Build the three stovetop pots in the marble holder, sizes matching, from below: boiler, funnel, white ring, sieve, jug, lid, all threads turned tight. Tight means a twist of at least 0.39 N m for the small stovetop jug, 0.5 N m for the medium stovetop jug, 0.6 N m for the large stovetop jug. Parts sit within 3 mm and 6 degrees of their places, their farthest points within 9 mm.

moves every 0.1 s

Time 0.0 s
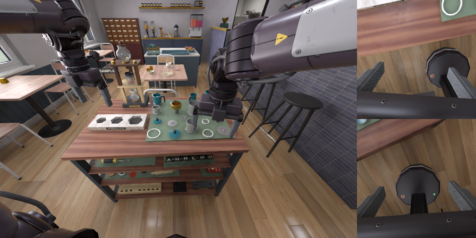C540 R526576321500600500597500476110e557487244 L416565349500600500597500476110e407498274 E514539

R501499499 L501499498
B502502503
B506506511
R500500499 B512511522
B519517533
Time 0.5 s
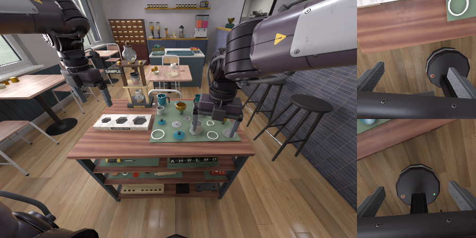C540 R525576322500600500597500476110e557487244 L416565350500600500597500476110e408498275 E514539

B525524542
B529529551
B533533559
L498499498 B536536566
B539540571
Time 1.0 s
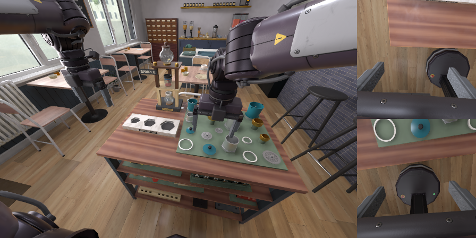C540 R525576321500600500597500476110e559487240 L416565349500600500597500476110e410498274 E514539

B541542574
B542543576
B542544578
B541543577
B540541573
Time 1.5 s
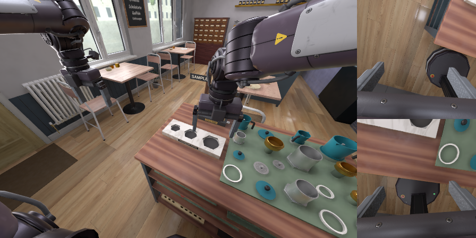C540 R525576321500600499597500476110e559486239 L416565349500600499597500476110e410498273 E514539

B538539570
B535536565
B532532558
B528527549
B523522540
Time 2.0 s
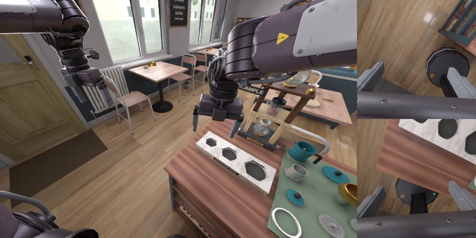C540 R526576320500600499597500476110e559486240 L417565349500600500597499476110e409498272 E514539

B517517531
B512511521
B506505510
hold
hold
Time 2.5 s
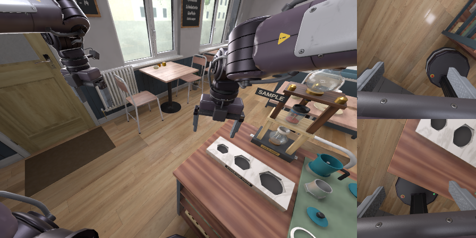C540 R526576320500600500597500476110e558486243 L417565349500600500597500476110e408498273 E514539

hold
hold
hold
hold
hold
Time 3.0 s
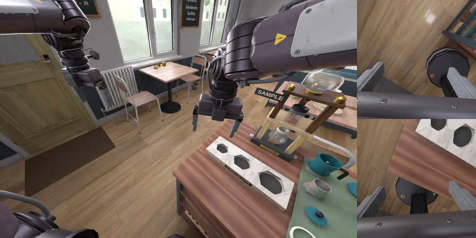C540 R526576321500600500597500476110e557487244 L416565349500600500597500476110e408498274 E514539

hold
E496501
E478507
E448517
E414528
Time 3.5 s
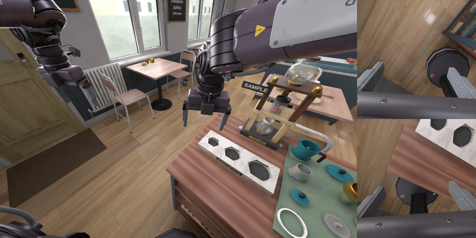C543 R513575324500600500599500489110e554486252 L401564338500600500599500489110e402497262 E507542

E386537
E369542
E366543
E378540
E403532
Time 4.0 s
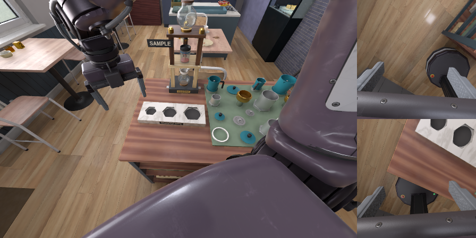C554 R454571318500600500587500549110e530482284 L355560264500600500587500549110e400493203 E471553

E439520
hold
hold
hold
hold
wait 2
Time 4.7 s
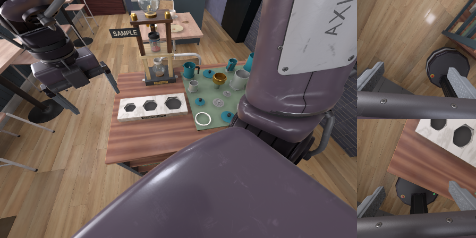C558 R437570308500600500575500566110e518480290 L351559235500600500575500566110e408491184 E459557

hold
R501497500 L501497500
R501493500e497494501 L501493500e498494503
R502487500e497487501 L502487500e498487502
R502482499e497482501 L502482499e498482502
R502478499e497481500 L502478499e499480503
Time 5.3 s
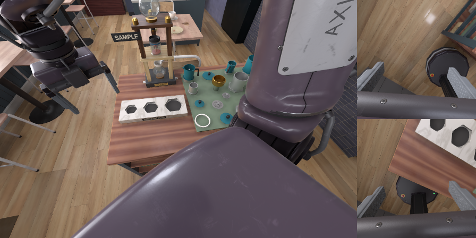C558 R437569308500600500575500566110e518480290 L351559235500600500575500566110e408491184 E459557

R502474500e498480499 L502473500e500478506
R502475500e498480499 L502474500e500478506
R502478500e497480500 L502478500e499479504
R501480500e497481501 L502480500e498480503
R501480500e497481501 L501479500e498480503
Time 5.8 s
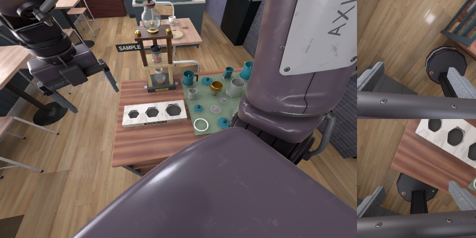C558 R437568308500600500575500566110e518479290 L351557235500600500575500566110e409490185 E459557

R501479500e497481501 L501478499e498480503
R502478500e497480500 L502478499e499480503
R502480499e497481501 L503480500e498480502
R502480500e497481501 L502480500e498480503
R502480500e497481501 L502479500e498480503
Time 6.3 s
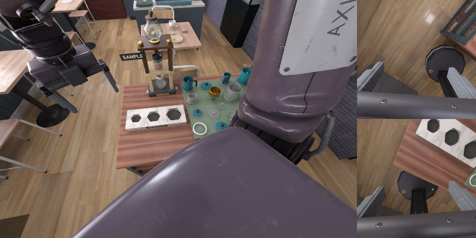C558 R437568308500600500575500566110e518480290 L351557235500600500575500566110e409491185 E459557

R502479500e497481501 L502479500e498480503
R502479500e497481500 L502478500e499480504
R502480500e497481500 L502479500e499481503
R502480500e497481501 L502480499e498481503
R502480499e497481501 L502480499e498481503
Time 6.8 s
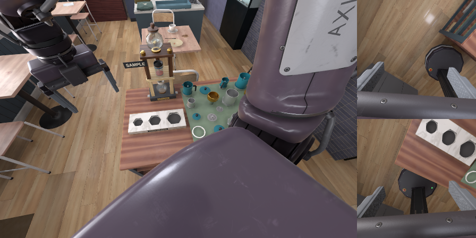C558 R437568308500600500575500566110e518479290 L351557235500600500575500566110e409490185 E459557

R501480499e497481501 L502480500e498481503
R502481500e496481502 L502481500e498481502
R502486500e495482503 L502486500e496483500
R502492500e495489502 L502491500e496489501
hold
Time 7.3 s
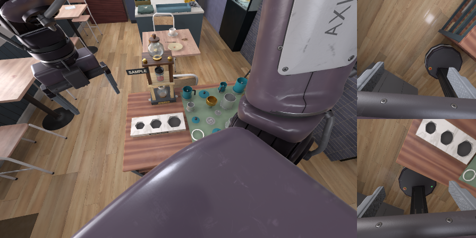C558 R437570308500600500575500566110e518480290 L351559235500600500575500566110e408492184 E459557

hold
hold
hold
hold
R510504507500511500500
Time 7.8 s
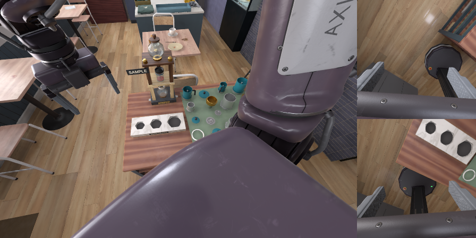C558 R437570309500600500577500564110e518480290 L351559235500600500575500566110e408492184 E459557

R519512515500523500500e508504520
R528524524500534501500e513512543
R535533531500543501500e517523561
R538537535500548500500e519535567
R538537535500549500500e521545564
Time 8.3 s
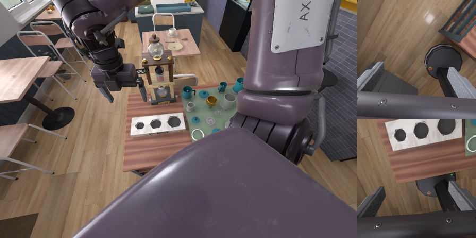C558 R451584322499600500600501503110e527490315 L351559235500600500575500566110e408492184 E459557

R538537533500548499500e524545553
R538536532501548499500e525542540
R537536532501548500500
R537537532501548500500
R537537533500548500500
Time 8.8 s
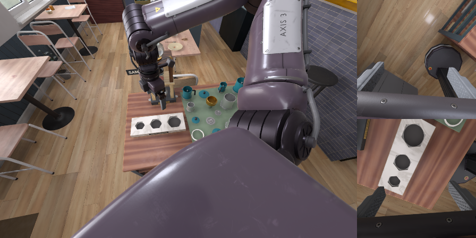C558 R473607342500600500555500416110e543512336 L351559234500600500575500566110e408492184 E459557

R536537533500549500500
R536537533500548500500e525534511
R537537533501548500500e525537509
R537537533501549500500e524537506
R536537532500548500500
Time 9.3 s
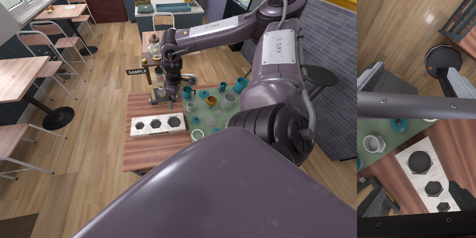C558 R493628361500600500465500406110e558531341 L351559234500600500575500566110e408492183 E459557

R536537532500548500500e517530501
R536536533501548500500e514527500
R536537533501548500500e509526500
R535536532501547500500e506523500
R533534529501544500500e500518501
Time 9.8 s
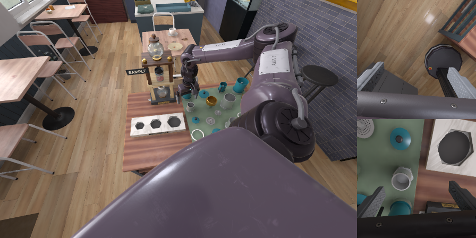C558 R513649379500600500404500471110e566546340 L351559234500600500575500566110e408492183 E459557

R528529526501539500460
R520520519500528500460
R513512511500518500460
R506505504501509500500
hold
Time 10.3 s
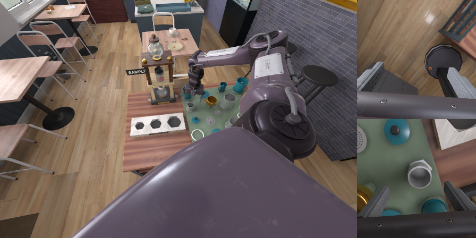C558 R521658387500600500401500510087e565551341 L351559234500600500575500566110e408492183 E459557

R500498499500500500475
hold
hold
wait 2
R500499498
R500498497
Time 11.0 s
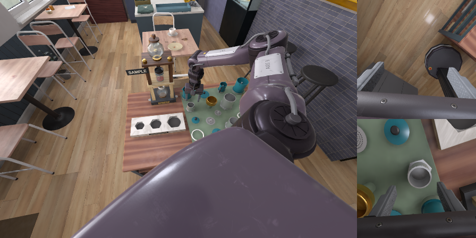C558 R521658387500600499401501510069e565551341 L351559234500600500575500566110e408492183 E459557

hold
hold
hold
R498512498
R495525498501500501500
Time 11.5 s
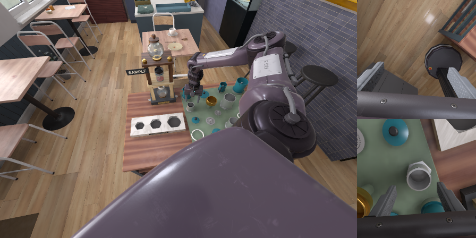C558 R520662387500600500401500510069e564551341 L351559234500600500575500566110e407492184 E459557

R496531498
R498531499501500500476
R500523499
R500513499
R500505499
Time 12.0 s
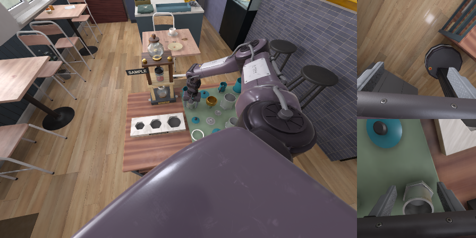C558 R519674386500600501401500510069e559557343 L351559234500600500575500566110e408492183 E459557

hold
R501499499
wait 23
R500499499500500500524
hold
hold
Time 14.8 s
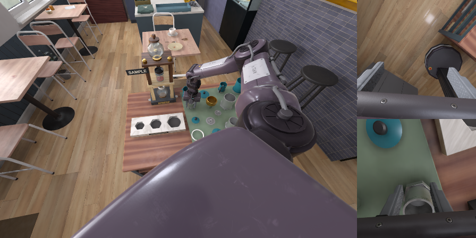C558 R519675387500600501401500510045e559558343 L351559234500600500575500566110e408492183 E459557

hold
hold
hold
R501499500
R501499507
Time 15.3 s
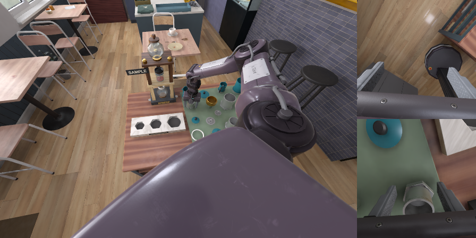C558 R519675387500600501401500510069e559558343 L351559234500600500575500566110e408492183 E459557

R501499514
R501499516
R502499513
R502499506
hold
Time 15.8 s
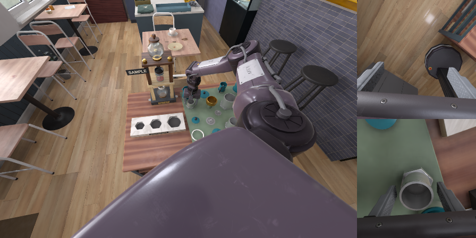C558 R520675394500600500401500510069e554559344 L351559234500600500575500566110e408492183 E459557

hold
R500499499500500500476
hold
R500499499
hold
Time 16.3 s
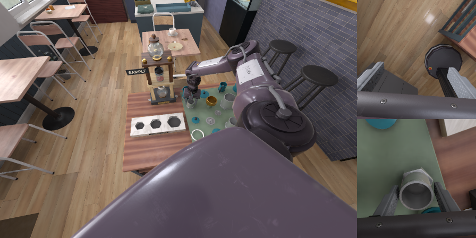C558 R520675394500600500401500510060e554559344 L351559234500600500575500566110e408492183 E459557

hold
hold
hold
R501499499500500500494
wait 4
R496485495500501500500
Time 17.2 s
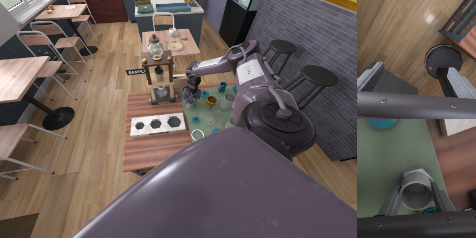C558 R520674394500600500401500510050e554559344 L351559234500600500575500566110e408492183 E459557

R490473489500504500500
R475474477500509501500
R462483464500514500500
R454491458500516500500
R451497458500517500500
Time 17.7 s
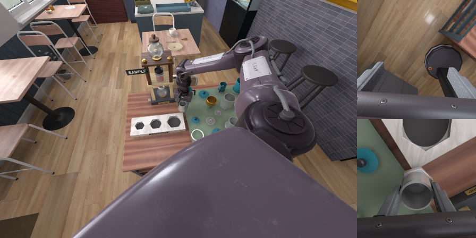C558 R502665378500600501405500532050e556555344 L351559234500600500575500566110e408492184 E459557

R450500461500518500500
R448500464500518500500
R447500467500518500500
R445499470500518500500e455508502
R443499474500518501500e448508500
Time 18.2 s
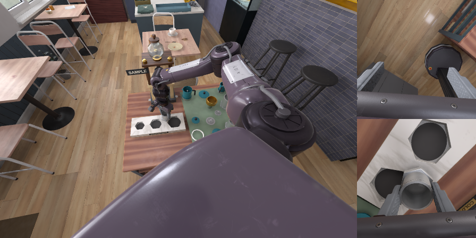C558 R472666360500600501422500562050e538561346 L351559234500600500575500566110e408492183 E459557

R441499477500518501500
R441500479500517500500
R442500480500517500500
R447499483500516501500
R454499486500514501500
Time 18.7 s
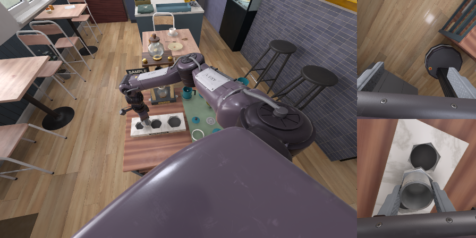C558 R441666349500600500445500584050e510566340 L351559234500600500575500566110e409491183 E459557

R466499491500510500500
R479499494501506500500
R491498497501503501500
R499498499500501501500
hold
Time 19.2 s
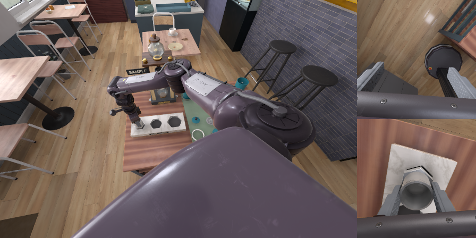C558 R432666347500600501453499588050e500568334 L352559234500600500575500566110e409491183 E459557

hold
R502499500
hold
R502499500
R503499501
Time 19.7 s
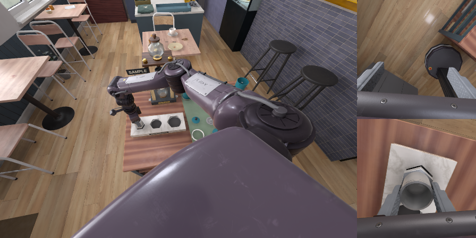C558 R432666348500600501453500588050e500568334 L351559234500600500575500566110e409491183 E459557

hold
hold
R502499499
hold
R501501500502500497500
R501503501505501492500
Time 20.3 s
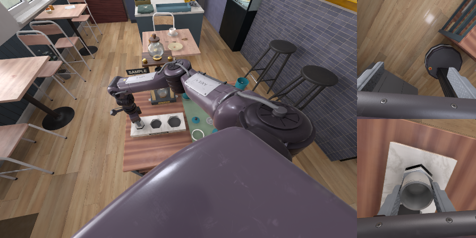C558 R432666348501600501453499588050e498568333 L351558234500600500575500566110e408491183 E459557

R501505500506501492500
R500506499505500495500
R501505499503500497500
R500501498
R500499498
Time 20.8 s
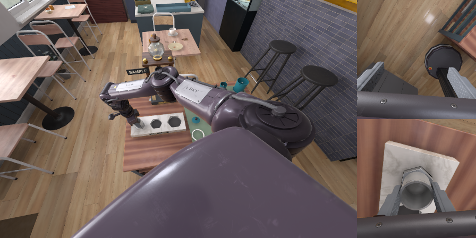C558 R432669348511599509453498588050e490570326 L352559234500600500575500566110e409491184 E459557

R500499498
R500500498498499502500
R502501499496499506500
R503503499494500508500
R503503500494500507500
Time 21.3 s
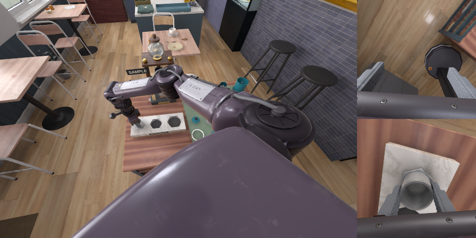C558 R432670348505600504453499588051e494570330 L352559234500600500575500566110e408491184 E459557

R503503500496500505500
R503503500
R503503500
R502500500500500500500
hold
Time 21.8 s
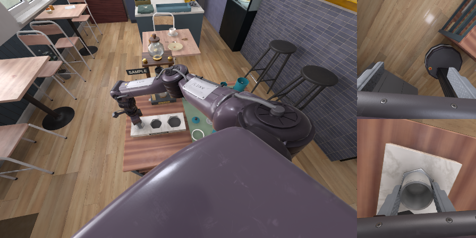C558 R432672348500600500453500588050e497571332 L351559234500600500575500566110e408491184 E459557

hold
R502500500500500500518
hold
hold
hold
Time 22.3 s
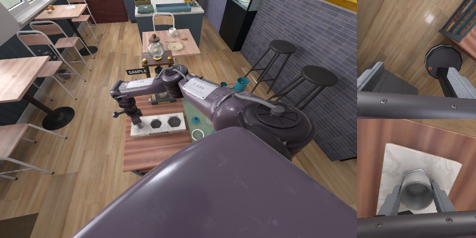C558 R432672348500600500453500588054e497571332 L351559234500600500575500566110e408491184 E459557

hold
hold
hold
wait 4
R502498499
hold
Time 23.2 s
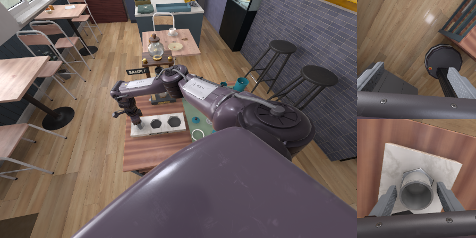C558 R432672348501600500453500588068e497571332 L351559234500600500575500566110e409491183 E459557

hold
hold
R502485500
R505470500500501500497e507482509
R519463502500505500500
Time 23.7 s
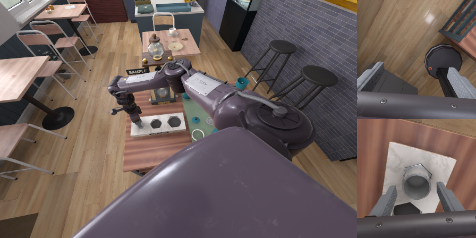C558 R434664348500600500455500589068e500568334 L352559234500600500575500566110e409492183 E459557

R536465504500510500500
R551477507500514501500
R560491509501517500500
R563499509501519500500
R562501508500519500500
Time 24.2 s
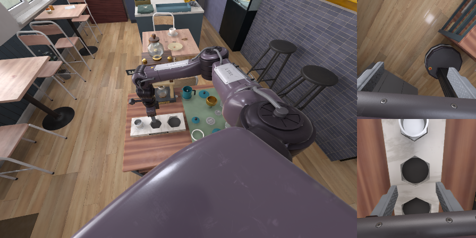C558 R462656353500600502483498599065e529563345 L351558234500600500575500566110e408491183 E459557

R563502508500518500500e556497501
R562501508501518500500e554494497
R562501508501518500500e554495492
R562501508500518500500e552494488
R562500509501518501500
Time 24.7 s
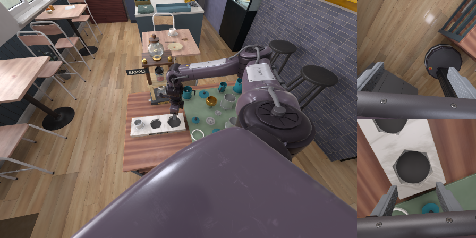C558 R496657358500600503518497598065e560561342 L351559234500600500575500566110e408492183 E459557

R561501509501518501500
R561501509501518500500
R561501509501518500500
R561501508501518501500
R561500508501518501500
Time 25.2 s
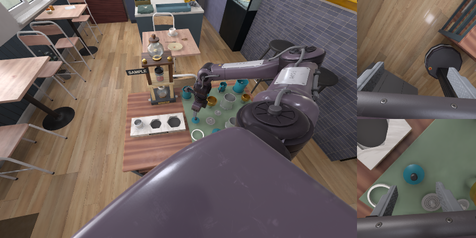C558 R530658363500600505551495586065e585555328 L351559235500600500575500566110e407492184 E459557

R561500508501518501500
R561501508501519501500
R560501508501518501500e522491475
R561500508501518501500
R561500508501518501500
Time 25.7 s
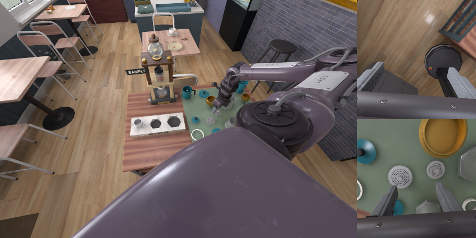C558 R560658368500600507575495565065e599548313 L351558235500600500575500566110e407491184 E459557

R561501508501518501500
R560501508502518502500
R560500508502518502500
R561500508501518501500e505501492
R561500508501518501500
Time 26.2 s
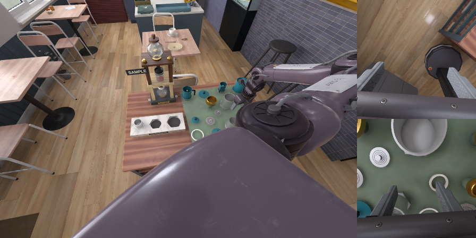C558 R598659373500600509595497532065e603546306 L351558235500600500575500566110e407492184 E459557

R560500508501519502500
R560500508501518501500
R554500508502516501500
R547500506502514501500
R535499504501511501500
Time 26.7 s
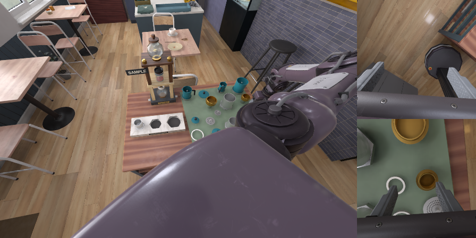C558 R627660378500599511600500502065e600549310 L351559235500600500575500566110e407492184 E459557

R522498502501507500500
R511498500
hold
R500499498500500500500
hold
hold
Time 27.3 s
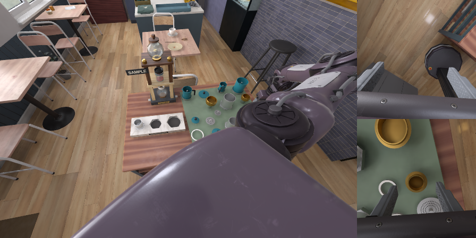C558 R631660378500599512600500497065e599550313 L351559235500600500575500566110e407492184 E459557

hold
R499499499
R498499499
R497500498
hold
hold
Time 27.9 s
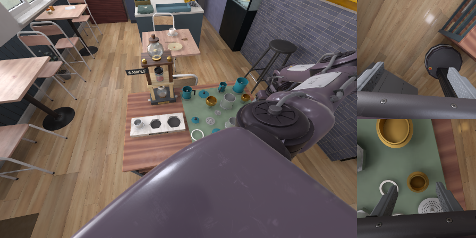C558 R630660378500599512600500498065e599550313 L351559235500600500575500566110e407492184 E459557

hold
R500509497
R501519496
R501523497
R501522497
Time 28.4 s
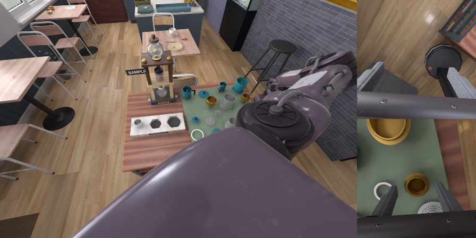C558 R631667377500599511600500498065e597552316 L351559235500600500575500566110e407492184 E459557

R500515498
R500508498500500500479
R500503498
R500500498
hold
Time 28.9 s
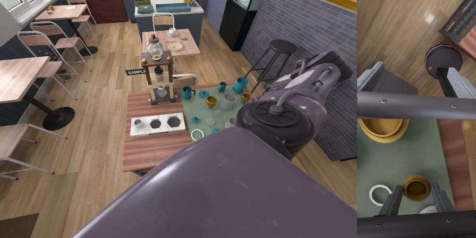C558 R631672377500599511600500498049e594554319 L351559235500600500575500566110e407492184 E459557

hold
hold
R500499499500500500495
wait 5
R500499498
hold
hold
hold
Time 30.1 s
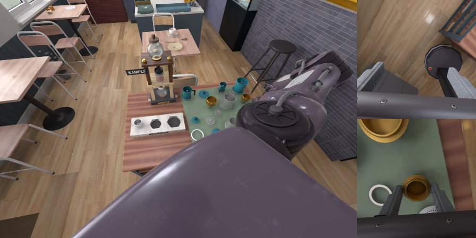C558 R631672377500599511600500498049e594554319 L351559235500600500575500566110e407492184 E459557

R500484499e507491492
R500467499e512484483
R499451498e516477478
R493441499500499500500
R480442502500497500500
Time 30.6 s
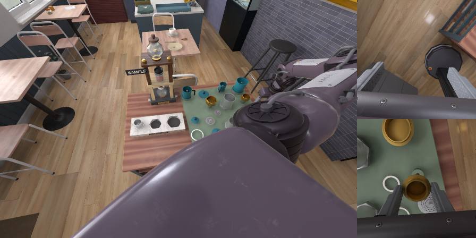C558 R629650377501599512600499498049e600544309 L351558235500600500575500566110e407492184 E459557

R465451504500494500500
R451466507499491500500
R442482508499490501500
R437495507499490501500
R437501505500489500500
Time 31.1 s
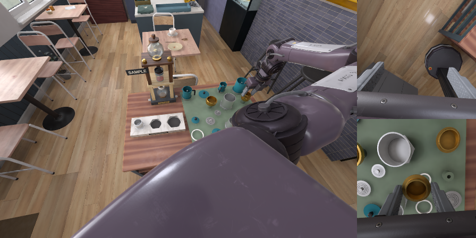C558 R600638381499599510599499516049e602538305 L351559235500600500575500566110e407492184 E459557

R436503501500489500500
R436503497500489500500
R436503494499488501500
R437503492499488501500
R438503491500489500500
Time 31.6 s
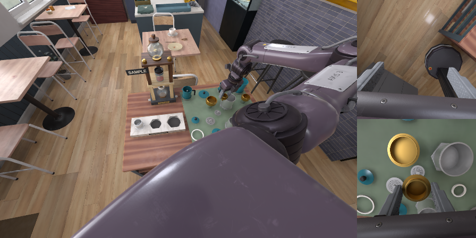C558 R565640379497600509593500537049e599542311 L351559235500600500575500566110e407492184 E459557

R438503489500489500500
R438503487500489501500
R438503486499489501500
R438503485499488500500
R438503485500488500500
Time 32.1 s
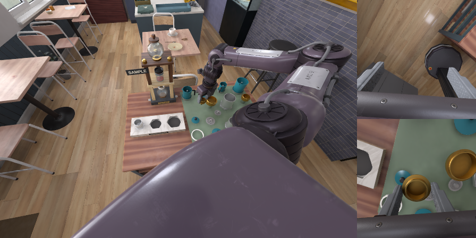C558 R531642372495600507582500557049e591550323 L351559235500600500575500566110e407492184 E459557

R439503485500489501500
R439503484500489501500e466519527
R439504483500489500500e461517527
R439503484501489500500
R439503484500489501500
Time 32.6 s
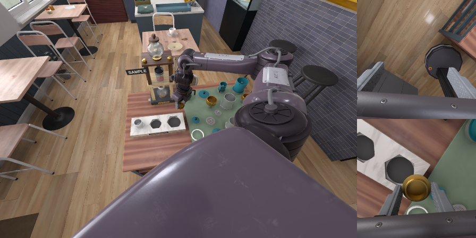C558 R497645364493600506568500573049e572561337 L351558235500600500575500566110e408492184 E459557

R438503484500489501500e450506521
R439503483500488501500e444495520
R440502484501488501500e443495515
R440503484501489501500e441496510
R440503484501489501500
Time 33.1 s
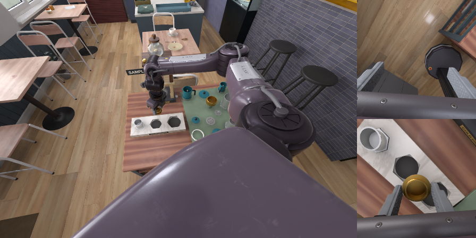C558 R462647356491599505551501586049e543561346 L351559234500600500575500566110e408491183 E459557

R440503485501489501500
R441504484500489501500
R446505485500490501500
R455507487501491501500
R472511492501494501500
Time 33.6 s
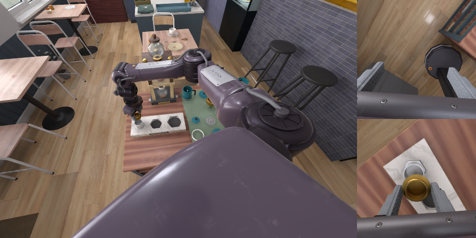C558 R435650349490599503535500594049e514563342 L351559234500600500575500566110e409492183 E459557

R489513497
R499509499
hold
hold
R502499500
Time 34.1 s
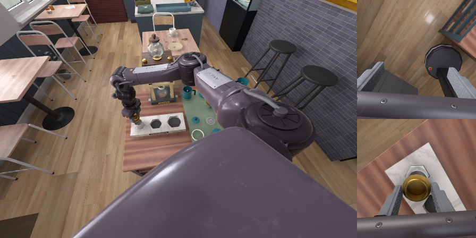C558 R432654348489599503533500594049e510565340 L351558234500600500575500566110e408491183 E459557

hold
hold
R502499500
R503499501
hold
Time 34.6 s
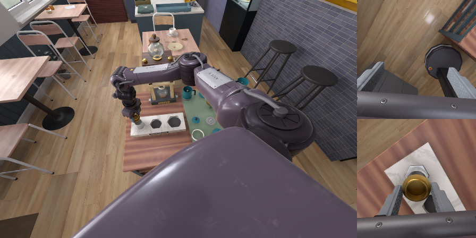C558 R432654348489599504533500594049e511565340 L351559234500600500575500566110e408492183 E459557

hold
hold
R502509499
R502518499
R502522499e492506496
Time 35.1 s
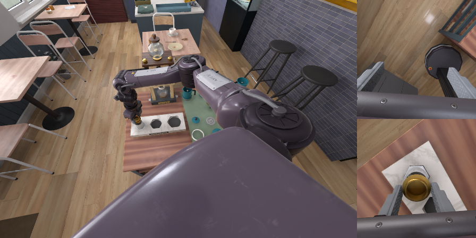C558 R432658348489599503533500594049e511567340 L351559234500600500575500566110e408492183 E459557

R502521499500500500500e491507495
R502516500
R502510499
R501504499
hold
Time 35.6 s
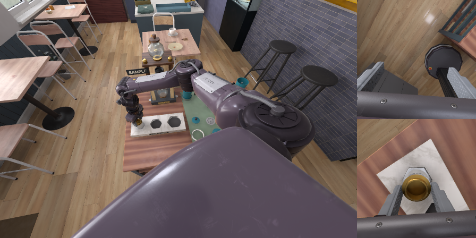C558 R432666348489599503533500594049e509570338 L351559234500600500575500566110e408492183 E459557

R502499500
hold
R502500500500500500517
hold
hold
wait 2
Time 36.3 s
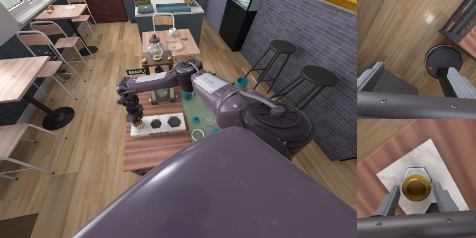C558 R432666348489599503533500594064e509570338 L351559234500600500575500566110e408492183 E459557

hold
hold
hold
R505485500
R513473501499501500500
R533477504499503500500
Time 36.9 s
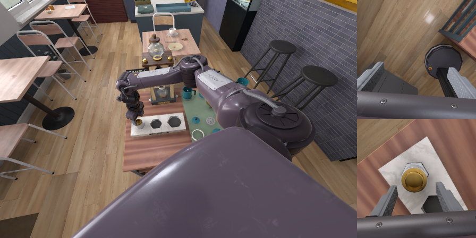C558 R436659349489599503534501594066e513568340 L352559234500600500575500566110e409492183 E459557

R555490506499505499500
R565497508499506499500
R566500509499506499500e556495506
R565501508499506499500e553491502
R563500507499505499500
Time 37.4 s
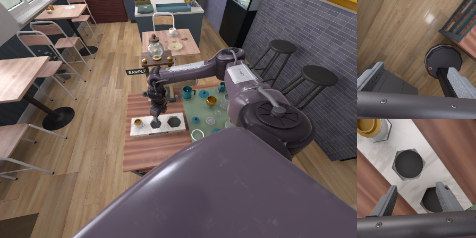C558 R470658353491600503544501590066e542564345 L351558234500600500575500566110e408491183 E459557

R564500507499505499500
R565500508499506499500
R564500508499506499500
R564500507499506499500
R564501507499506499500
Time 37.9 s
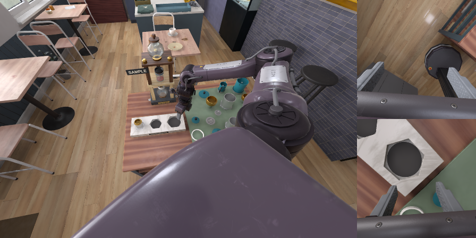C558 R506658358493600502554502584066e572559337 L351558234500600500575500566110e408492184 E459557

R563500508499506499500
R564500508499506498500
R564500507499505498500
R563500507499506499500
R563500507500506499500
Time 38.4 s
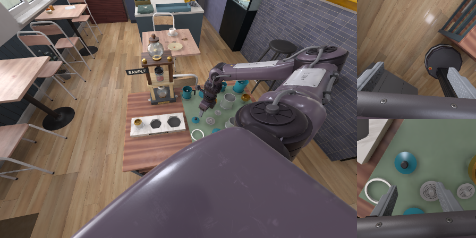C558 R537658362495600501562502578066e592552322 L351558235500600500575500566110e407492184 E459557

R564500507500506499500
R564500507499506499500e516492480
R563500508499506499500e513495482
R563500508500506499500
R564500507500506498500
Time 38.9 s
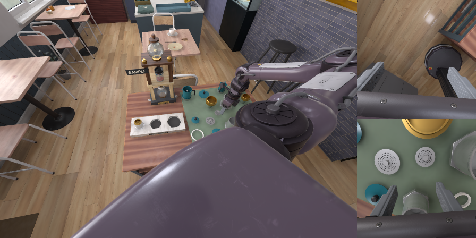C558 R576659367497600500572502570066e600547311 L351558235500600500575500566110e407492184 E459557

R563499507500506498500
R562500507500506499500
R562502506500505499500
R552513506500504499500
R539523504500504499500
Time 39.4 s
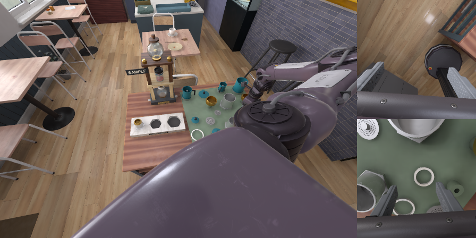C558 R608663371499600499578501563066e599546312 L351558235500600500575500566110e407492184 E459557

R521524502
R507519500
R500510499
R499502498
hold
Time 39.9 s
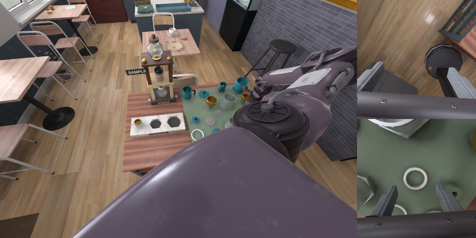C558 R612670372499600500579501562066e596550316 L351559235500600500575500566110e407492184 E459557

hold
hold
hold
R499500499
R498499498
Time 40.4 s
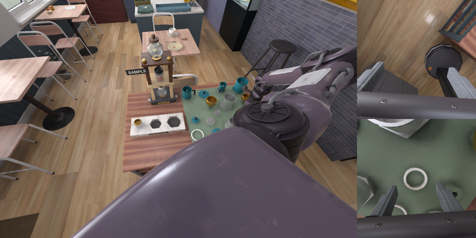C558 R611671372499600500579501562066e596550317 L351558235500600500575500566110e407492184 E459557

R498499498
hold
hold
hold
R500508498500500499500
R500518498
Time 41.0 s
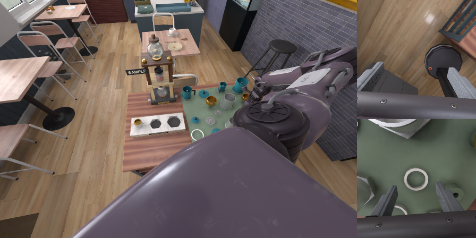C558 R611671372500600500579500561066e595551317 L351558235500600500575500566110e407492184 E459557

R500523499
R500522499
R500516499
R500508499501500500475
R500503498
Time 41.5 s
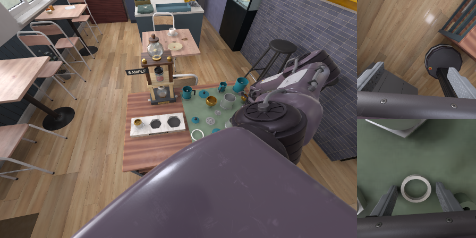C558 R611682371500600500579500562066e591556323 L351558235500600500575500566110e407492184 E459557

hold
hold
hold
R500500499
hold
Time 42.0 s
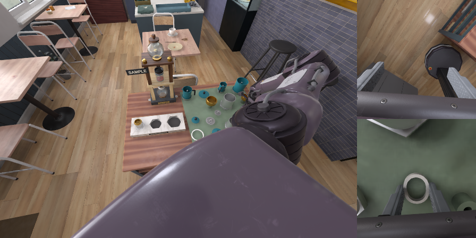C558 R611682372500600500579500562041e591556323 L351559235500600500575500566110e407492184 E459557

hold
hold
R497485500
R491470499500499500500
R473464498500497500500
R454465497500496500500
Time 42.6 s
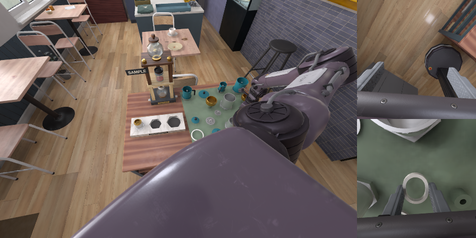C558 R605673371500600500578500563041e596550316 L351558235500600500575500566110e407492184 E459557

R442473498500495500500
R438484498500494500500
R435491498500494500500
R435494498500494500500
R436495498500494500500
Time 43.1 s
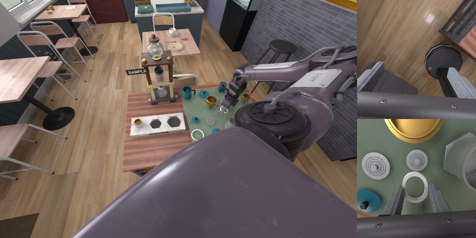C558 R572664371501600501570499571041e596549316 L351559235500600500575500566110e407492184 E459557

R436495497499494500500
R436495497499495500500
R435495497500495500500
R435495497500494501500
R436495498500494501500
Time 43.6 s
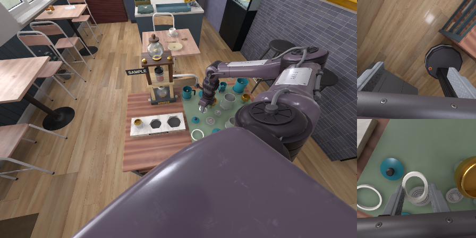C558 R539662370501600500563499577041e585556328 L351558235500600500575500566110e407492184 E459557

R437495498500494500500e462511527
R436495497500494500500e457510526
R436494498500494500500e453509524
R437495496500494500500
R436495495501494500500
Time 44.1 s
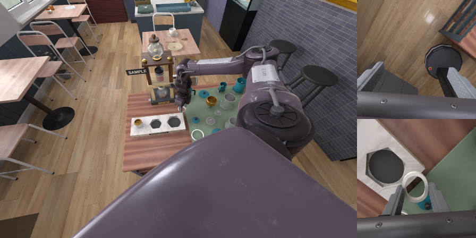C558 R500659369501600500553500585041e562561341 L351559235500600500575500566110e408492184 E459557

R437495492500494500500
R437494489500494500500
R438495486500494500500
R439495482500495501500e442502501
R440495478500495501500e442496497
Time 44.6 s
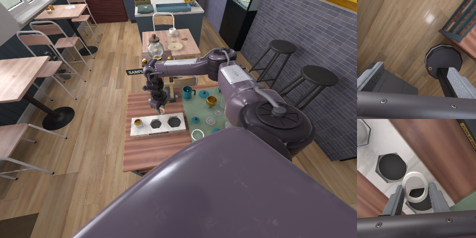C558 R466657362501600499543500590041e533564345 L351559234500600500575500566110e408492183 E459557

R442495475501494500500e441494492
R444495473501494500500e443498486
R449497474500495501500e448501483
R456500477500496501500
R472507486500497500500
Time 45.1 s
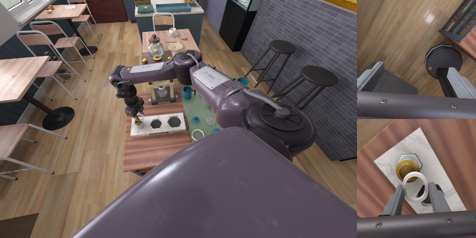C558 R436655349501600500534500594041e505563338 L351559234500600500575500566110e408492183 E459557

R488513494
R499510499
hold
hold
hold
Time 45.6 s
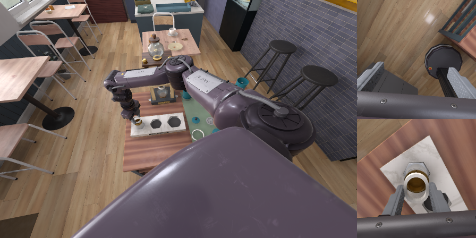C558 R432659348501600500533500594041e500565335 L352559234500600500575500566110e408491183 E459557

hold
hold
R503500499
R504500499
hold
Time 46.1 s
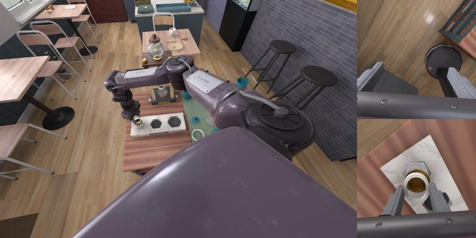C558 R433659348501600500533500595041e501565336 L351559234500600500575500566110e408492183 E459557

hold
hold
hold
R502503500500500501500
R502508501
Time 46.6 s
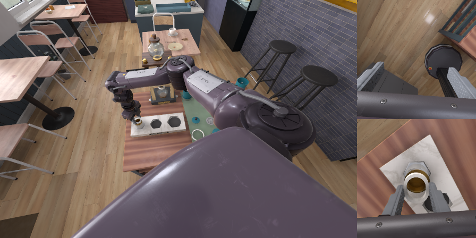C558 R433660348501600500533500594041e501566336 L351559234500600500575500566110e408492183 E459557

R502509501
R501507500
R501506500
R502506500500500500524
R502503499
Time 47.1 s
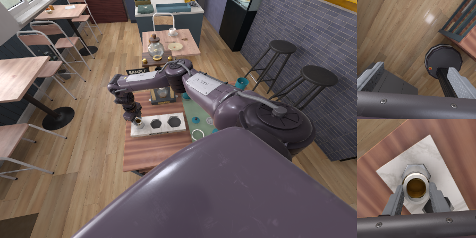C558 R433664348500600500533500594041e500568335 L351559234500600500575500566110e408492183 E459557

hold
hold
hold
hold
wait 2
R507486501501499501465
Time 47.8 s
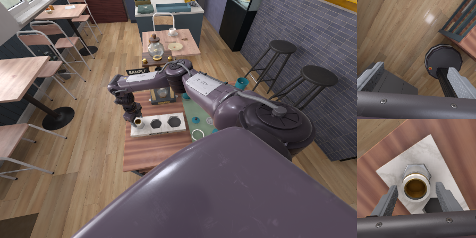C558 R433665348500600500533500594065e500568335 L351559234500600500575500566110e408492183 E459557

R516475503
R535477507500499500500
R554485510499497500500e548488521
R563489513499497500500
R564491513500497500500
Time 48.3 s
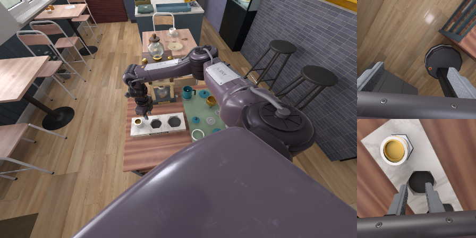C558 R454654353500600500529500596030e524561345 L352558234500600500575500566110e409491183 E459557

R562492513500496500500
R562492512500496500500
R561492512500497499500
R562492513499497499500
R562492513499497500500
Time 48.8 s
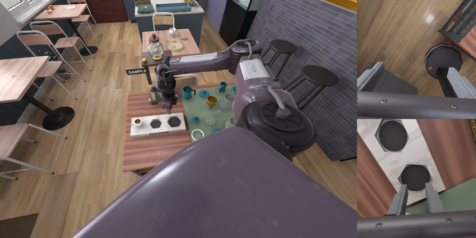C558 R484651359500600501523499597030e556557344 L351558234500600500575500566110e408491184 E459557

R562492512500497500500e548488484
R562491512500497500500
R561491512500497500500
R562492512500497499500
R562492513500497499500
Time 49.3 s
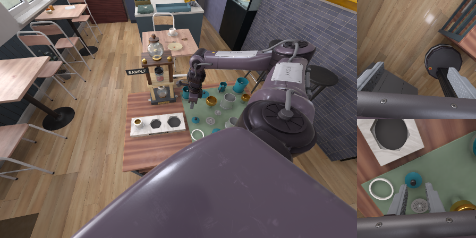C558 R518647366499600500517500599030e582553331 L351558234500600500575500566110e407492184 E459557

R561492512500497500500
R561492512500496500500
R562496512500496500500
R561503512500497500500
R555517511501497499500
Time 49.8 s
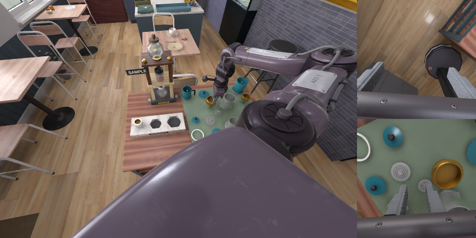C558 R555644375499600500510500599030e595551318 L351558235500600500575500566110e407492184 E459557

R547531509
R531541506500499500500
R516543503500499500500
R506535500
R501523498
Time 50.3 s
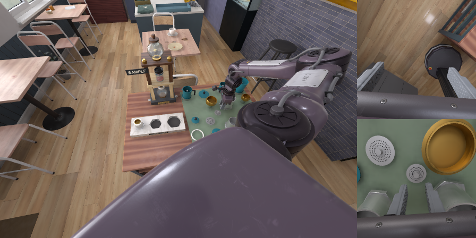C558 R570663378500600499508501600030e593552321 L351558235500600500575500566110e407492184 E459557

R499510498501500500500
hold
R500499498
hold
R500499499
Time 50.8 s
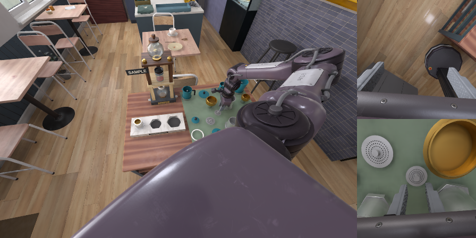C558 R570668378499600500508500600030e592553322 L351558235500600500575500566110e407492184 E459557

hold
R499498499
R498498499
hold
hold
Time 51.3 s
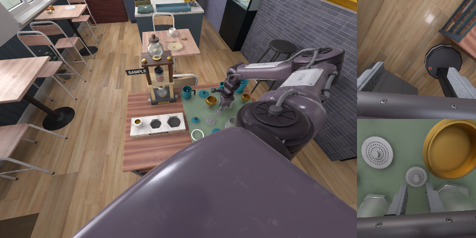C558 R570667378499600500508500600030e592553322 L351558235500600500575500566110e407492184 E459557

hold
R500510499
R500520498
R500524498500500499500
R500524499500500499478
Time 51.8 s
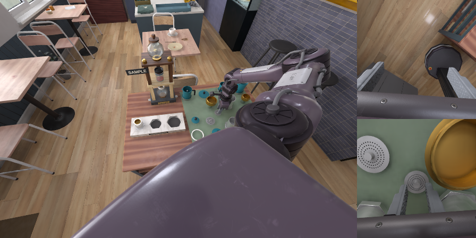C558 R570676378500600500508500600030e589555325 L351558235500600500575500566110e407492184 E459557

R500518499
R500509499
R500503498
hold
hold
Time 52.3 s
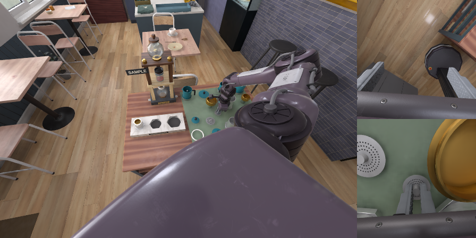C558 R570681378500600500507500600011e586557328 L351558235500600500575500566110e407492184 E459557

hold
R500499499500500500496
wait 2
R497485495
R491472488
R480471473
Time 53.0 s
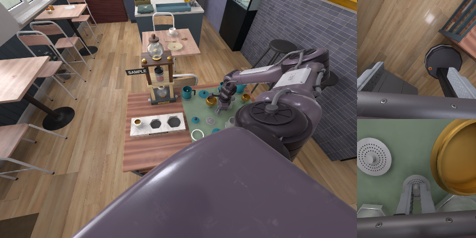C558 R568675375500600500508500600011e590554324 L351558235500600500575500566110e407492183 E459557

R469478459
R461485453500499500500e512496486
R457490453e505500493
R451492460
R446493469
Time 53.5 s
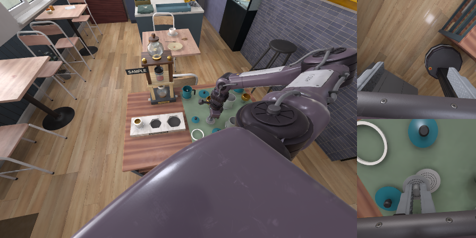C558 R549666355501600501507499600011e595551319 L351558235500600500575500566110e407491185 E459557

R443493476
R440492483500499500500e468509532
R438492488e458506536
R438491492500499500500
R438492495
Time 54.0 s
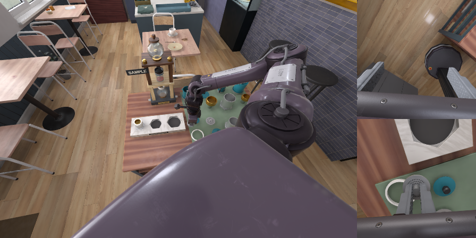C558 R517663345501600501506499600011e576556335 L351559235500600500575500566110e407492184 E459557

R437492498
R437492500500499501500
R438492501
R438491502e438501512
R438491503
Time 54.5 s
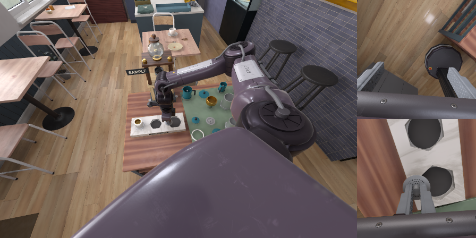C558 R478658345500600500504500600011e545559346 L351558234500600500575500566110e408491184 E459557

R438491503500499500500
R438492503
R439492503
R439492503e437495483
R444494503501499500500e438490477
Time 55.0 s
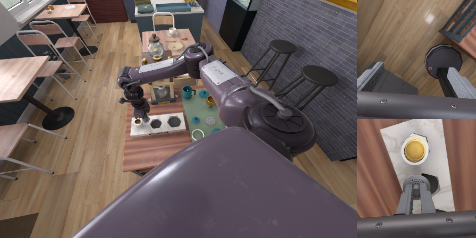C558 R444655347501600499504501600011e512559342 L351559234500600500575500566110e408492183 E459557

R452497503
R470506501
R488512501
R499509502
R503503501500500501500
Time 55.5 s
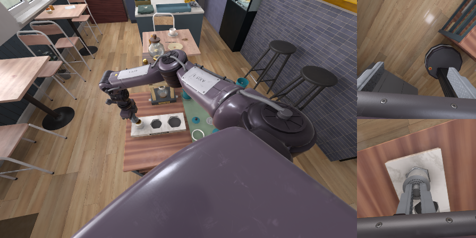C558 R429658348501600500503500600011e496560334 L352559234500600500575500566110e409492183 E459557

hold
R502499499
hold
hold
hold
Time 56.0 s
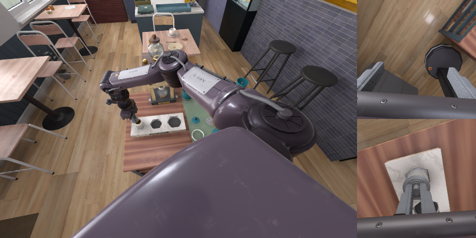C558 R429658348501600500503500600011e496561334 L351559234500600500575500566110e408492183 E459557

R504500500
hold
hold
hold
hold
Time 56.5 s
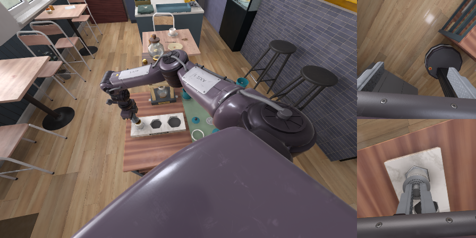C558 R429658348501600500503500600011e496561334 L351559234500600500575500566110e408492183 E459557

R506503499
R511507500
R510508500
R506507499
R503506500
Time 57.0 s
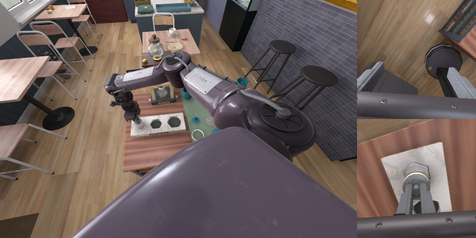C558 R432662348501600500503500600011e499562335 L352559234500600500575500566110e408492183 E459557

R502505500
hold
R502500499
hold
hold
R502500499500500500519
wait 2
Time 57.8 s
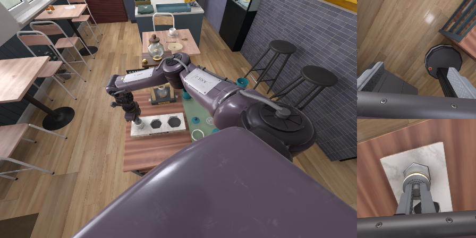C558 R432663348501600500503500600011e498563335 L351559234500600500575500566110e408492183 E459557

hold
R502500500
hold
hold
hold
R504484500500501500540
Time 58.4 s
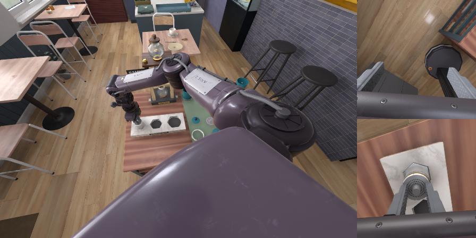C558 R432664348501600500503500600030e499563335 L351559234500600500575500566110e408492183 E459557

R511471503500503500540
R532475510501511500529
R553487515501518500500e548492522
R562493519501521500500e554494519
R564496520501522499500e553497513
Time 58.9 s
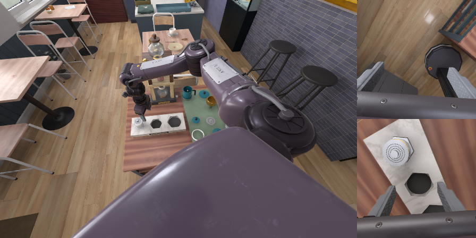C558 R452653354501600502526498596073e520557344 L352559234500600500575500566110e408492183 E459557

R563497519502522499500e552499508
R562498519502522500500e554500503
R562497519502522500500e552497499
R563498519502522500500
R563498519502522500500
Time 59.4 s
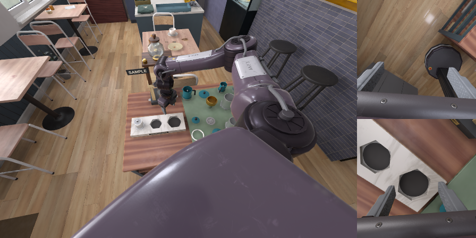C558 R486652365503600505564495577073e551555345 L351559234500600500575500566110e408492183 E459557

R563497519502522500500
R563498519502522500500
R562498519502522500500
R562498519502522500500
R562497519502522500500
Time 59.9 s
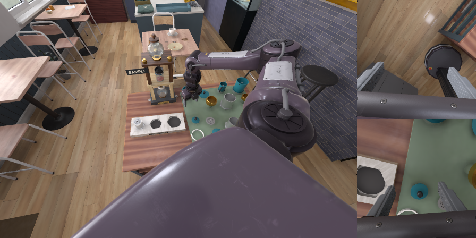C558 R517651375504600507588493546073e576554335 L351558234500600500575500566110e408492184 E459557

R561497518503522501500
R562498518503522501500
R562498518503522501500
R561497519503522501500
R561497519503522501500
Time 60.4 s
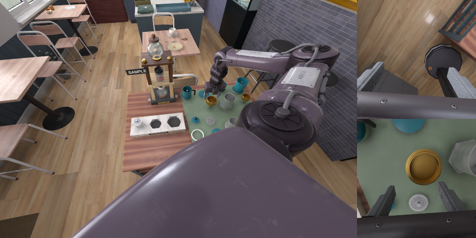C558 R554650387506599510600494501073e589552325 L351558235500600500575500566110e407492184 E459557

R561497519503522501500
R562497518503522501500
R561497518504521501500
R556497516503520501500
R549497514503518501500
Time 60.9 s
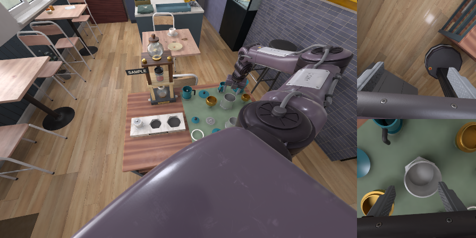C558 R588649398508599512592498460073e592552321 L351558235500600500575500566110e407492184 E459557

R536497511503513501500
R524498506502508501500
R511498502
hold
R499498499500500499500
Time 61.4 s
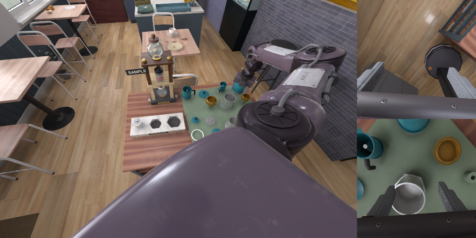C558 R599649401508599513586500448073e591552323 L351558235500600500575500566110e407492184 E459557

hold
hold
hold
R500499498
B498498502
B492492509
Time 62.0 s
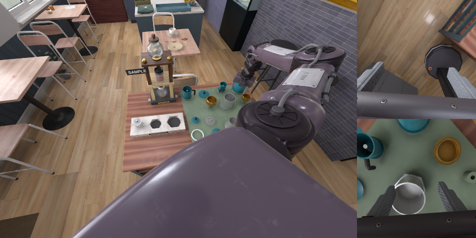C558 R599648401509599513585499448073e591552323 L351558235500600500575500566110e407492184 E459557

B485484520
B477476530
B470469538
B465462544
B461457550
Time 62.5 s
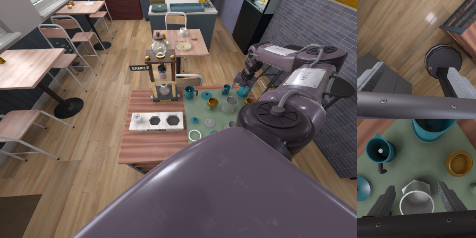C558 R600648401509599513585500448073e592552323 L352558234500600500575500566110e408491183 E459557

B458454554
B457453556
B457453557
B459454555
B461457551
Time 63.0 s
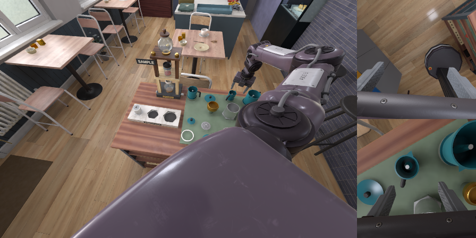C558 R599648402508599513585500448073e590552324 L351558235500600500575500566110e407492184 E459557

B465461546
B470467540
B476475531
B483483522
B490490512
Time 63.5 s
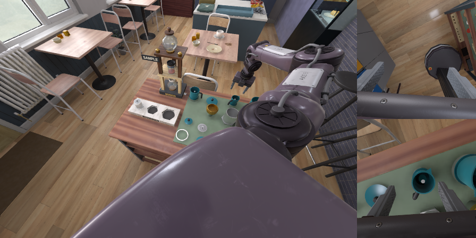C558 R598649402508599513585500448073e589552324 L350558235500600500575500566110e406492184 E459557

hold
hold
hold
hold
hold
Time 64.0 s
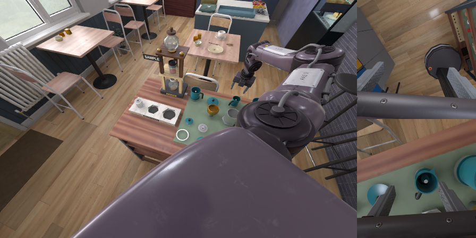C558 R599648402509599513585499448073e591552323 L351559235500600500575500566110e408492184 E459557

hold
hold
hold
hold
hold
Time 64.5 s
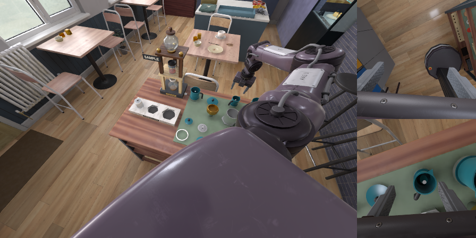C558 R599648401509599513585500448073e591552323 L351558235500600500575500566110e407492184 E459557

R503504493498501501500
R507509487497502502500
R507511487497502503500
R505509490498502502500
R502504494499501501500
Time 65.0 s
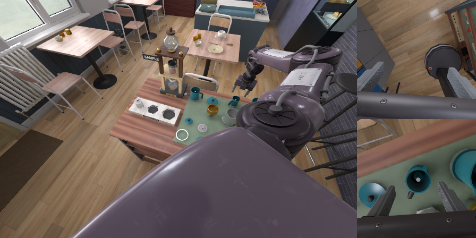C558 R602653397506599509584500446073e590553323 L351558235500600500575500566110e407492184 E459557

hold
hold
hold
hold
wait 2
R499499498
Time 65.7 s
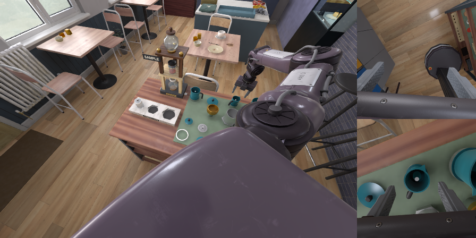C558 R602653397505600508584500445073e590553323 L351558235500600500575500566110e407492184 E459557

hold
hold
hold
R501512499
R501524499
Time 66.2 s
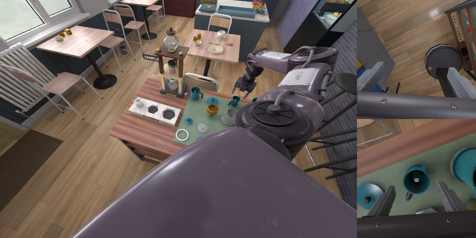C558 R602657397505600508584500445073e590553324 L351558235500600500575500566110e407492184 E459557

R500529500
R500528500500500500475
R500521498
R500512498
R500504498
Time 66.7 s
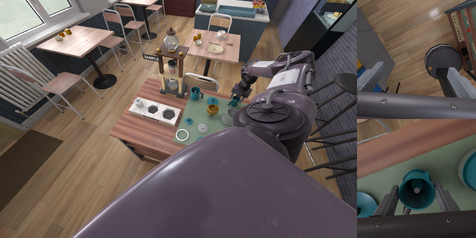C558 R602669397505600508584500445059e584558328 L351558235500600500575500566110e407492184 E459557

hold
R500499498
hold
hold
R500499499500500500504
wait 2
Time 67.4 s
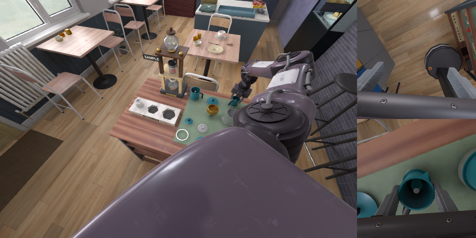C558 R602669397505600508584500445055e584559329 L351558235500600500575500566110e407492184 E459557

R499484498500498500500
R496467497500494499500
R488455494499481498500
R479452491498466497500
R473461489497457497500
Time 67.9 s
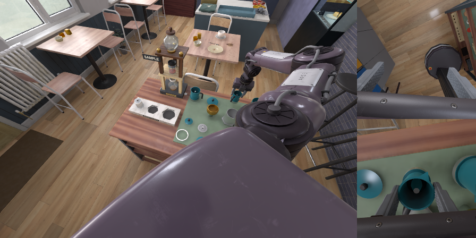C558 R597652395506599508596497472056e592552321 L351558234500600500575500566110e407492184 E459557

R470475488497453497500
R469486489497452496500
R470491490497451496500
R470494489497451496500
R470496488497451496500
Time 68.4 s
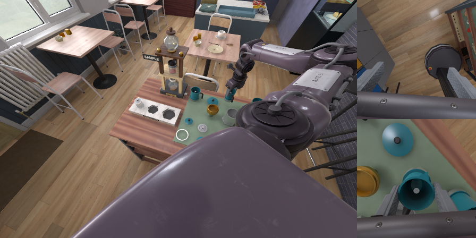C558 R581644390506600508580490560056e595549317 L351558235500600500575500566110e407491184 E459557

R470497487497451496500
R470497488497451497500
R469497489497451497500e497504505
R469498489497451496500e496505506
R470497490497452496500e494503508
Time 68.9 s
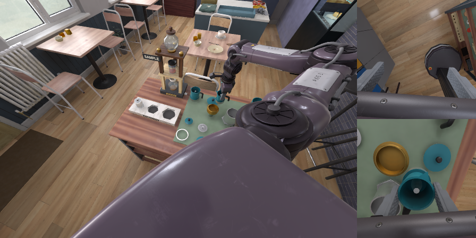C558 R564643384506600508497493600056e595549319 L351558235500600500575500566110e407491184 E459557

R470497491497452497500e493502509
R469497492497451497500e491504511
R469497493497451496500
R470497496497451496500
R470498497497451496500
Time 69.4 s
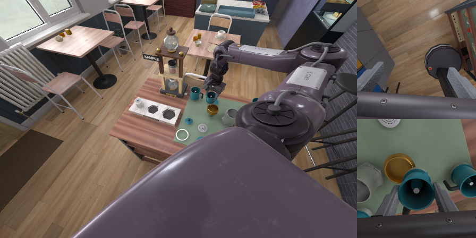C558 R547643381506600507418501557056e590552324 L351558235500600500575500566110e407492184 E459557

R469497498497451497500
R469497499497452497500
R468497500497452497500e481505517
R469497500497451496500e479501517
R469496501497451497500e477503516
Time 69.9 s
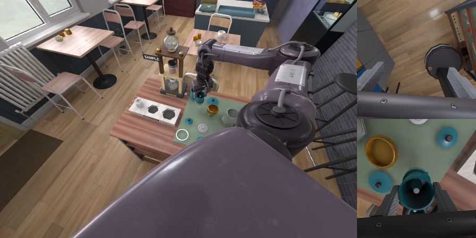C558 R531642381506600507403508476056e581554332 L351558235500600500575500566110e407491184 E459557

R469497501497451497500e476503516
R469498502497451497500e475503515
R468497503497451497500e474502514
R469497501497451497500e470495516
R469497502497451497500e469486515
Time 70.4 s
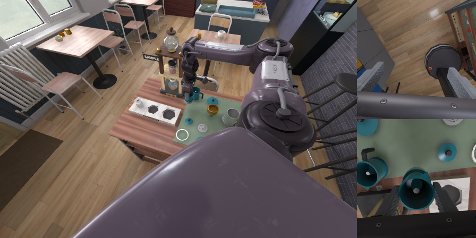C558 R512641382506600506472507404056e567554340 L351558234500600500575500566110e408491183 E459557

R469496503497451497500e466483513 Le498501503
R470497502497452497500e465482511
R472497502498456497500e468484508
R475497502498461498500e469487506 Le500501505
R483497501498470498500e475488504
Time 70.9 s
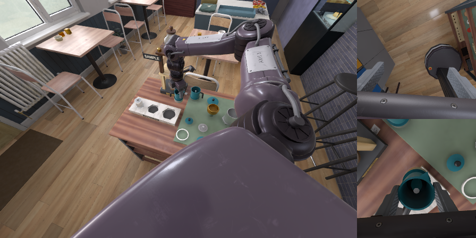C558 R496640384507600506555501416056e551545345 L351558234500600500575500566110e408491184 E459557

R489497500499481499500
R496499499500491500500
R499499499500497500500
hold
hold
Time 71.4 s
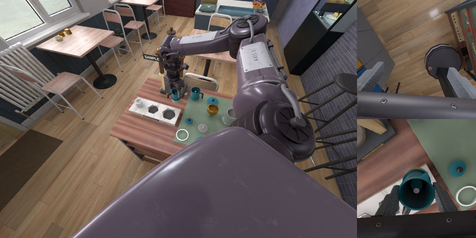C558 R493640385507600506569500428055e547543345 L351558234500600500575500566110e408491183 E459557

hold
hold
B502501502
B509504507
B519508513
B529513520
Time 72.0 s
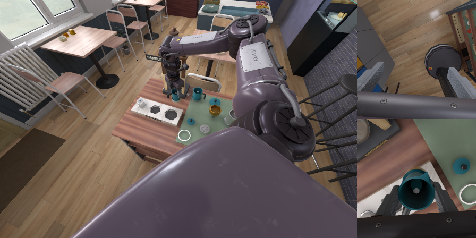C558 R492640385507600507569500428055e543543347 L351558235500600500575500566110e405492184 E459557

B536516525
B541518529
B542519530
B540519529
B536517526
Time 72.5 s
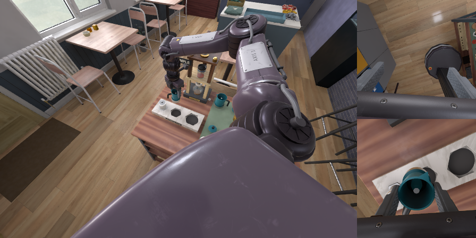C558 R493641385507600506569499428055e545543346 L351559234501600499575500566110e407491182 E459557

B530513522
B522509516
B512506510
hold
hold
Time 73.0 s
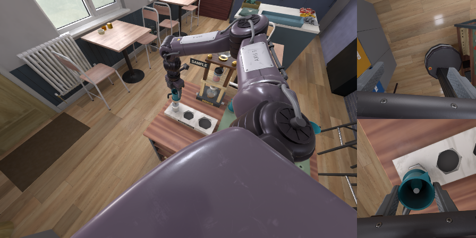C558 R494640384508600506569499428055e550543344 L352559234501600500575500566110e410491182 E459557

hold
hold
hold
hold
hold
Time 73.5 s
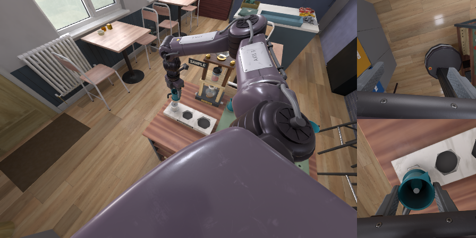C558 R493640385507600506569500428055e547543345 L351558235500600500575500566110e407492184 E459557

hold
hold
hold
R499503498500499500500
R496508498500498500500
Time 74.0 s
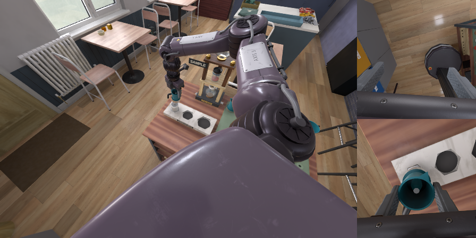C558 R493641385507600506570500428055e547543346 L351558234500600500575500566110e408492183 E459557

R496511498
R499510498
hold
R502500499 L502499498
hold
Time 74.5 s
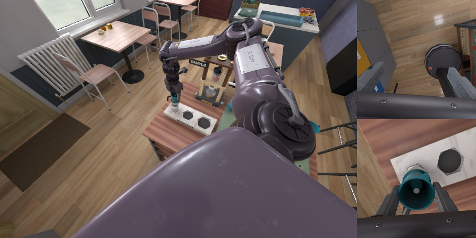C558 R492645384507600507571500429055e546545346 L351558234500600500575500566110e408491183 E459557

hold
R498504497
R496508495
R497509495501500500500
R498508496
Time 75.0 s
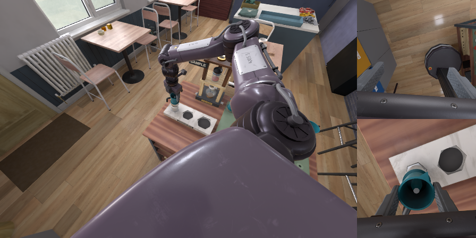C558 R491648383507600507570500429055e545546346 L351558234500600500575500566110e408491183 E459557

R499506497
R500504499500501500500
R501503499500504500500
R501503499500510500500
R501502500500522500500
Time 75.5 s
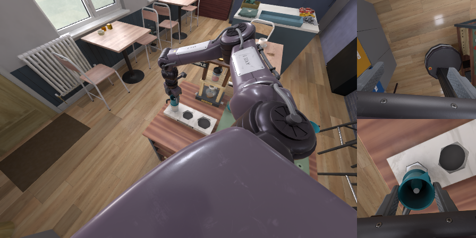C558 R490651383508599507565500424055e543548346 L351558234500600500575500566110e408492183 E459557

R501501500500534500500
R500500500500542500500
R501501499500546500500
R501501499501546500500
R501502499501543500500e492506500
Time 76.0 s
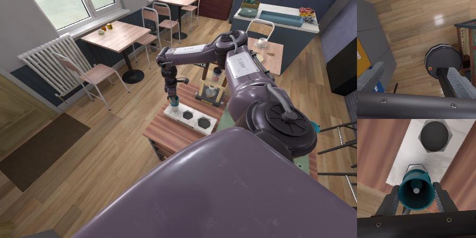C558 R491653383510599499492500400055e540553346 L351558234500600500575500566110e408491183 E459557

R501502499500539500500e490500500
R500501499500535500500
R500500499500529500500
R500500498501524500500
R500501498501524501500e498500501
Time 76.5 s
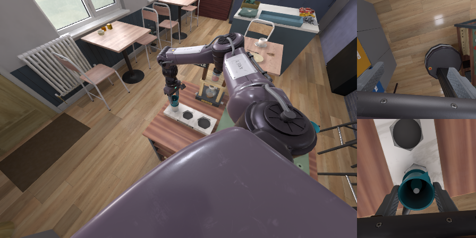C558 R490654383509599494439500421055e539555346 L351558234500600500575500566110e408491183 E459557

R501501499500527501500
R500501499500528500500
R500500498500527500500
R500500498500517500500
hold
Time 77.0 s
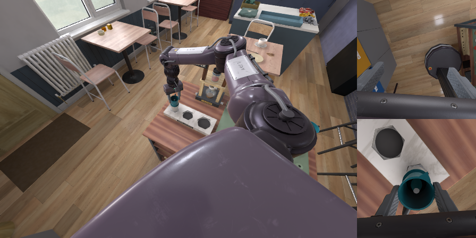C558 R490654383504599491408500461055e540556346 L351559234500600500575500566110e408492183 E459557

hold
R500499499
hold
hold
hold
hold
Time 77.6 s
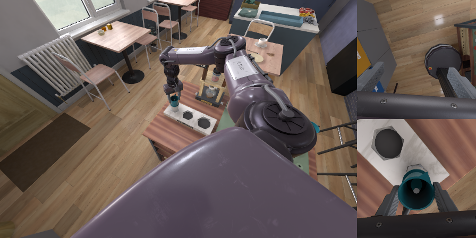C558 R490654383504599491408500461055e540556346 L351559234500600500575500566110e408492183 E459557

hold
hold
hold
R501499499500500500518
hold
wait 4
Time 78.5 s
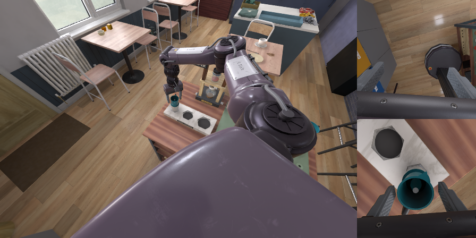C558 R490654383504599491408500461073e540556346 L351559234500600500575500566110e408492183 E459557

hold
R501493499503497502500
R500484499508491504500
R501481499508481504500
R501483499504471503500
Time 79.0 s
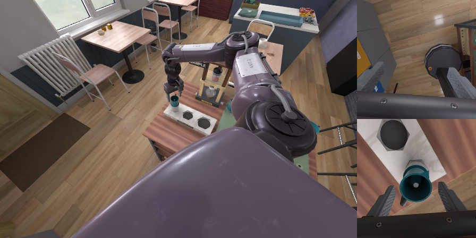C558 R490649383501600499415500447073e548553346 L351559234500600500575500566110e408492183 E459557

R501489499501462501500
R500496499500456500500
R499499500500454500500
R500500499500453500500
R501499498500453500500e494491501
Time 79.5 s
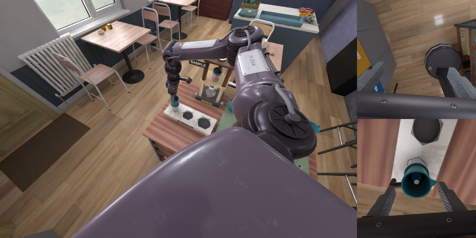C558 R490646384500600500481500402073e549549345 L351559234500600500575500566110e408492183 E459557

R501499498500453500500
R501502499500456500500
R501507499500460500500
R500513499500468500500
R500519499500479500475
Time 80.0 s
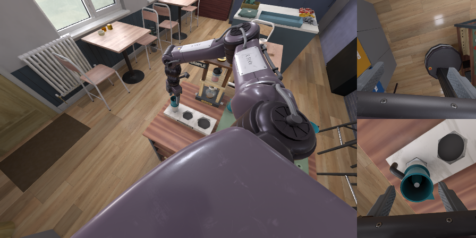C558 R490652383500600500559500419073e546548346 L351559234500600500575500566110e407492183 E459557

R502517499500489500500
R502508499
R501502499
hold
hold
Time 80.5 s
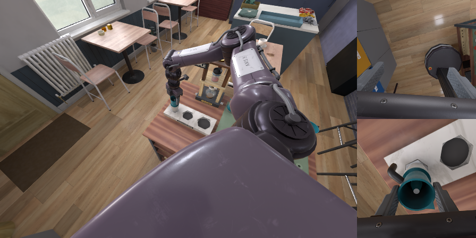C558 R490655383500600500563500423056e544550346 L351559234500600500575500566110e407492183 E459557

hold
hold
hold
R500501499500512500490
R500502499500526500500
R500502499500539500500
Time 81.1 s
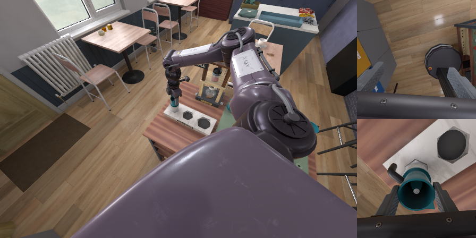C558 R490656384500600500541500409056e544551346 L351559235500600500575500566110e407492183 E459557

R501502499500548500500
R501502499500552500500
R501502499500554500500
R501502499500554500500
R501502499500553500500e498508500
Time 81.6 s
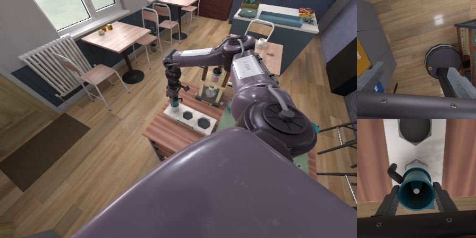C558 R490656384500600500446500416056e546555346 L351559235500600500575500566110e407492183 E459557

R500502499500553500500
R500502498500554500500
R500502498500554500500
R500502498500553501500
R500502498500553501500e498506500
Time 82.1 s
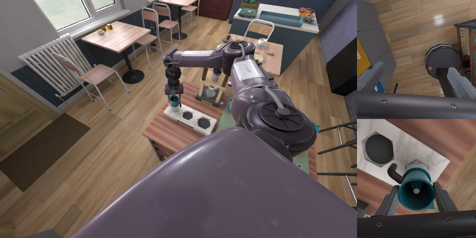C558 R490655384500600501400500501056e547559345 L351559235500600500575500566110e407492183 E459557

R500502498500554501500
R500502498500554500500
R500502498500554501500
R500503499500553501500
R499503499500553501500
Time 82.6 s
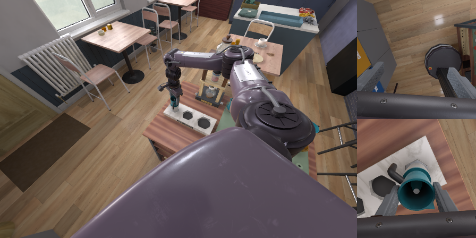C558 R490655384501600500448500585056e548563345 L351559235500600500575500566110e407492184 E459557

R499502499500554500500
R499503499500554501500e497505500
R499503499500553501500
R499503499500553501500
R500503499500554500500
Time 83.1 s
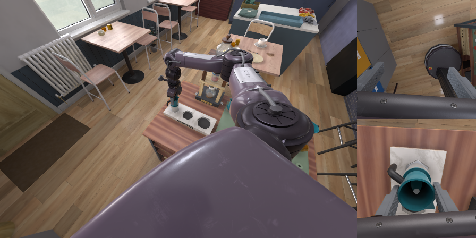C558 R490655384500600500545500589056e548565345 L351559235500600500575500566110e407492184 E459557

R500503499500554500500
R500503499500554500500e498505499
R500503499500553501500e499500500
R500503499500553501500
R500503499500552500500
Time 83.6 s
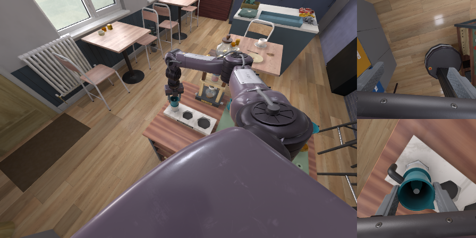C558 R490655384500600500600500510056e549567344 L351559235500600500575500566110e407492184 E459557

R500503499500544500500
R500503499500532501500
R500503499500518501500
hold
hold
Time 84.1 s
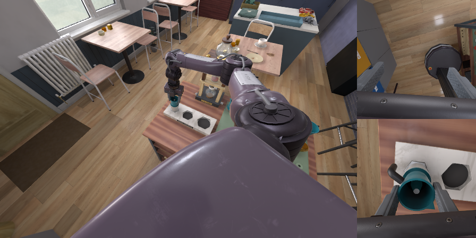C558 R490656384500600500595500470056e549569344 L351559235500600500575500566110e407492184 E459557

R501500500500500500500
hold
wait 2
R501499499500500500500
hold
hold
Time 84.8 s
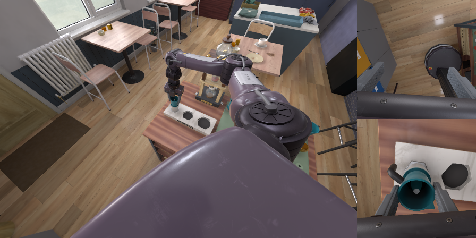C558 R490655384500600500595500470056e549569343 L351559234500600500575500566110e408492183 E459557

hold
R501499499500500500517
hold
hold
hold
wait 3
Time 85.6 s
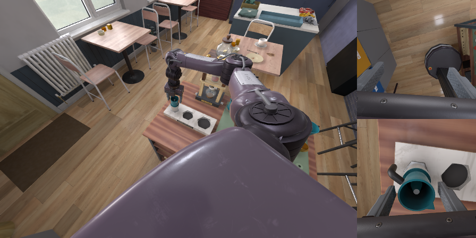C558 R491655384500600500595500470073e549569343 L351559234500600500575500566110e408492183 E459557

R500492499500497500500
R500482498500491501500
R500478498500480501500e500483504
R500482499500469500500e496473506
R500489499500459500500e493471506
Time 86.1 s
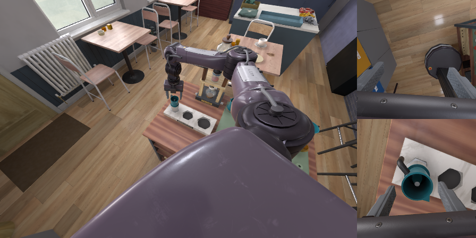C558 R490649383499600500600501492073e550562344 L351559234500600500575500566110e408492183 E459557

R501495499500453500500e493471504
R501498499500451500500e492478503
R501499499500450500500
R501500499500449500500
R501500499501449500500e495494501
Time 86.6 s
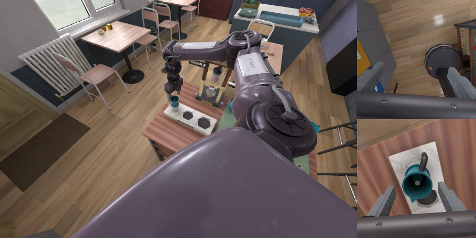C558 R490647384500600499560501580073e549552346 L351559234500600500575500566110e408492183 E459557

R501500499501450500500
R501499499500450500500
R501499499500450500500e493491501
R501499499500449500500
R501499499500449500500
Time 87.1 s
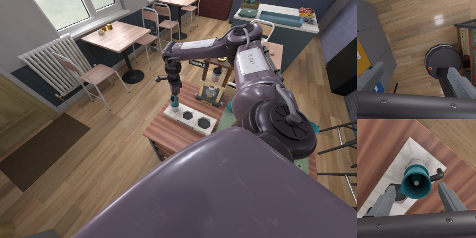C558 R490647384500600500468500595073e547548346 L351559234500600500575500566110e408492183 E459557

R501500499500450500500
R500499499501450500500
R501499499501449500500
R501499499500449500500
R500499499500450500500e495499500
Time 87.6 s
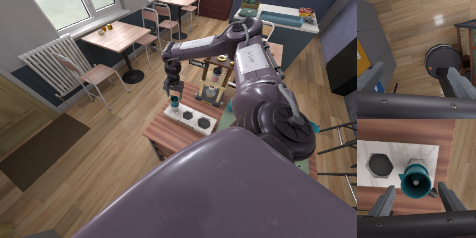C558 R490647384500600500404500527073e546545346 L351559234500600500575500566110e408492183 E459557

R500499499500450500500 Le499501505
R501499499500450500500e499503501
R501499499500449500500
R503501498500449500500e498502500
R500502499500452500500
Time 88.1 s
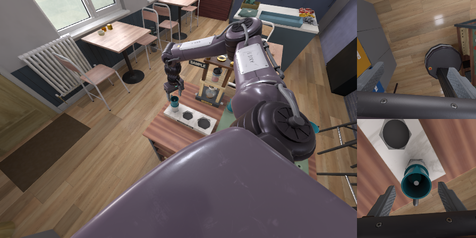C558 R490647383500600500423500436073e546545346 L351559234500600500575500566110e408492183 E459557

R501506500500457500500e494504501
R500512500500466500500e496509502
R501519499500478500476e494514502
R501516498500489500500e493511501
R500508499e493503501
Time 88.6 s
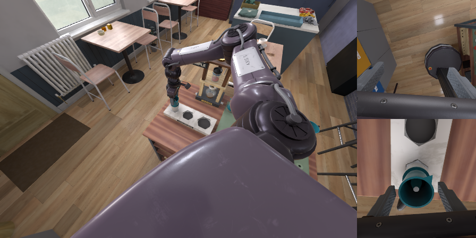C558 R490653383501600500466500406073e544548346 L351559234500600500575500566110e408492183 E459557

R500503499e495502501
Re496503500
hold
hold
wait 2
R501500498500502500490
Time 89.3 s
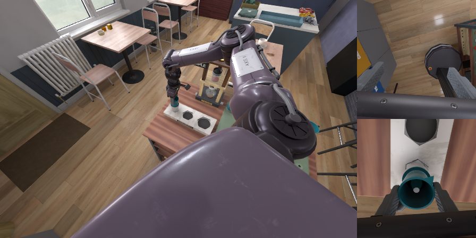C558 R490655384500600500467500405056e544549346 L351559234500600500575500566110e408492183 E459557

R501503498500512500500
R501506498500524500500
R501507498500535500500
R501508498500543500500
R501509498500546500500
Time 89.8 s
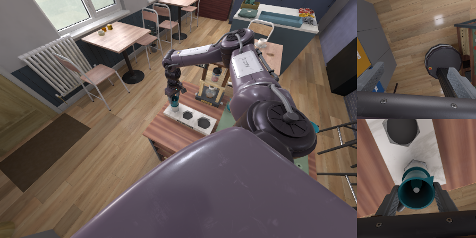C558 R490655384500600501425501433056e544552347 L351559235500600500575500566110e407492184 E459557

R501509498500546501500
R501509498499547501500
R501509498499546500500
R501509497500536500500
R501509497500524500500
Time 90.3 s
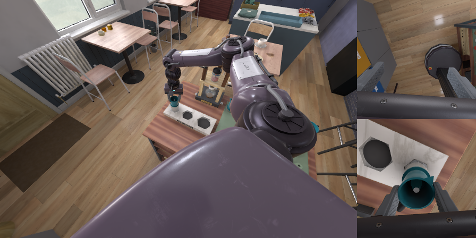C558 R490655385500600501400500509056e546557347 L351559235500600500575500566110e407492184 E459557

R500509497499517500500
R500509497499515500500
R500509497499515500500
R500509497499516500500
R500509497499523500500
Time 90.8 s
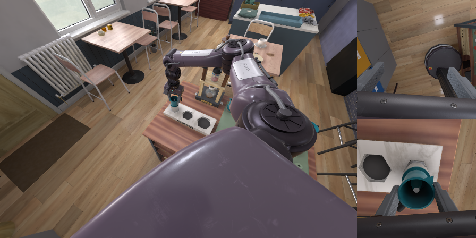C558 R490655385500600501407500536056e546558346 L351559235500600500575500566110e407492184 E459557

R500509497499535500500
R500509498500543500500
R499509498500546500500
R499509498500547500500
R499509498500547501500
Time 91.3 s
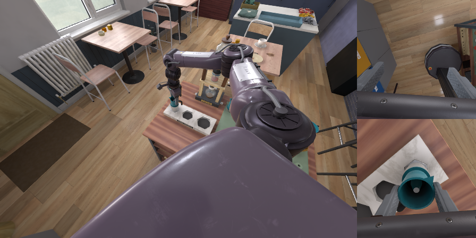C558 R490655385501600500462500592056e547562346 L351559235500600500575500566110e407492185 E459557

R499509498500547501500
R499509499499546500500
R499509499499546500500
R499509498500547500500
R499509499500547501500
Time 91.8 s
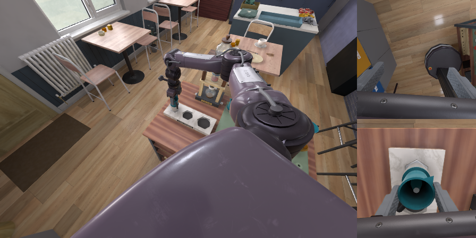C558 R490655385501600501547499588056e548566345 L351559235500600500575500566110e407492185 E459557

R500509499499544501500
R500509499499539501500
R499509499499533500500
R499509499499527500500
R500509499499518501500
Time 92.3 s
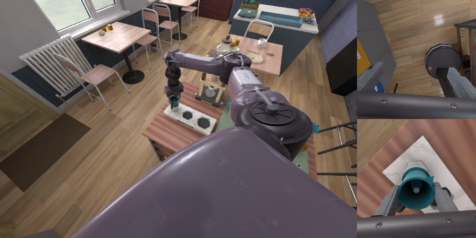C558 R490656385501600500591499542056e548569345 L351559235500600500575500566110e407492185 E459557

R500510499499511501500
R500510499499509501500
R500509500499509500500
R500509500499508500500
R500510500500509500500
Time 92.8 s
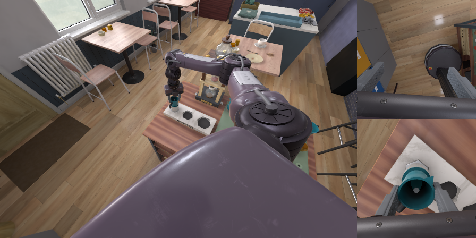C558 R490656385500600500598500521056e548569345 L351559235500600500575500566110e407492185 E459557

R500510500500515501500
R500510500499521501500
R500509500499524500500
R500509500500524500500
R500510500500520501500
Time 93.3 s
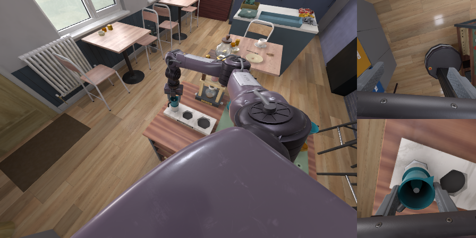C558 R490656384500600500599500484056e548571344 L351559235500600500575500566110e407492185 E459557

R500510500500515501500
R500510500500509500500
R501500501500498500500
hold
hold
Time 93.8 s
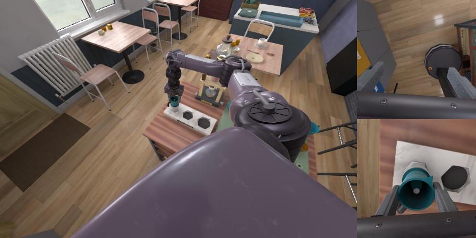C558 R490656384500600500597500475056e549571343 L351559235500600500575500566110e407492184 E459557

hold
hold
R500500499500500501518
hold
hold
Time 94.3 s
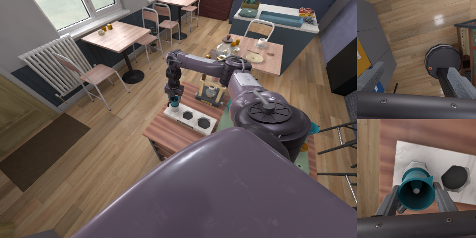C558 R490656384500600500597500475056e549571343 L351559235500600500575500566110e407492183 E459557

hold
hold
R501499499
R501497499500499500500
R501487499500494500500e498490503
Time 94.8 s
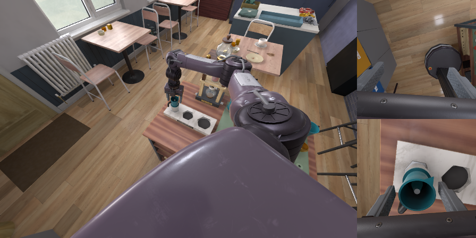C558 R490656384500600500597500475074e549571343 L351559234500600500575500566110e408492183 E459557

R500477499501488500500e500480505
R501477499501476500500e499475506
R501484498500465500500e496472506
R501492499500458500500e494472505
R501497499500453500500e491474505
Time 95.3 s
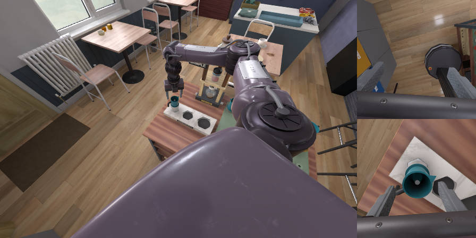C558 R490647384499600500596500527074e550557345 L351559234500600500575500566110e408492183 E459557

R501500499500451500500
R501500499500451500500e493490502
R502500499500451499500
R501500499500451500500
R501504498500455500500
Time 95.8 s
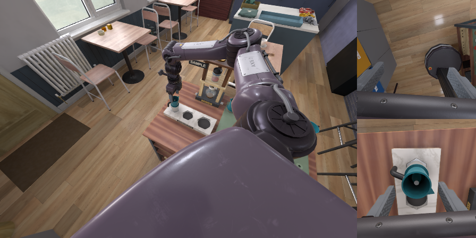C558 R490647384500600500543500590074e548551346 L351559234500600500575500566110e408492183 E459557

R501509499500461500500
R500515499500472500500
R501519499500483500475
R501514499501492500500
R501506499
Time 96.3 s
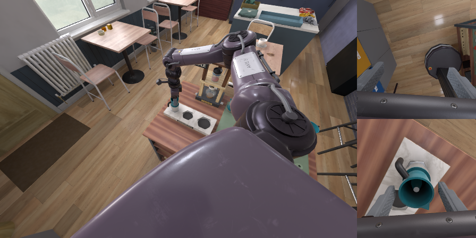C558 R490655384500600500489500599074e546553346 L351559234500600500575500566110e408492183 E459557

R501501499500500500500
R501500499
hold
hold
hold
hold
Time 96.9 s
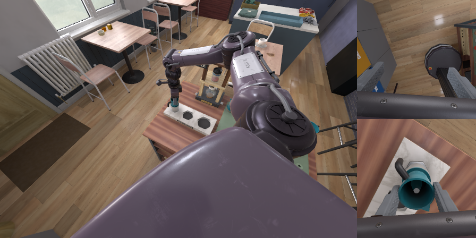C558 R490655384500600500489500599056e546553346 L351559234500600500575500566110e408492183 E459557

R500501499500502500490
R500504499500506500500
R501506499500510500500
R501507499500514500500
R502508499499515500500
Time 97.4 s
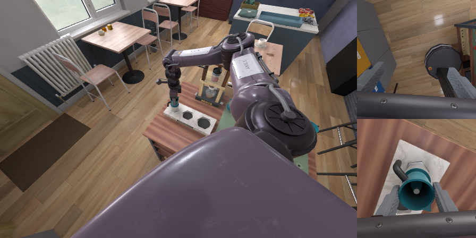C558 R490656384500600500504500600055e545554347 L351559235500600500575500566110e407492184 E459557

R501509499499514500500
R501509499499510500500
R501500500500499500500
hold
hold
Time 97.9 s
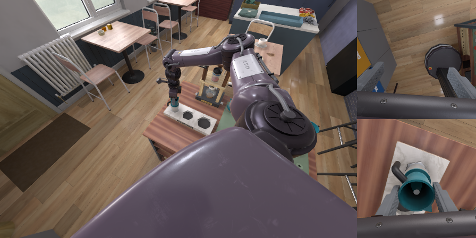C558 R490656384500600500509500600055e546554346 L351559235500600500575500566110e407492184 E459557

hold
R501500500
R501500500500500500518
hold
hold
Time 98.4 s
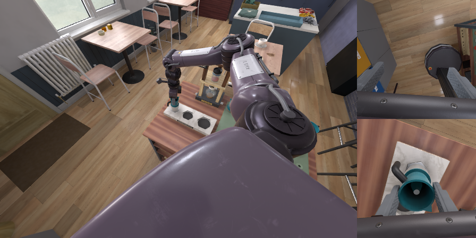C558 R490656384500600500509500600062e546555346 L351559235500600500575500566110e408492183 E459557

hold
hold
hold
hold
hold
hold
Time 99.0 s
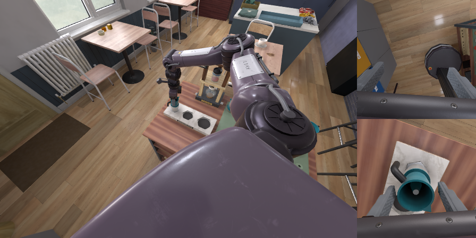C558 R490656384500600500509500600073e546555346 L351559234500600500575500566110e408492183 E459557

hold
hold
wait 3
R501484499500500500463
R505469497500501500500
R521469487500505500500
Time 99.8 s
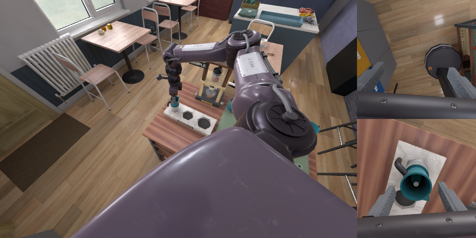C558 R492648383500600500511500599073e549552345 L351559234500600500575500566110e408492183 E459557

R539478476500510500500
R551494470500512500500
R555508468500513500500
R555515467500513500500
R554516468500513500500
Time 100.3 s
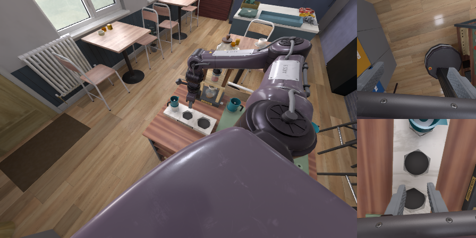C558 R520649367500600501534499594036e577552335 L351559235500600500575500566110e407492183 E459557

R553516468499513500500
R553516467499513500500
R554516466500513500500
R555515466500513500500e535500455 Le499500503
R555515467500513500500
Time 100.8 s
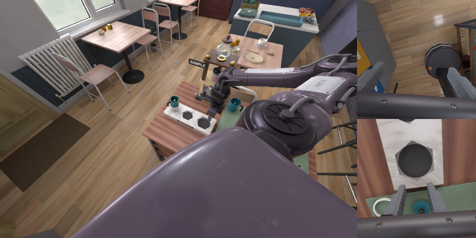C558 R547657351500600500554500584036e599552312 L351559235500600500575500566110e407492184 E459557

R552515468500513500500
R550514469500512500500e520494457
R543512473500510500500e514495463
R532509480500507500500e508496473
R521506487500505500500
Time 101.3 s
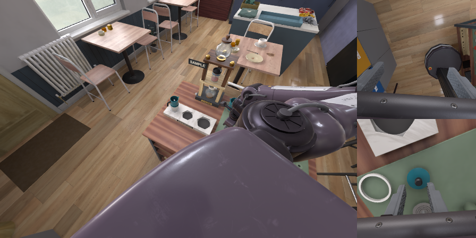C558 R571664336500600500570500571036e609549291 L351559235500600500575500566110e407492185 E459557

R511503493
hold
hold
hold
R500510500
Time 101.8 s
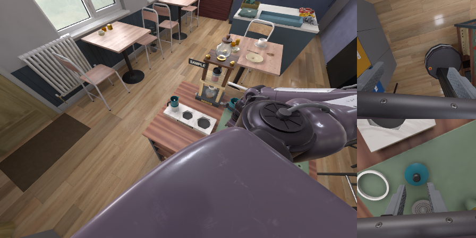C558 R574665335500600500572500569036e609549288 L351559235500600500575500566110e407492184 E459557

R499521500
R499526501
R500525500501500500476
R500519499e493500519
R500511499e494498515
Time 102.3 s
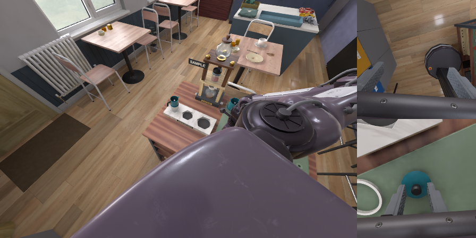C558 R573678335500600500572500570036e606551298 L351559235500600500575500566110e407492184 E459557

Re498499509
hold
R500499498500500500500
hold
hold
R500499499500500500495
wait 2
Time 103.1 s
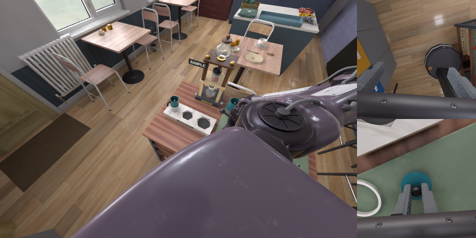C558 R574679335500600500572500569016e606550300 L351559235500600500575500566110e407492184 E459557

hold
hold
R499499499
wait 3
R498485501
R494470503
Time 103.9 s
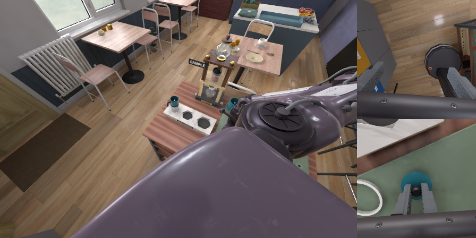C558 R573676335500600501572500570016e606550299 L351559235500600500575500566110e407492184 E459557

R482462509
R468460518e498504504
R458465525
R453472529
R450479529
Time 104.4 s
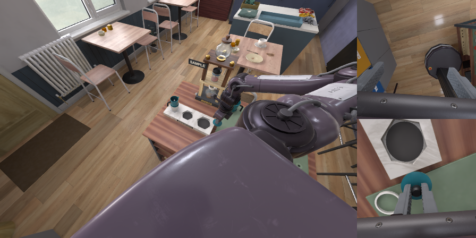C558 R555657346500600501572499569016e604551305 L351559235500600500575500566110e407492185 E459557

R449482530500499500500
R449483529
R449483529
R449483529
R449483530
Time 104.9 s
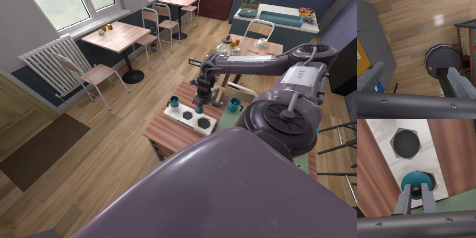C558 R527648363500600500571500570016e586553328 L351559235500600500575500566110e407492184 E459557

R449484530e453496535
R449484530501499500500e450495530
R449483530e447492526
R450484528e442485522 Le498500502
R454486526e442484516
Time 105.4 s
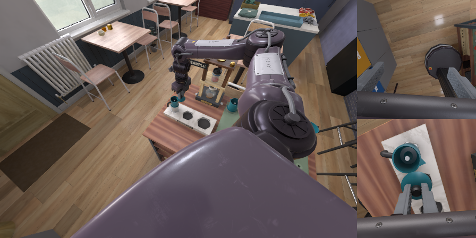C558 R501641378500600500571499571016e558549343 L351560235500600500575500566110e407492183 E459557

R461490523e450490510
R476501514
R490510506
R499509501
hold
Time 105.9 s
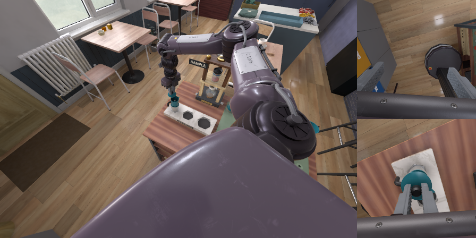C558 R487641387501600501571499571016e544547346 L351559234500600500575500566110e408492183 E459557

hold
R500499499500499500500
hold
hold
hold
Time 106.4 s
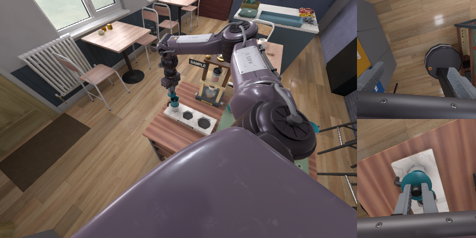C558 R486641387500600501570499571016e544547346 L351559234500600500575500566110e408492183 E459557

hold
R503499499
hold
hold
hold
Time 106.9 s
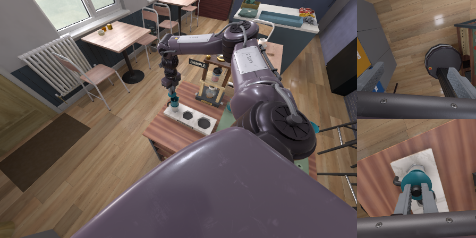C558 R487641387500600501570499571016e544547346 L351559234500600500575500566110e407492183 E459557

R506504493
R510509489
R510510490
R507510493499500501500
R505509495
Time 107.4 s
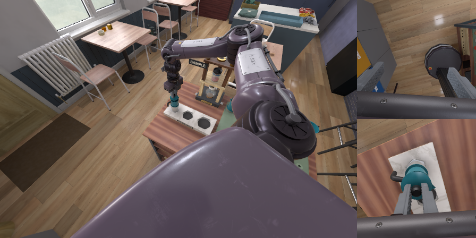C558 R490645384500600500570500571016e548549346 L351559234500600500575500566110e407492183 E459557

R502507498500500500500
R500504499
hold
hold
hold
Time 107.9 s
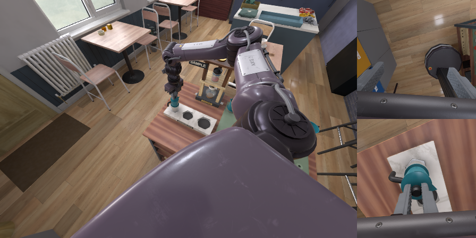C558 R491648383500600500570500571016e548550346 L351559234500600500575500566110e408492183 E459557

R501498499500500500520
hold
hold
hold
hold
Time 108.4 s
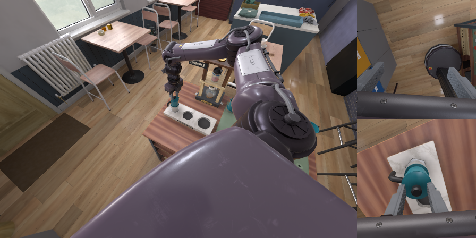C558 R491647383500600500570500571036e548550346 L351559234500600500575500566110e407492183 E459557

hold
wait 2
R501486498500500500540
R505475496500500500540
R521479486500500500540
R539490474500501500540
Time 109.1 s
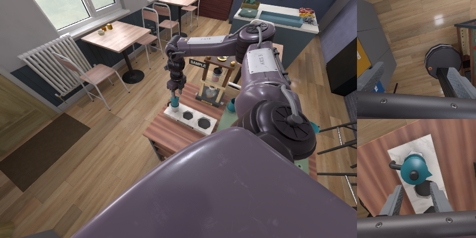C558 R497640379500600500570500571053e555547344 L351559234500600500575500566110e408492183 E459557

R548498468500501500539
R550504467
R549507467
R548508467
R547508467500501500500
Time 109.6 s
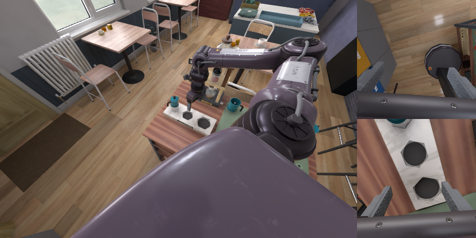C558 R523643362500600501571500571085e583551331 L351559235500600500575500566110e407492183 E459557

R548507467
R548507466e538509455
R548507466499500500500e534506454
R548507467e530497452
R548507468
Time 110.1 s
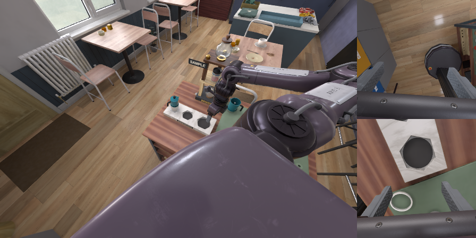C558 R550647344500600500571500570085e603553305 L351559235500600500575500566110e407492184 E459557

R543506471500501500500
R537505474
R527504481
R517502488e505499482
R508501494
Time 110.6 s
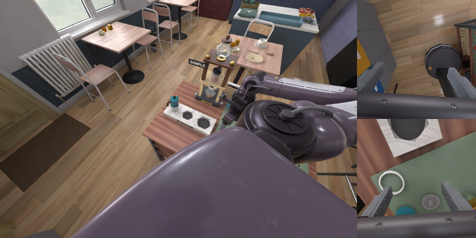C558 R565649334499600500572500570085e610550285 L351559235500600500575500566110e406492185 E459557

hold
hold
hold
hold
hold
hold
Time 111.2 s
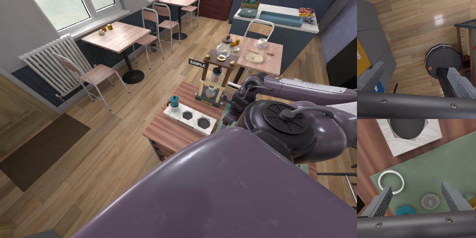C558 R565650334500600500572500570085e610550284 L351559235500600500575500566110e407492184 E459557

R500500499
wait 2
R500499499
hold
B499500496
B497500485
B493499469
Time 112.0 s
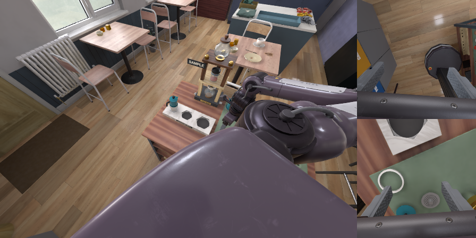C558 R565650334500600500572500570085e611550284 L351559235500600500575500566110e407492184 E459557

B490499454
B487499443
B486498436
B485498433
B486499434
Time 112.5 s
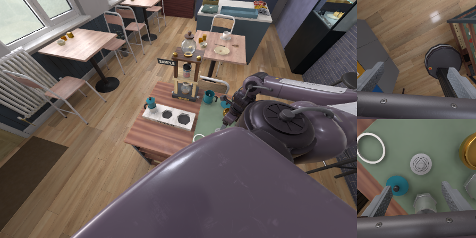C558 R565650334500600500572500569085e612550280 L351559235500600500575500566110e406492186 E459557

B487499439
B489499448
B491499461
B495500475
hold
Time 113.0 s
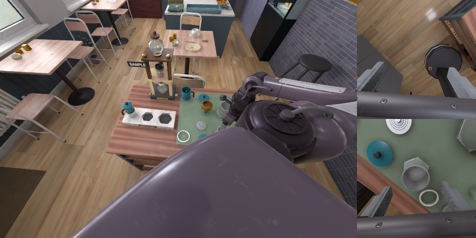C558 R565650334499600500572501570085e610550284 L351559235500600500575500566110e406492185 E459557

hold
hold
hold
hold
R502500498
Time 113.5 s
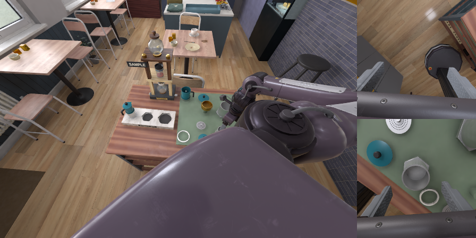C558 R565650334500600500572500570085e611550283 L351559235500600500575500566110e407492184 E459557

R502504496
R502509495500499500500
R501511496
R500510498
R501506498
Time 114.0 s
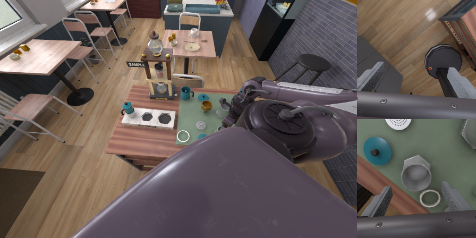C558 R566654332500600500571500570085e610550285 L351559235500600500575500566110e407492184 E459557

hold
hold
R500499499
R499501499
R499512500
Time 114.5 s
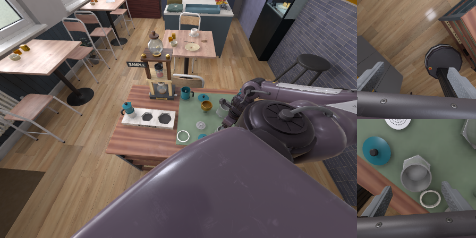C558 R565655332500600500571500570085e610550285 L351559235500600500575500566110e406492184 E459557

R498524500500500499500
R499530500e496507519
R500530500501500500476
R500522500
R500513498
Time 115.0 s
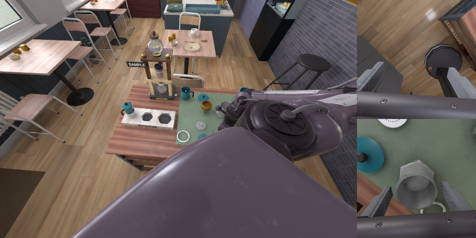C558 R565670333500600500571499570081e608553294 L351559235500600500575500566110e406492184 E459557

R500506498500500500500e498498509
hold
L500500499
R501501499500500500494
hold
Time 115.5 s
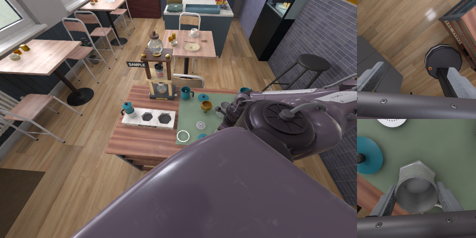C558 R565671333500600500571500570066e607552296 L351559235500600500575500566110e406492184 E459557

hold
R495487501500499500500
R487475505500497500500
R470475514500493500500
R453482522500490500500
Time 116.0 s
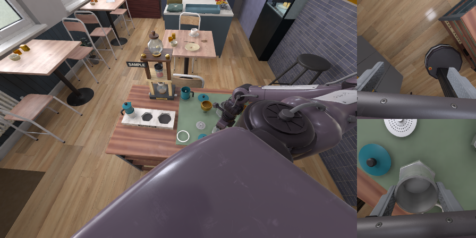C558 R561664335500600500569500572066e606552298 L351559235500600500575500566110e406492184 E459557

R444490527500488500500
R443496528500487500500
R443499527501487500500
R443499525501487500500
R442498521500487501500e448500545
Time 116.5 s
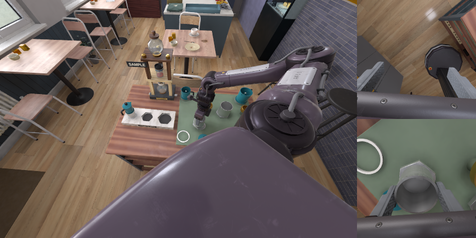C558 R531662349501600500550500587066e586553327 L351559235500600500575500566110e407492183 E459557

R440498519500487501500e443496540
R440498517501487500500e441498533
R439499514501487500500e441501526
R438499512501487500500e439503520
R438498511500487501500e438504515
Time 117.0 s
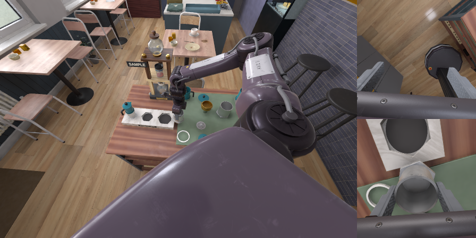C558 R494662360501600500524499597066e555553344 L351559235500600500575500566110e407492183 E459557

R439498509500487501500e438502509
R438498508501487501500
R438498507501487500500
R439499506500487500500
R443499505501488500500
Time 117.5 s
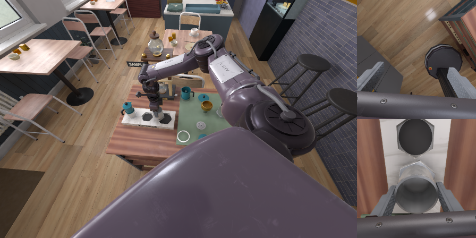C558 R459662365500600500499500600066e521556344 L351559234500600500575500566110e408492183 E459557

R451498503501490501500
R464498502501493501500
R479498501500496500500
R491498501500498500500
hold
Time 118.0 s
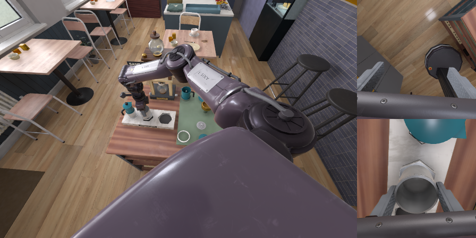C558 R442662367500600500487500599066e502559337 L352559234500600500575500566110e408492183 E459557

hold
hold
hold
hold
hold
R503499499
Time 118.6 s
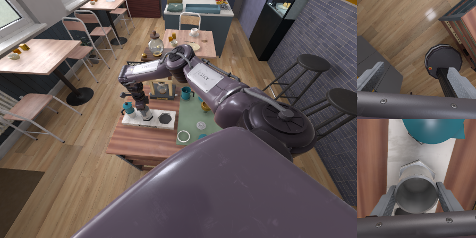C558 R441662367500600500487500599066e502559337 L351559234500600500575500566110e408492183 E459557

hold
hold
hold
R503500499502500495500
R503503499504500491500
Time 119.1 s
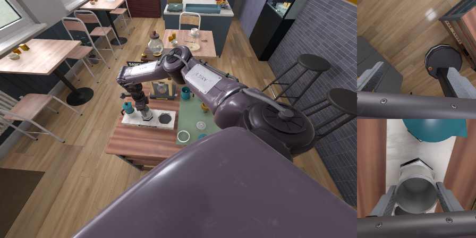C558 R442663367503600501487499599066e500559336 L351559234500600500575500566110e408492183 E459557

R501505498504500492500
R500505498
R500503498501500499500
R500500498
R501499498
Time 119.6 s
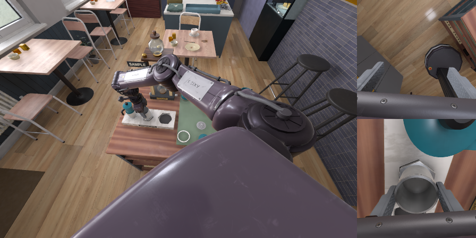C558 R441665366511599505487496599066e492563331 L352559234500600500575500566110e408492183 E459557

R500499498500500501500
R502501499499500504500
R504501500497500507500
R505502501496500508500
R505502501497500507500
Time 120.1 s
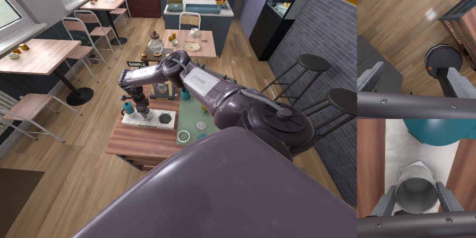C558 R441667367503600501487499599066e499562335 L351559234500600500575500566110e408492183 E459557

R504503500
R503503499
R502501499
hold
hold
hold
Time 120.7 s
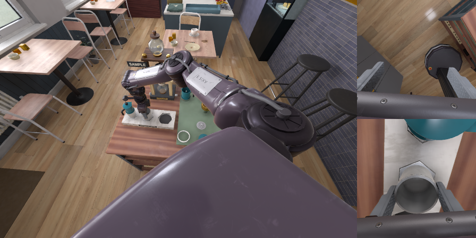C558 R442668367500600500487500599066e502563336 L351559234500600500575500566110e408492183 E459557

hold
hold
R502499499500500500519
hold
hold
hold
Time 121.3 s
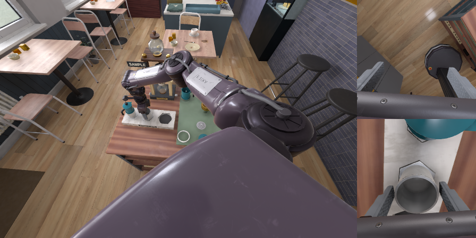C558 R442668367500600500487500599077e502563336 L351559234500600500575500566110e408492183 E459557

hold
hold
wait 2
R502485499
R505470500500501500497e507480506
R520463501500503500500e523474514
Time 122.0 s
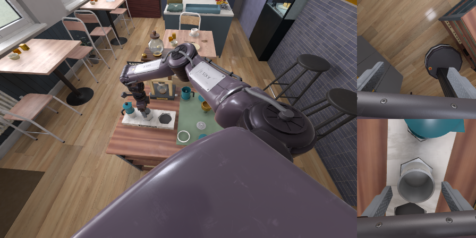C558 R443662367500600501488499599085e504558338 L351559234500600500575500566110e408492183 E459557

R538466501500506500500e542477518
R552478502499509500500e551484516
R560492503499510500500
R563500504499510500500
R562501503500510500500
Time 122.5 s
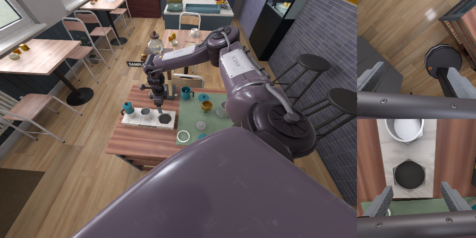C558 R470652368500600500504500600082e533550346 L351559234500600500575500566110e407492183 E459557

R562501503500510500500
R562500503500510500500e552497494
R562501503500510500500
R562501502499510500500
R562501503499511500500
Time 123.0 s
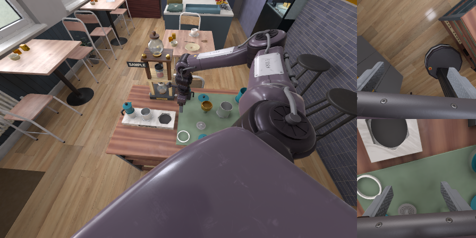C558 R507654371499600500525500597082e564550342 L351560234500600500575500566110e407492183 E459557

R561501503500511500500
R561501503500510499500
R561500503500510499500
R561500503500510500500
R562501502500510500500
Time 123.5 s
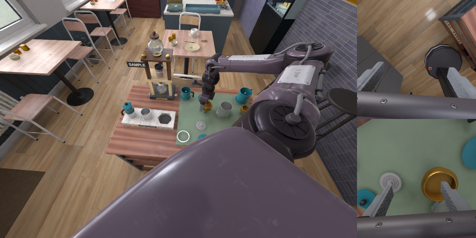C558 R541654373499600500544500590082e587552327 L351560235500600500575500566110e407492183 E459557

R562501502500510500500
R561501502500511499500e521505475
R561501503500511499500e517507476
R561500503500510500500
R561500503500510500500
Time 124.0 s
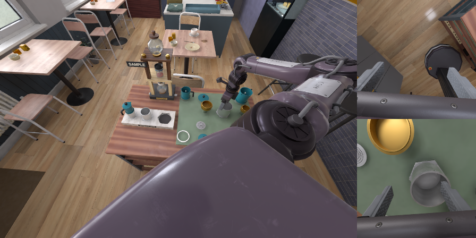C558 R571655375499600500559500580082e599555313 L351559235500600500575500566110e407492184 E459557

R561501502500510499500
R561500502501510499500
R560500502501511500500
R555500502500510500500
R547500502500508499500e496502508
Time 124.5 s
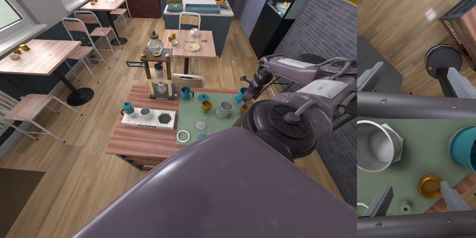C558 R607656377499600500575501566082e600554310 L351559235500600500575500566110e406492184 E459557

R534500502500506499500
R522499500
R511499499501501499500
hold
R499498498500501500500
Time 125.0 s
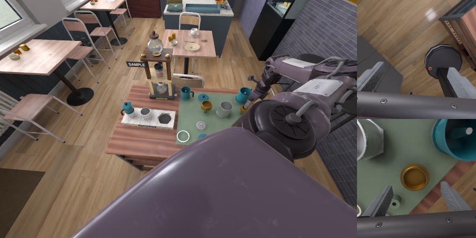C558 R615656377500600500578500563082e599554312 L351559235500600500575500566110e406492184 E459557

R499498499
hold
R500501499
R499510498
R498519498
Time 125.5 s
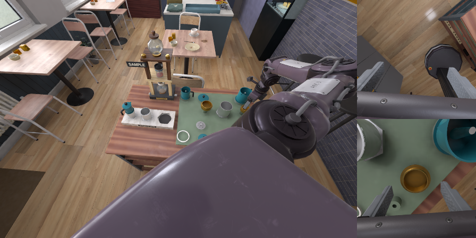C558 R615659377500600500578500562082e599554313 L351559235500600500575500566110e406492184 E459557

R499523498
R499523498
R500517498
R500509498500500500478
R500503498e497497507
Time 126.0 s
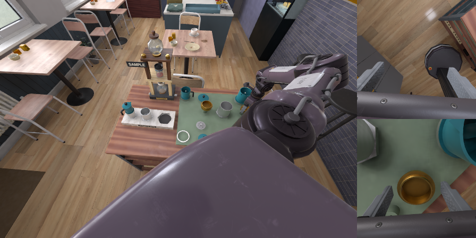C558 R615669377500600500578500562082e595555318 L351559235500600500575500566110e406492184 E459557

hold
hold
hold
hold
R500499499
R500499499500500500495
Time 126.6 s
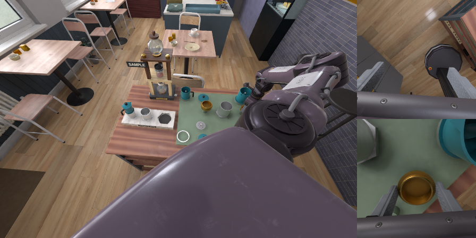C558 R615669377500600500578500562065e594554319 L351559235500600500575500566110e406492184 E459557

hold
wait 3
R498499498
hold
hold
hold
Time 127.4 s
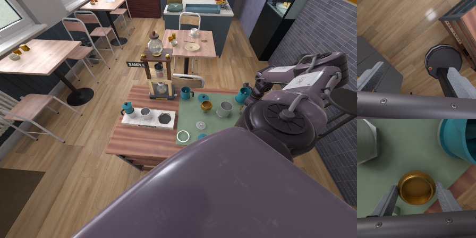C558 R614669377500600500578500562065e594554319 L351559235500600500575500566110e406492184 E459557

R499484498
R499466498e513493485
R498450498
R495442496500499500500
R483442491e514487475
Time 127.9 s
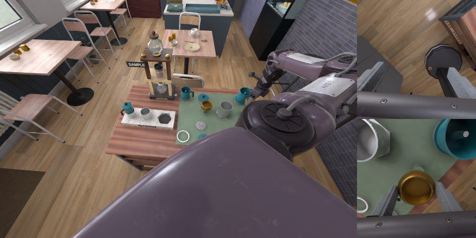C558 R612646376500600501578499563065e601551309 L351559235500600500575500566110e406492184 E459557

R470449486500498500500e510480478
R456465481500497500500e507475481
R445482478499496501500e503475487
R439494478499496501500e499481496
R437502481500496501500e497490503
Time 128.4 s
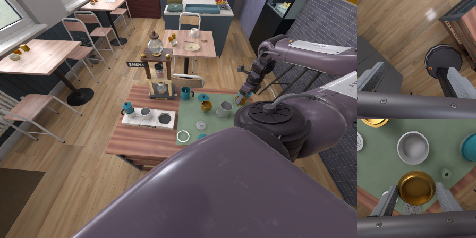C558 R589633368501600500574499567065e605539300 L351559235500600500575500566110e406492184 E459557

R436504485500496501500e495498511
R436503488499496501500
R437503492499495500500
R437503495500495500500
R436503497500496500500
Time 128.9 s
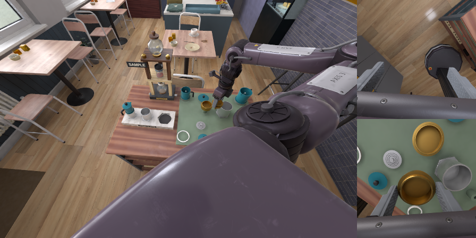C558 R554636362501600500568500573065e600543311 L351559235500600500575500566110e406492184 E459557

R436503498500496501500
R437502499500496501500
R437502500500496500500
R436503501500495500500e457522538 Le499501502
R437502502500495500500e453513535
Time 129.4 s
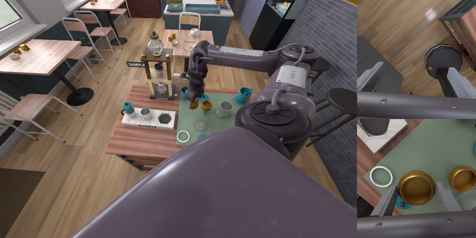C558 R518638362500600499562501578065e582555331 L351559235500600500575500566110e407492183 E459557

R437501503501496500500e449503532
R437503501500496500500e443497529
R437502502500496501500e441491524
R437502502500496501500e438483519
R437502502501496500500e433479513
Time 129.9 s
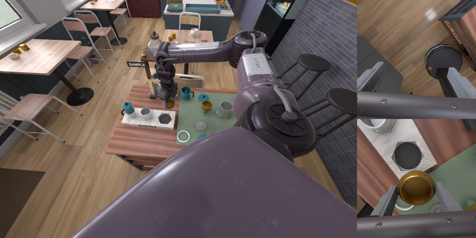C558 R480640365500600499555501583065e552552345 L351559234500600500575500566110e407492183 E459557

R438501503501495500500e429480505
R438502503500495501500e430489498
R439502503501496501500
R444504502501496501500
R452506501500497500500
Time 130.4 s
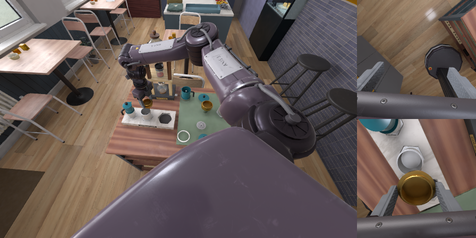C558 R447642367500600500548500588065e516547343 L351559234500600500575500566110e408492183 E459557

R470511500500498500500
R488514499
R499510500
hold
hold
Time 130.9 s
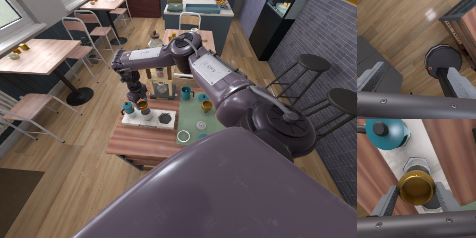C558 R441646367500600500547500588065e506551340 L352559234500600500575500566110e408492183 E459557

hold
hold
hold
R503499499
hold
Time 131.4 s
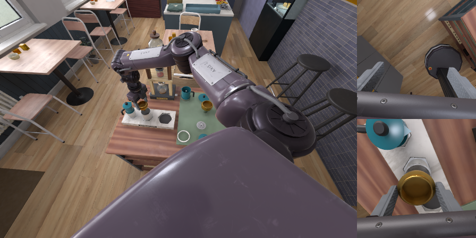C558 R441646367501600500547500588065e506551340 L351559234500600500575500566110e408492183 E459557

R503499500
hold
hold
hold
R504511499
R506523498
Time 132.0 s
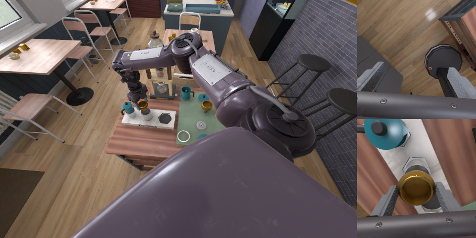C558 R442648367500600500547500588065e506552340 L351559234500600500575500566110e408492183 E459557

R505529498
R502529499
R502523500
R502514500
R502506499
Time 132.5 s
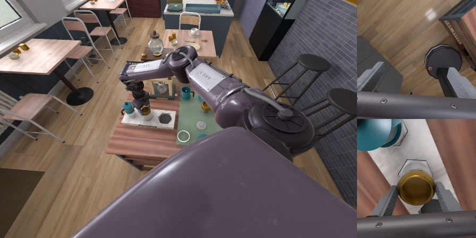C558 R443661367501600500547500588065e504560338 L351559234500600500575500566110e408492183 E459557

hold
hold
hold
R502500499500500500517
hold
hold
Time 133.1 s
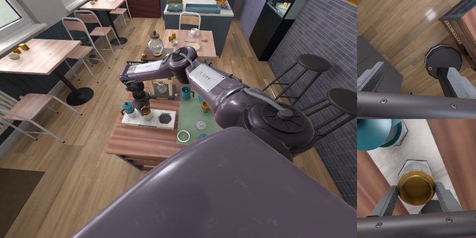C558 R442662367500600500547500588065e504560338 L351559234500600500575500566110e408492183 E459557

hold
hold
hold
hold
hold
R505485499e503489502
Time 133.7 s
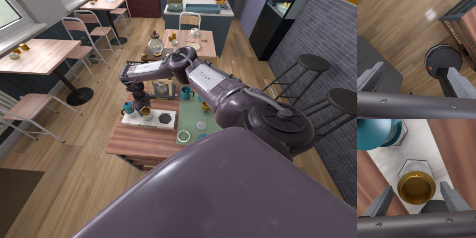C558 R443662366500600500547500588082e504561338 L351559234500600500575500566110e408492183 E459557

R512474497500501500500
R532481490500503500500
R552495483500505500500
R561502482500505501500
R562505481499505501500e557497508
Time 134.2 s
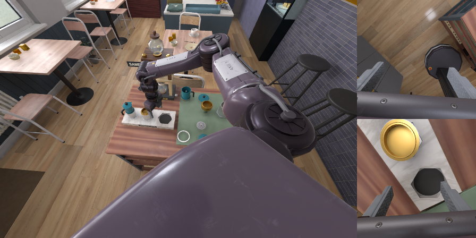C558 R462656361500600501553499585082e528555346 L352559234500600500575500566110e408492183 E459557

R561507480499506500500
R559507480500506500500
R559507480500505499500
R560506480499505499500
R561507480499506500500
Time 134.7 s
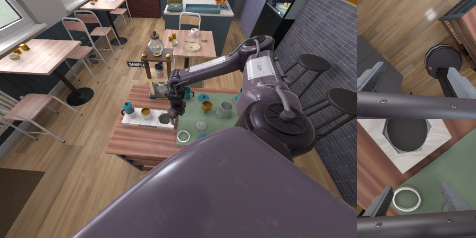C558 R498660349500600500562500578082e559555343 L351559234500600500575500566110e407492183 E459557

R560507481500506500500
R560506481500506500500
R560506481500505500500
R560507480500505500500
R559506480500506500500
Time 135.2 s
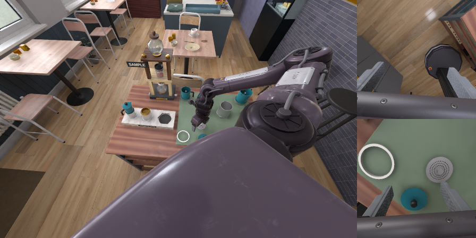C558 R527664340500600500570500572082e589554325 L351559235500600500575500566110e407492183 E459557

R560506480500506500500e540495453 Le499500504
R560507481500506500500e536494449
R559507481500506500500e529492449
R560506480500506499500e522489451
R560506480500505500500e516487455
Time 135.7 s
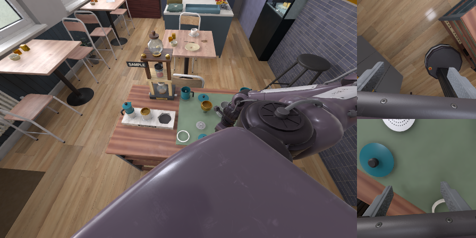C558 R563668329500600500578500563082e607549297 L351559235500600500575500566110e406492184 E459557

R559506481500505500500e511488459
R554506482500505500500e507488465
R547505484500505500500e503491476
R535503488e501493485
R522502493500502500500e501496490
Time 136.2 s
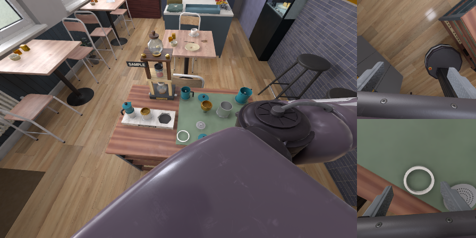C558 R587671321500600500582500557082e610542280 L351559235500600500575500566110e406492185 E459557

R511501496
hold
hold
hold
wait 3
R499499499
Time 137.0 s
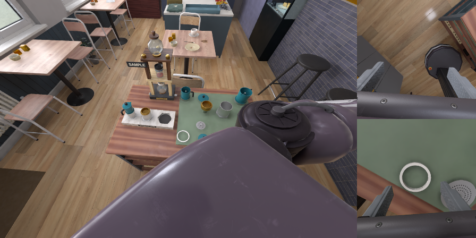C558 R590671321500600500583501556082e610543279 L351559235500600500575500566110e406492184 E459557

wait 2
R500500499
hold
R500505500
R499514500501500499500
R499521500
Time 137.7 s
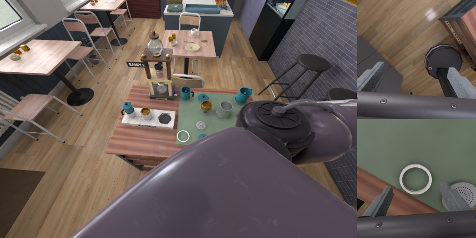C558 R590673321500600500583500556082e610544281 L351559235500600500575500566110e406492184 E459557

R499523500
R500519499
R500512499
R500506499500500500460
R500502499500500500460
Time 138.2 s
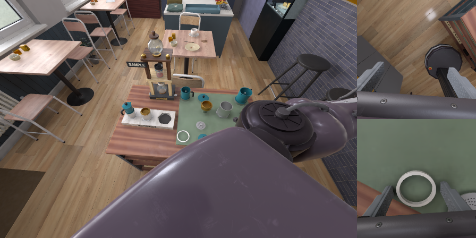C558 R589683321500600500583500556081e609549288 L351559235500600500575500566110e406492184 E459557

R500501498500500500460
hold
hold
R501501499500501500469
hold
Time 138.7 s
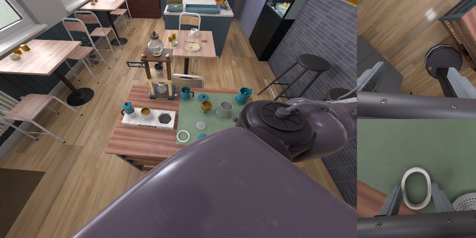C558 R589683321500600500583500555042e610549288 L351560235500600500575500566110e406492184 E459557

R501501499
hold
hold
hold
R494489502501499500500e501497494
R484478507e501493493
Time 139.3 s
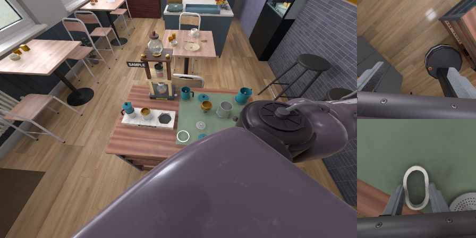C558 R588681321500600500583500556040e610548286 L351559235500600500575500566110e406492184 E459557

R468476516500498500500e499500505
R452481523
R445484528500498500500
R445485529500497499500
R445485528500497500500
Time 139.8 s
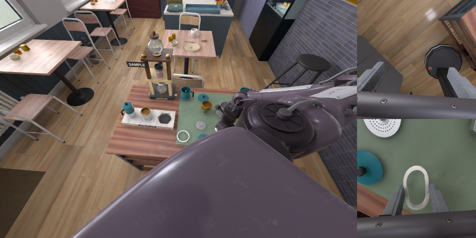C558 R563671334501600500581499559040e606551299 L351559235500600500575500566110e406492184 E459557

R445485527500497500500
R445485526500497500500
R445485526500497500500
R444485527500497500500
R445485528500497500500
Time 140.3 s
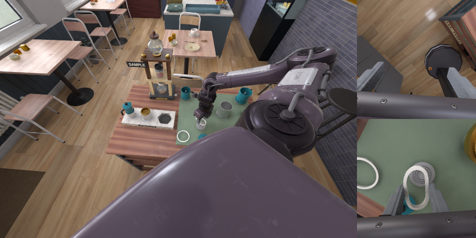C558 R529662351501600500577499564040e590553325 L351559235500600500575500566110e407492184 E459557

R445485527500497501500
R445484527500497501500
R445484527500498500500
R446485527501498500500e447494526
R450486524501497500500
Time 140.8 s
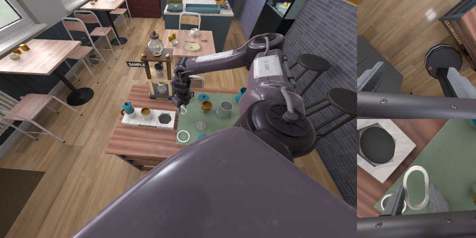C558 R502655365500600500574500567040e564552341 L351559235500600500575500566110e407492183 E459557

R456487522
R468491515500498500500e463495510
R481494509
R492496505
R498498501
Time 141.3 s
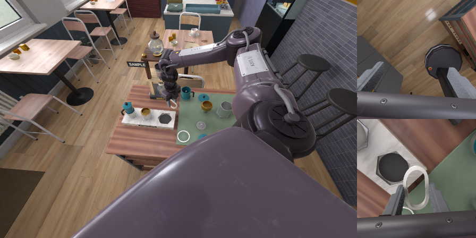C558 R487651373501600500572499569040e548550346 L351559234500600500575500566110e408492183 E459557

hold
R501500499
hold
hold
hold
R502499499
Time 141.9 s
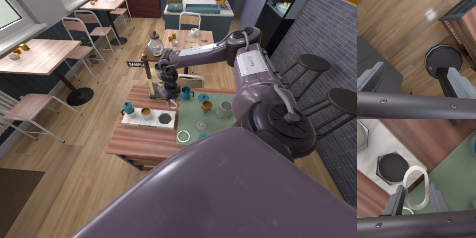C558 R486651373501600500572499569040e548550346 L351559234500600500575500566110e407492183 E459557

hold
hold
hold
B501500501
B503502511
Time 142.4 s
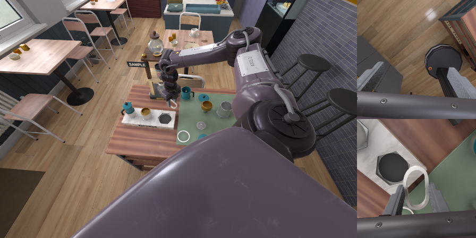C558 R487651373500600501572499569040e548550345 L351559234500600500575500566110e407492183 E459557

B508506528
B513509544
B517511554
B517512556
B515511549
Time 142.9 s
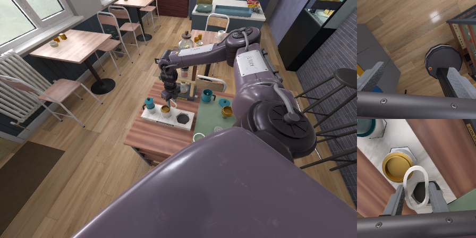C558 R487651373501600500572499569040e552550344 L351560234501600500575500566110e408492185 E459557

B511508535
B505503516
hold
hold
hold
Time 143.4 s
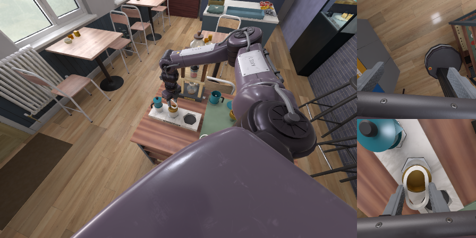C558 R487651373500600501572499569040e548550346 L352559234500600500575500566110e407492182 E459557

hold
hold
hold
hold
hold
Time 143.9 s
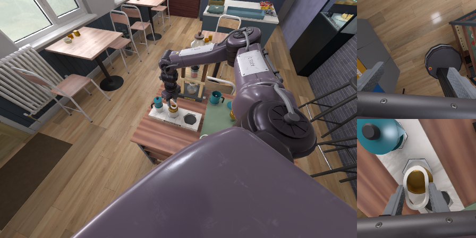C558 R487651373501600501572499569040e549550346 L351559234500600500575500566110e408492183 E459557

hold
hold
hold
hold
R503504498500501500500
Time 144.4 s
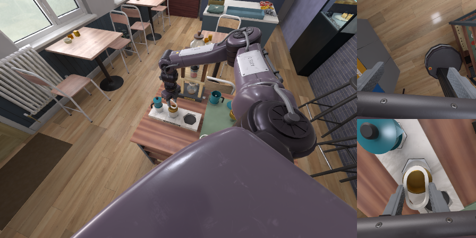C558 R487651373501600501572499569040e548550346 L351559234500600500575500566110e407492183 E459557

R506508497
R506510497499501501500
R503510499
R501506500
hold
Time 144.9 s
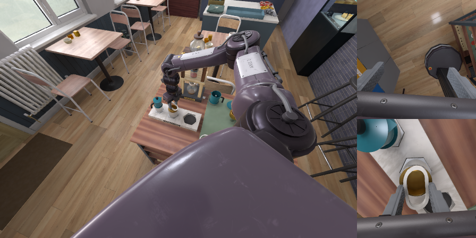C558 R488656373500600499573501568040e549552345 L351559234500600500575500566110e407492183 E459557

hold
hold
hold
hold
R501504499501500500500
R500509498
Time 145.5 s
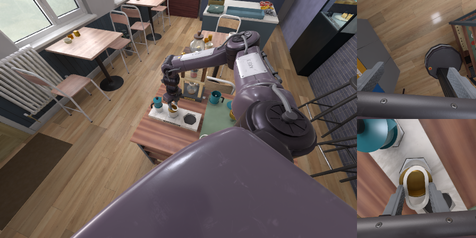C558 R488657373500600500573500568040e549553346 L351559234500600500575500566110e407492183 E459557

R500509498
R500506499500500500515
R501503500
hold
hold
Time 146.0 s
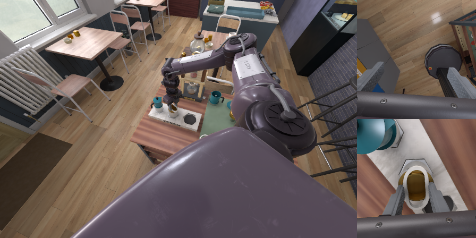C558 R488660373500600500573500568047e548554346 L351559234500600500575500566110e407492183 E459557

hold
hold
R501500499
R501503499
R501505499500500500526
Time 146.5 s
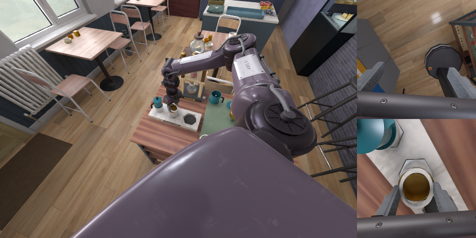C558 R488661373500600500573500568062e548555346 L351559234500600500575500566110e407492183 E459557

R501504499
hold
hold
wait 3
R503486498500500500460
R509474496500500500460
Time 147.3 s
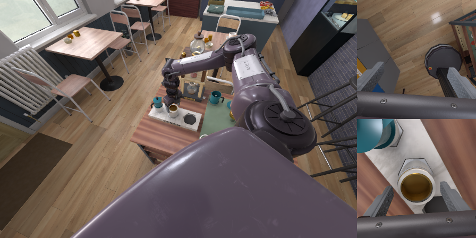C558 R489659372500600500573500568081e549554345 L351559234500600500575500566110e407492183 E459557

R528477488500500500460
R547488480e546493488
R556500476e550497482
R557508476e548502478
R556511476e546504474
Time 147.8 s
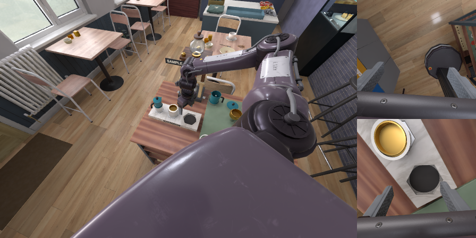C558 R509654364500600500573500568081e573552337 L351559234500600500575500566110e407492183 E459557

R555512476
R555511476500500500460
R556511476500500500471
R556511475
R556511476e532500456
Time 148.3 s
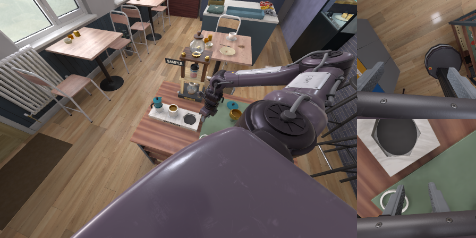C558 R540661351500600500573500568040e597553316 L351559235500600500575500566110e407492183 E459557

R556511476e528501454
R554511476e522496457
R550510478e517494462
R543508481e511494469
R532505486e507495479
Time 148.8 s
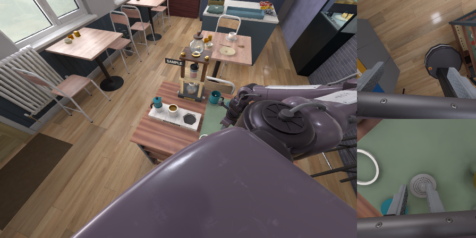C558 R570667338500600500573500568030e608551294 L351559235500600500575500566110e406492184 E459557

R521503491e504497488
R510501496
R503500498
hold
hold
hold
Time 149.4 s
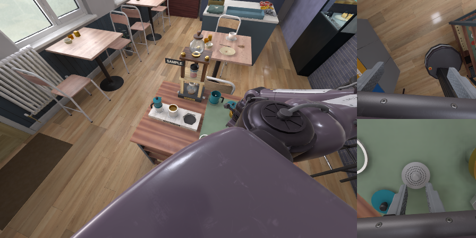C558 R576668336500600500573500568030e609550290 L351559235500600500575500566110e406492184 E459557

hold
R499499498
hold
hold
hold
R500510500
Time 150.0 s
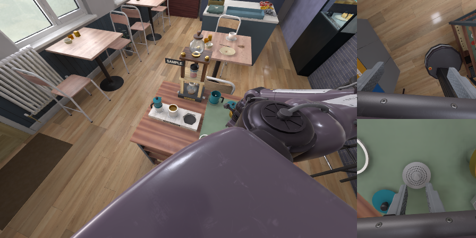C558 R576669336500600500573500568030e609550290 L351559235500600500575500566110e406492184 E459557

R499520501
R499524501
R499524500500500500477e490501527
R500517500e490497525
R501509499e493497515
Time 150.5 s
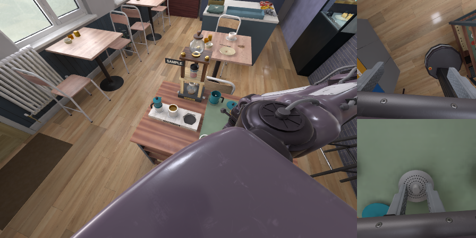C558 R576680336500600500573500568025e605551301 L351559235500600500575500566110e406492184 E459557

R501504498
hold
hold
hold
hold
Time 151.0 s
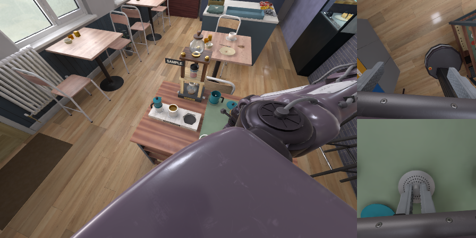C558 R576681336500600500573500568011e604550303 L351559235500600500575500566110e406492184 E459557

hold
hold
R493487502e499495500
R483476506e500493499
R466475513e495500510
R451479520e488508524
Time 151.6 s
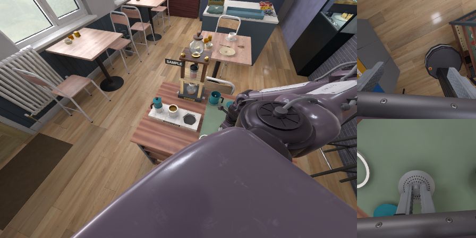C558 R570676338500600500573500568011e604550304 L351560235500600500575500566110e406493184 E459557

R444481524e482510533
R443483524e476509538
R443483524e471508539
R444483523
R444482523
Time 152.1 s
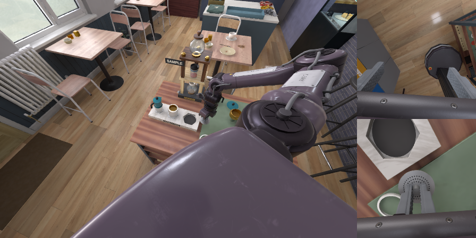C558 R537664353500600500573500568011e591553323 L351559235500600500575500566110e407492184 E459557

R444483522
R444483523
R444483524e450498532
R443483523
R445482523e446494524
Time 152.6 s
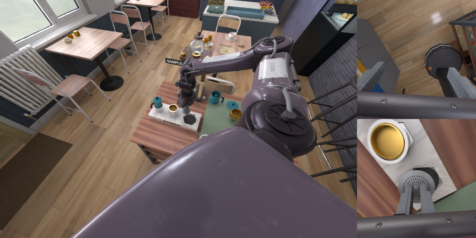C558 R505655366500600500573500568011e567553340 L351559235500600500575500566110e407492183 E459557

R449485520
R456489518501499500500
R473501511
R487510505
R497509501
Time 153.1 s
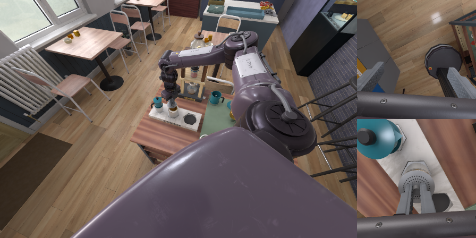C558 R486653375501600500572500569011e547553346 L351559234500600500575500566110e408492183 E459557

R501503500
hold
hold
R505503496
R508508493
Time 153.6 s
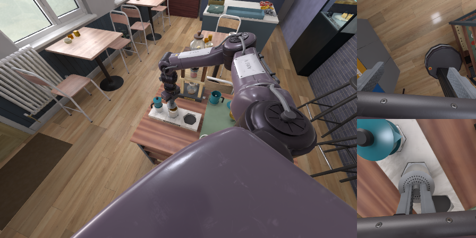C558 R486655374500600500572500569011e547554346 L351559234500600500575500566110e407492183 E459557

R507508493
R505506496
R502506498
R501505499
R501503499
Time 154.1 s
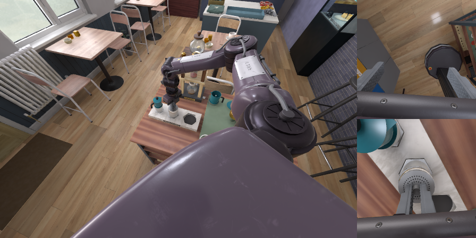C558 R488659373500600500572500569011e548556345 L351559234500600500575500566110e407492183 E459557

hold
hold
hold
R501500499500500500519
hold
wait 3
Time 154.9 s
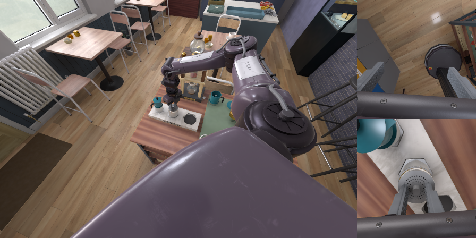C558 R488659373500600500573500569030e548556345 L351559234500600500575500566110e407492183 E459557

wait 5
R501499500
hold
hold
hold
R503486499500500500540
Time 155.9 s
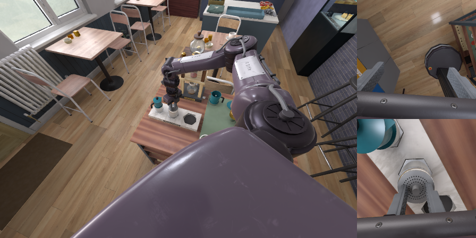C558 R488659373500600500573500569030e548556345 L351559234500600500575500566110e407492183 E459557

R509474498500499500540
R529477497500496501540e528487495
R551487496500494500540
R561494495500493500540
R563498495499492500527
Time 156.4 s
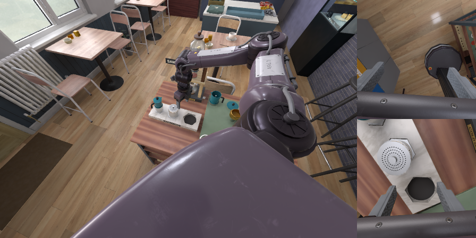C558 R504650372500600500568500574069e568551340 L351560234500600500575500566110e407492183 E459557

R562500495499492500500
R560500496500492500500
R560500499500491500500
R560499505500491500500
R557499516500492499500
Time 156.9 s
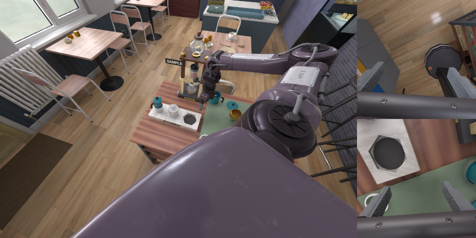C558 R537651371499600499555501584089e590552324 L351559235500600500575500566110e407492183 E459557

R552500527501492499500
R544500538500492500500
R536499546500492500500
R525499548501493500500
R517499543501495499500
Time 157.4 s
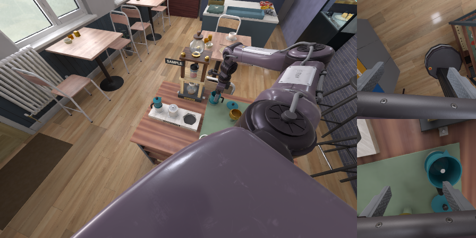C558 R563651393499600499541501591089e585553328 L351559235500600500575500566110e406492183 E459557

R509498532501497499500e470498524
R504498520501498499500e477499518
R502497510
R501499501
hold
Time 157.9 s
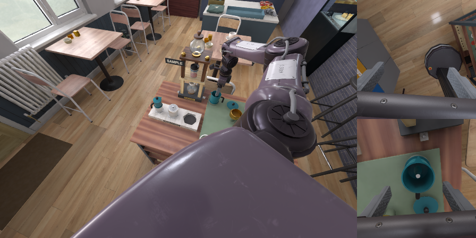C558 R567650404500600500538500593089e576552335 L351559234500600500575500566110e407492183 E459557

R500499498500500500500
hold
R499501499
R499511500
R499522501
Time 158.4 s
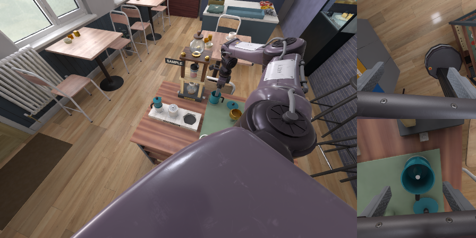C558 R566653404500600500538500593089e575553336 L351559235500600500575500566110e407492183 E459557

R500528501
R500528500500500500476
R500521499
R499512499
R500504498
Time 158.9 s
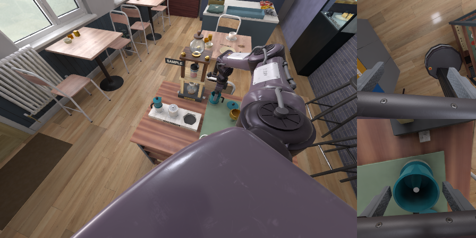C558 R566665404500600499538501593088e569559338 L351559235500600500575500566110e407492183 E459557

hold
hold
hold
R500498499500500500493
hold
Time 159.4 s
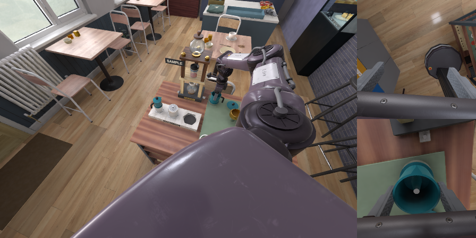C558 R566666405500600499538501593071e569559339 L351559235500600500575500566110e407492183 E459557

hold
hold
hold
R499497498
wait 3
R498484493500496500500
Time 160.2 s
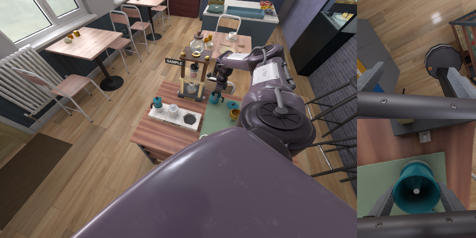C558 R566665404500600499537501593071e569559338 L351559234500600500575500566110e407492183 E459557

R497471485500489500500
R494469469500475501500
R491474453500462501500
R489481445500455500500
R488487444500452500500
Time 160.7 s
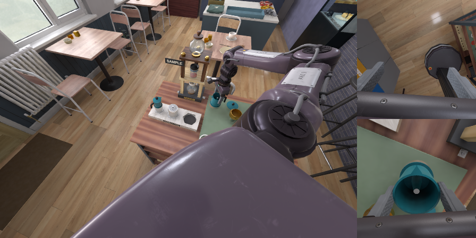C558 R561652383500600500475500597071e589553324 L351559234500600500575500566110e406492183 E459557

R485490448499451500500
R482490455499450500500
R479490464500451500500
R477491471500451500500
R474491479499451500500
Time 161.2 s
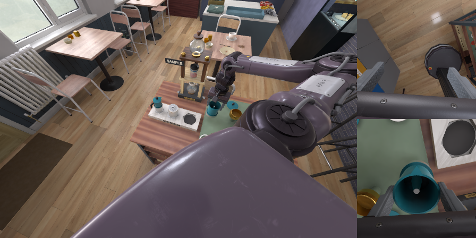C558 R551647363500600500407500536071e599552313 L351559235500600500575500566110e407492184 E459557

R472490485499451500500
R470490490500451501500
R468490495500451501500
R466490499500451500500
R465490502501451500500
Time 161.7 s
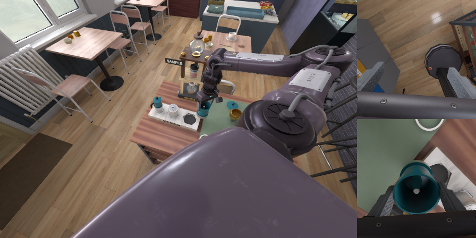C558 R533643361500600500416500446071e593552321 L351559235500600500575500566110e407492184 E459557

R464490505501451500500
R464490508500451500500e473497525 Le499500502
R463490510500451501500e470495524
R462488512501452501500e468495523
R463490511501452500500e466494522
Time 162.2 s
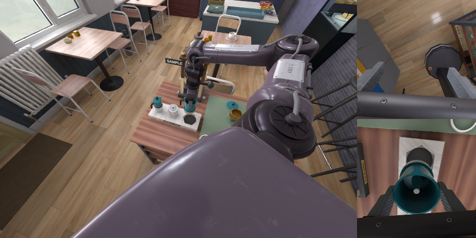C558 R513638366500600500494500400071e579551333 L351559235500600500575500566110e407492183 E459557

R462490511501451500500e464493521
R461490511500451500500e461485519
R462490510500451500500e460479516
R465490511501455501500e461480512
R470494510501460501500e465486509
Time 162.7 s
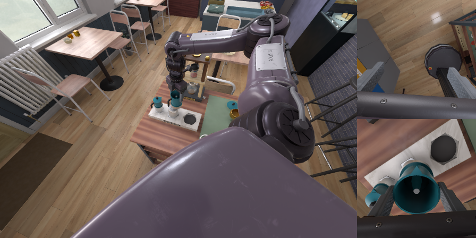C558 R492634373499600500575501433071e559542343 L351559234500600500575500566110e407492183 E459557

R481503506501473500500
R492512502500487500500
R498510500500495500500
hold
hold
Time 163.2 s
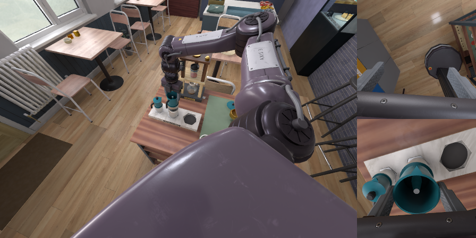C558 R488637374499600500586501449071e552541344 L351559234500600500575500566110e407492183 E459557

hold
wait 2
R501499499
R502500499
hold
hold
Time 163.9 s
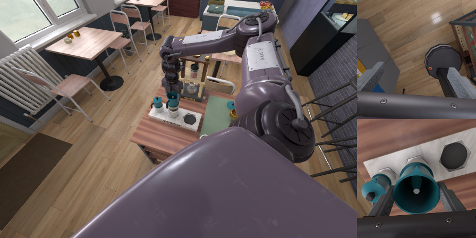C558 R488638374499600500586501449071e552542344 L351559234500600500575500566110e407492183 E459557

hold
R500503497
R499507495
R499509495
R499508496
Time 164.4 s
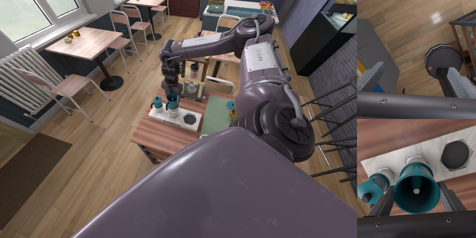C558 R488641373499600500586501449071e551543345 L351559234500600500575500566110e407492183 E459557

R500506497
R501503499
R501502500500504500500
R501502499500510500500
R500502499500522500500
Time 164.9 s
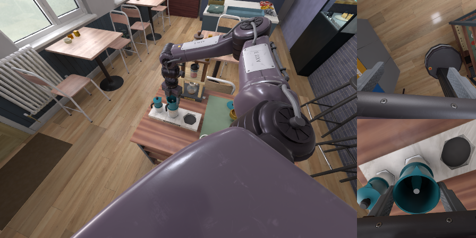C558 R488644373500600500580500440071e551544345 L351559234500600500575500566110e407492183 E459557

R500501499500534500500
R500501499500542500500
R501501498500546500500
R501501498501546500500
R500501498501543500500
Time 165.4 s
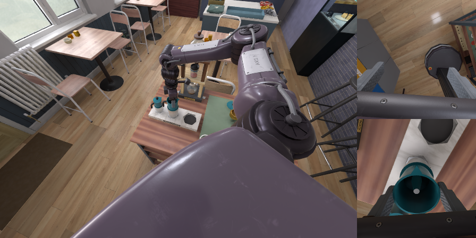C558 R488645372500600501510501401071e551548345 L351559234500600500575500566110e407492183 E459557

R500501498500540500500e496504501
R500501499500536501500
R500501499500529500500
R501500499500521500500
R501500499500511500500
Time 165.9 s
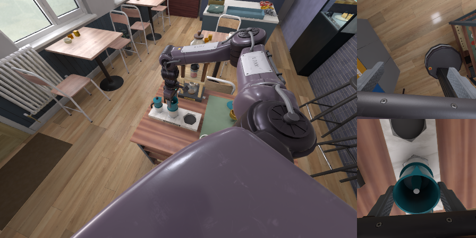C558 R487646372500600500459500409071e551550345 L351559234500600500575500566110e407492183 E459557

hold
hold
R501500498501512500490
R501500498501525500500
R501500499500537500500
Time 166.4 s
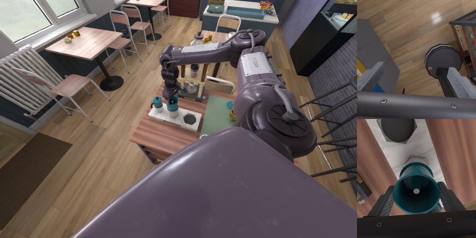C558 R487646372500600501434501425071e551551345 L351559234500600500575500566110e407492183 E459557

R501500499500546500500e495503502
R501500499500550500500
R501500498500550499500
R501500498500550499500
R501500498500550499500
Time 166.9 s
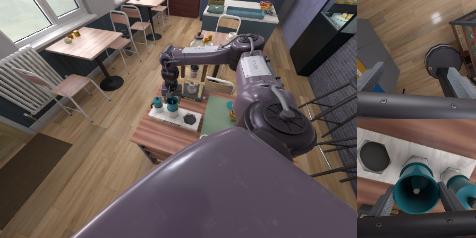C558 R487647372500600500400500510071e552554345 L351559234500600500575500566110e407492183 E459557

R501500498499551500500
R501500498499551500500
R501500498499550499500e494501501
R501500498499550499500e493496502
R501500498499551500500
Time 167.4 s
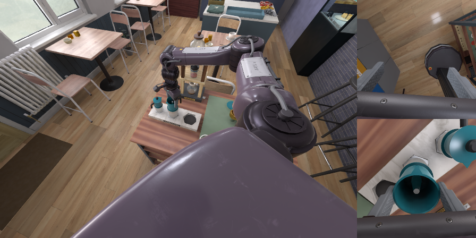C558 R487646373500600500452500587071e552555345 L351559234500600500575500566110e407492183 E459557

R501500498499551500500
R501500498499550500500
R501500498499550500500e495500501
R501500498499550500500e496496501
R501500497499551500500
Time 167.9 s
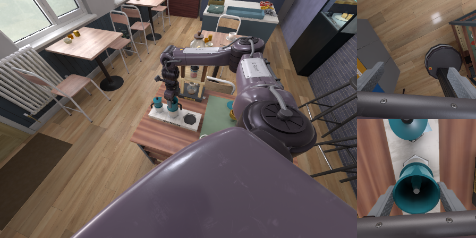C558 R488647373500600500535500594071e553556345 L351559234500600500575500566110e407492183 E459557

R501500497499551500500
R500500498499550501500e498504500
R500500498499550501500
R500500498499549501500
R500500498499541501500
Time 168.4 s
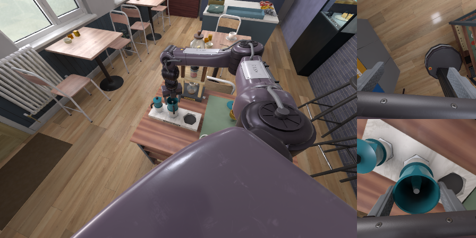C558 R488647372500600500599500517071e553558344 L351559234500600500575500566110e407492183 E459557

R500500498500530501500
R500500498500517501500
hold
hold
R501498499
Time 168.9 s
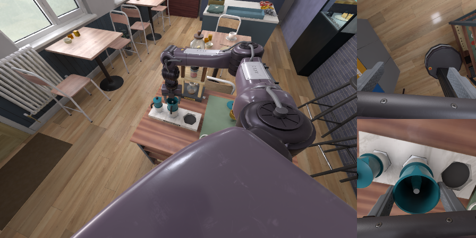C558 R488647372500600500600500496071e553559344 L351559234500600500575500566110e407492183 E459557

hold
R500499499500500500500
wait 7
R501499499500500500518
hold
hold
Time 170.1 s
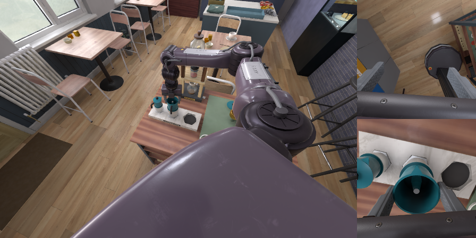C558 R488647372500600500600500496071e553559344 L351559234500600500575500566110e407492183 E459557

hold
hold
hold
hold
hold
R500499499
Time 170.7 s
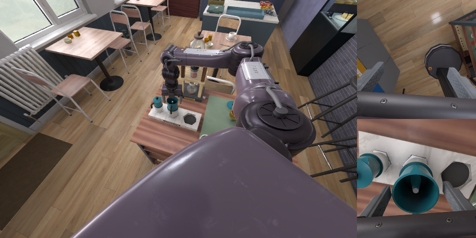C558 R488646372500600500600500496089e553559344 L351559234500600500575500566110e407492183 E459557

R500491499500495500500
R500481499500489501500e498488502
R500480498500478501500e499477502
R500484498500466500500e495472503
R501490499500456500500e491472501
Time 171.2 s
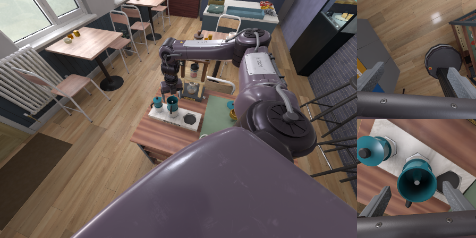C558 R487639372499600500593501537089e553551345 L351559234500600500575500566110e407492183 E459557

R501496499500451500500e491478501
R501499499500449500500e493488501
R501500499500448500500
R501500500500448500500
R501499499501448500500e494493500
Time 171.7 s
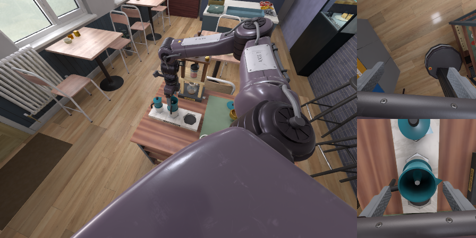C558 R487639372500600499521501598089e552544345 L351559234500600500575500566110e407492183 E459557

R501499499501448500500
R501499499500448500500
R501499499500448500500
R501499499500449500500
R500499499500448500500
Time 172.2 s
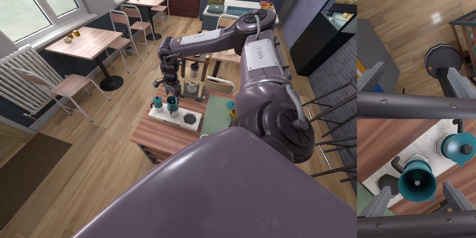C558 R488638372500600499437501577089e550540345 L351558234500600500575500566110e408492183 E459557

R501499499500448500500
R501500499500448500500
R501499499500448500500
R501499499500449500500
R501499499500448500500e497501501
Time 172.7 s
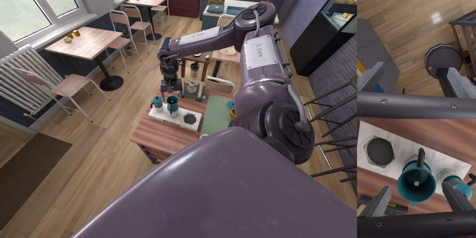C558 R488638372501600500401501489089e549537344 L351559234500600500575500566110e408492183 E459557

R501499499500448500500
R501500500500448501500
R500500500500448501500e499503501
R501499499500448500500
R501499499500449500500
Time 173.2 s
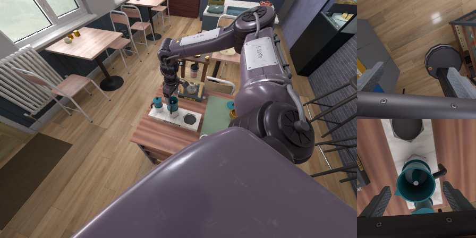C558 R488639372501600500455500411089e549539344 L351559234500600500575500566110e407492183 E459557

R501499499500448500500e499500500
R501499499500448500500
R501500499500448500500e499500500
R500503499500452500500
R501508499500457500500e497508502
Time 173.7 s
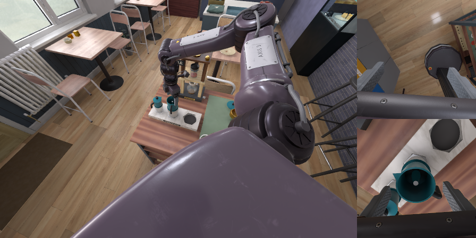C558 R487639372500600501555500417089e549538344 L351559234500600500575500566110e407492183 E459557

R500513499500468500500
R501519499500480500475
R501515499500490500500
R501508499
hold
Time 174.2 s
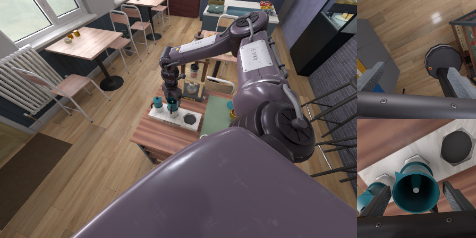C558 R488647372500600500575500434089e548542345 L351559234500600500575500566110e407492183 E459557

hold
hold
hold
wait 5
R502499499
hold
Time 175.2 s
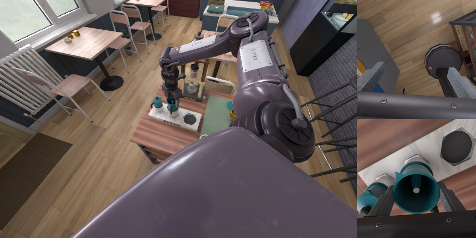C558 R488647372500600500575500434071e548542345 L351559234500600500575500566110e407492183 E459557

hold
R501499499500500500490
R501501499500509500500
R501503499500522500500
R502505499500533500500
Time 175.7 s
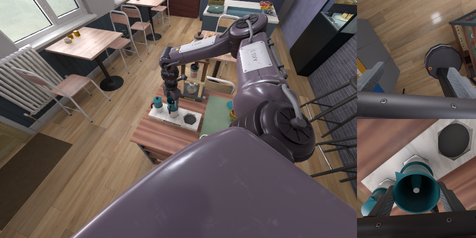C558 R487647373500600500559500419070e548543346 L351559234500600500575500566110e407492183 E459557

R502505499501541501500
R502505499501545500500
R502505499500546500500
R503504499500546500500
R503504498501546500500
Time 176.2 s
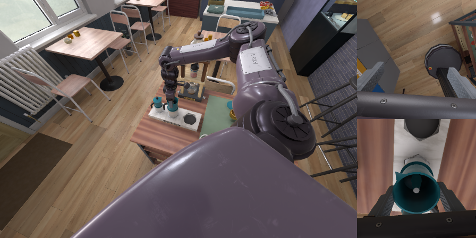C558 R487647373500600500478500402070e549547346 L351559235500600500575500566110e407492183 E459557

R503504498501546500500
R503504498500545500500
R503504498500546500500
R502504497500546499500
R502504497500546499500
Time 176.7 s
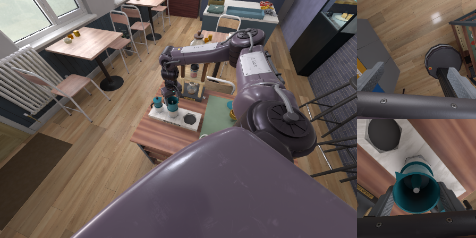C558 R487647373500600500412500453070e550551345 L351559235500600500575500566110e407492183 E459557

R502505497500545500500
R502504497500545500500
R502504497499546499500
R502504497499546500500
R502504497500546500500
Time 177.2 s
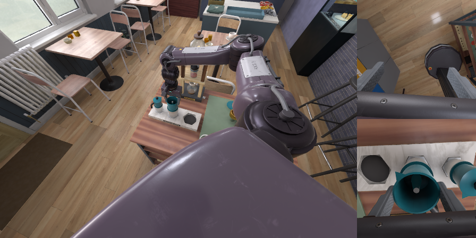C558 R487647373500600500404500529070e552555345 L351559235500600500575500566110e407492183 E459557

R501504497499545499500
R501505497499545500500
R501504497499546500500
R501504497499546500500
R500504497499545500500
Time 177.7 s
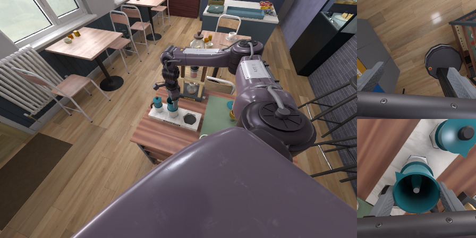C558 R488647373500600500460500592070e553558345 L351559235500600500575500566110e407492184 E459557

R500504497499545500500
R500504497499546500500
R500504497499546500500
R500504498499546500500
R500504498499545500500
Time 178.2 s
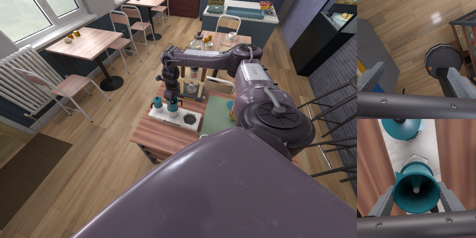C558 R488647373500600500544500590070e553561344 L351559235500600500575500566110e407492184 E459557

R500504498499545500500
R500504498499546501500
R500504499499546501500
R500504499499545501500
R500504499500539501500
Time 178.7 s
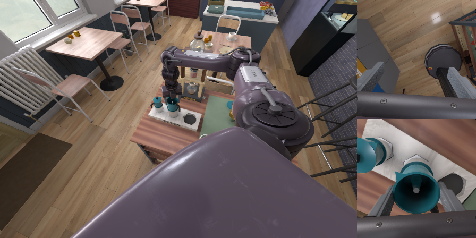C558 R488647373500600500598500519070e553564344 L351559235500600500575500566110e407492184 E459557

R501504499500531501500
R501504499500519501500
hold
hold
hold
R501500499
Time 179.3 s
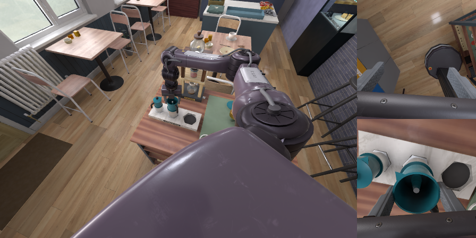C558 R488647373500600501600500496070e553565344 L351559235500600500575500566110e407492184 E459557

R501497499
hold
R501498499
hold
hold
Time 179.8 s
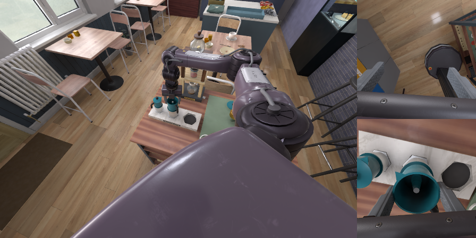C558 R488647372499600501600501496070e554565343 L351559234500600500575500566110e407492183 E459557

hold
hold
R500498499500501500518
hold
hold
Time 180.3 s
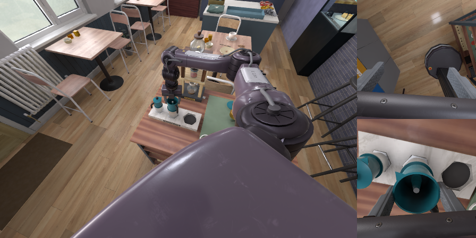C558 R488647372500600500600500495070e554565343 L351559234500600500575500566110e407492183 E459557

hold
hold
hold
R501500499500492500500e496496502
R501500499500476500500e497486503
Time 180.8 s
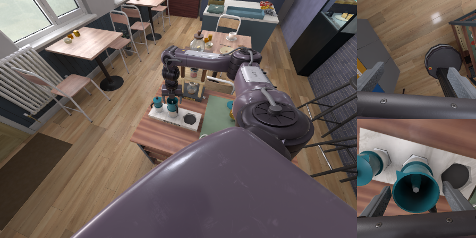C558 R488647372499600500600501505088e554564343 L351559235500600500575500566110e407492183 E459557

R500499499500462500500e493478505
R501499499500454500500e494476504
R501499499500451500500
R501499499500450500500
R501500498500452500500
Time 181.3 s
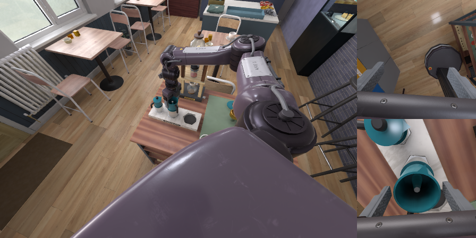C558 R488647372500600500559501581088e553555345 L351559234500600500575500566110e408492183 E459557

R501499499500456500500
R501499499500467500476e494495502
R500498499500483500500
R500497499
hold
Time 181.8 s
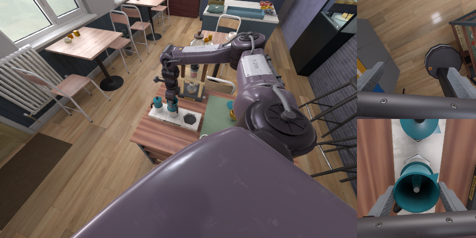C558 R488646372500600499522501598072e552553345 L351559234500600500575500566110e407492183 E459557

hold
hold
R501499499500500500492
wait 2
R501499498500501500490
R501501498500505500500
R501503499500509500500
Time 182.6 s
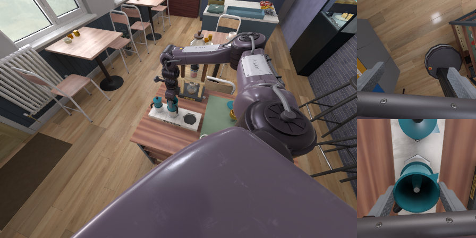C558 R488646372499600499524501597071e552553345 L351559234500600500575500566110e407492183 E459557

R501505499500515500500
R501505498500519500500
R501505498501521500500
R501505499500521500500
R501505499500519499500
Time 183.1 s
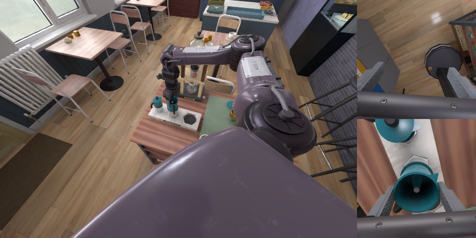C558 R487646373499600499556501583071e552555345 L351559235500600500575500566110e407492184 E459557

R501504498500518499500
R502504498500518499500
R502504498500517500500
R501504498500517499500
R501504498500518499500
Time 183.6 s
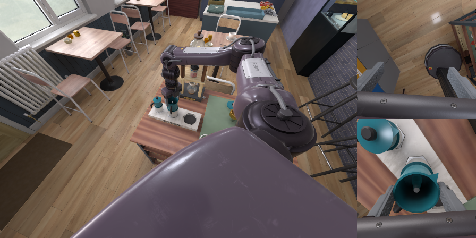C558 R487646373499600500580501560071e553556345 L351559235500600500575500566110e407492184 E459557

R502504498500518499500
R502504498500517499500
R501504498500517499500
R501504498500517499500
R501504498500515499500
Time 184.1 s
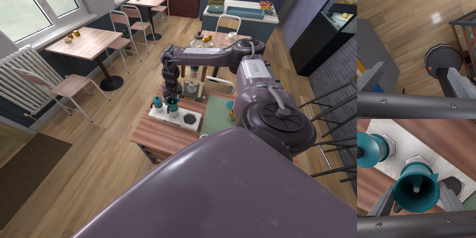C558 R487646373499600500595501532071e553557345 L351559235500600500575500566110e407492184 E459557

R502505498500512499500
R502505498500509499500
R500499499500498500500
hold
hold
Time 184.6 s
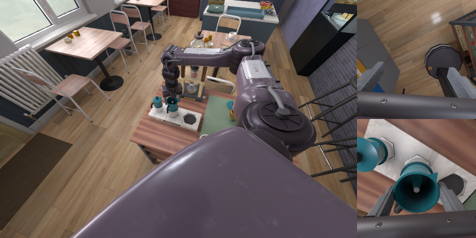C558 R487646372499600500596501527072e553558344 L351559235500600500575500566110e407492183 E459557

R501499499
hold
R501499499500500500517
hold
hold
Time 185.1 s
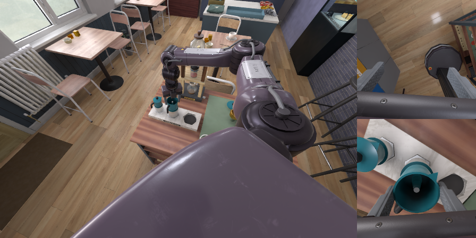C558 R487646372499600500596501527077e554558344 L351559234500600500575500566110e407492183 E459557

hold
hold
hold
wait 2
R501485499500500500460e498493501
R504471497500500500460e502487501
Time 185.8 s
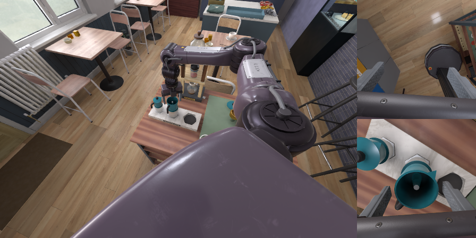C558 R487642372499600500596501527089e554557344 L351559234500600500575500566110e407492183 E459557

R519471486500500500460
R536482474500500500460
R545497467500500500467
R549511465
R549517465500499500500
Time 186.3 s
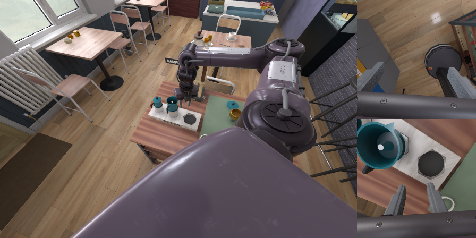C558 R508639357499600501596501527036e574554336 L351559234500600500575500566110e407492183 E459557

R548519465
R547519464
R547518464
R549518464500499499500e535491461
R549518464e531490459
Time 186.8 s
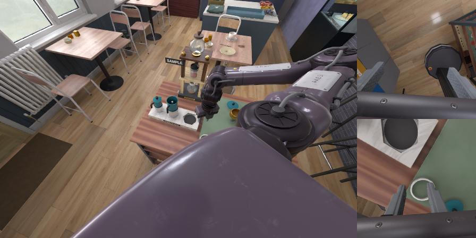C558 R532649340499600501596500528036e597550317 L351559235500600500575500566110e407492184 E459557

R548518464e527487456
R548518464499499500500e522483456
R548518464e516481458
R547518465e512480459
R543516468e508482464
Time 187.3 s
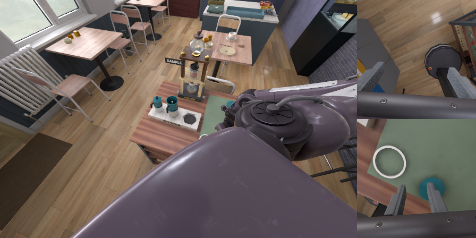C558 R561660319500600500596500529036e608541292 L351559235500600500575500566110e407492184 E459557

R538514472e505485470
R528510479
R519506486500499500500
R509503493
hold
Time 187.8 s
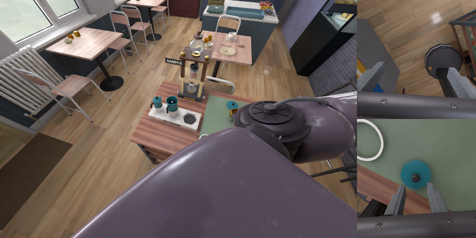C558 R572664311499600500595501530036e609535282 L351559235500600500575500566110e406492185 E459557

hold
hold
hold
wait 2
R500500500
hold
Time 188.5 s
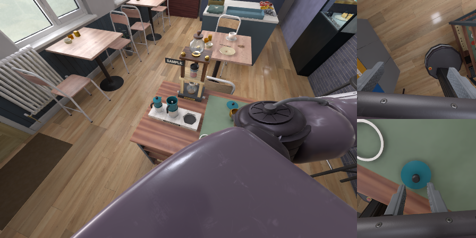C558 R572664311500600500595500530036e609535283 L351559235500600500575500566110e406492185 E459557

R500500499
hold
hold
R500511499
R499522498
R500527499500500499500
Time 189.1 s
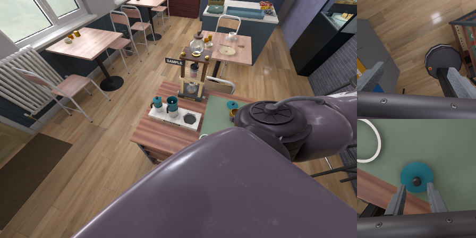C558 R571671311500600500595500530036e609538287 L351559235500600500575500566110e407492185 E459557

R501526500500500499476e493512533
R501519499e492507529
R500511498e494503519
R500504498e497501509
hold
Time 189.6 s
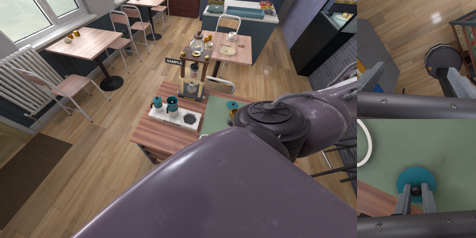C558 R572679311501600500595500530017e606542299 L351559235500600500575500566110e407492184 E459557

hold
hold
hold
hold
R495487503e499492499
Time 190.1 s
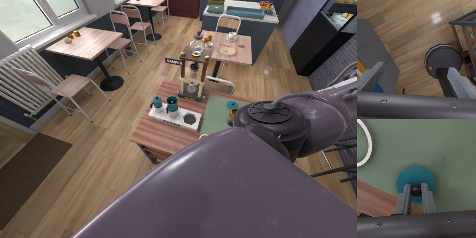C558 R571678311500600500595500530016e606542299 L351559235500600500575500566110e406492184 E459557

R489475508501499500500e500486494
R476471516500496500500
R463471526500494500500
R457472532500494500500
R455473533500494500500
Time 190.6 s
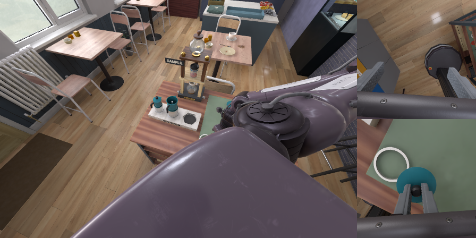C558 R554662324500600500592500538016e605540301 L351559235500600500575500566110e407492185 E459557

R455474533500493500500
R456474532500493500500
R457474532500494500500
R457474532500494500500
R456473531500493500500
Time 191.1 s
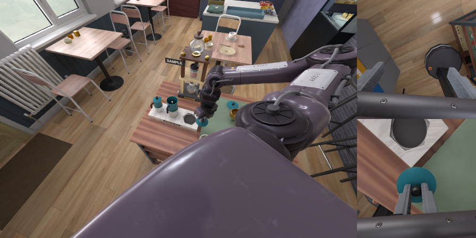C558 R529648342500600500587500550016e595550318 L351559235500600500575500566110e407492184 E459557

R455473531500493500500
R456474532500494500500e462509536
R456474532501494500500e459504533
R457474531501493500500e458495530
R460475529500493500500e456485526 Le499501503
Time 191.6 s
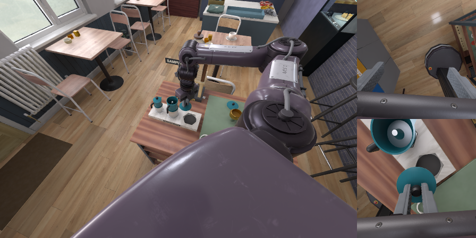C558 R505634360500600500580500561016e575553336 L351559235500600500575500566110e407492183 E459557

R459475530500494500500e454477522
R458475531501494500500e451473518
R461486528501494500500e450476514
R467503523501495500500e456481509
R481514514e468490505
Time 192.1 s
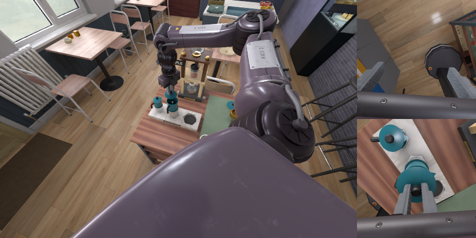C558 R486628374501600500573499568016e550540345 L351559235500600500575500566110e407492183 E459557

R494516506e483496502
R501511500e492500501
R502504498e495502501
Re496502501
R501500499
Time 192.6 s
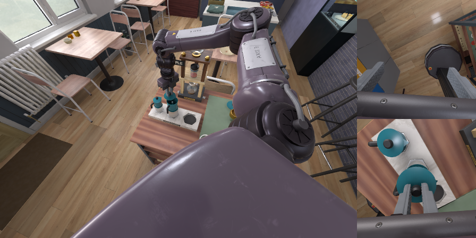C558 R484633376501600500573499568016e547539345 L351559234500600500575500566110e407492183 E459557

hold
R504503496
R509508491
R510511490
R508510493499500501500
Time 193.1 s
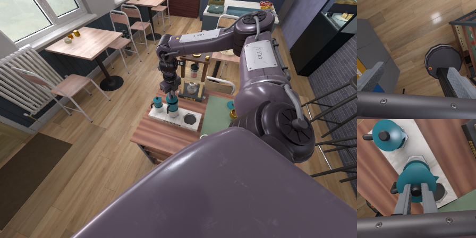C558 R487637373500600500573500568016e550541345 L351559234500600500575500566110e407492183 E459557

R505509496
R502508498
R501504499
hold
hold
hold
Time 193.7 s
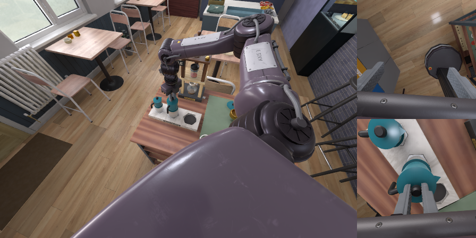C558 R488639373500600499573500568016e551543345 L351559235500600500575500566110e407492183 E459557

hold
R500500499500500500520
hold
hold
hold
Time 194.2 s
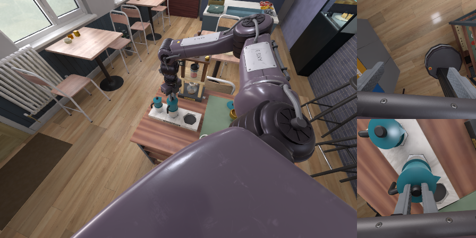C558 R487640373500600500573500568022e550543345 L351559235500600500575500566110e407492183 E459557

R501499499
hold
R501499499
hold
hold
R502485499500500500540
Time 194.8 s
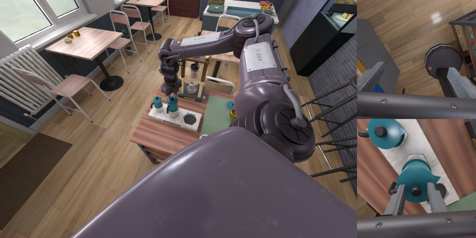C558 R488639372500600499573500568036e551543345 L351559234500600500575500566110e407492183 E459557

R507473499500500500540
R526478496500500500540e524492493
R548491493500500500540e542499487
R560501493500500500540
R562507493500500500540
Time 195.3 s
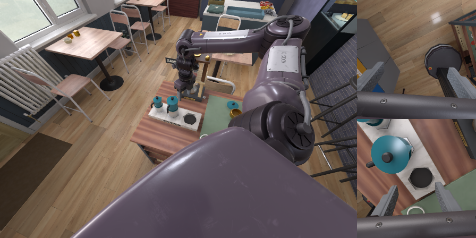C558 R509632370500600500573500568071e569542339 L351559234500600500575500566110e407492183 E459557

R561509493500500500537
R559508494
R559508493
R559509492500501499500
R559509492e530513466
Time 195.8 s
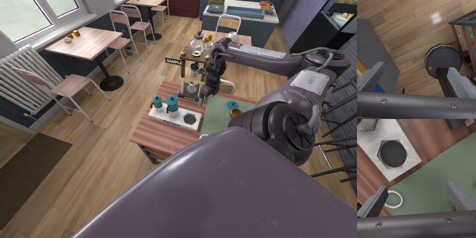C558 R538637367500600500573501568100e593554321 L351559235500600500575500566110e407492184 E459557

R560508492e526502466
R561508492e523491468
R560508493e518485471
R559508493500501500500e513479475 Le499500502
R558507493e509474479
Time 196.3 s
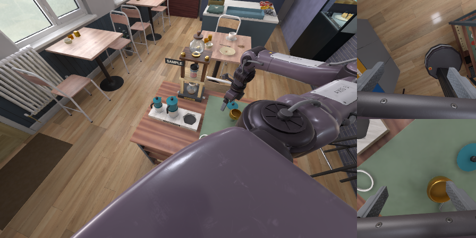C558 R571642364499600499574501567100e604549303 L351559235500600500575500566110e406492184 E459557

R555507493e505481485
R547506494e504491488
R534504495
R522502496
R511501497
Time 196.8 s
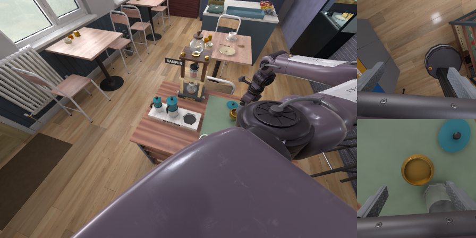C558 R593645362499600499574501567100e606543297 L351559235500600500575500566110e406492184 E459557

hold
hold
hold
hold
hold
B496498500
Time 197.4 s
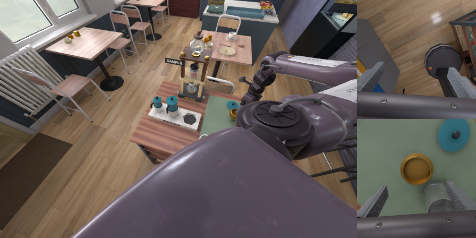C558 R594645362500600499574501567100e606543297 L351559235500600500575500566110e406492184 E459557

B486492500
B473483499
B462476499
B456473498
B457474498
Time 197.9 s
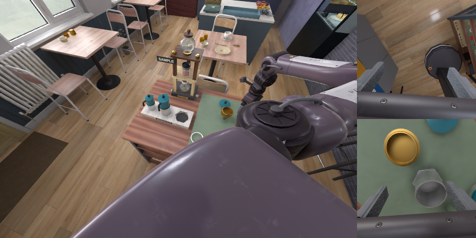C558 R595645361500600500574500567100e608543295 L352559234500600500575500566110e408492182 E459557

B465479499
B477486500
B491495500
hold
hold
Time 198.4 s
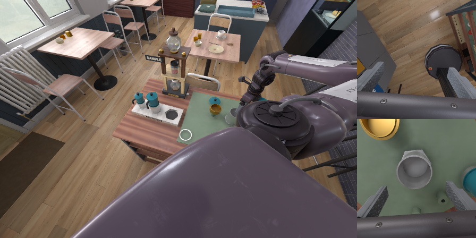C558 R593645362499600499574501567100e605543297 L349559235500600500575500566110e404492185 E459557

hold
hold
hold
hold
hold
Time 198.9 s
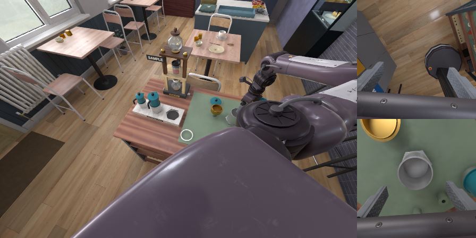C558 R594645362499600499574501567100e606543296 L351558235500600500575500566110e406492184 E459557

hold
hold
R497503499501499500500
R497508499501498500500
R498510499
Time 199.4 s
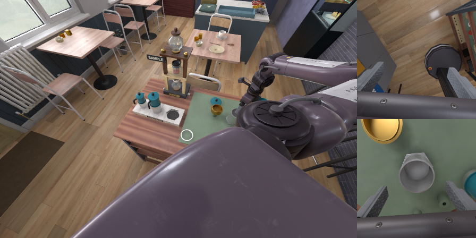C558 R593647362500600500573500568100e607543297 L351559235500600500575500566110e407492184 E459557

R499509499
R499505499 L500500499
hold
hold
R501499498
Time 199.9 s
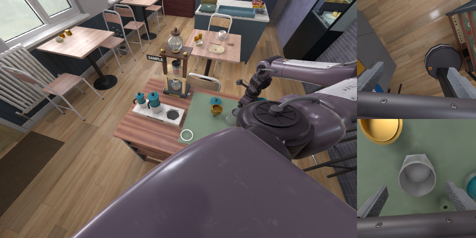C558 R593650362500600500573500568100e606544298 L351559235500600500575500566110e406492184 E459557

R501501498
R501513498
R502525499
R502530499
R501529499500500499476
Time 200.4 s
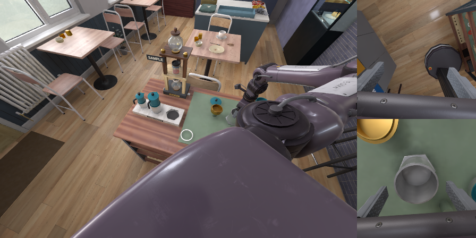C558 R594659362500600500573500568100e604545303 L351559235500600500575500566110e406492184 E459557

R500522498
R500513498
R500505498
hold
R500499499
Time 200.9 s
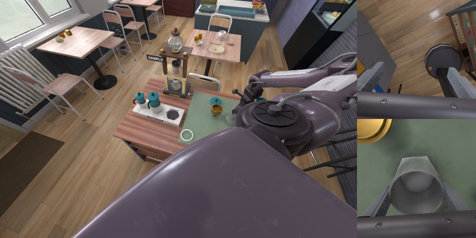C558 R594666362501600500573500569081e602547306 L351559235500600500575500566110e406492184 E459557

hold
hold
hold
R495486495
R488473488e509495480
R474474475e511494474
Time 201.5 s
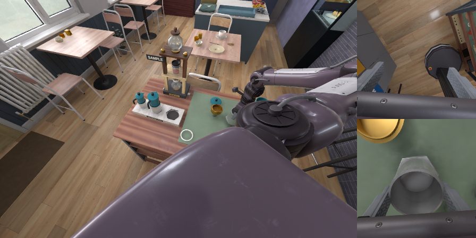C558 R590659358501600500573499568081e604545302 L351558235500600500575500566110e406492183 E459557

R460481462e509494476
R450489461500501501500e504497488
R444496469e499503503
R440500484e492509522
R437500498e485513537
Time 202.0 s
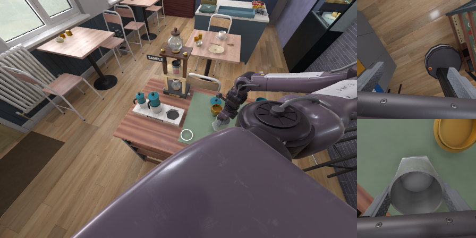C558 R560657344501600500574500568081e606545300 L351559235500600500575500566110e406492185 E459557

R436499508500501500500e478515546
R437499513
R439499516
R439498519500500501500
R440498522
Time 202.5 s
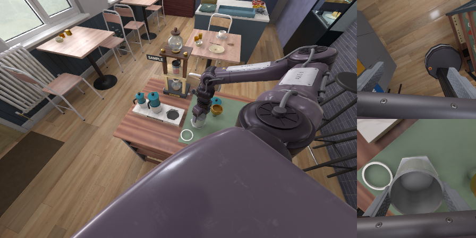C558 R530657351501600500574500567081e589553325 L351559235500600500575500566110e407492184 E459557

R440498524e448511540
R441499525501501500500e445508535
R443499526e444506529
R447498524
R453497521500501501500
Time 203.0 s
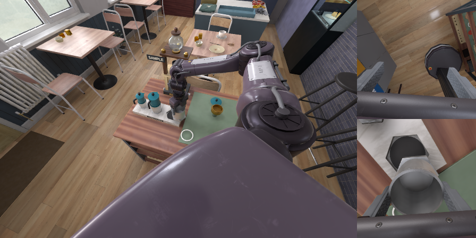C558 R495658367501600500575500566081e561558342 L351559235500600500575500566110e407492183 E459557

R466498515
R479498509
R491498503
hold
hold
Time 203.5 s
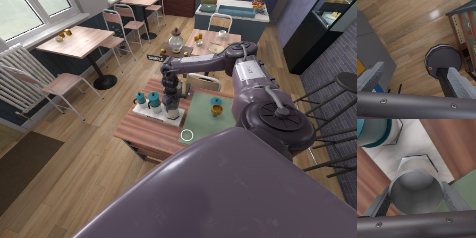C558 R487658371500600500576500565081e550560345 L351559234500600500575500566110e408492183 E459557

hold
hold
hold
R502500499504499503500
R504503499508499505500
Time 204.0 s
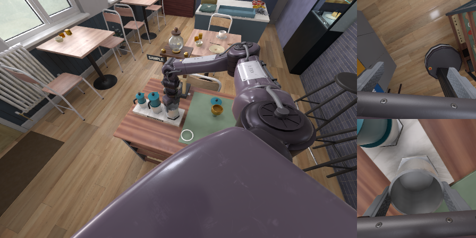C558 R488659371497600504575499566081e552560344 L351559234500600500575500566110e408492183 E459557

R505505498507500505500
R503505497503500503500
R502503497501500501500
R502501496
R502499496
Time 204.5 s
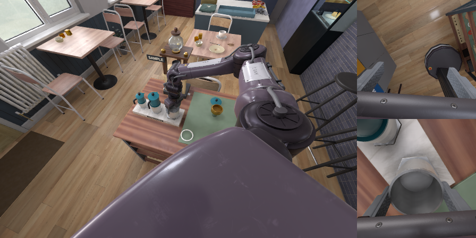C558 R489662369494599509575499566081e557560343 L351559235500600500575500566110e407492183 E459557

R502499497499500500500
R501499499497500498500
R499501501495500496500
R498502502495500495500
R498502502496500495500
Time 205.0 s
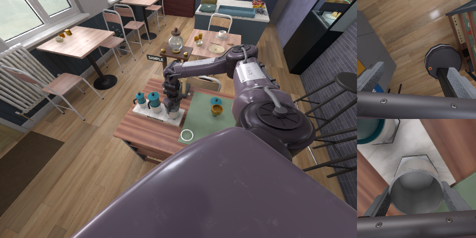C558 R488663370500600501575499566081e551561344 L351559234500600500575500566110e407492183 E459557

R498502501
R499502501
hold
hold
hold
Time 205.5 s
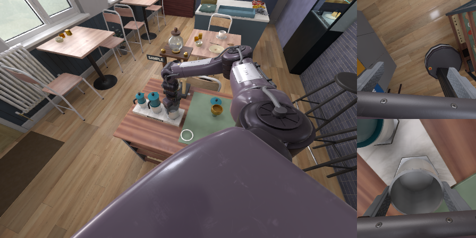C558 R487664371501600500575499566081e548562345 L351559234500600500575500566110e407492183 E459557

hold
R500500500500500500519
hold
hold
hold
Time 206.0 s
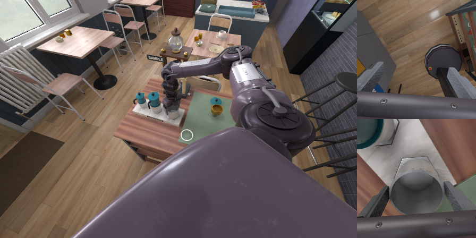C558 R487664371501600500575499566099e548562345 L351559235500600500575500566110e407492183 E459557

hold
hold
hold
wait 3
R502499499
hold
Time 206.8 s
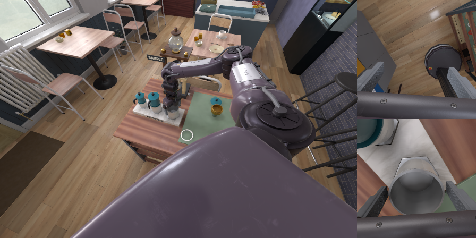C558 R488664371501600500575499566100e548562345 L351559235500600500575500566110e407492183 E459557

hold
hold
R501485499e500493501
R504471499500500500497e506486501
R516464500e519483498
R532465500500499500500
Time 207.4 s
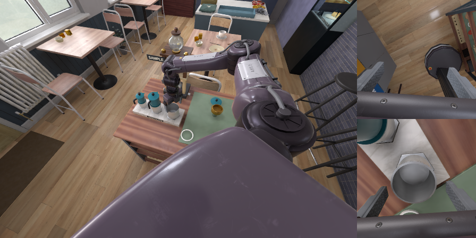C558 R489656371501600500575499566100e553557344 L351559234500600500575500566110e408492183 E459557

R548477501
R558492501
R561500502500499500500
R560503502
R560503501500499500500
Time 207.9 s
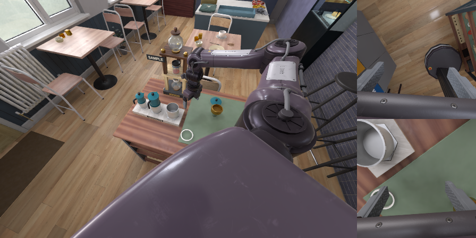C558 R520649373501600500574499567097e577554334 L351558235500600500575500566110e407492183 E459557

R560503501
R560502501500499500500
R559502501500499500500
R554502500
R546502500500499500500
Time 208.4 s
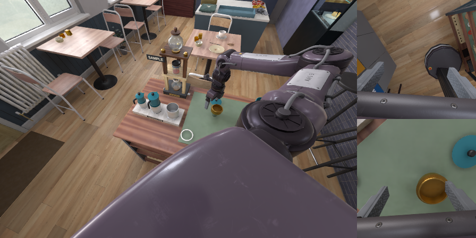C558 R552650374500600500573500568097e594552320 L351558235500600500575500566110e407492184 E459557

R533501500
R521500500
R509499500
R503499499
hold
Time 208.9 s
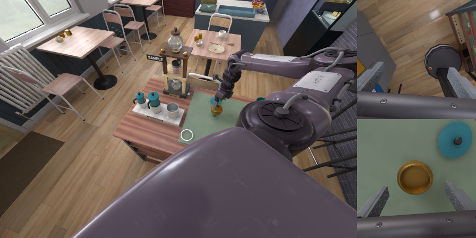C558 R563651374500600500572500569097e597551316 L351558235500600500575500566110e407492184 E459557

hold
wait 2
R499499498
hold
R499499499
hold
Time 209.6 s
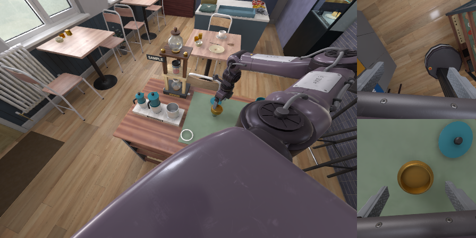C558 R563651374501600500572500569097e597551316 L351558235500600500575500566110e407492184 E459557

hold
hold
R500509497
R500519496
R501524497
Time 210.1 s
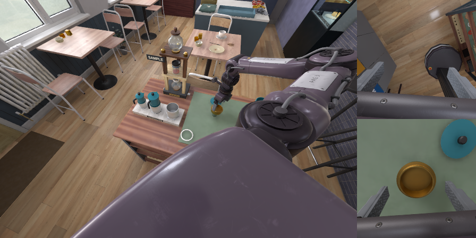C558 R563657373501600500572500569097e596551317 L351558235500600500575500566110e407492184 E459557

R500523498
R500517498
R500509498500500500478
R500503499
hold
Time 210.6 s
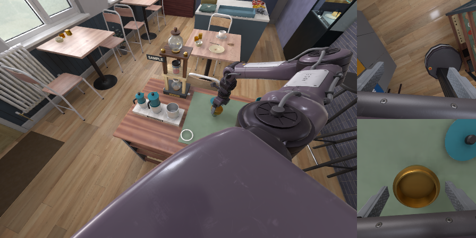C558 R563664373501600500572500569097e593552320 L351558235500600500575500566110e407492184 E459557

R500499498
hold
hold
hold
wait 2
R500484499
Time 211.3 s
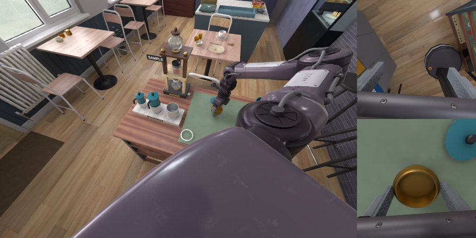C558 R563663373501600500572500569081e593552320 L351558235500600500575500566110e407492184 E459557

R500467499
R498451498
R495443494e511500484 Le499499503
R482448483e509501487
R467461473
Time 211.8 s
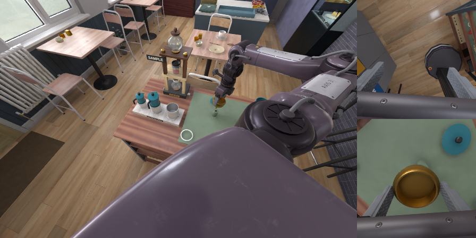C558 R557638369500600500572499569081e599551312 L351559235500600500575500566110e406492184 E459557

R454478473
R445491479
R449497489
R458498497
R463499500
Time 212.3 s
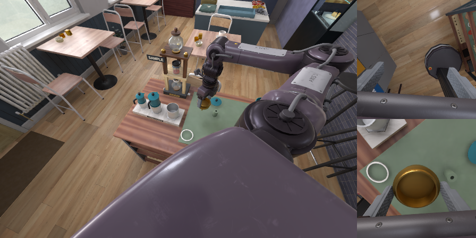C558 R532634362501600500572499569081e593551321 L351559235500600500575500566110e407492184 E459557

R458498503
R449497508e459496535 Le499501502
R442497511e450490535
R438495514e443485533
R441498512e441481527
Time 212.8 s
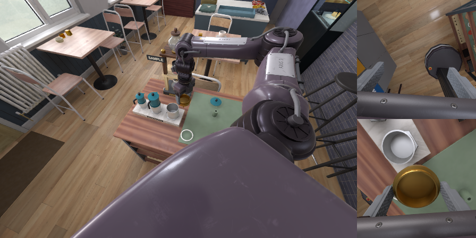C558 R502634368501600499572500569081e570548339 L351559235500600500575500566110e407492183 E459557

R448500511e444478519
R463504508e455488512
R481509503e474499506
R494511500
R501506500
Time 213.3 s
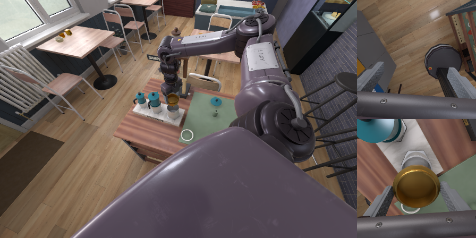C558 R488637371501600500572499569081e552542345 L351559234500600500575500566110e408492183 E459557

R501501499500500500500
R501499499
hold
R500504499
R501514499
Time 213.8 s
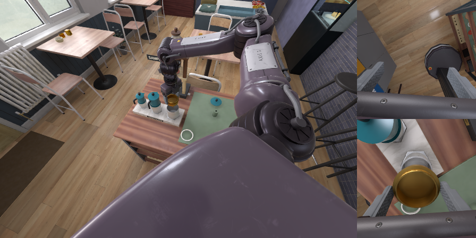C558 R488638371501600500572499569081e551543345 L351559235500600500575500566110e407492183 E459557

R501523499
R501528499
R501529499
R501527499
R501521499
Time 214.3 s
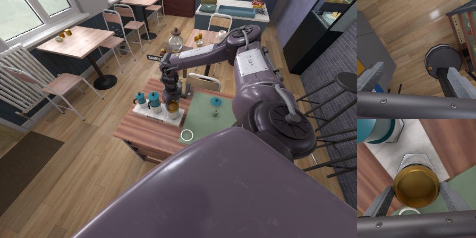C558 R488654371501600500572499569081e548549346 L351559235500600500575500566110e407492183 E459557

R501515499
R502509498
hold
R503506497499500500500
hold
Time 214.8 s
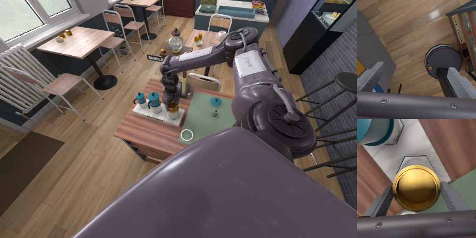C558 R487656372500600501573499569081e547551346 L351559235500600500575500566110e407492184 E459557

hold
R503498497e497496500 Le499500504
R503489497
R502482498
R501478498
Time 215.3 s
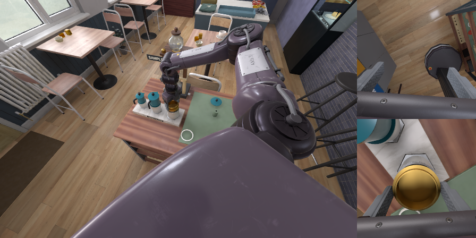C558 R488651371501600500573500569081e549548345 L351559234500600500575500566110e408492183 E459557

R501478499
R501479499
R501480499
R500480500
R500481499
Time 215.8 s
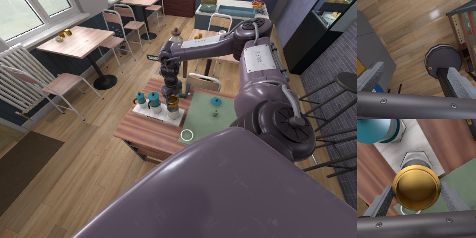C558 R488640371501600500573500569081e551545345 L351559235500600500575500566110e407492183 E459557

R501484499
R501490499
hold
hold
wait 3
R501499499
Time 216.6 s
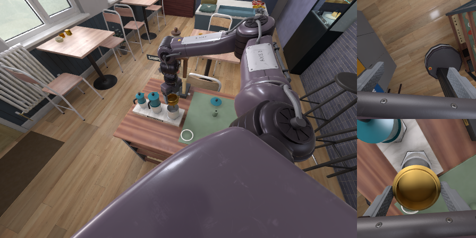C558 R488637371501600500573500569081e552543345 L351559235500600500575500566110e407492183 E459557

hold
hold
R501510500
R501521501e492504502
R502527501
R501527500
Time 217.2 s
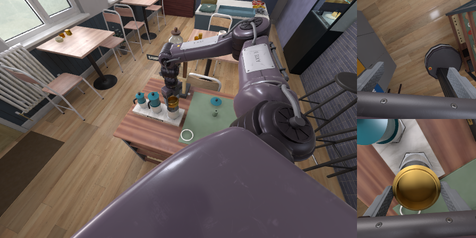C558 R488645372501600500572500569081e550545345 L351558235500600500575500566110e407492183 E459557

R501528499
R501526498
R501519498
R502512499
hold
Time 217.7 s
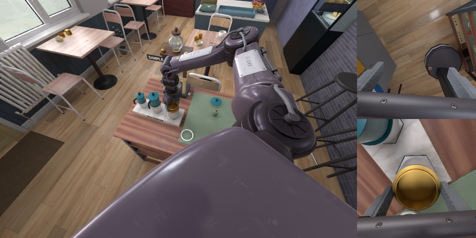C558 R488657371501600500572500569081e547551346 L351559234500600500575500566110e408492183 E459557

R502501500
hold
hold
R502500500500500499517
hold
hold
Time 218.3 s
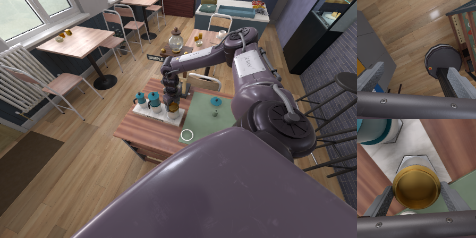C558 R488657372501600499572500569081e547551346 L351559235500600500575500566110e408492184 E459557

R502500500501500500500
hold
R500499499
hold
hold
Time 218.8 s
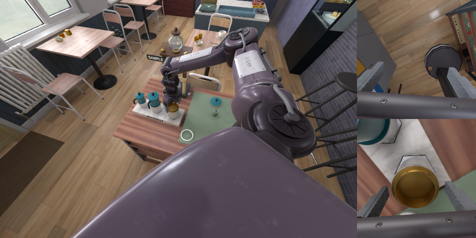C558 R488658372501600500572500569098e547551346 L351558235500600500575500566110e407492183 E459557

hold
hold
hold
R501486498
R504476495
R513483479500501500500
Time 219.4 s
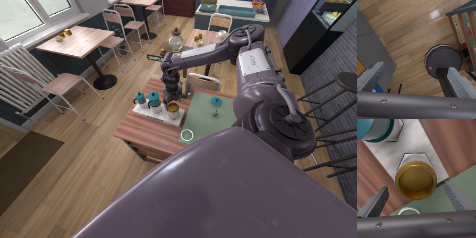C558 R489651370500600500573500569098e550549345 L351559234500600500575500566110e408492183 E459557

R522498462500502500500e526498494
R527513456500502500500e525504493
R527523456500502500500e522508493
R526528456e520512493
R525528458500502501500e517513492
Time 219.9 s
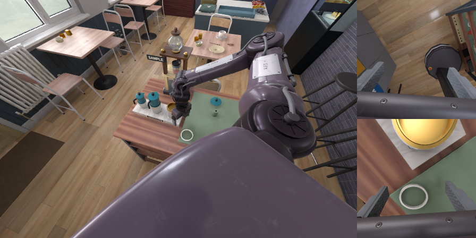C558 R503662346501600500575499566098e564552342 L351559235500600500575500566110e407492184 E459557

R523525461e516512492
R520520467500501500500e514513493
R514514476500501500500e507508496
R509510484
R504504492
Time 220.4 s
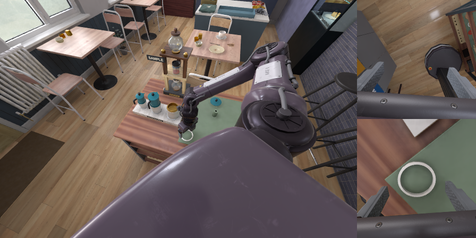C558 R510671333500600501576500565098e570557339 L351559235500600500575500566110e407492184 E459557

hold
hold
hold
R501509499
R502519499
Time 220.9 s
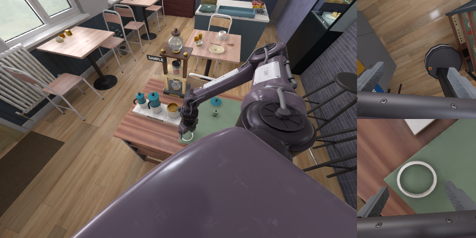C558 R511674333500600500576500565098e570558339 L351559235500600500575500566110e407492184 E459557

R502523500
R500522500
R500516499
R501509499499500501460e499508499
R501504499500500501460
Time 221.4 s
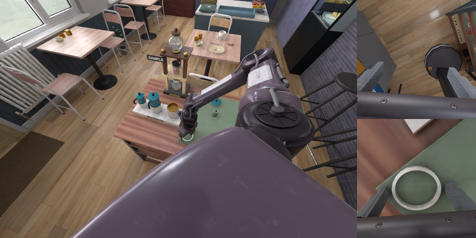C558 R511683333500600500576500565097e567562340 L351559235500600500575500566110e407492183 E459557

R501501499500500500460
hold
hold
R501500499500500500460
R500500498500500500490
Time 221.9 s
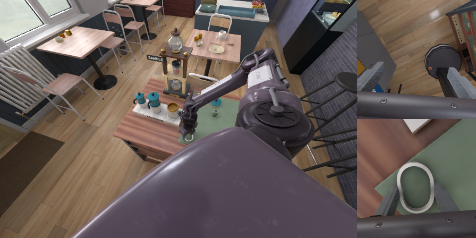C558 R511683333500600500576500565057e566563339 L351559235500600500575500566110e407492184 E459557

R500500498500500500490
R500500499500500500490
R500500499500500500490
R500500499500500500490
R501500499500500500490
R501500499500500500490
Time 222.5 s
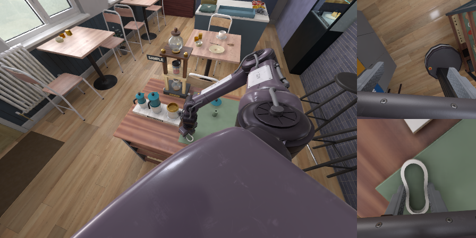C558 R511683333500600500576500565036e566563340 L351559235500600500575500566110e407492184 E459557

R501500499500500500490
hold
R501500499500500500490
R501500499500500500490
hold
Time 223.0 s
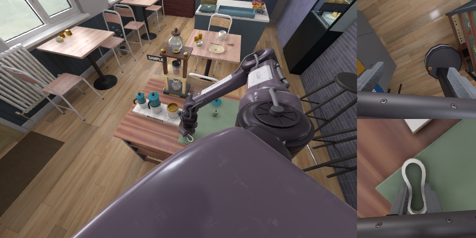C558 R511683333500600500576500565020e567563339 L351559235500600500575500566110e407492184 E459557

hold
R500500500500500500497
hold
R500499500
R500490500
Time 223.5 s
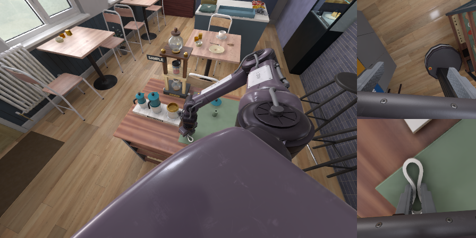C558 R511682333500600500576500565013e566563340 L351559235500600500575500566110e407492184 E459557

R501480499
R501483499
hold
hold
hold
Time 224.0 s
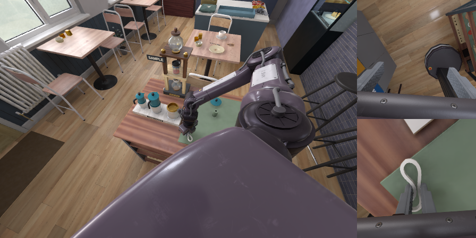C558 R511677333500600500576500565013e569560339 L351559235500600500575500566110e407492184 E459557

hold
hold
R501497499
R501485499
R500470501
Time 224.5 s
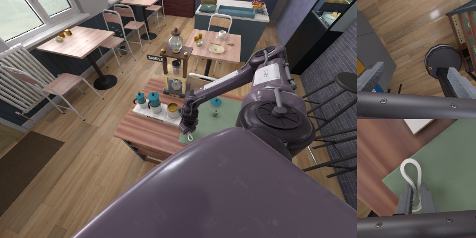C558 R511672333500600500576500565013e571559338 L351559235500600500575500566110e407492183 E459557

R497456505
R493447510500499500500
R488446520
R483452529500499500500
R477465539500498500500e479488513
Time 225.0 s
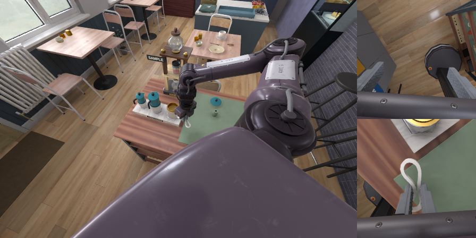C558 R506648342499600500576500566013e575553336 L351559235500600500575500566110e407492184 E459557

R472477546e469489516
R470486550500498499500e462493518
R471495549500498499500e458495516
R475509541500498500500e461502513
R482520530e467506509
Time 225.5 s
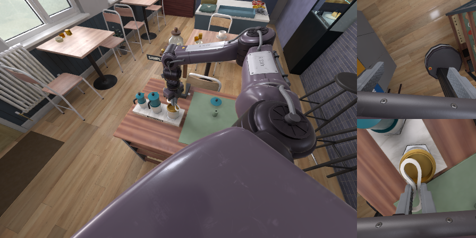C558 R490644369500600499573500569013e556549344 L351559235500600500575500566110e408492183 E459557

R491522515e478508504
R498518505
R502511500
hold
hold
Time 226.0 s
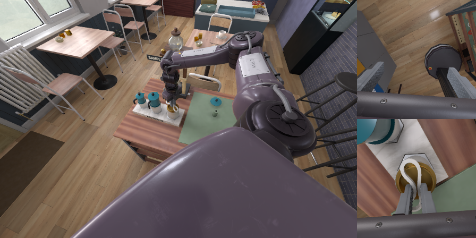C558 R488651372500600499573500569013e550552345 L351559234500600500575500566110e407492183 E459557

hold
R500504498
R499508498
R500508499
R501506500501500500540
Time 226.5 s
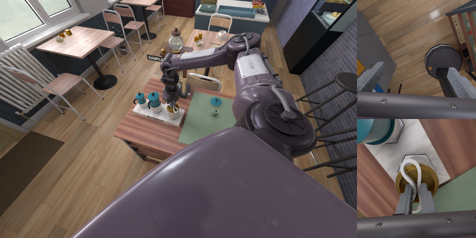C558 R488654371500600500573500569013e550554345 L351559235500600500575500566110e407492183 E459557

R501503499501500500540
R501500499500500500540
R501499499500500500540
R501499499500500500540
R501499499500500500534
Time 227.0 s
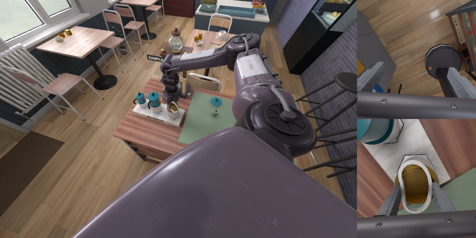C558 R488655371500600500573500569051e549554345 L351559235500600500575500566110e407492183 E459557

hold
hold
hold
hold
R500500499
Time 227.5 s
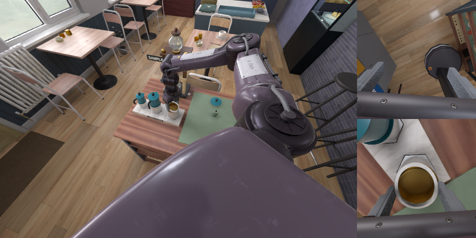C558 R488655371500600500573500569071e549554345 L351559235500600500575500566110e407492183 E459557

R500503499
R500506499500500501526
R501504499
hold
hold
hold
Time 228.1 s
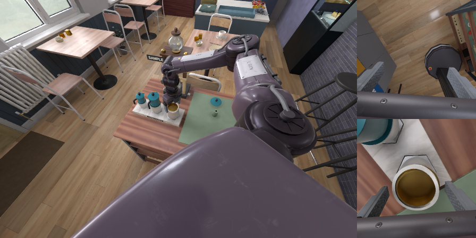C558 R488657371500600500573500569097e549555345 L351559235500600500575500566110e407492183 E459557

hold
R500500499500500500483
R500500499500498500500
R501499499501490500500
R501499500501480500500
R501499499500469500500
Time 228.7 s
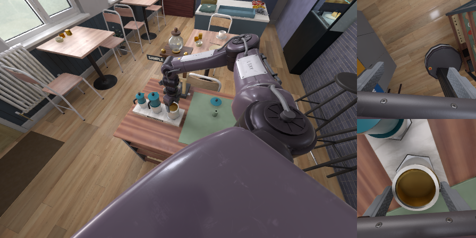C558 R488657371500600500556500583080e549554345 L351559235500600500575500566110e407492183 E459557

R500499499500461500500e494494501
R501499499500457500500
R501498499500456500500
R501499499500457500500e493492501
R500499500500460500500
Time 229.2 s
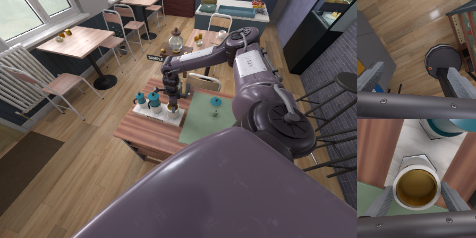C558 R488657371500600500478500598080e548551346 L351559235500600500575500566110e407492183 E459557

R500499499500469500500
R501499499501479500517
R501499499501489500500
R501499499500497500500
hold
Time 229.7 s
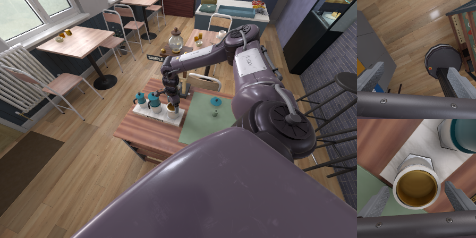C558 R488656371500600500453500588097e547549346 L351559235500600500575500566110e407492183 E459557

hold
hold
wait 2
R504485498500501500460
R509473494500504500460
R526476483501512500460
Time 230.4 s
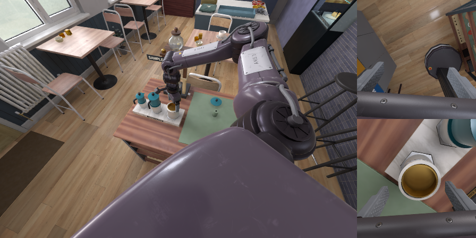C558 R489651370500600500455500590097e551547345 L351559234500600500575500566110e408492183 E459557

R543488471501520501500
R551498466501524501460e555504480
R553506466500525501460e550507476
R551509466500525501500
R551510466500525501500
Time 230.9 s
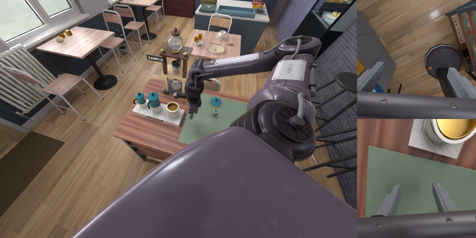C558 R518651351498600502503498600047e580550332 L351559235500600500575500566110e407492183 E459557

R550510465500525501500
R551510465500524501500
R552509466501524501500
R552509465501525501500
R551509465500525501500e529500433
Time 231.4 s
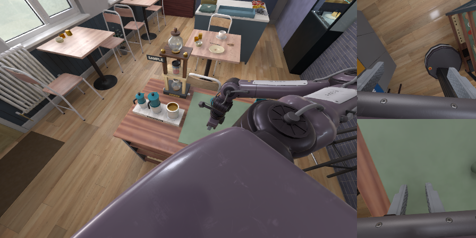C558 R543656335497600504544497590030e605554302 L351559235500600500575500566110e407492184 E459557

R551509466500525501500e521497430
R551510465500525502500e512488430
R550510466500524502500e505471446
R546508469500522501500e499460468
R541507473500519501500e496460483
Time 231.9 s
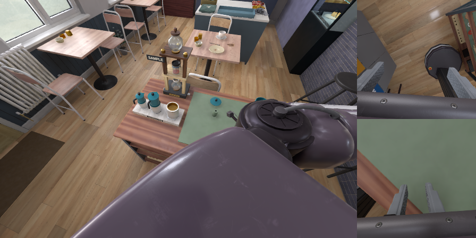C558 R570661317497600506580499560030e611543271 L351559235500600500575500566110e406492185 E459557

R530505480501514501500e495470493
R519503488501509501500e496480499
R510502493500505501500e498491501
hold
hold
hold
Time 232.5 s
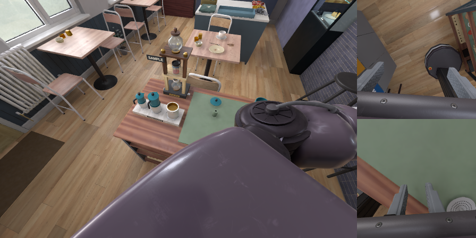C558 R580663311496600507588500547030e609534269 L351559235500600500575500566110e406492185 E459557

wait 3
R500499500
hold
R500500499
hold
B499499500
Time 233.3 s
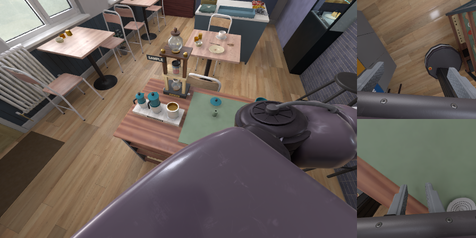C558 R579663311496600507588500547030e609534269 L351559235500600500575500566110e406492185 E459557

B493495500
B482488499
B469480499
B459473498
B454470498
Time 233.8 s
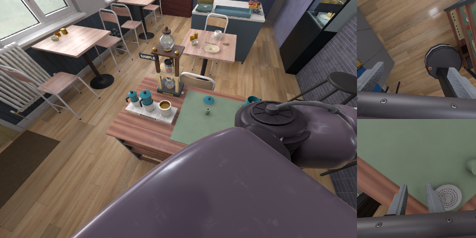C558 R581662310497600507588500547030e612533268 L352559234501600500575500566110e409492183 E459557

B454470498
B458472499
B466477499
B477485499
R495498500500500499500 B490494499
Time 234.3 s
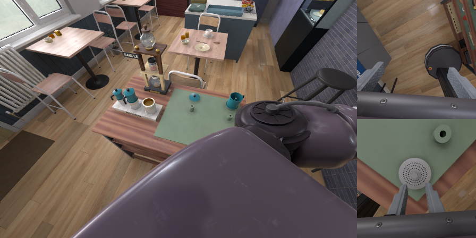C558 R578663311496600507588501547030e606534270 L350558235500600500575500566110e403492185 E459557

hold
hold
hold
hold
hold
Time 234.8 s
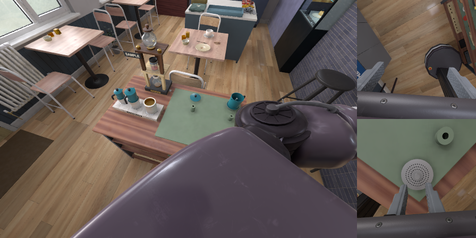C558 R580663311497600507588500547030e610534269 L351559235500600500575500566110e407492184 E459557

hold
hold
hold
R499499500
hold
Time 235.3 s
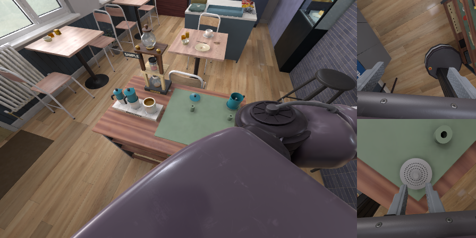C558 R579663311497600507588500547030e609534269 L351559235500600500575500566110e406492185 E459557

R499503500499499499500
R497508502498499499500e501504522
R497511502498499499500e500505527
R499512501e500504520
R500508500e500502511
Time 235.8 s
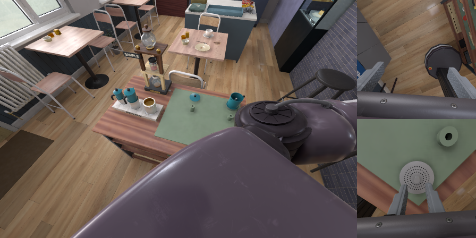C558 R578668312498600504588500548030e609536278 L351559235500600500575500566110e406492184 E459557

hold
hold
hold
hold
R501510499
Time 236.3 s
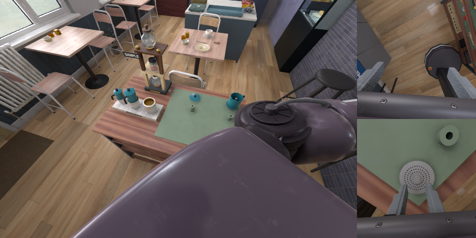C558 R578668312498600504588500548030e609536279 L351559235500600500575500566110e406492185 E459557

R501520499
R501524500
R501524500500500500478
R500518499
R500509499e498504512
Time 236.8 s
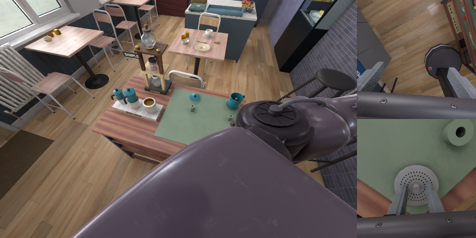C558 R578680312498600504588500548024e609543288 L351559235500600500575500566110e406492184 E459557

R500503499
hold
R500500499
hold
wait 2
R494488502
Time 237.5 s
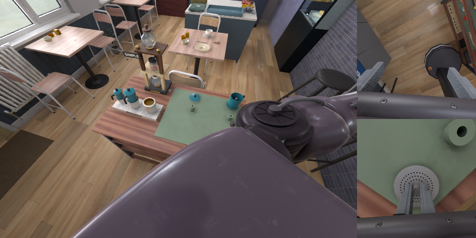C558 R578680312498600504588500548012e609543290 L351559235500600500575500566110e406492184 E459557

R485478507500499500500
R469478516500497500500
R454482524500495500500
R446485529500494500500e492517532
R446487530500494500500e487520539
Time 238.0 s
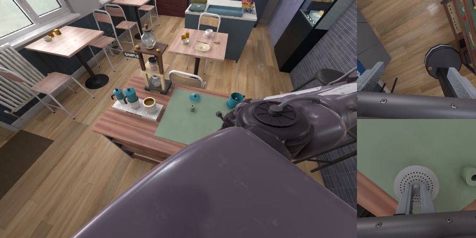C558 R559670322498600504584500554012e607545297 L351559235500600500575500566110e406492185 E459557

R446488529500495500500e481519546
R447488527500495500500e476516549
R447487528500495500500
R446486528500494500500
R446486528500494500500
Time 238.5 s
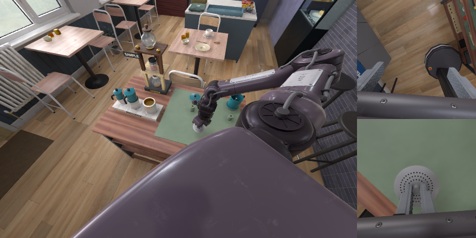C558 R526663340498600503577500563012e592553322 L351559235500600500575500566110e407492184 E459557

R446487528500495500500
R446487528500495500500e453501537
R447487528501494500500
R447487529501494500500
R447487528500495501500
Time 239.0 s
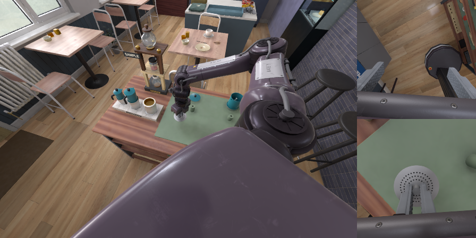C558 R497656356497600503570500571012e567555340 L351559235500600500575500566110e407492183 E459557

R447486528500495501500e447497518
R447486528501494500500e444494514
R446486528501494500500
R447487528501495500500
R447487528501495500500
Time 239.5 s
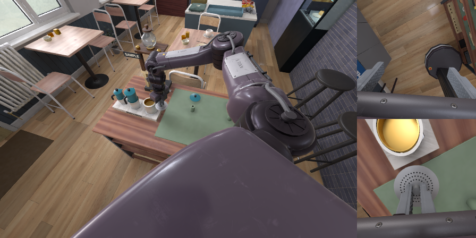C558 R467650372497600503563500578012e537553346 L351559235500600500575500566110e407492183 E459557

R449487528500495500500
R453490526500495501500
R460494522501496501500e437501482
R475503514e452504482 Le499501505
R489509507501499500500
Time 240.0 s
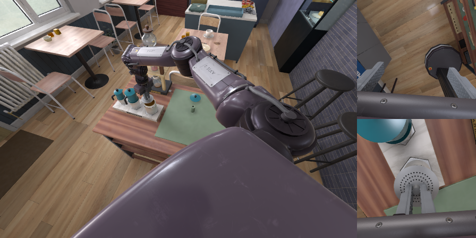C558 R446648383497600502557500582012e507553340 L352560234500600500575500566110e408492182 E459557

R500508503501499500500
R503502501
hold
hold
hold
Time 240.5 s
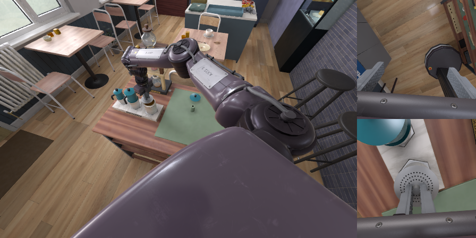C558 R445649384497600503556500583012e504555339 L352559234500600500575500566110e408492183 E459557

hold
R503499498
R504499498
hold
hold
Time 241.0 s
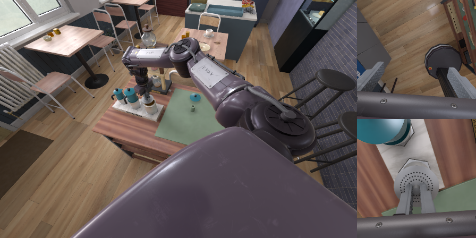C558 R446649384497600503556499583012e505555339 L352559234500600500575500566110e408492183 E459557

L502499499
hold
R504501497
R507505494
R508508493
R507507495
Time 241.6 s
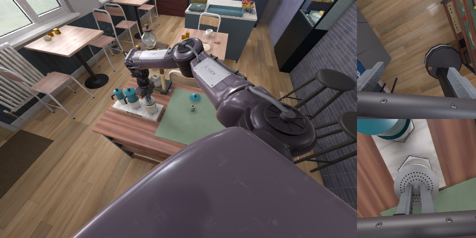C558 R448652382497600503556499583012e508556340 L352559234500600500575500566110e408492183 E459557

R504506497499500501500
R502505499
R502504499
hold
hold
R502500499
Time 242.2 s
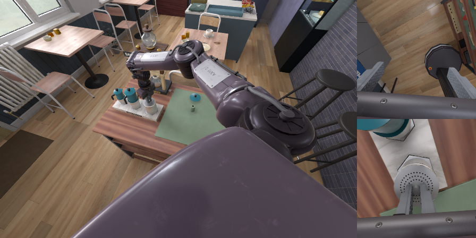C558 R448654382496600502556500583012e508557341 L352559234500600500575500566110e408492183 E459557

hold
R502500499500500500518
hold
hold
hold
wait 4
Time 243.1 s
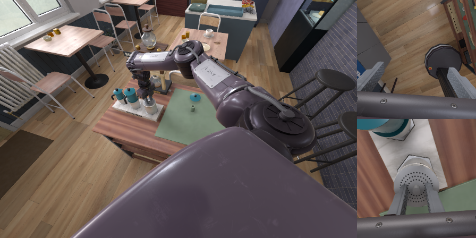C558 R448654382496600502556500583030e508557340 L352559234500600500575500566110e408492183 E459557

hold
R504485499500500500540
R511473500500499500540
R531477502500496500540
R552488503500492499540
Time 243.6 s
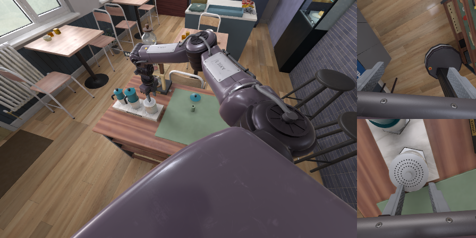C558 R454647382497600502554500584041e517552344 L352559234500600500575500566110e408492183 E459557

R563495504500490499540e553489511
R564499505500490500540e553492505
R563500505499490500535e550494501
R562500504499490499500
R562499504500490499500
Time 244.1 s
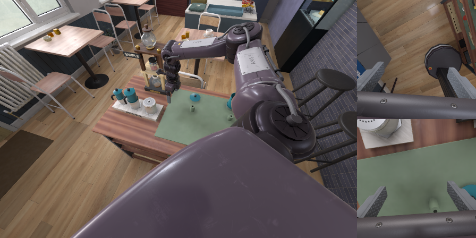C558 R491646385497600501535500594104e547547346 L351559234500600500575500566110e407492183 E459557

R562500503500490499500
R562500504500490499500
R563500504500491499500
R562499504500491499500
R562499504500490499500
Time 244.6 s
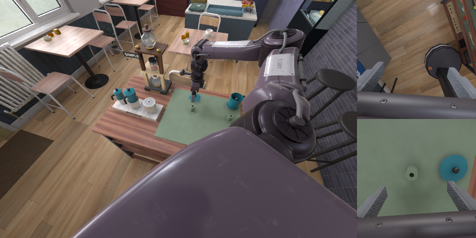C558 R522646388498600501519499598104e571548338 L351559234500600500575500566110e407492183 E459557

R561499504500490499500
R561500504500490499500
R561499504500490499500
R561499504500490499500
R561499504500490500500
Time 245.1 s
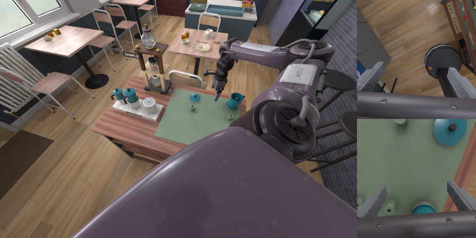C558 R559646391499600500498500600104e586551327 L351559235500600500575500566110e407492183 E459557

R562499504500490500500
R562499503500490499500
R560500503500490499500
R555499503500491499500
R547499503500492499500
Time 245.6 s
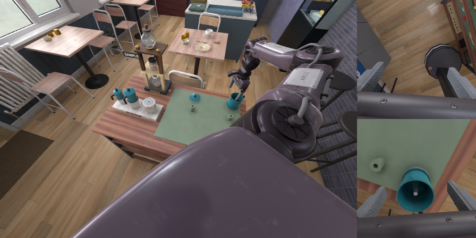C558 R591646393499600499480500598104e590553324 L351559235500600500575500566110e406492183 E459557

R535499502500494499500
R522498501500496499500
R510498500
R503499498
R500499498
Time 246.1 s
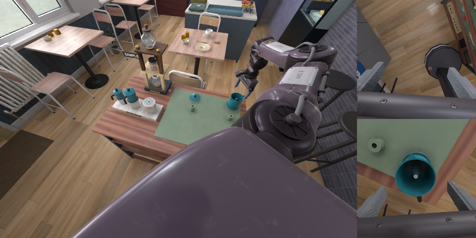C558 R600646394500600499475501597104e588553325 L351559235500600500575500566110e407492183 E459557

hold
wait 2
R499499498
R498498498
R498498498
hold
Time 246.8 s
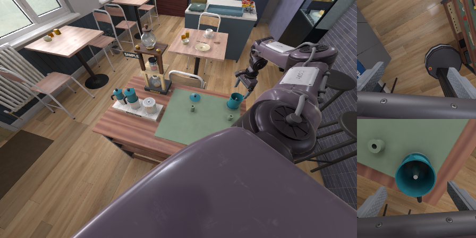C558 R600646394500600499475501597104e588553325 L351559235500600500575500566110e407492183 E459557

hold
R500511498501500500500
R501524497
R501529497
R500527498501500500476
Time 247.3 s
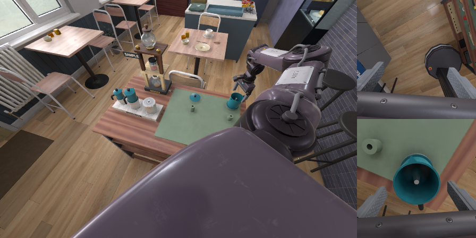C558 R600653394500600500475500597104e587554327 L351559235500600500575500566110e407492184 E459557

R500520498
R499512498
R500505498
hold
hold
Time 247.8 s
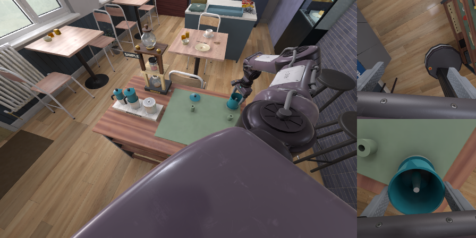C558 R600661394500600501475499597087e585555329 L351559235500600500575500566110e407492184 E459557

R500501498500500500492
hold
hold
R494489498500494500500
R487477497500485500500
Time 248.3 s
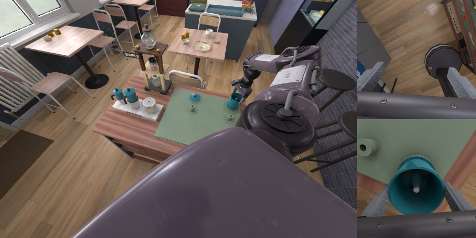C558 R599660393500600500472500596087e586554328 L351559235500600500575500566110e407492183 E459557

R474474495500471501500
R462477491500459501500
R457480491500454500500
R456483492500453500500
R456484492500453501500
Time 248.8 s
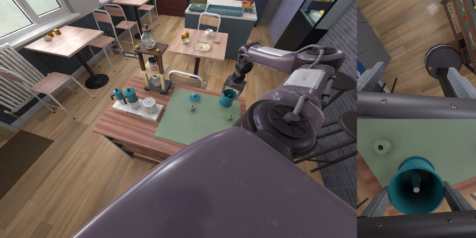C558 R582650391500600500419500559087e591553323 L351559234500600500575500566110e406492183 E459557

R457484492500453501500
R458484492500453500500
R458484492500453500500
R457484491500452501500
R457484491500452501500
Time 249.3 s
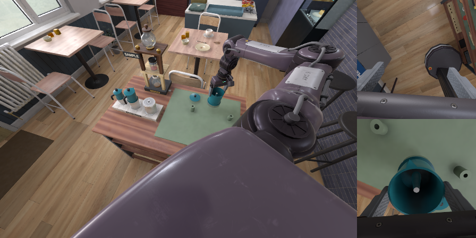C558 R556641386500600499407500463087e589552324 L351559235500600500575500566110e407492183 E459557

R457484492500453500500
R457484492500453500500
R457484492500453501500
R458484491500453501500e481493515 Le499500504
R458484491500453500500e478490516
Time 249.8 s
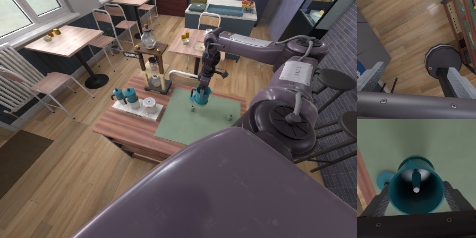C558 R532634382500600499473499404087e582550331 L351559235500600500575500566110e407492183 E459557

R458483492500453500500e475491517
R457485491500453501500e473485516 Le499500503
R458485492500453501500e470478515
R462484493500457500500e470478513
R468487493500463500500e473482510
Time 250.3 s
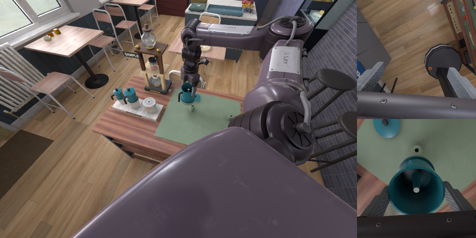C558 R510626379501600499557499418087e568541339 L351559234500600500575500566110e407492183 E459557

R476490494500473501500e480485506
R485493496500483501500e485489504
R494496498500492500500
hold
R501498499500500500500
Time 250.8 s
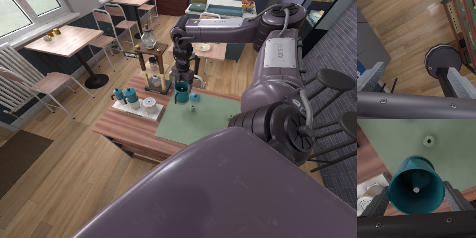C558 R502624378501600499579499438087e563536340 L351559234500600500575500566110e407492183 E459557

hold
hold
R500498498
B503501504
B511504517
B523508534
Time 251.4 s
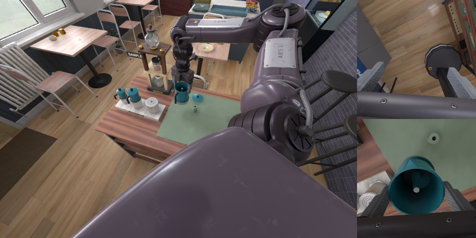C558 R501623378500600499579500438087e563537340 L351558235500600500575500566110e405492185 E459557

B532511548
B536513553
B534513551
B528510541
B517506526
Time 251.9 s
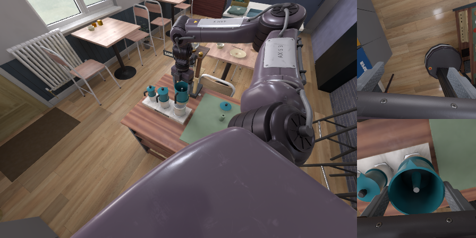C558 R503624377502600499579498438087e565536339 L352560234501600499575500566110e410492181 E459557

hold
hold
hold
hold
hold
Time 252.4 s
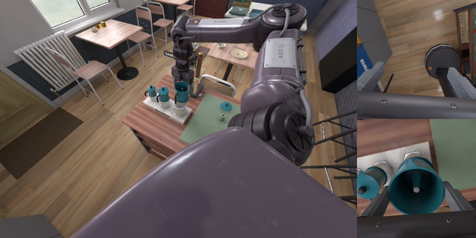C558 R501623378500600499579499438087e561537341 L351558235500600500575500566110e406492183 E459557

hold
hold
hold
hold
hold
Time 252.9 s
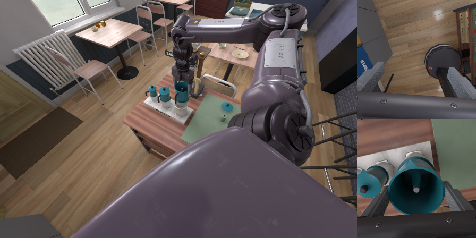C558 R502623378500600499579499438087e563536340 L352559234500600500575500566110e407492183 E459557

R502504500
R502509500
R502510500
R501509499501500501500
hold
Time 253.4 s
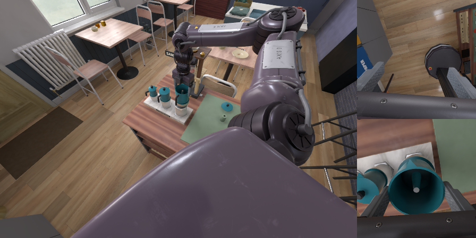C558 R503629378500600500579500438087e563538340 L351559234500600500575500566110e408492183 E459557

R502499497
hold
hold
hold
L500500499
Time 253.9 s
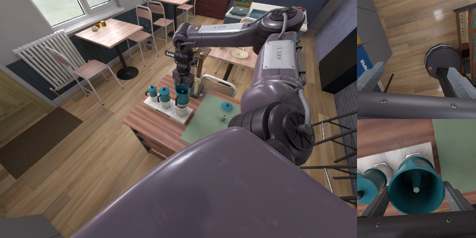C558 R503629378500600500579500438087e564538340 L351559234500600500575500566110e407492183 E459557

R500499499
hold
R501498499
hold
hold
R500498499
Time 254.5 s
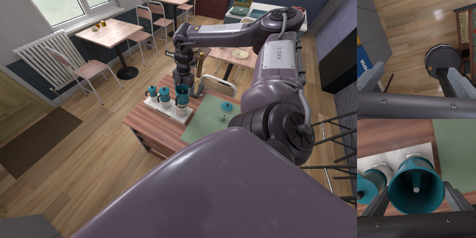C558 R503629378500600500579500438087e563538340 L351559234500600500575500566110e407492183 E459557

R499500498
R497504496
R496507495
R497508495501500499500
R498507497
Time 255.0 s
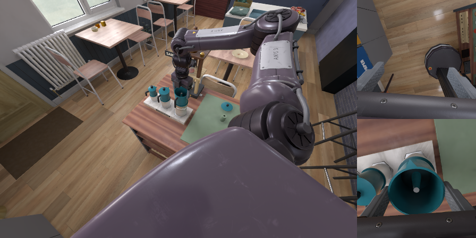C558 R501633377501600501579500438087e562539341 L351559234500600500575500566110e407492183 E459557

R499504498
R501502498500502500500
R501502498500506500500
R501502499500515500500
R500501499500528500500
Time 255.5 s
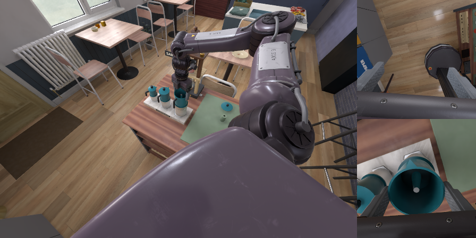C558 R501635377501600500571500429087e561540342 L351559234500600500575500566110e407492183 E459557

R500500499500539500500
R500500499500545500500
R500501498500546501500e498503501
R501501498500544501500
R501501498500541500500
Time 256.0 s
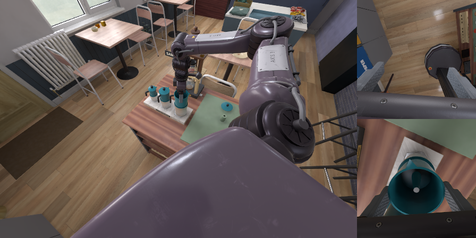C558 R501636377500600499489500401087e562543342 L351559234500600500575500566110e407492183 E459557

R501501499500538500500
R500500499500533500500
R501500499500525499500
R501499499501516499500
R501499498501507500500
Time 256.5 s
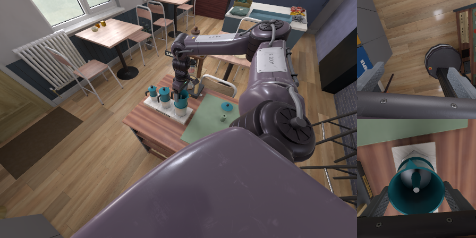C558 R501637377500600499445499417087e562545342 L351559234500600500575500566110e407492183 E459557

hold
hold
hold
R501500499501512499490
R501500499501525499500e497498501
R501500499501537500500
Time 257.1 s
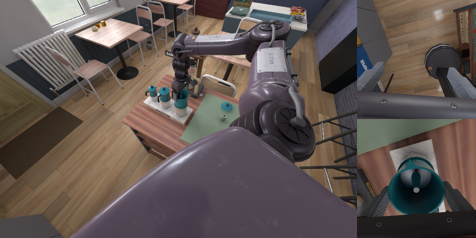C558 R501637377500600499430499429087e562545342 L351559234500600500575500566110e407492183 E459557

R501500498501546499500
R501500498500550499500
R501500499500550499500
R501500498500550499500
R501500498500551499500e497500501
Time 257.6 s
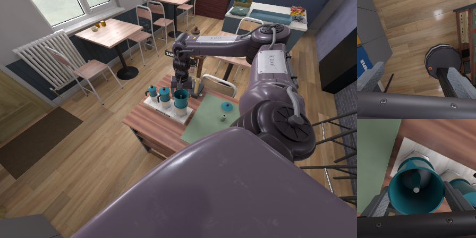C558 R501637377499600499400499503087e563547342 L351559234500600500575500566110e407492183 E459557

R501500498499551499500e494495502
R501500498499550499500
R501500498499550499500
R501500498499551499500
R501500498499551499500e494501502
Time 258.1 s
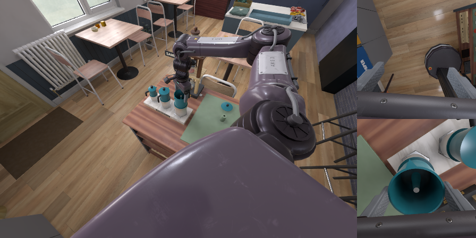C558 R501638377498600501446499584087e564548341 L351559234500600500575500566110e407492183 E459557

R500500498499550499500
R500500498499550499500e492496503 Le498501504
R500500498498550500500
R500500498498551500500
R500500498499551500500
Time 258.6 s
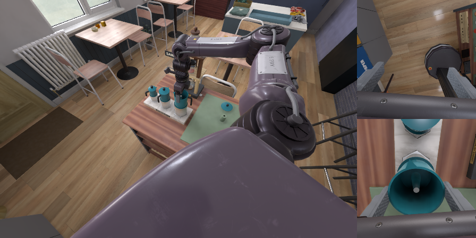C558 R501638377500600502539499592087e563548342 L351559235500600500575500566110e407492183 E459557

R500500498499550501500e496496501
R500500498499550501500
R500500498499551501500
R500500498499549501500e498503501
R500500498499541501500
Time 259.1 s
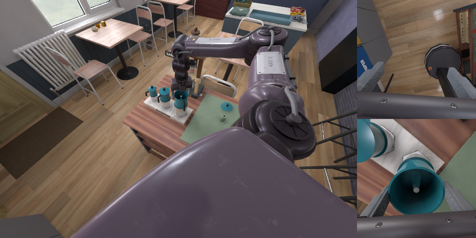C558 R501638377501600501599499512087e562548342 L351559235500600500575500566110e407492183 E459557

R500500498500531502500
R500500498500516502500
R500500499500505501500
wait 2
R501498499500500500500
hold
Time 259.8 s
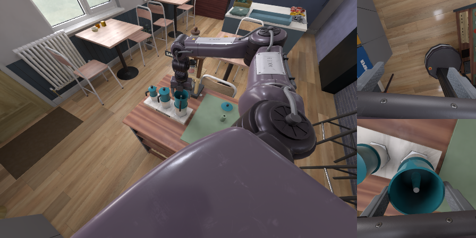C558 R501638377502600501598499482087e562549342 L351559235500600500575500566110e407492183 E459557

hold
hold
R501499499500500500517
hold
hold
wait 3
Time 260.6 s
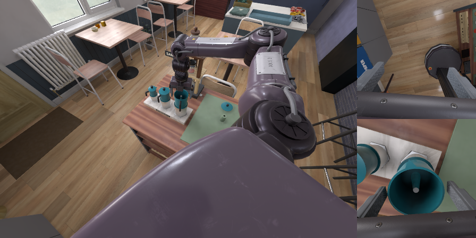C558 R501638377502600500598498482104e562549342 L351559234500600500575500566110e407492183 E459557

R500499499
R499492499500495501500
R499482498500489502500
R500480498500478501500e500484499
R501484499500465500500e496480500
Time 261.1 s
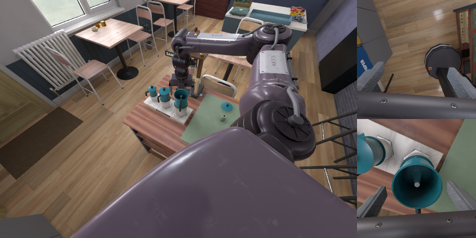C558 R501632377500600500600500501104e563546341 L351559234500600500575500566110e407492183 E459557

R500490499500456500500e497487500
R500497499500451500500e496495501
R501500499500448500500
R501499499500447500500
R501499499500447500500e496496501
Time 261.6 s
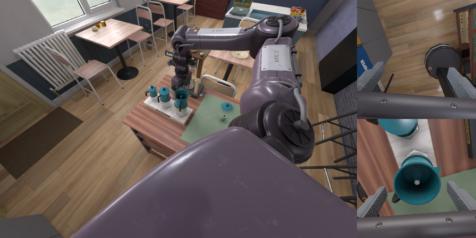C558 R501630377500600500559500581104e563542341 L351559235500600500575500566110e407492183 E459557

R500499499501447500500
R500499499501447500500
R501499499500448500500e495495501
R501499499500448500500
R500499499500447500500
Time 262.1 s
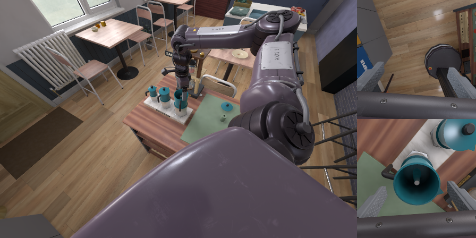C558 R501630377499600500463500593104e563539341 L351559235500600500575500566110e407492183 E459557

R500500498500447500500
R501499499500447500500
R501499499500447500500
R501499499500448500500e494494501
R501499499500448500500
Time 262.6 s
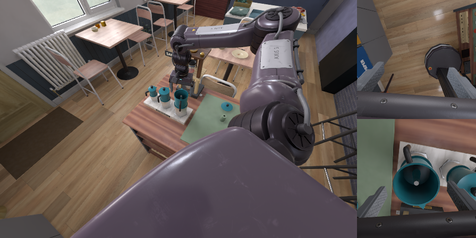C558 R501630377500600499402500518104e561538341 L351559234500600500575500566110e407492183 E459557

R501499499500447501500e495492500
R501500499500447501500
R501499499501447500500
R500499498501447500500e495501502
R500499499500448500500
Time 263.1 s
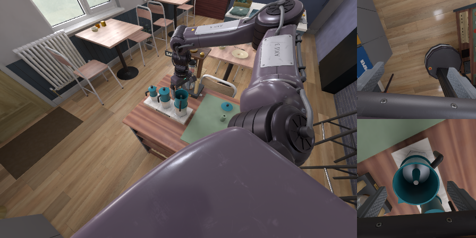C558 R501630377500600500425500433104e561535341 L351559234500600500575500566110e407492183 E459557

R501500499500447500500
R501499499500447500500
R501499499500448500500e498502501
R501499499500448500500
R501503499500451500500
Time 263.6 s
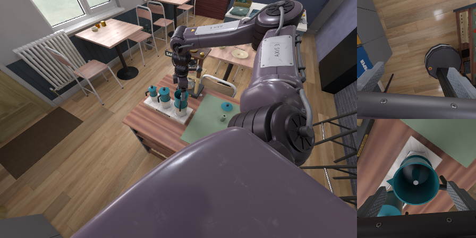C558 R501630377501600500526500403104e561535341 L351559235500600500575500566110e407492183 E459557

R500508499500455500500
R501515499500467500500
R501519499500480500476e495512504
R501515499500491500500
R501508499
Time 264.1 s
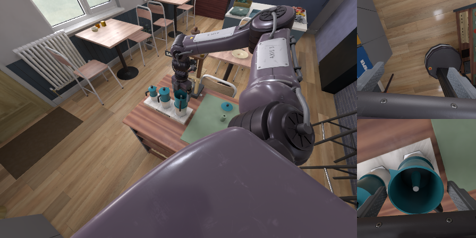C558 R501638377501600500571499430100e559538342 L351559235500600500575500566110e407492183 E459557

R500502499
R501500499500500500500
hold
hold
hold
hold
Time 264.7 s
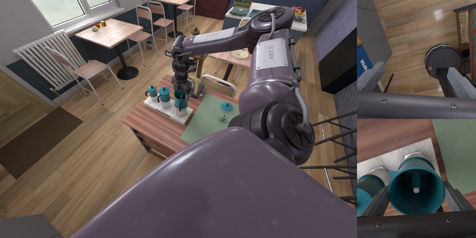C558 R501638377501600500572500430087e559539342 L351559235500600500575500566110e407492183 E459557

R501501499500505500490
R501502499500516500500
R501502499500528500500
R501503499500538500500
R501503498500544500500
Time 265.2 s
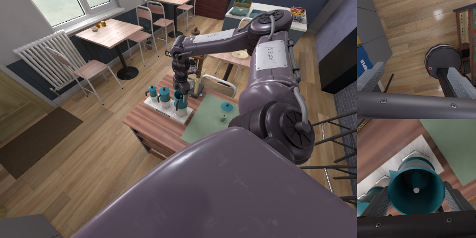C558 R501638377501600500548500412087e559540343 L351559235500600500575500566110e407492183 E459557

R501503498500546500500
R501503498500546500500
R501503498500546500500
R501503498500547500500
R501503498500547500500
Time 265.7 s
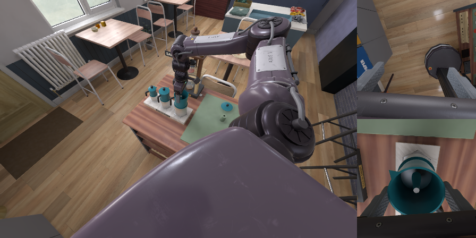C558 R501638377500600499456500410087e560544342 L351559235500600500575500566110e407492183 E459557

R501503498500547500500
R501503497500546500500
R501503497500546500500
R501503497500546500500
R501503497500547500500
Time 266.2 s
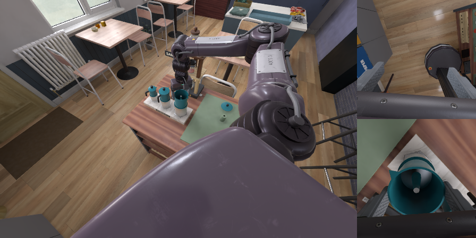C558 R501638377500600500403500477087e562547342 L351559235500600500575500566110e407492183 E459557

R500503497500547500500
R500503498500546500500
R500503498500546500500
R500503498500546500500
R500503498500547500500
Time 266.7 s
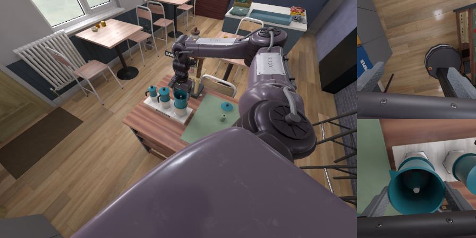C558 R501639377500600500420500560087e562550342 L351559235500600500575500566110e407492183 E459557

R500503498500547500500
R500503498500546500500
R500503498500546500500
R500503498500546500500
R499503498500546500500
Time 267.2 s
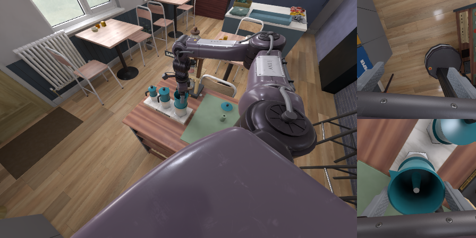C558 R501639377500600500486500599087e563552342 L351559235500600500575500566110e407492183 E459557

R499503498500547500500
R499503498500547500500
R500503498500547501500
R500503499500546501500
R499503499500546500500
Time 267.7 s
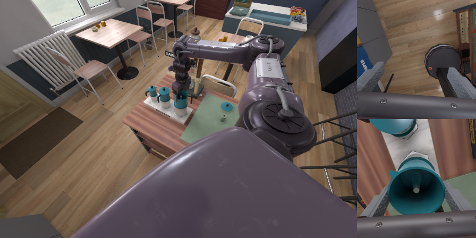C558 R501639377500600501574500568087e563554342 L351559235500600500575500566110e407492184 E459557

R500504499500547500500
R500503499500546500500
R500503499500543500500
R500503499500537500500
R500504499500526500500
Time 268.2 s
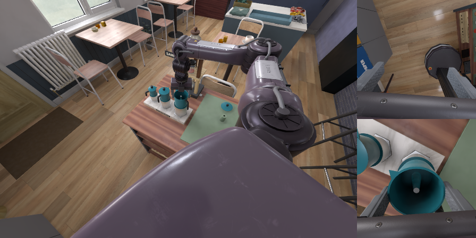C558 R501639377500600501600500493087e563556342 L351559235500600500575500566110e407492184 E459557

R500503499500512500500
hold
R500503499500501500500
hold
hold
R500501499
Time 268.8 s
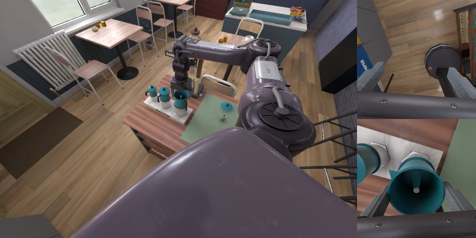C558 R501639377501600501598500483087e563557342 L351559235500600500575500566110e407492184 E459557

R500498499
R500497499
hold
hold
hold
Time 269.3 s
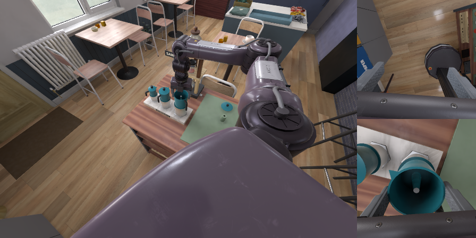C558 R501639377501600501598499483087e563557341 L351559234500600500575500566110e407492183 E459557

R500498498500500501518
hold
R500498499500500500500
hold
hold
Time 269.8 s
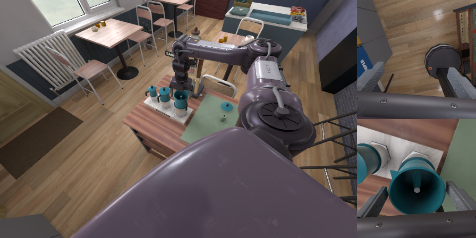C558 R501638377500600501598500483101e563557341 L351559234500600500575500566110e407492183 E459557

hold
R501499499500494500500e496496502
R501500499500480500500e497489502
R500500499500468500500e496486502
R500499499500462500500e496483503
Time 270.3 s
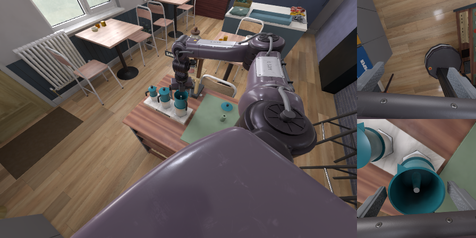C558 R501639377500600501599500510105e563553342 L351559234500600500575500566110e407492183 E459557

R500499498500459500500e494480502 Le498501503
R501499499500458500500
R501499499500458500500
R501500499500458500500e496495501
R500499499500460500500
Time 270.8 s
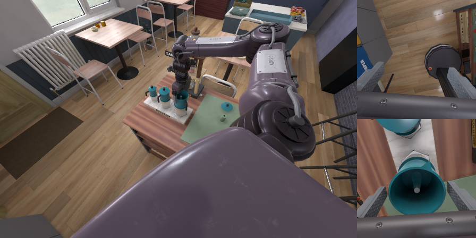C558 R501639377500600500562500578105e562546342 L351559235500600500575500566110e407492183 E459557

R500499499500463500500
R501499499500472500475
R501498499500486500500
hold
hold
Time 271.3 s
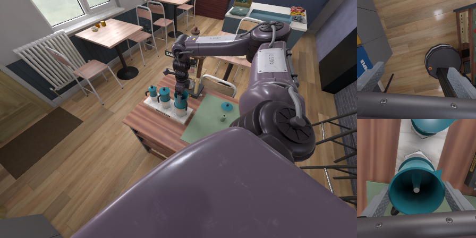C558 R501638377500600500526500597088e562546342 L351559234500600500575500566110e407492183 E459557

hold
hold
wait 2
R500500498500502500490
R500502498500506500500
R500505498500510500500
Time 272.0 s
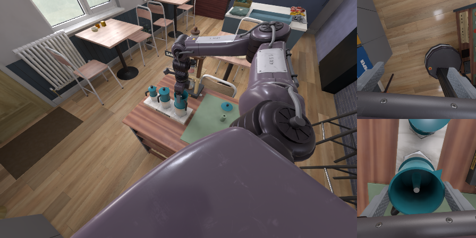C558 R501638377499600500532500595087e562546342 L351559235500600500575500566110e407492183 E459557

R501506498500513500500
R501506498500516500500
R501505498500519500500
R501504498500520500500
R501504498500521500500
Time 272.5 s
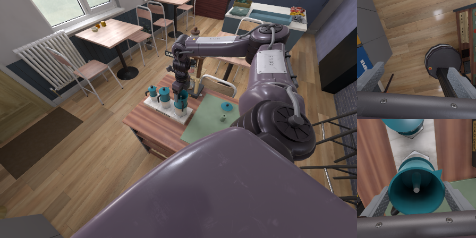C558 R501638377499600500561500579087e562547342 L351559235500600500575500566110e407492184 E459557

R501504498500520500500
R501504498500519500500
R500504498500518500500
R500504498500517500500
R500504498500517500500
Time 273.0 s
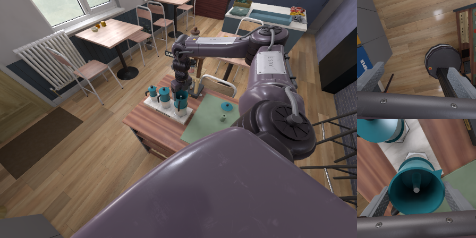C558 R501638377500600501584500554087e562548342 L351559235500600500575500566110e407492184 E459557

R501504498500517500500
R501504498500518500500
R500504498500518500500
R500503498500518500500
R500503498500518500500
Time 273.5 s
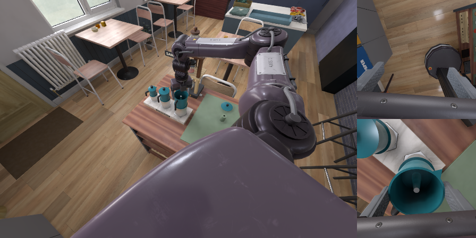C558 R501638377500600501597500526087e562549342 L351559235500600500575500566110e407492183 E459557

R500504498500517500500
R500499499500497500500
R500498499500491500500
hold
hold
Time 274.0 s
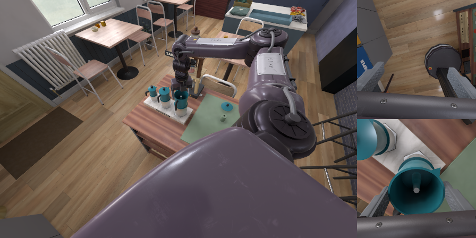C558 R501638377500600501597500525087e563549342 L351559235500600500575500566110e407492183 E459557

hold
R500498499500499500517
hold
hold
hold
hold
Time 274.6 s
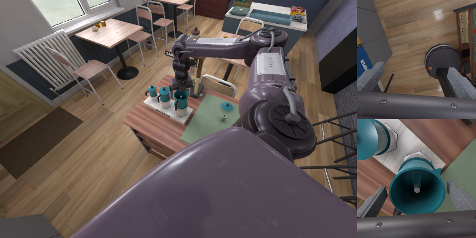C558 R501638377500600501597500526104e563549342 L351559234500600500575500566110e407492183 E459557

R501500499
hold
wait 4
R502499498
hold
hold
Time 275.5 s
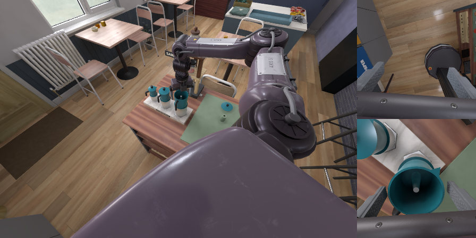C558 R501638377500600501596500526104e563549342 L351559235500600500575500566110e407492183 E459557

hold
R501485499500500500460e498490500
R503471499500500500460e500482499
R518465502501500500460e511481494
R536468504e522481488
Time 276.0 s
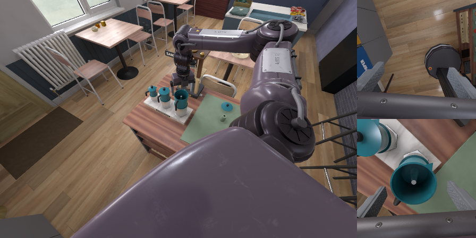C558 R504628377500600501596500526104e567544340 L351559234500600500575500566110e407492183 E459557

R550485506e528495485
R557504508499499500460e530510484
R559517509499499500460
R557521509500500500470
R557522508500500499500
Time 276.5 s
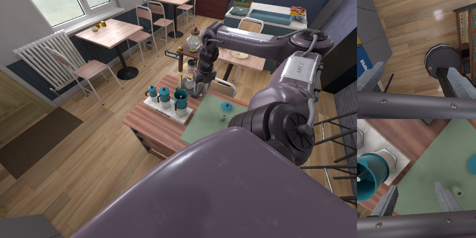C558 R534630382499600500596501527059e583548330 L351559235500600500575500566110e406492183 E459557

R556521507
R555521507
R556521507
R556521508
R556522508501499500500
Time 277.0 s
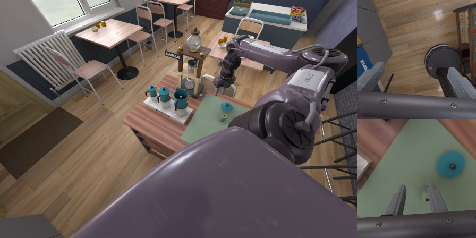C558 R565643387500600500596500527036e592553322 L351559235500600500575500566110e406492183 E459557

R555523508
R552525507
R541529505500500499500
R528533503
R513528501
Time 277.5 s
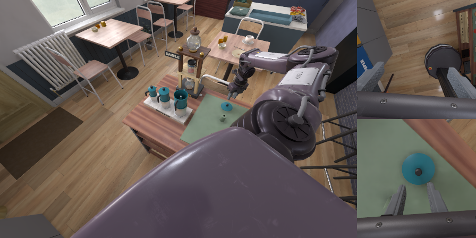C558 R589659391500600500596500528036e588553325 L351559235500600500575500566110e406492183 E459557

R504520499
R500509499e495505505
hold
R500499498
hold
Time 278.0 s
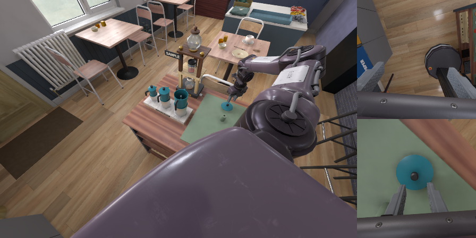C558 R591664391500600500596500528036e586554327 L351558235500600500575500566110e407492183 E459557

R499501499
R497510500
R496520501
R497525500e485513510
R498525500501500500476
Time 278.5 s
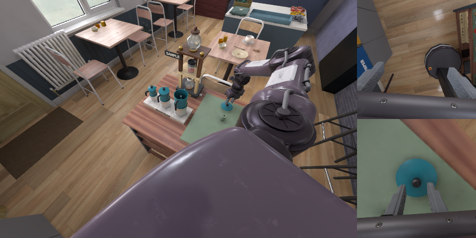C558 R589672392500600500596500528036e582557331 L351559235500600500575500566110e407492184 E459557

R501520498
R500511498
R500503498
hold
hold
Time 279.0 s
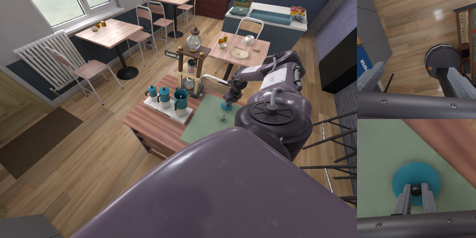C558 R589679392500600501596500528016e579561332 L351559235500600500575500566110e407492183 E459557

R500499499
R500499499500500500495
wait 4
R499498499
hold
hold
hold
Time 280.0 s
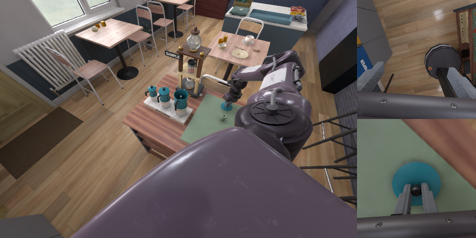C558 R589679392500600500596500528016e579561332 L351559235500600500575500566110e407492183 E459557

R498483499
R494466498500499500500
R484453496500498500500
R473448495500497500500
R462449494499496500500
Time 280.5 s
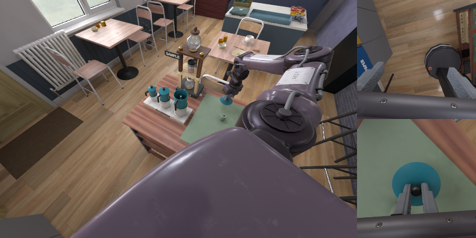C558 R582660391500600501595500531016e588554326 L351559235500600500575500566110e406492183 E459557

R454454493499495500500
R448460493500495500500
R445464493500495500500
R444468492500494500500
R444471492500494500500
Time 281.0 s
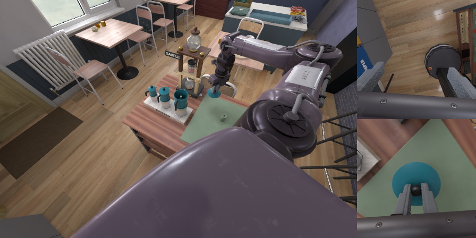C558 R551638388500600501591499542016e589552325 L351559235500600500575500566110e407492183 E459557

R450475492499495500500
R457480493499495500500e482494515
R458481494500495501500e481487515 Le498500502
R453478493500495501500e475481517
R446473493500495500500e468476519
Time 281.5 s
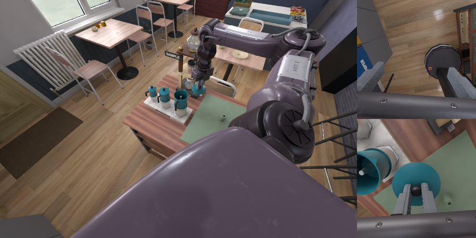C558 R525626385500600500587500550016e579547333 L351559235500600500575500566110e406492183 E459557

R442472491500494500500e461475520
R442474492500494500500e460477517
R448488492500495500500e460478514
R458503494500495500500e463486511
R476513496e477497507
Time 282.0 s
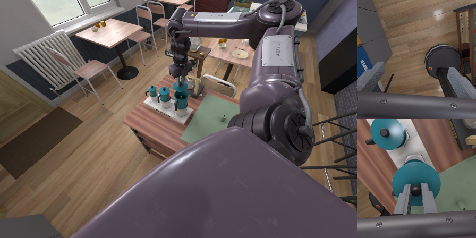C558 R498620381501600500581499559016e560535341 L351559235500600500575500566110e407492183 E459557

R492517497500499501500e490504504
R500511499
hold
hold
R500499499
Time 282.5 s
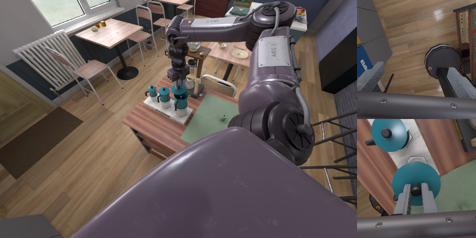C558 R497624381500600500581500559016e557536342 L351559234500600500575500566110e407492183 E459557

R501500498
R505504493
R510509489
R510511489
R508510491
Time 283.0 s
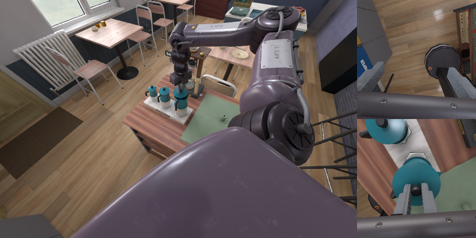C558 R500628378500600501581500559016e561538341 L351559234500600500575500566110e407492183 E459557

R504509495
R501507498
R500503499
hold
hold
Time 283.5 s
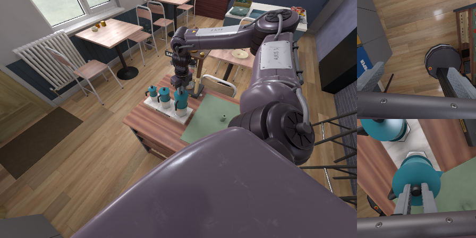C558 R501631377500600500581500559016e562539341 L351559235500600500575500566110e407492183 E459557

R501499499501500501519
hold
R501499499500500500500
hold
hold
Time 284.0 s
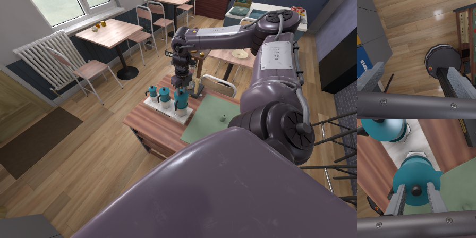C558 R501631377500600501581500559035e562539341 L351559235500600500575500566110e407492183 E459557

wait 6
R501500499
hold
hold
hold
R501486499
R502473496
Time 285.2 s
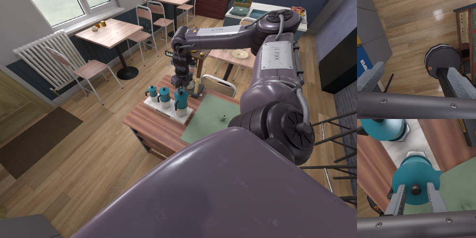C558 R501629377500600501581500559035e563539341 L351559234500600500575500566110e407492183 E459557

R505466482
R510466467500500500540e519493490
R515474457500500500540e524490486
R516484453500500500540e524488484
R513491462499500500540e515491488
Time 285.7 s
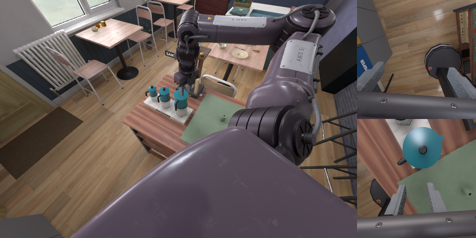C558 R506615362499600501581500559035e575535334 L351559234500600500575500566110e407492183 E459557

R509495474499500499540e510492492
R505498487499500499540
R502499496500500500540
R501500499500500500540
R501499499500500500537
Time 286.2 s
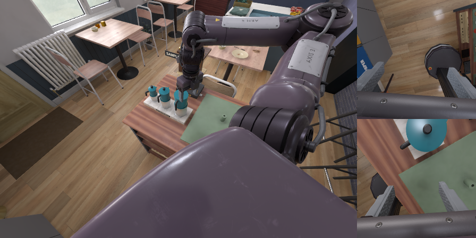C558 R509613353500600501581500559079e579534331 L351559235500600500575500566110e407492183 E459557

hold
hold
hold
hold
hold
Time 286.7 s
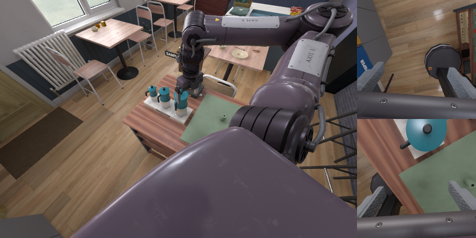C558 R509613353500600501581500559110e579534332 L351559235500600500575500566110e407492183 E459557

hold
hold
hold
hold
hold
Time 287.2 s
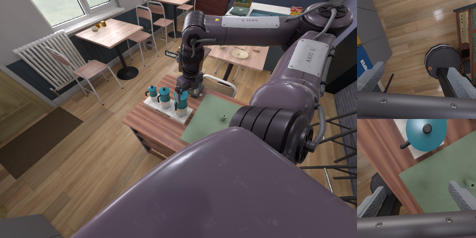C558 R509613353500600501581500559110e578534332 L351559235500600500575500566110e407492183 E459557

hold
hold
hold
hold
hold
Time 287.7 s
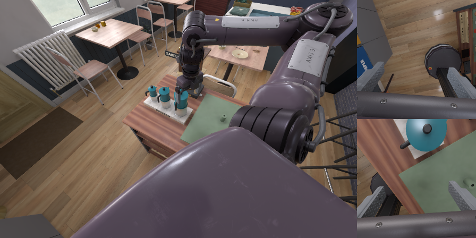C558 R509613353500600501581500559110e579534332 L351559235500600500575500566110e407492183 E459557

done
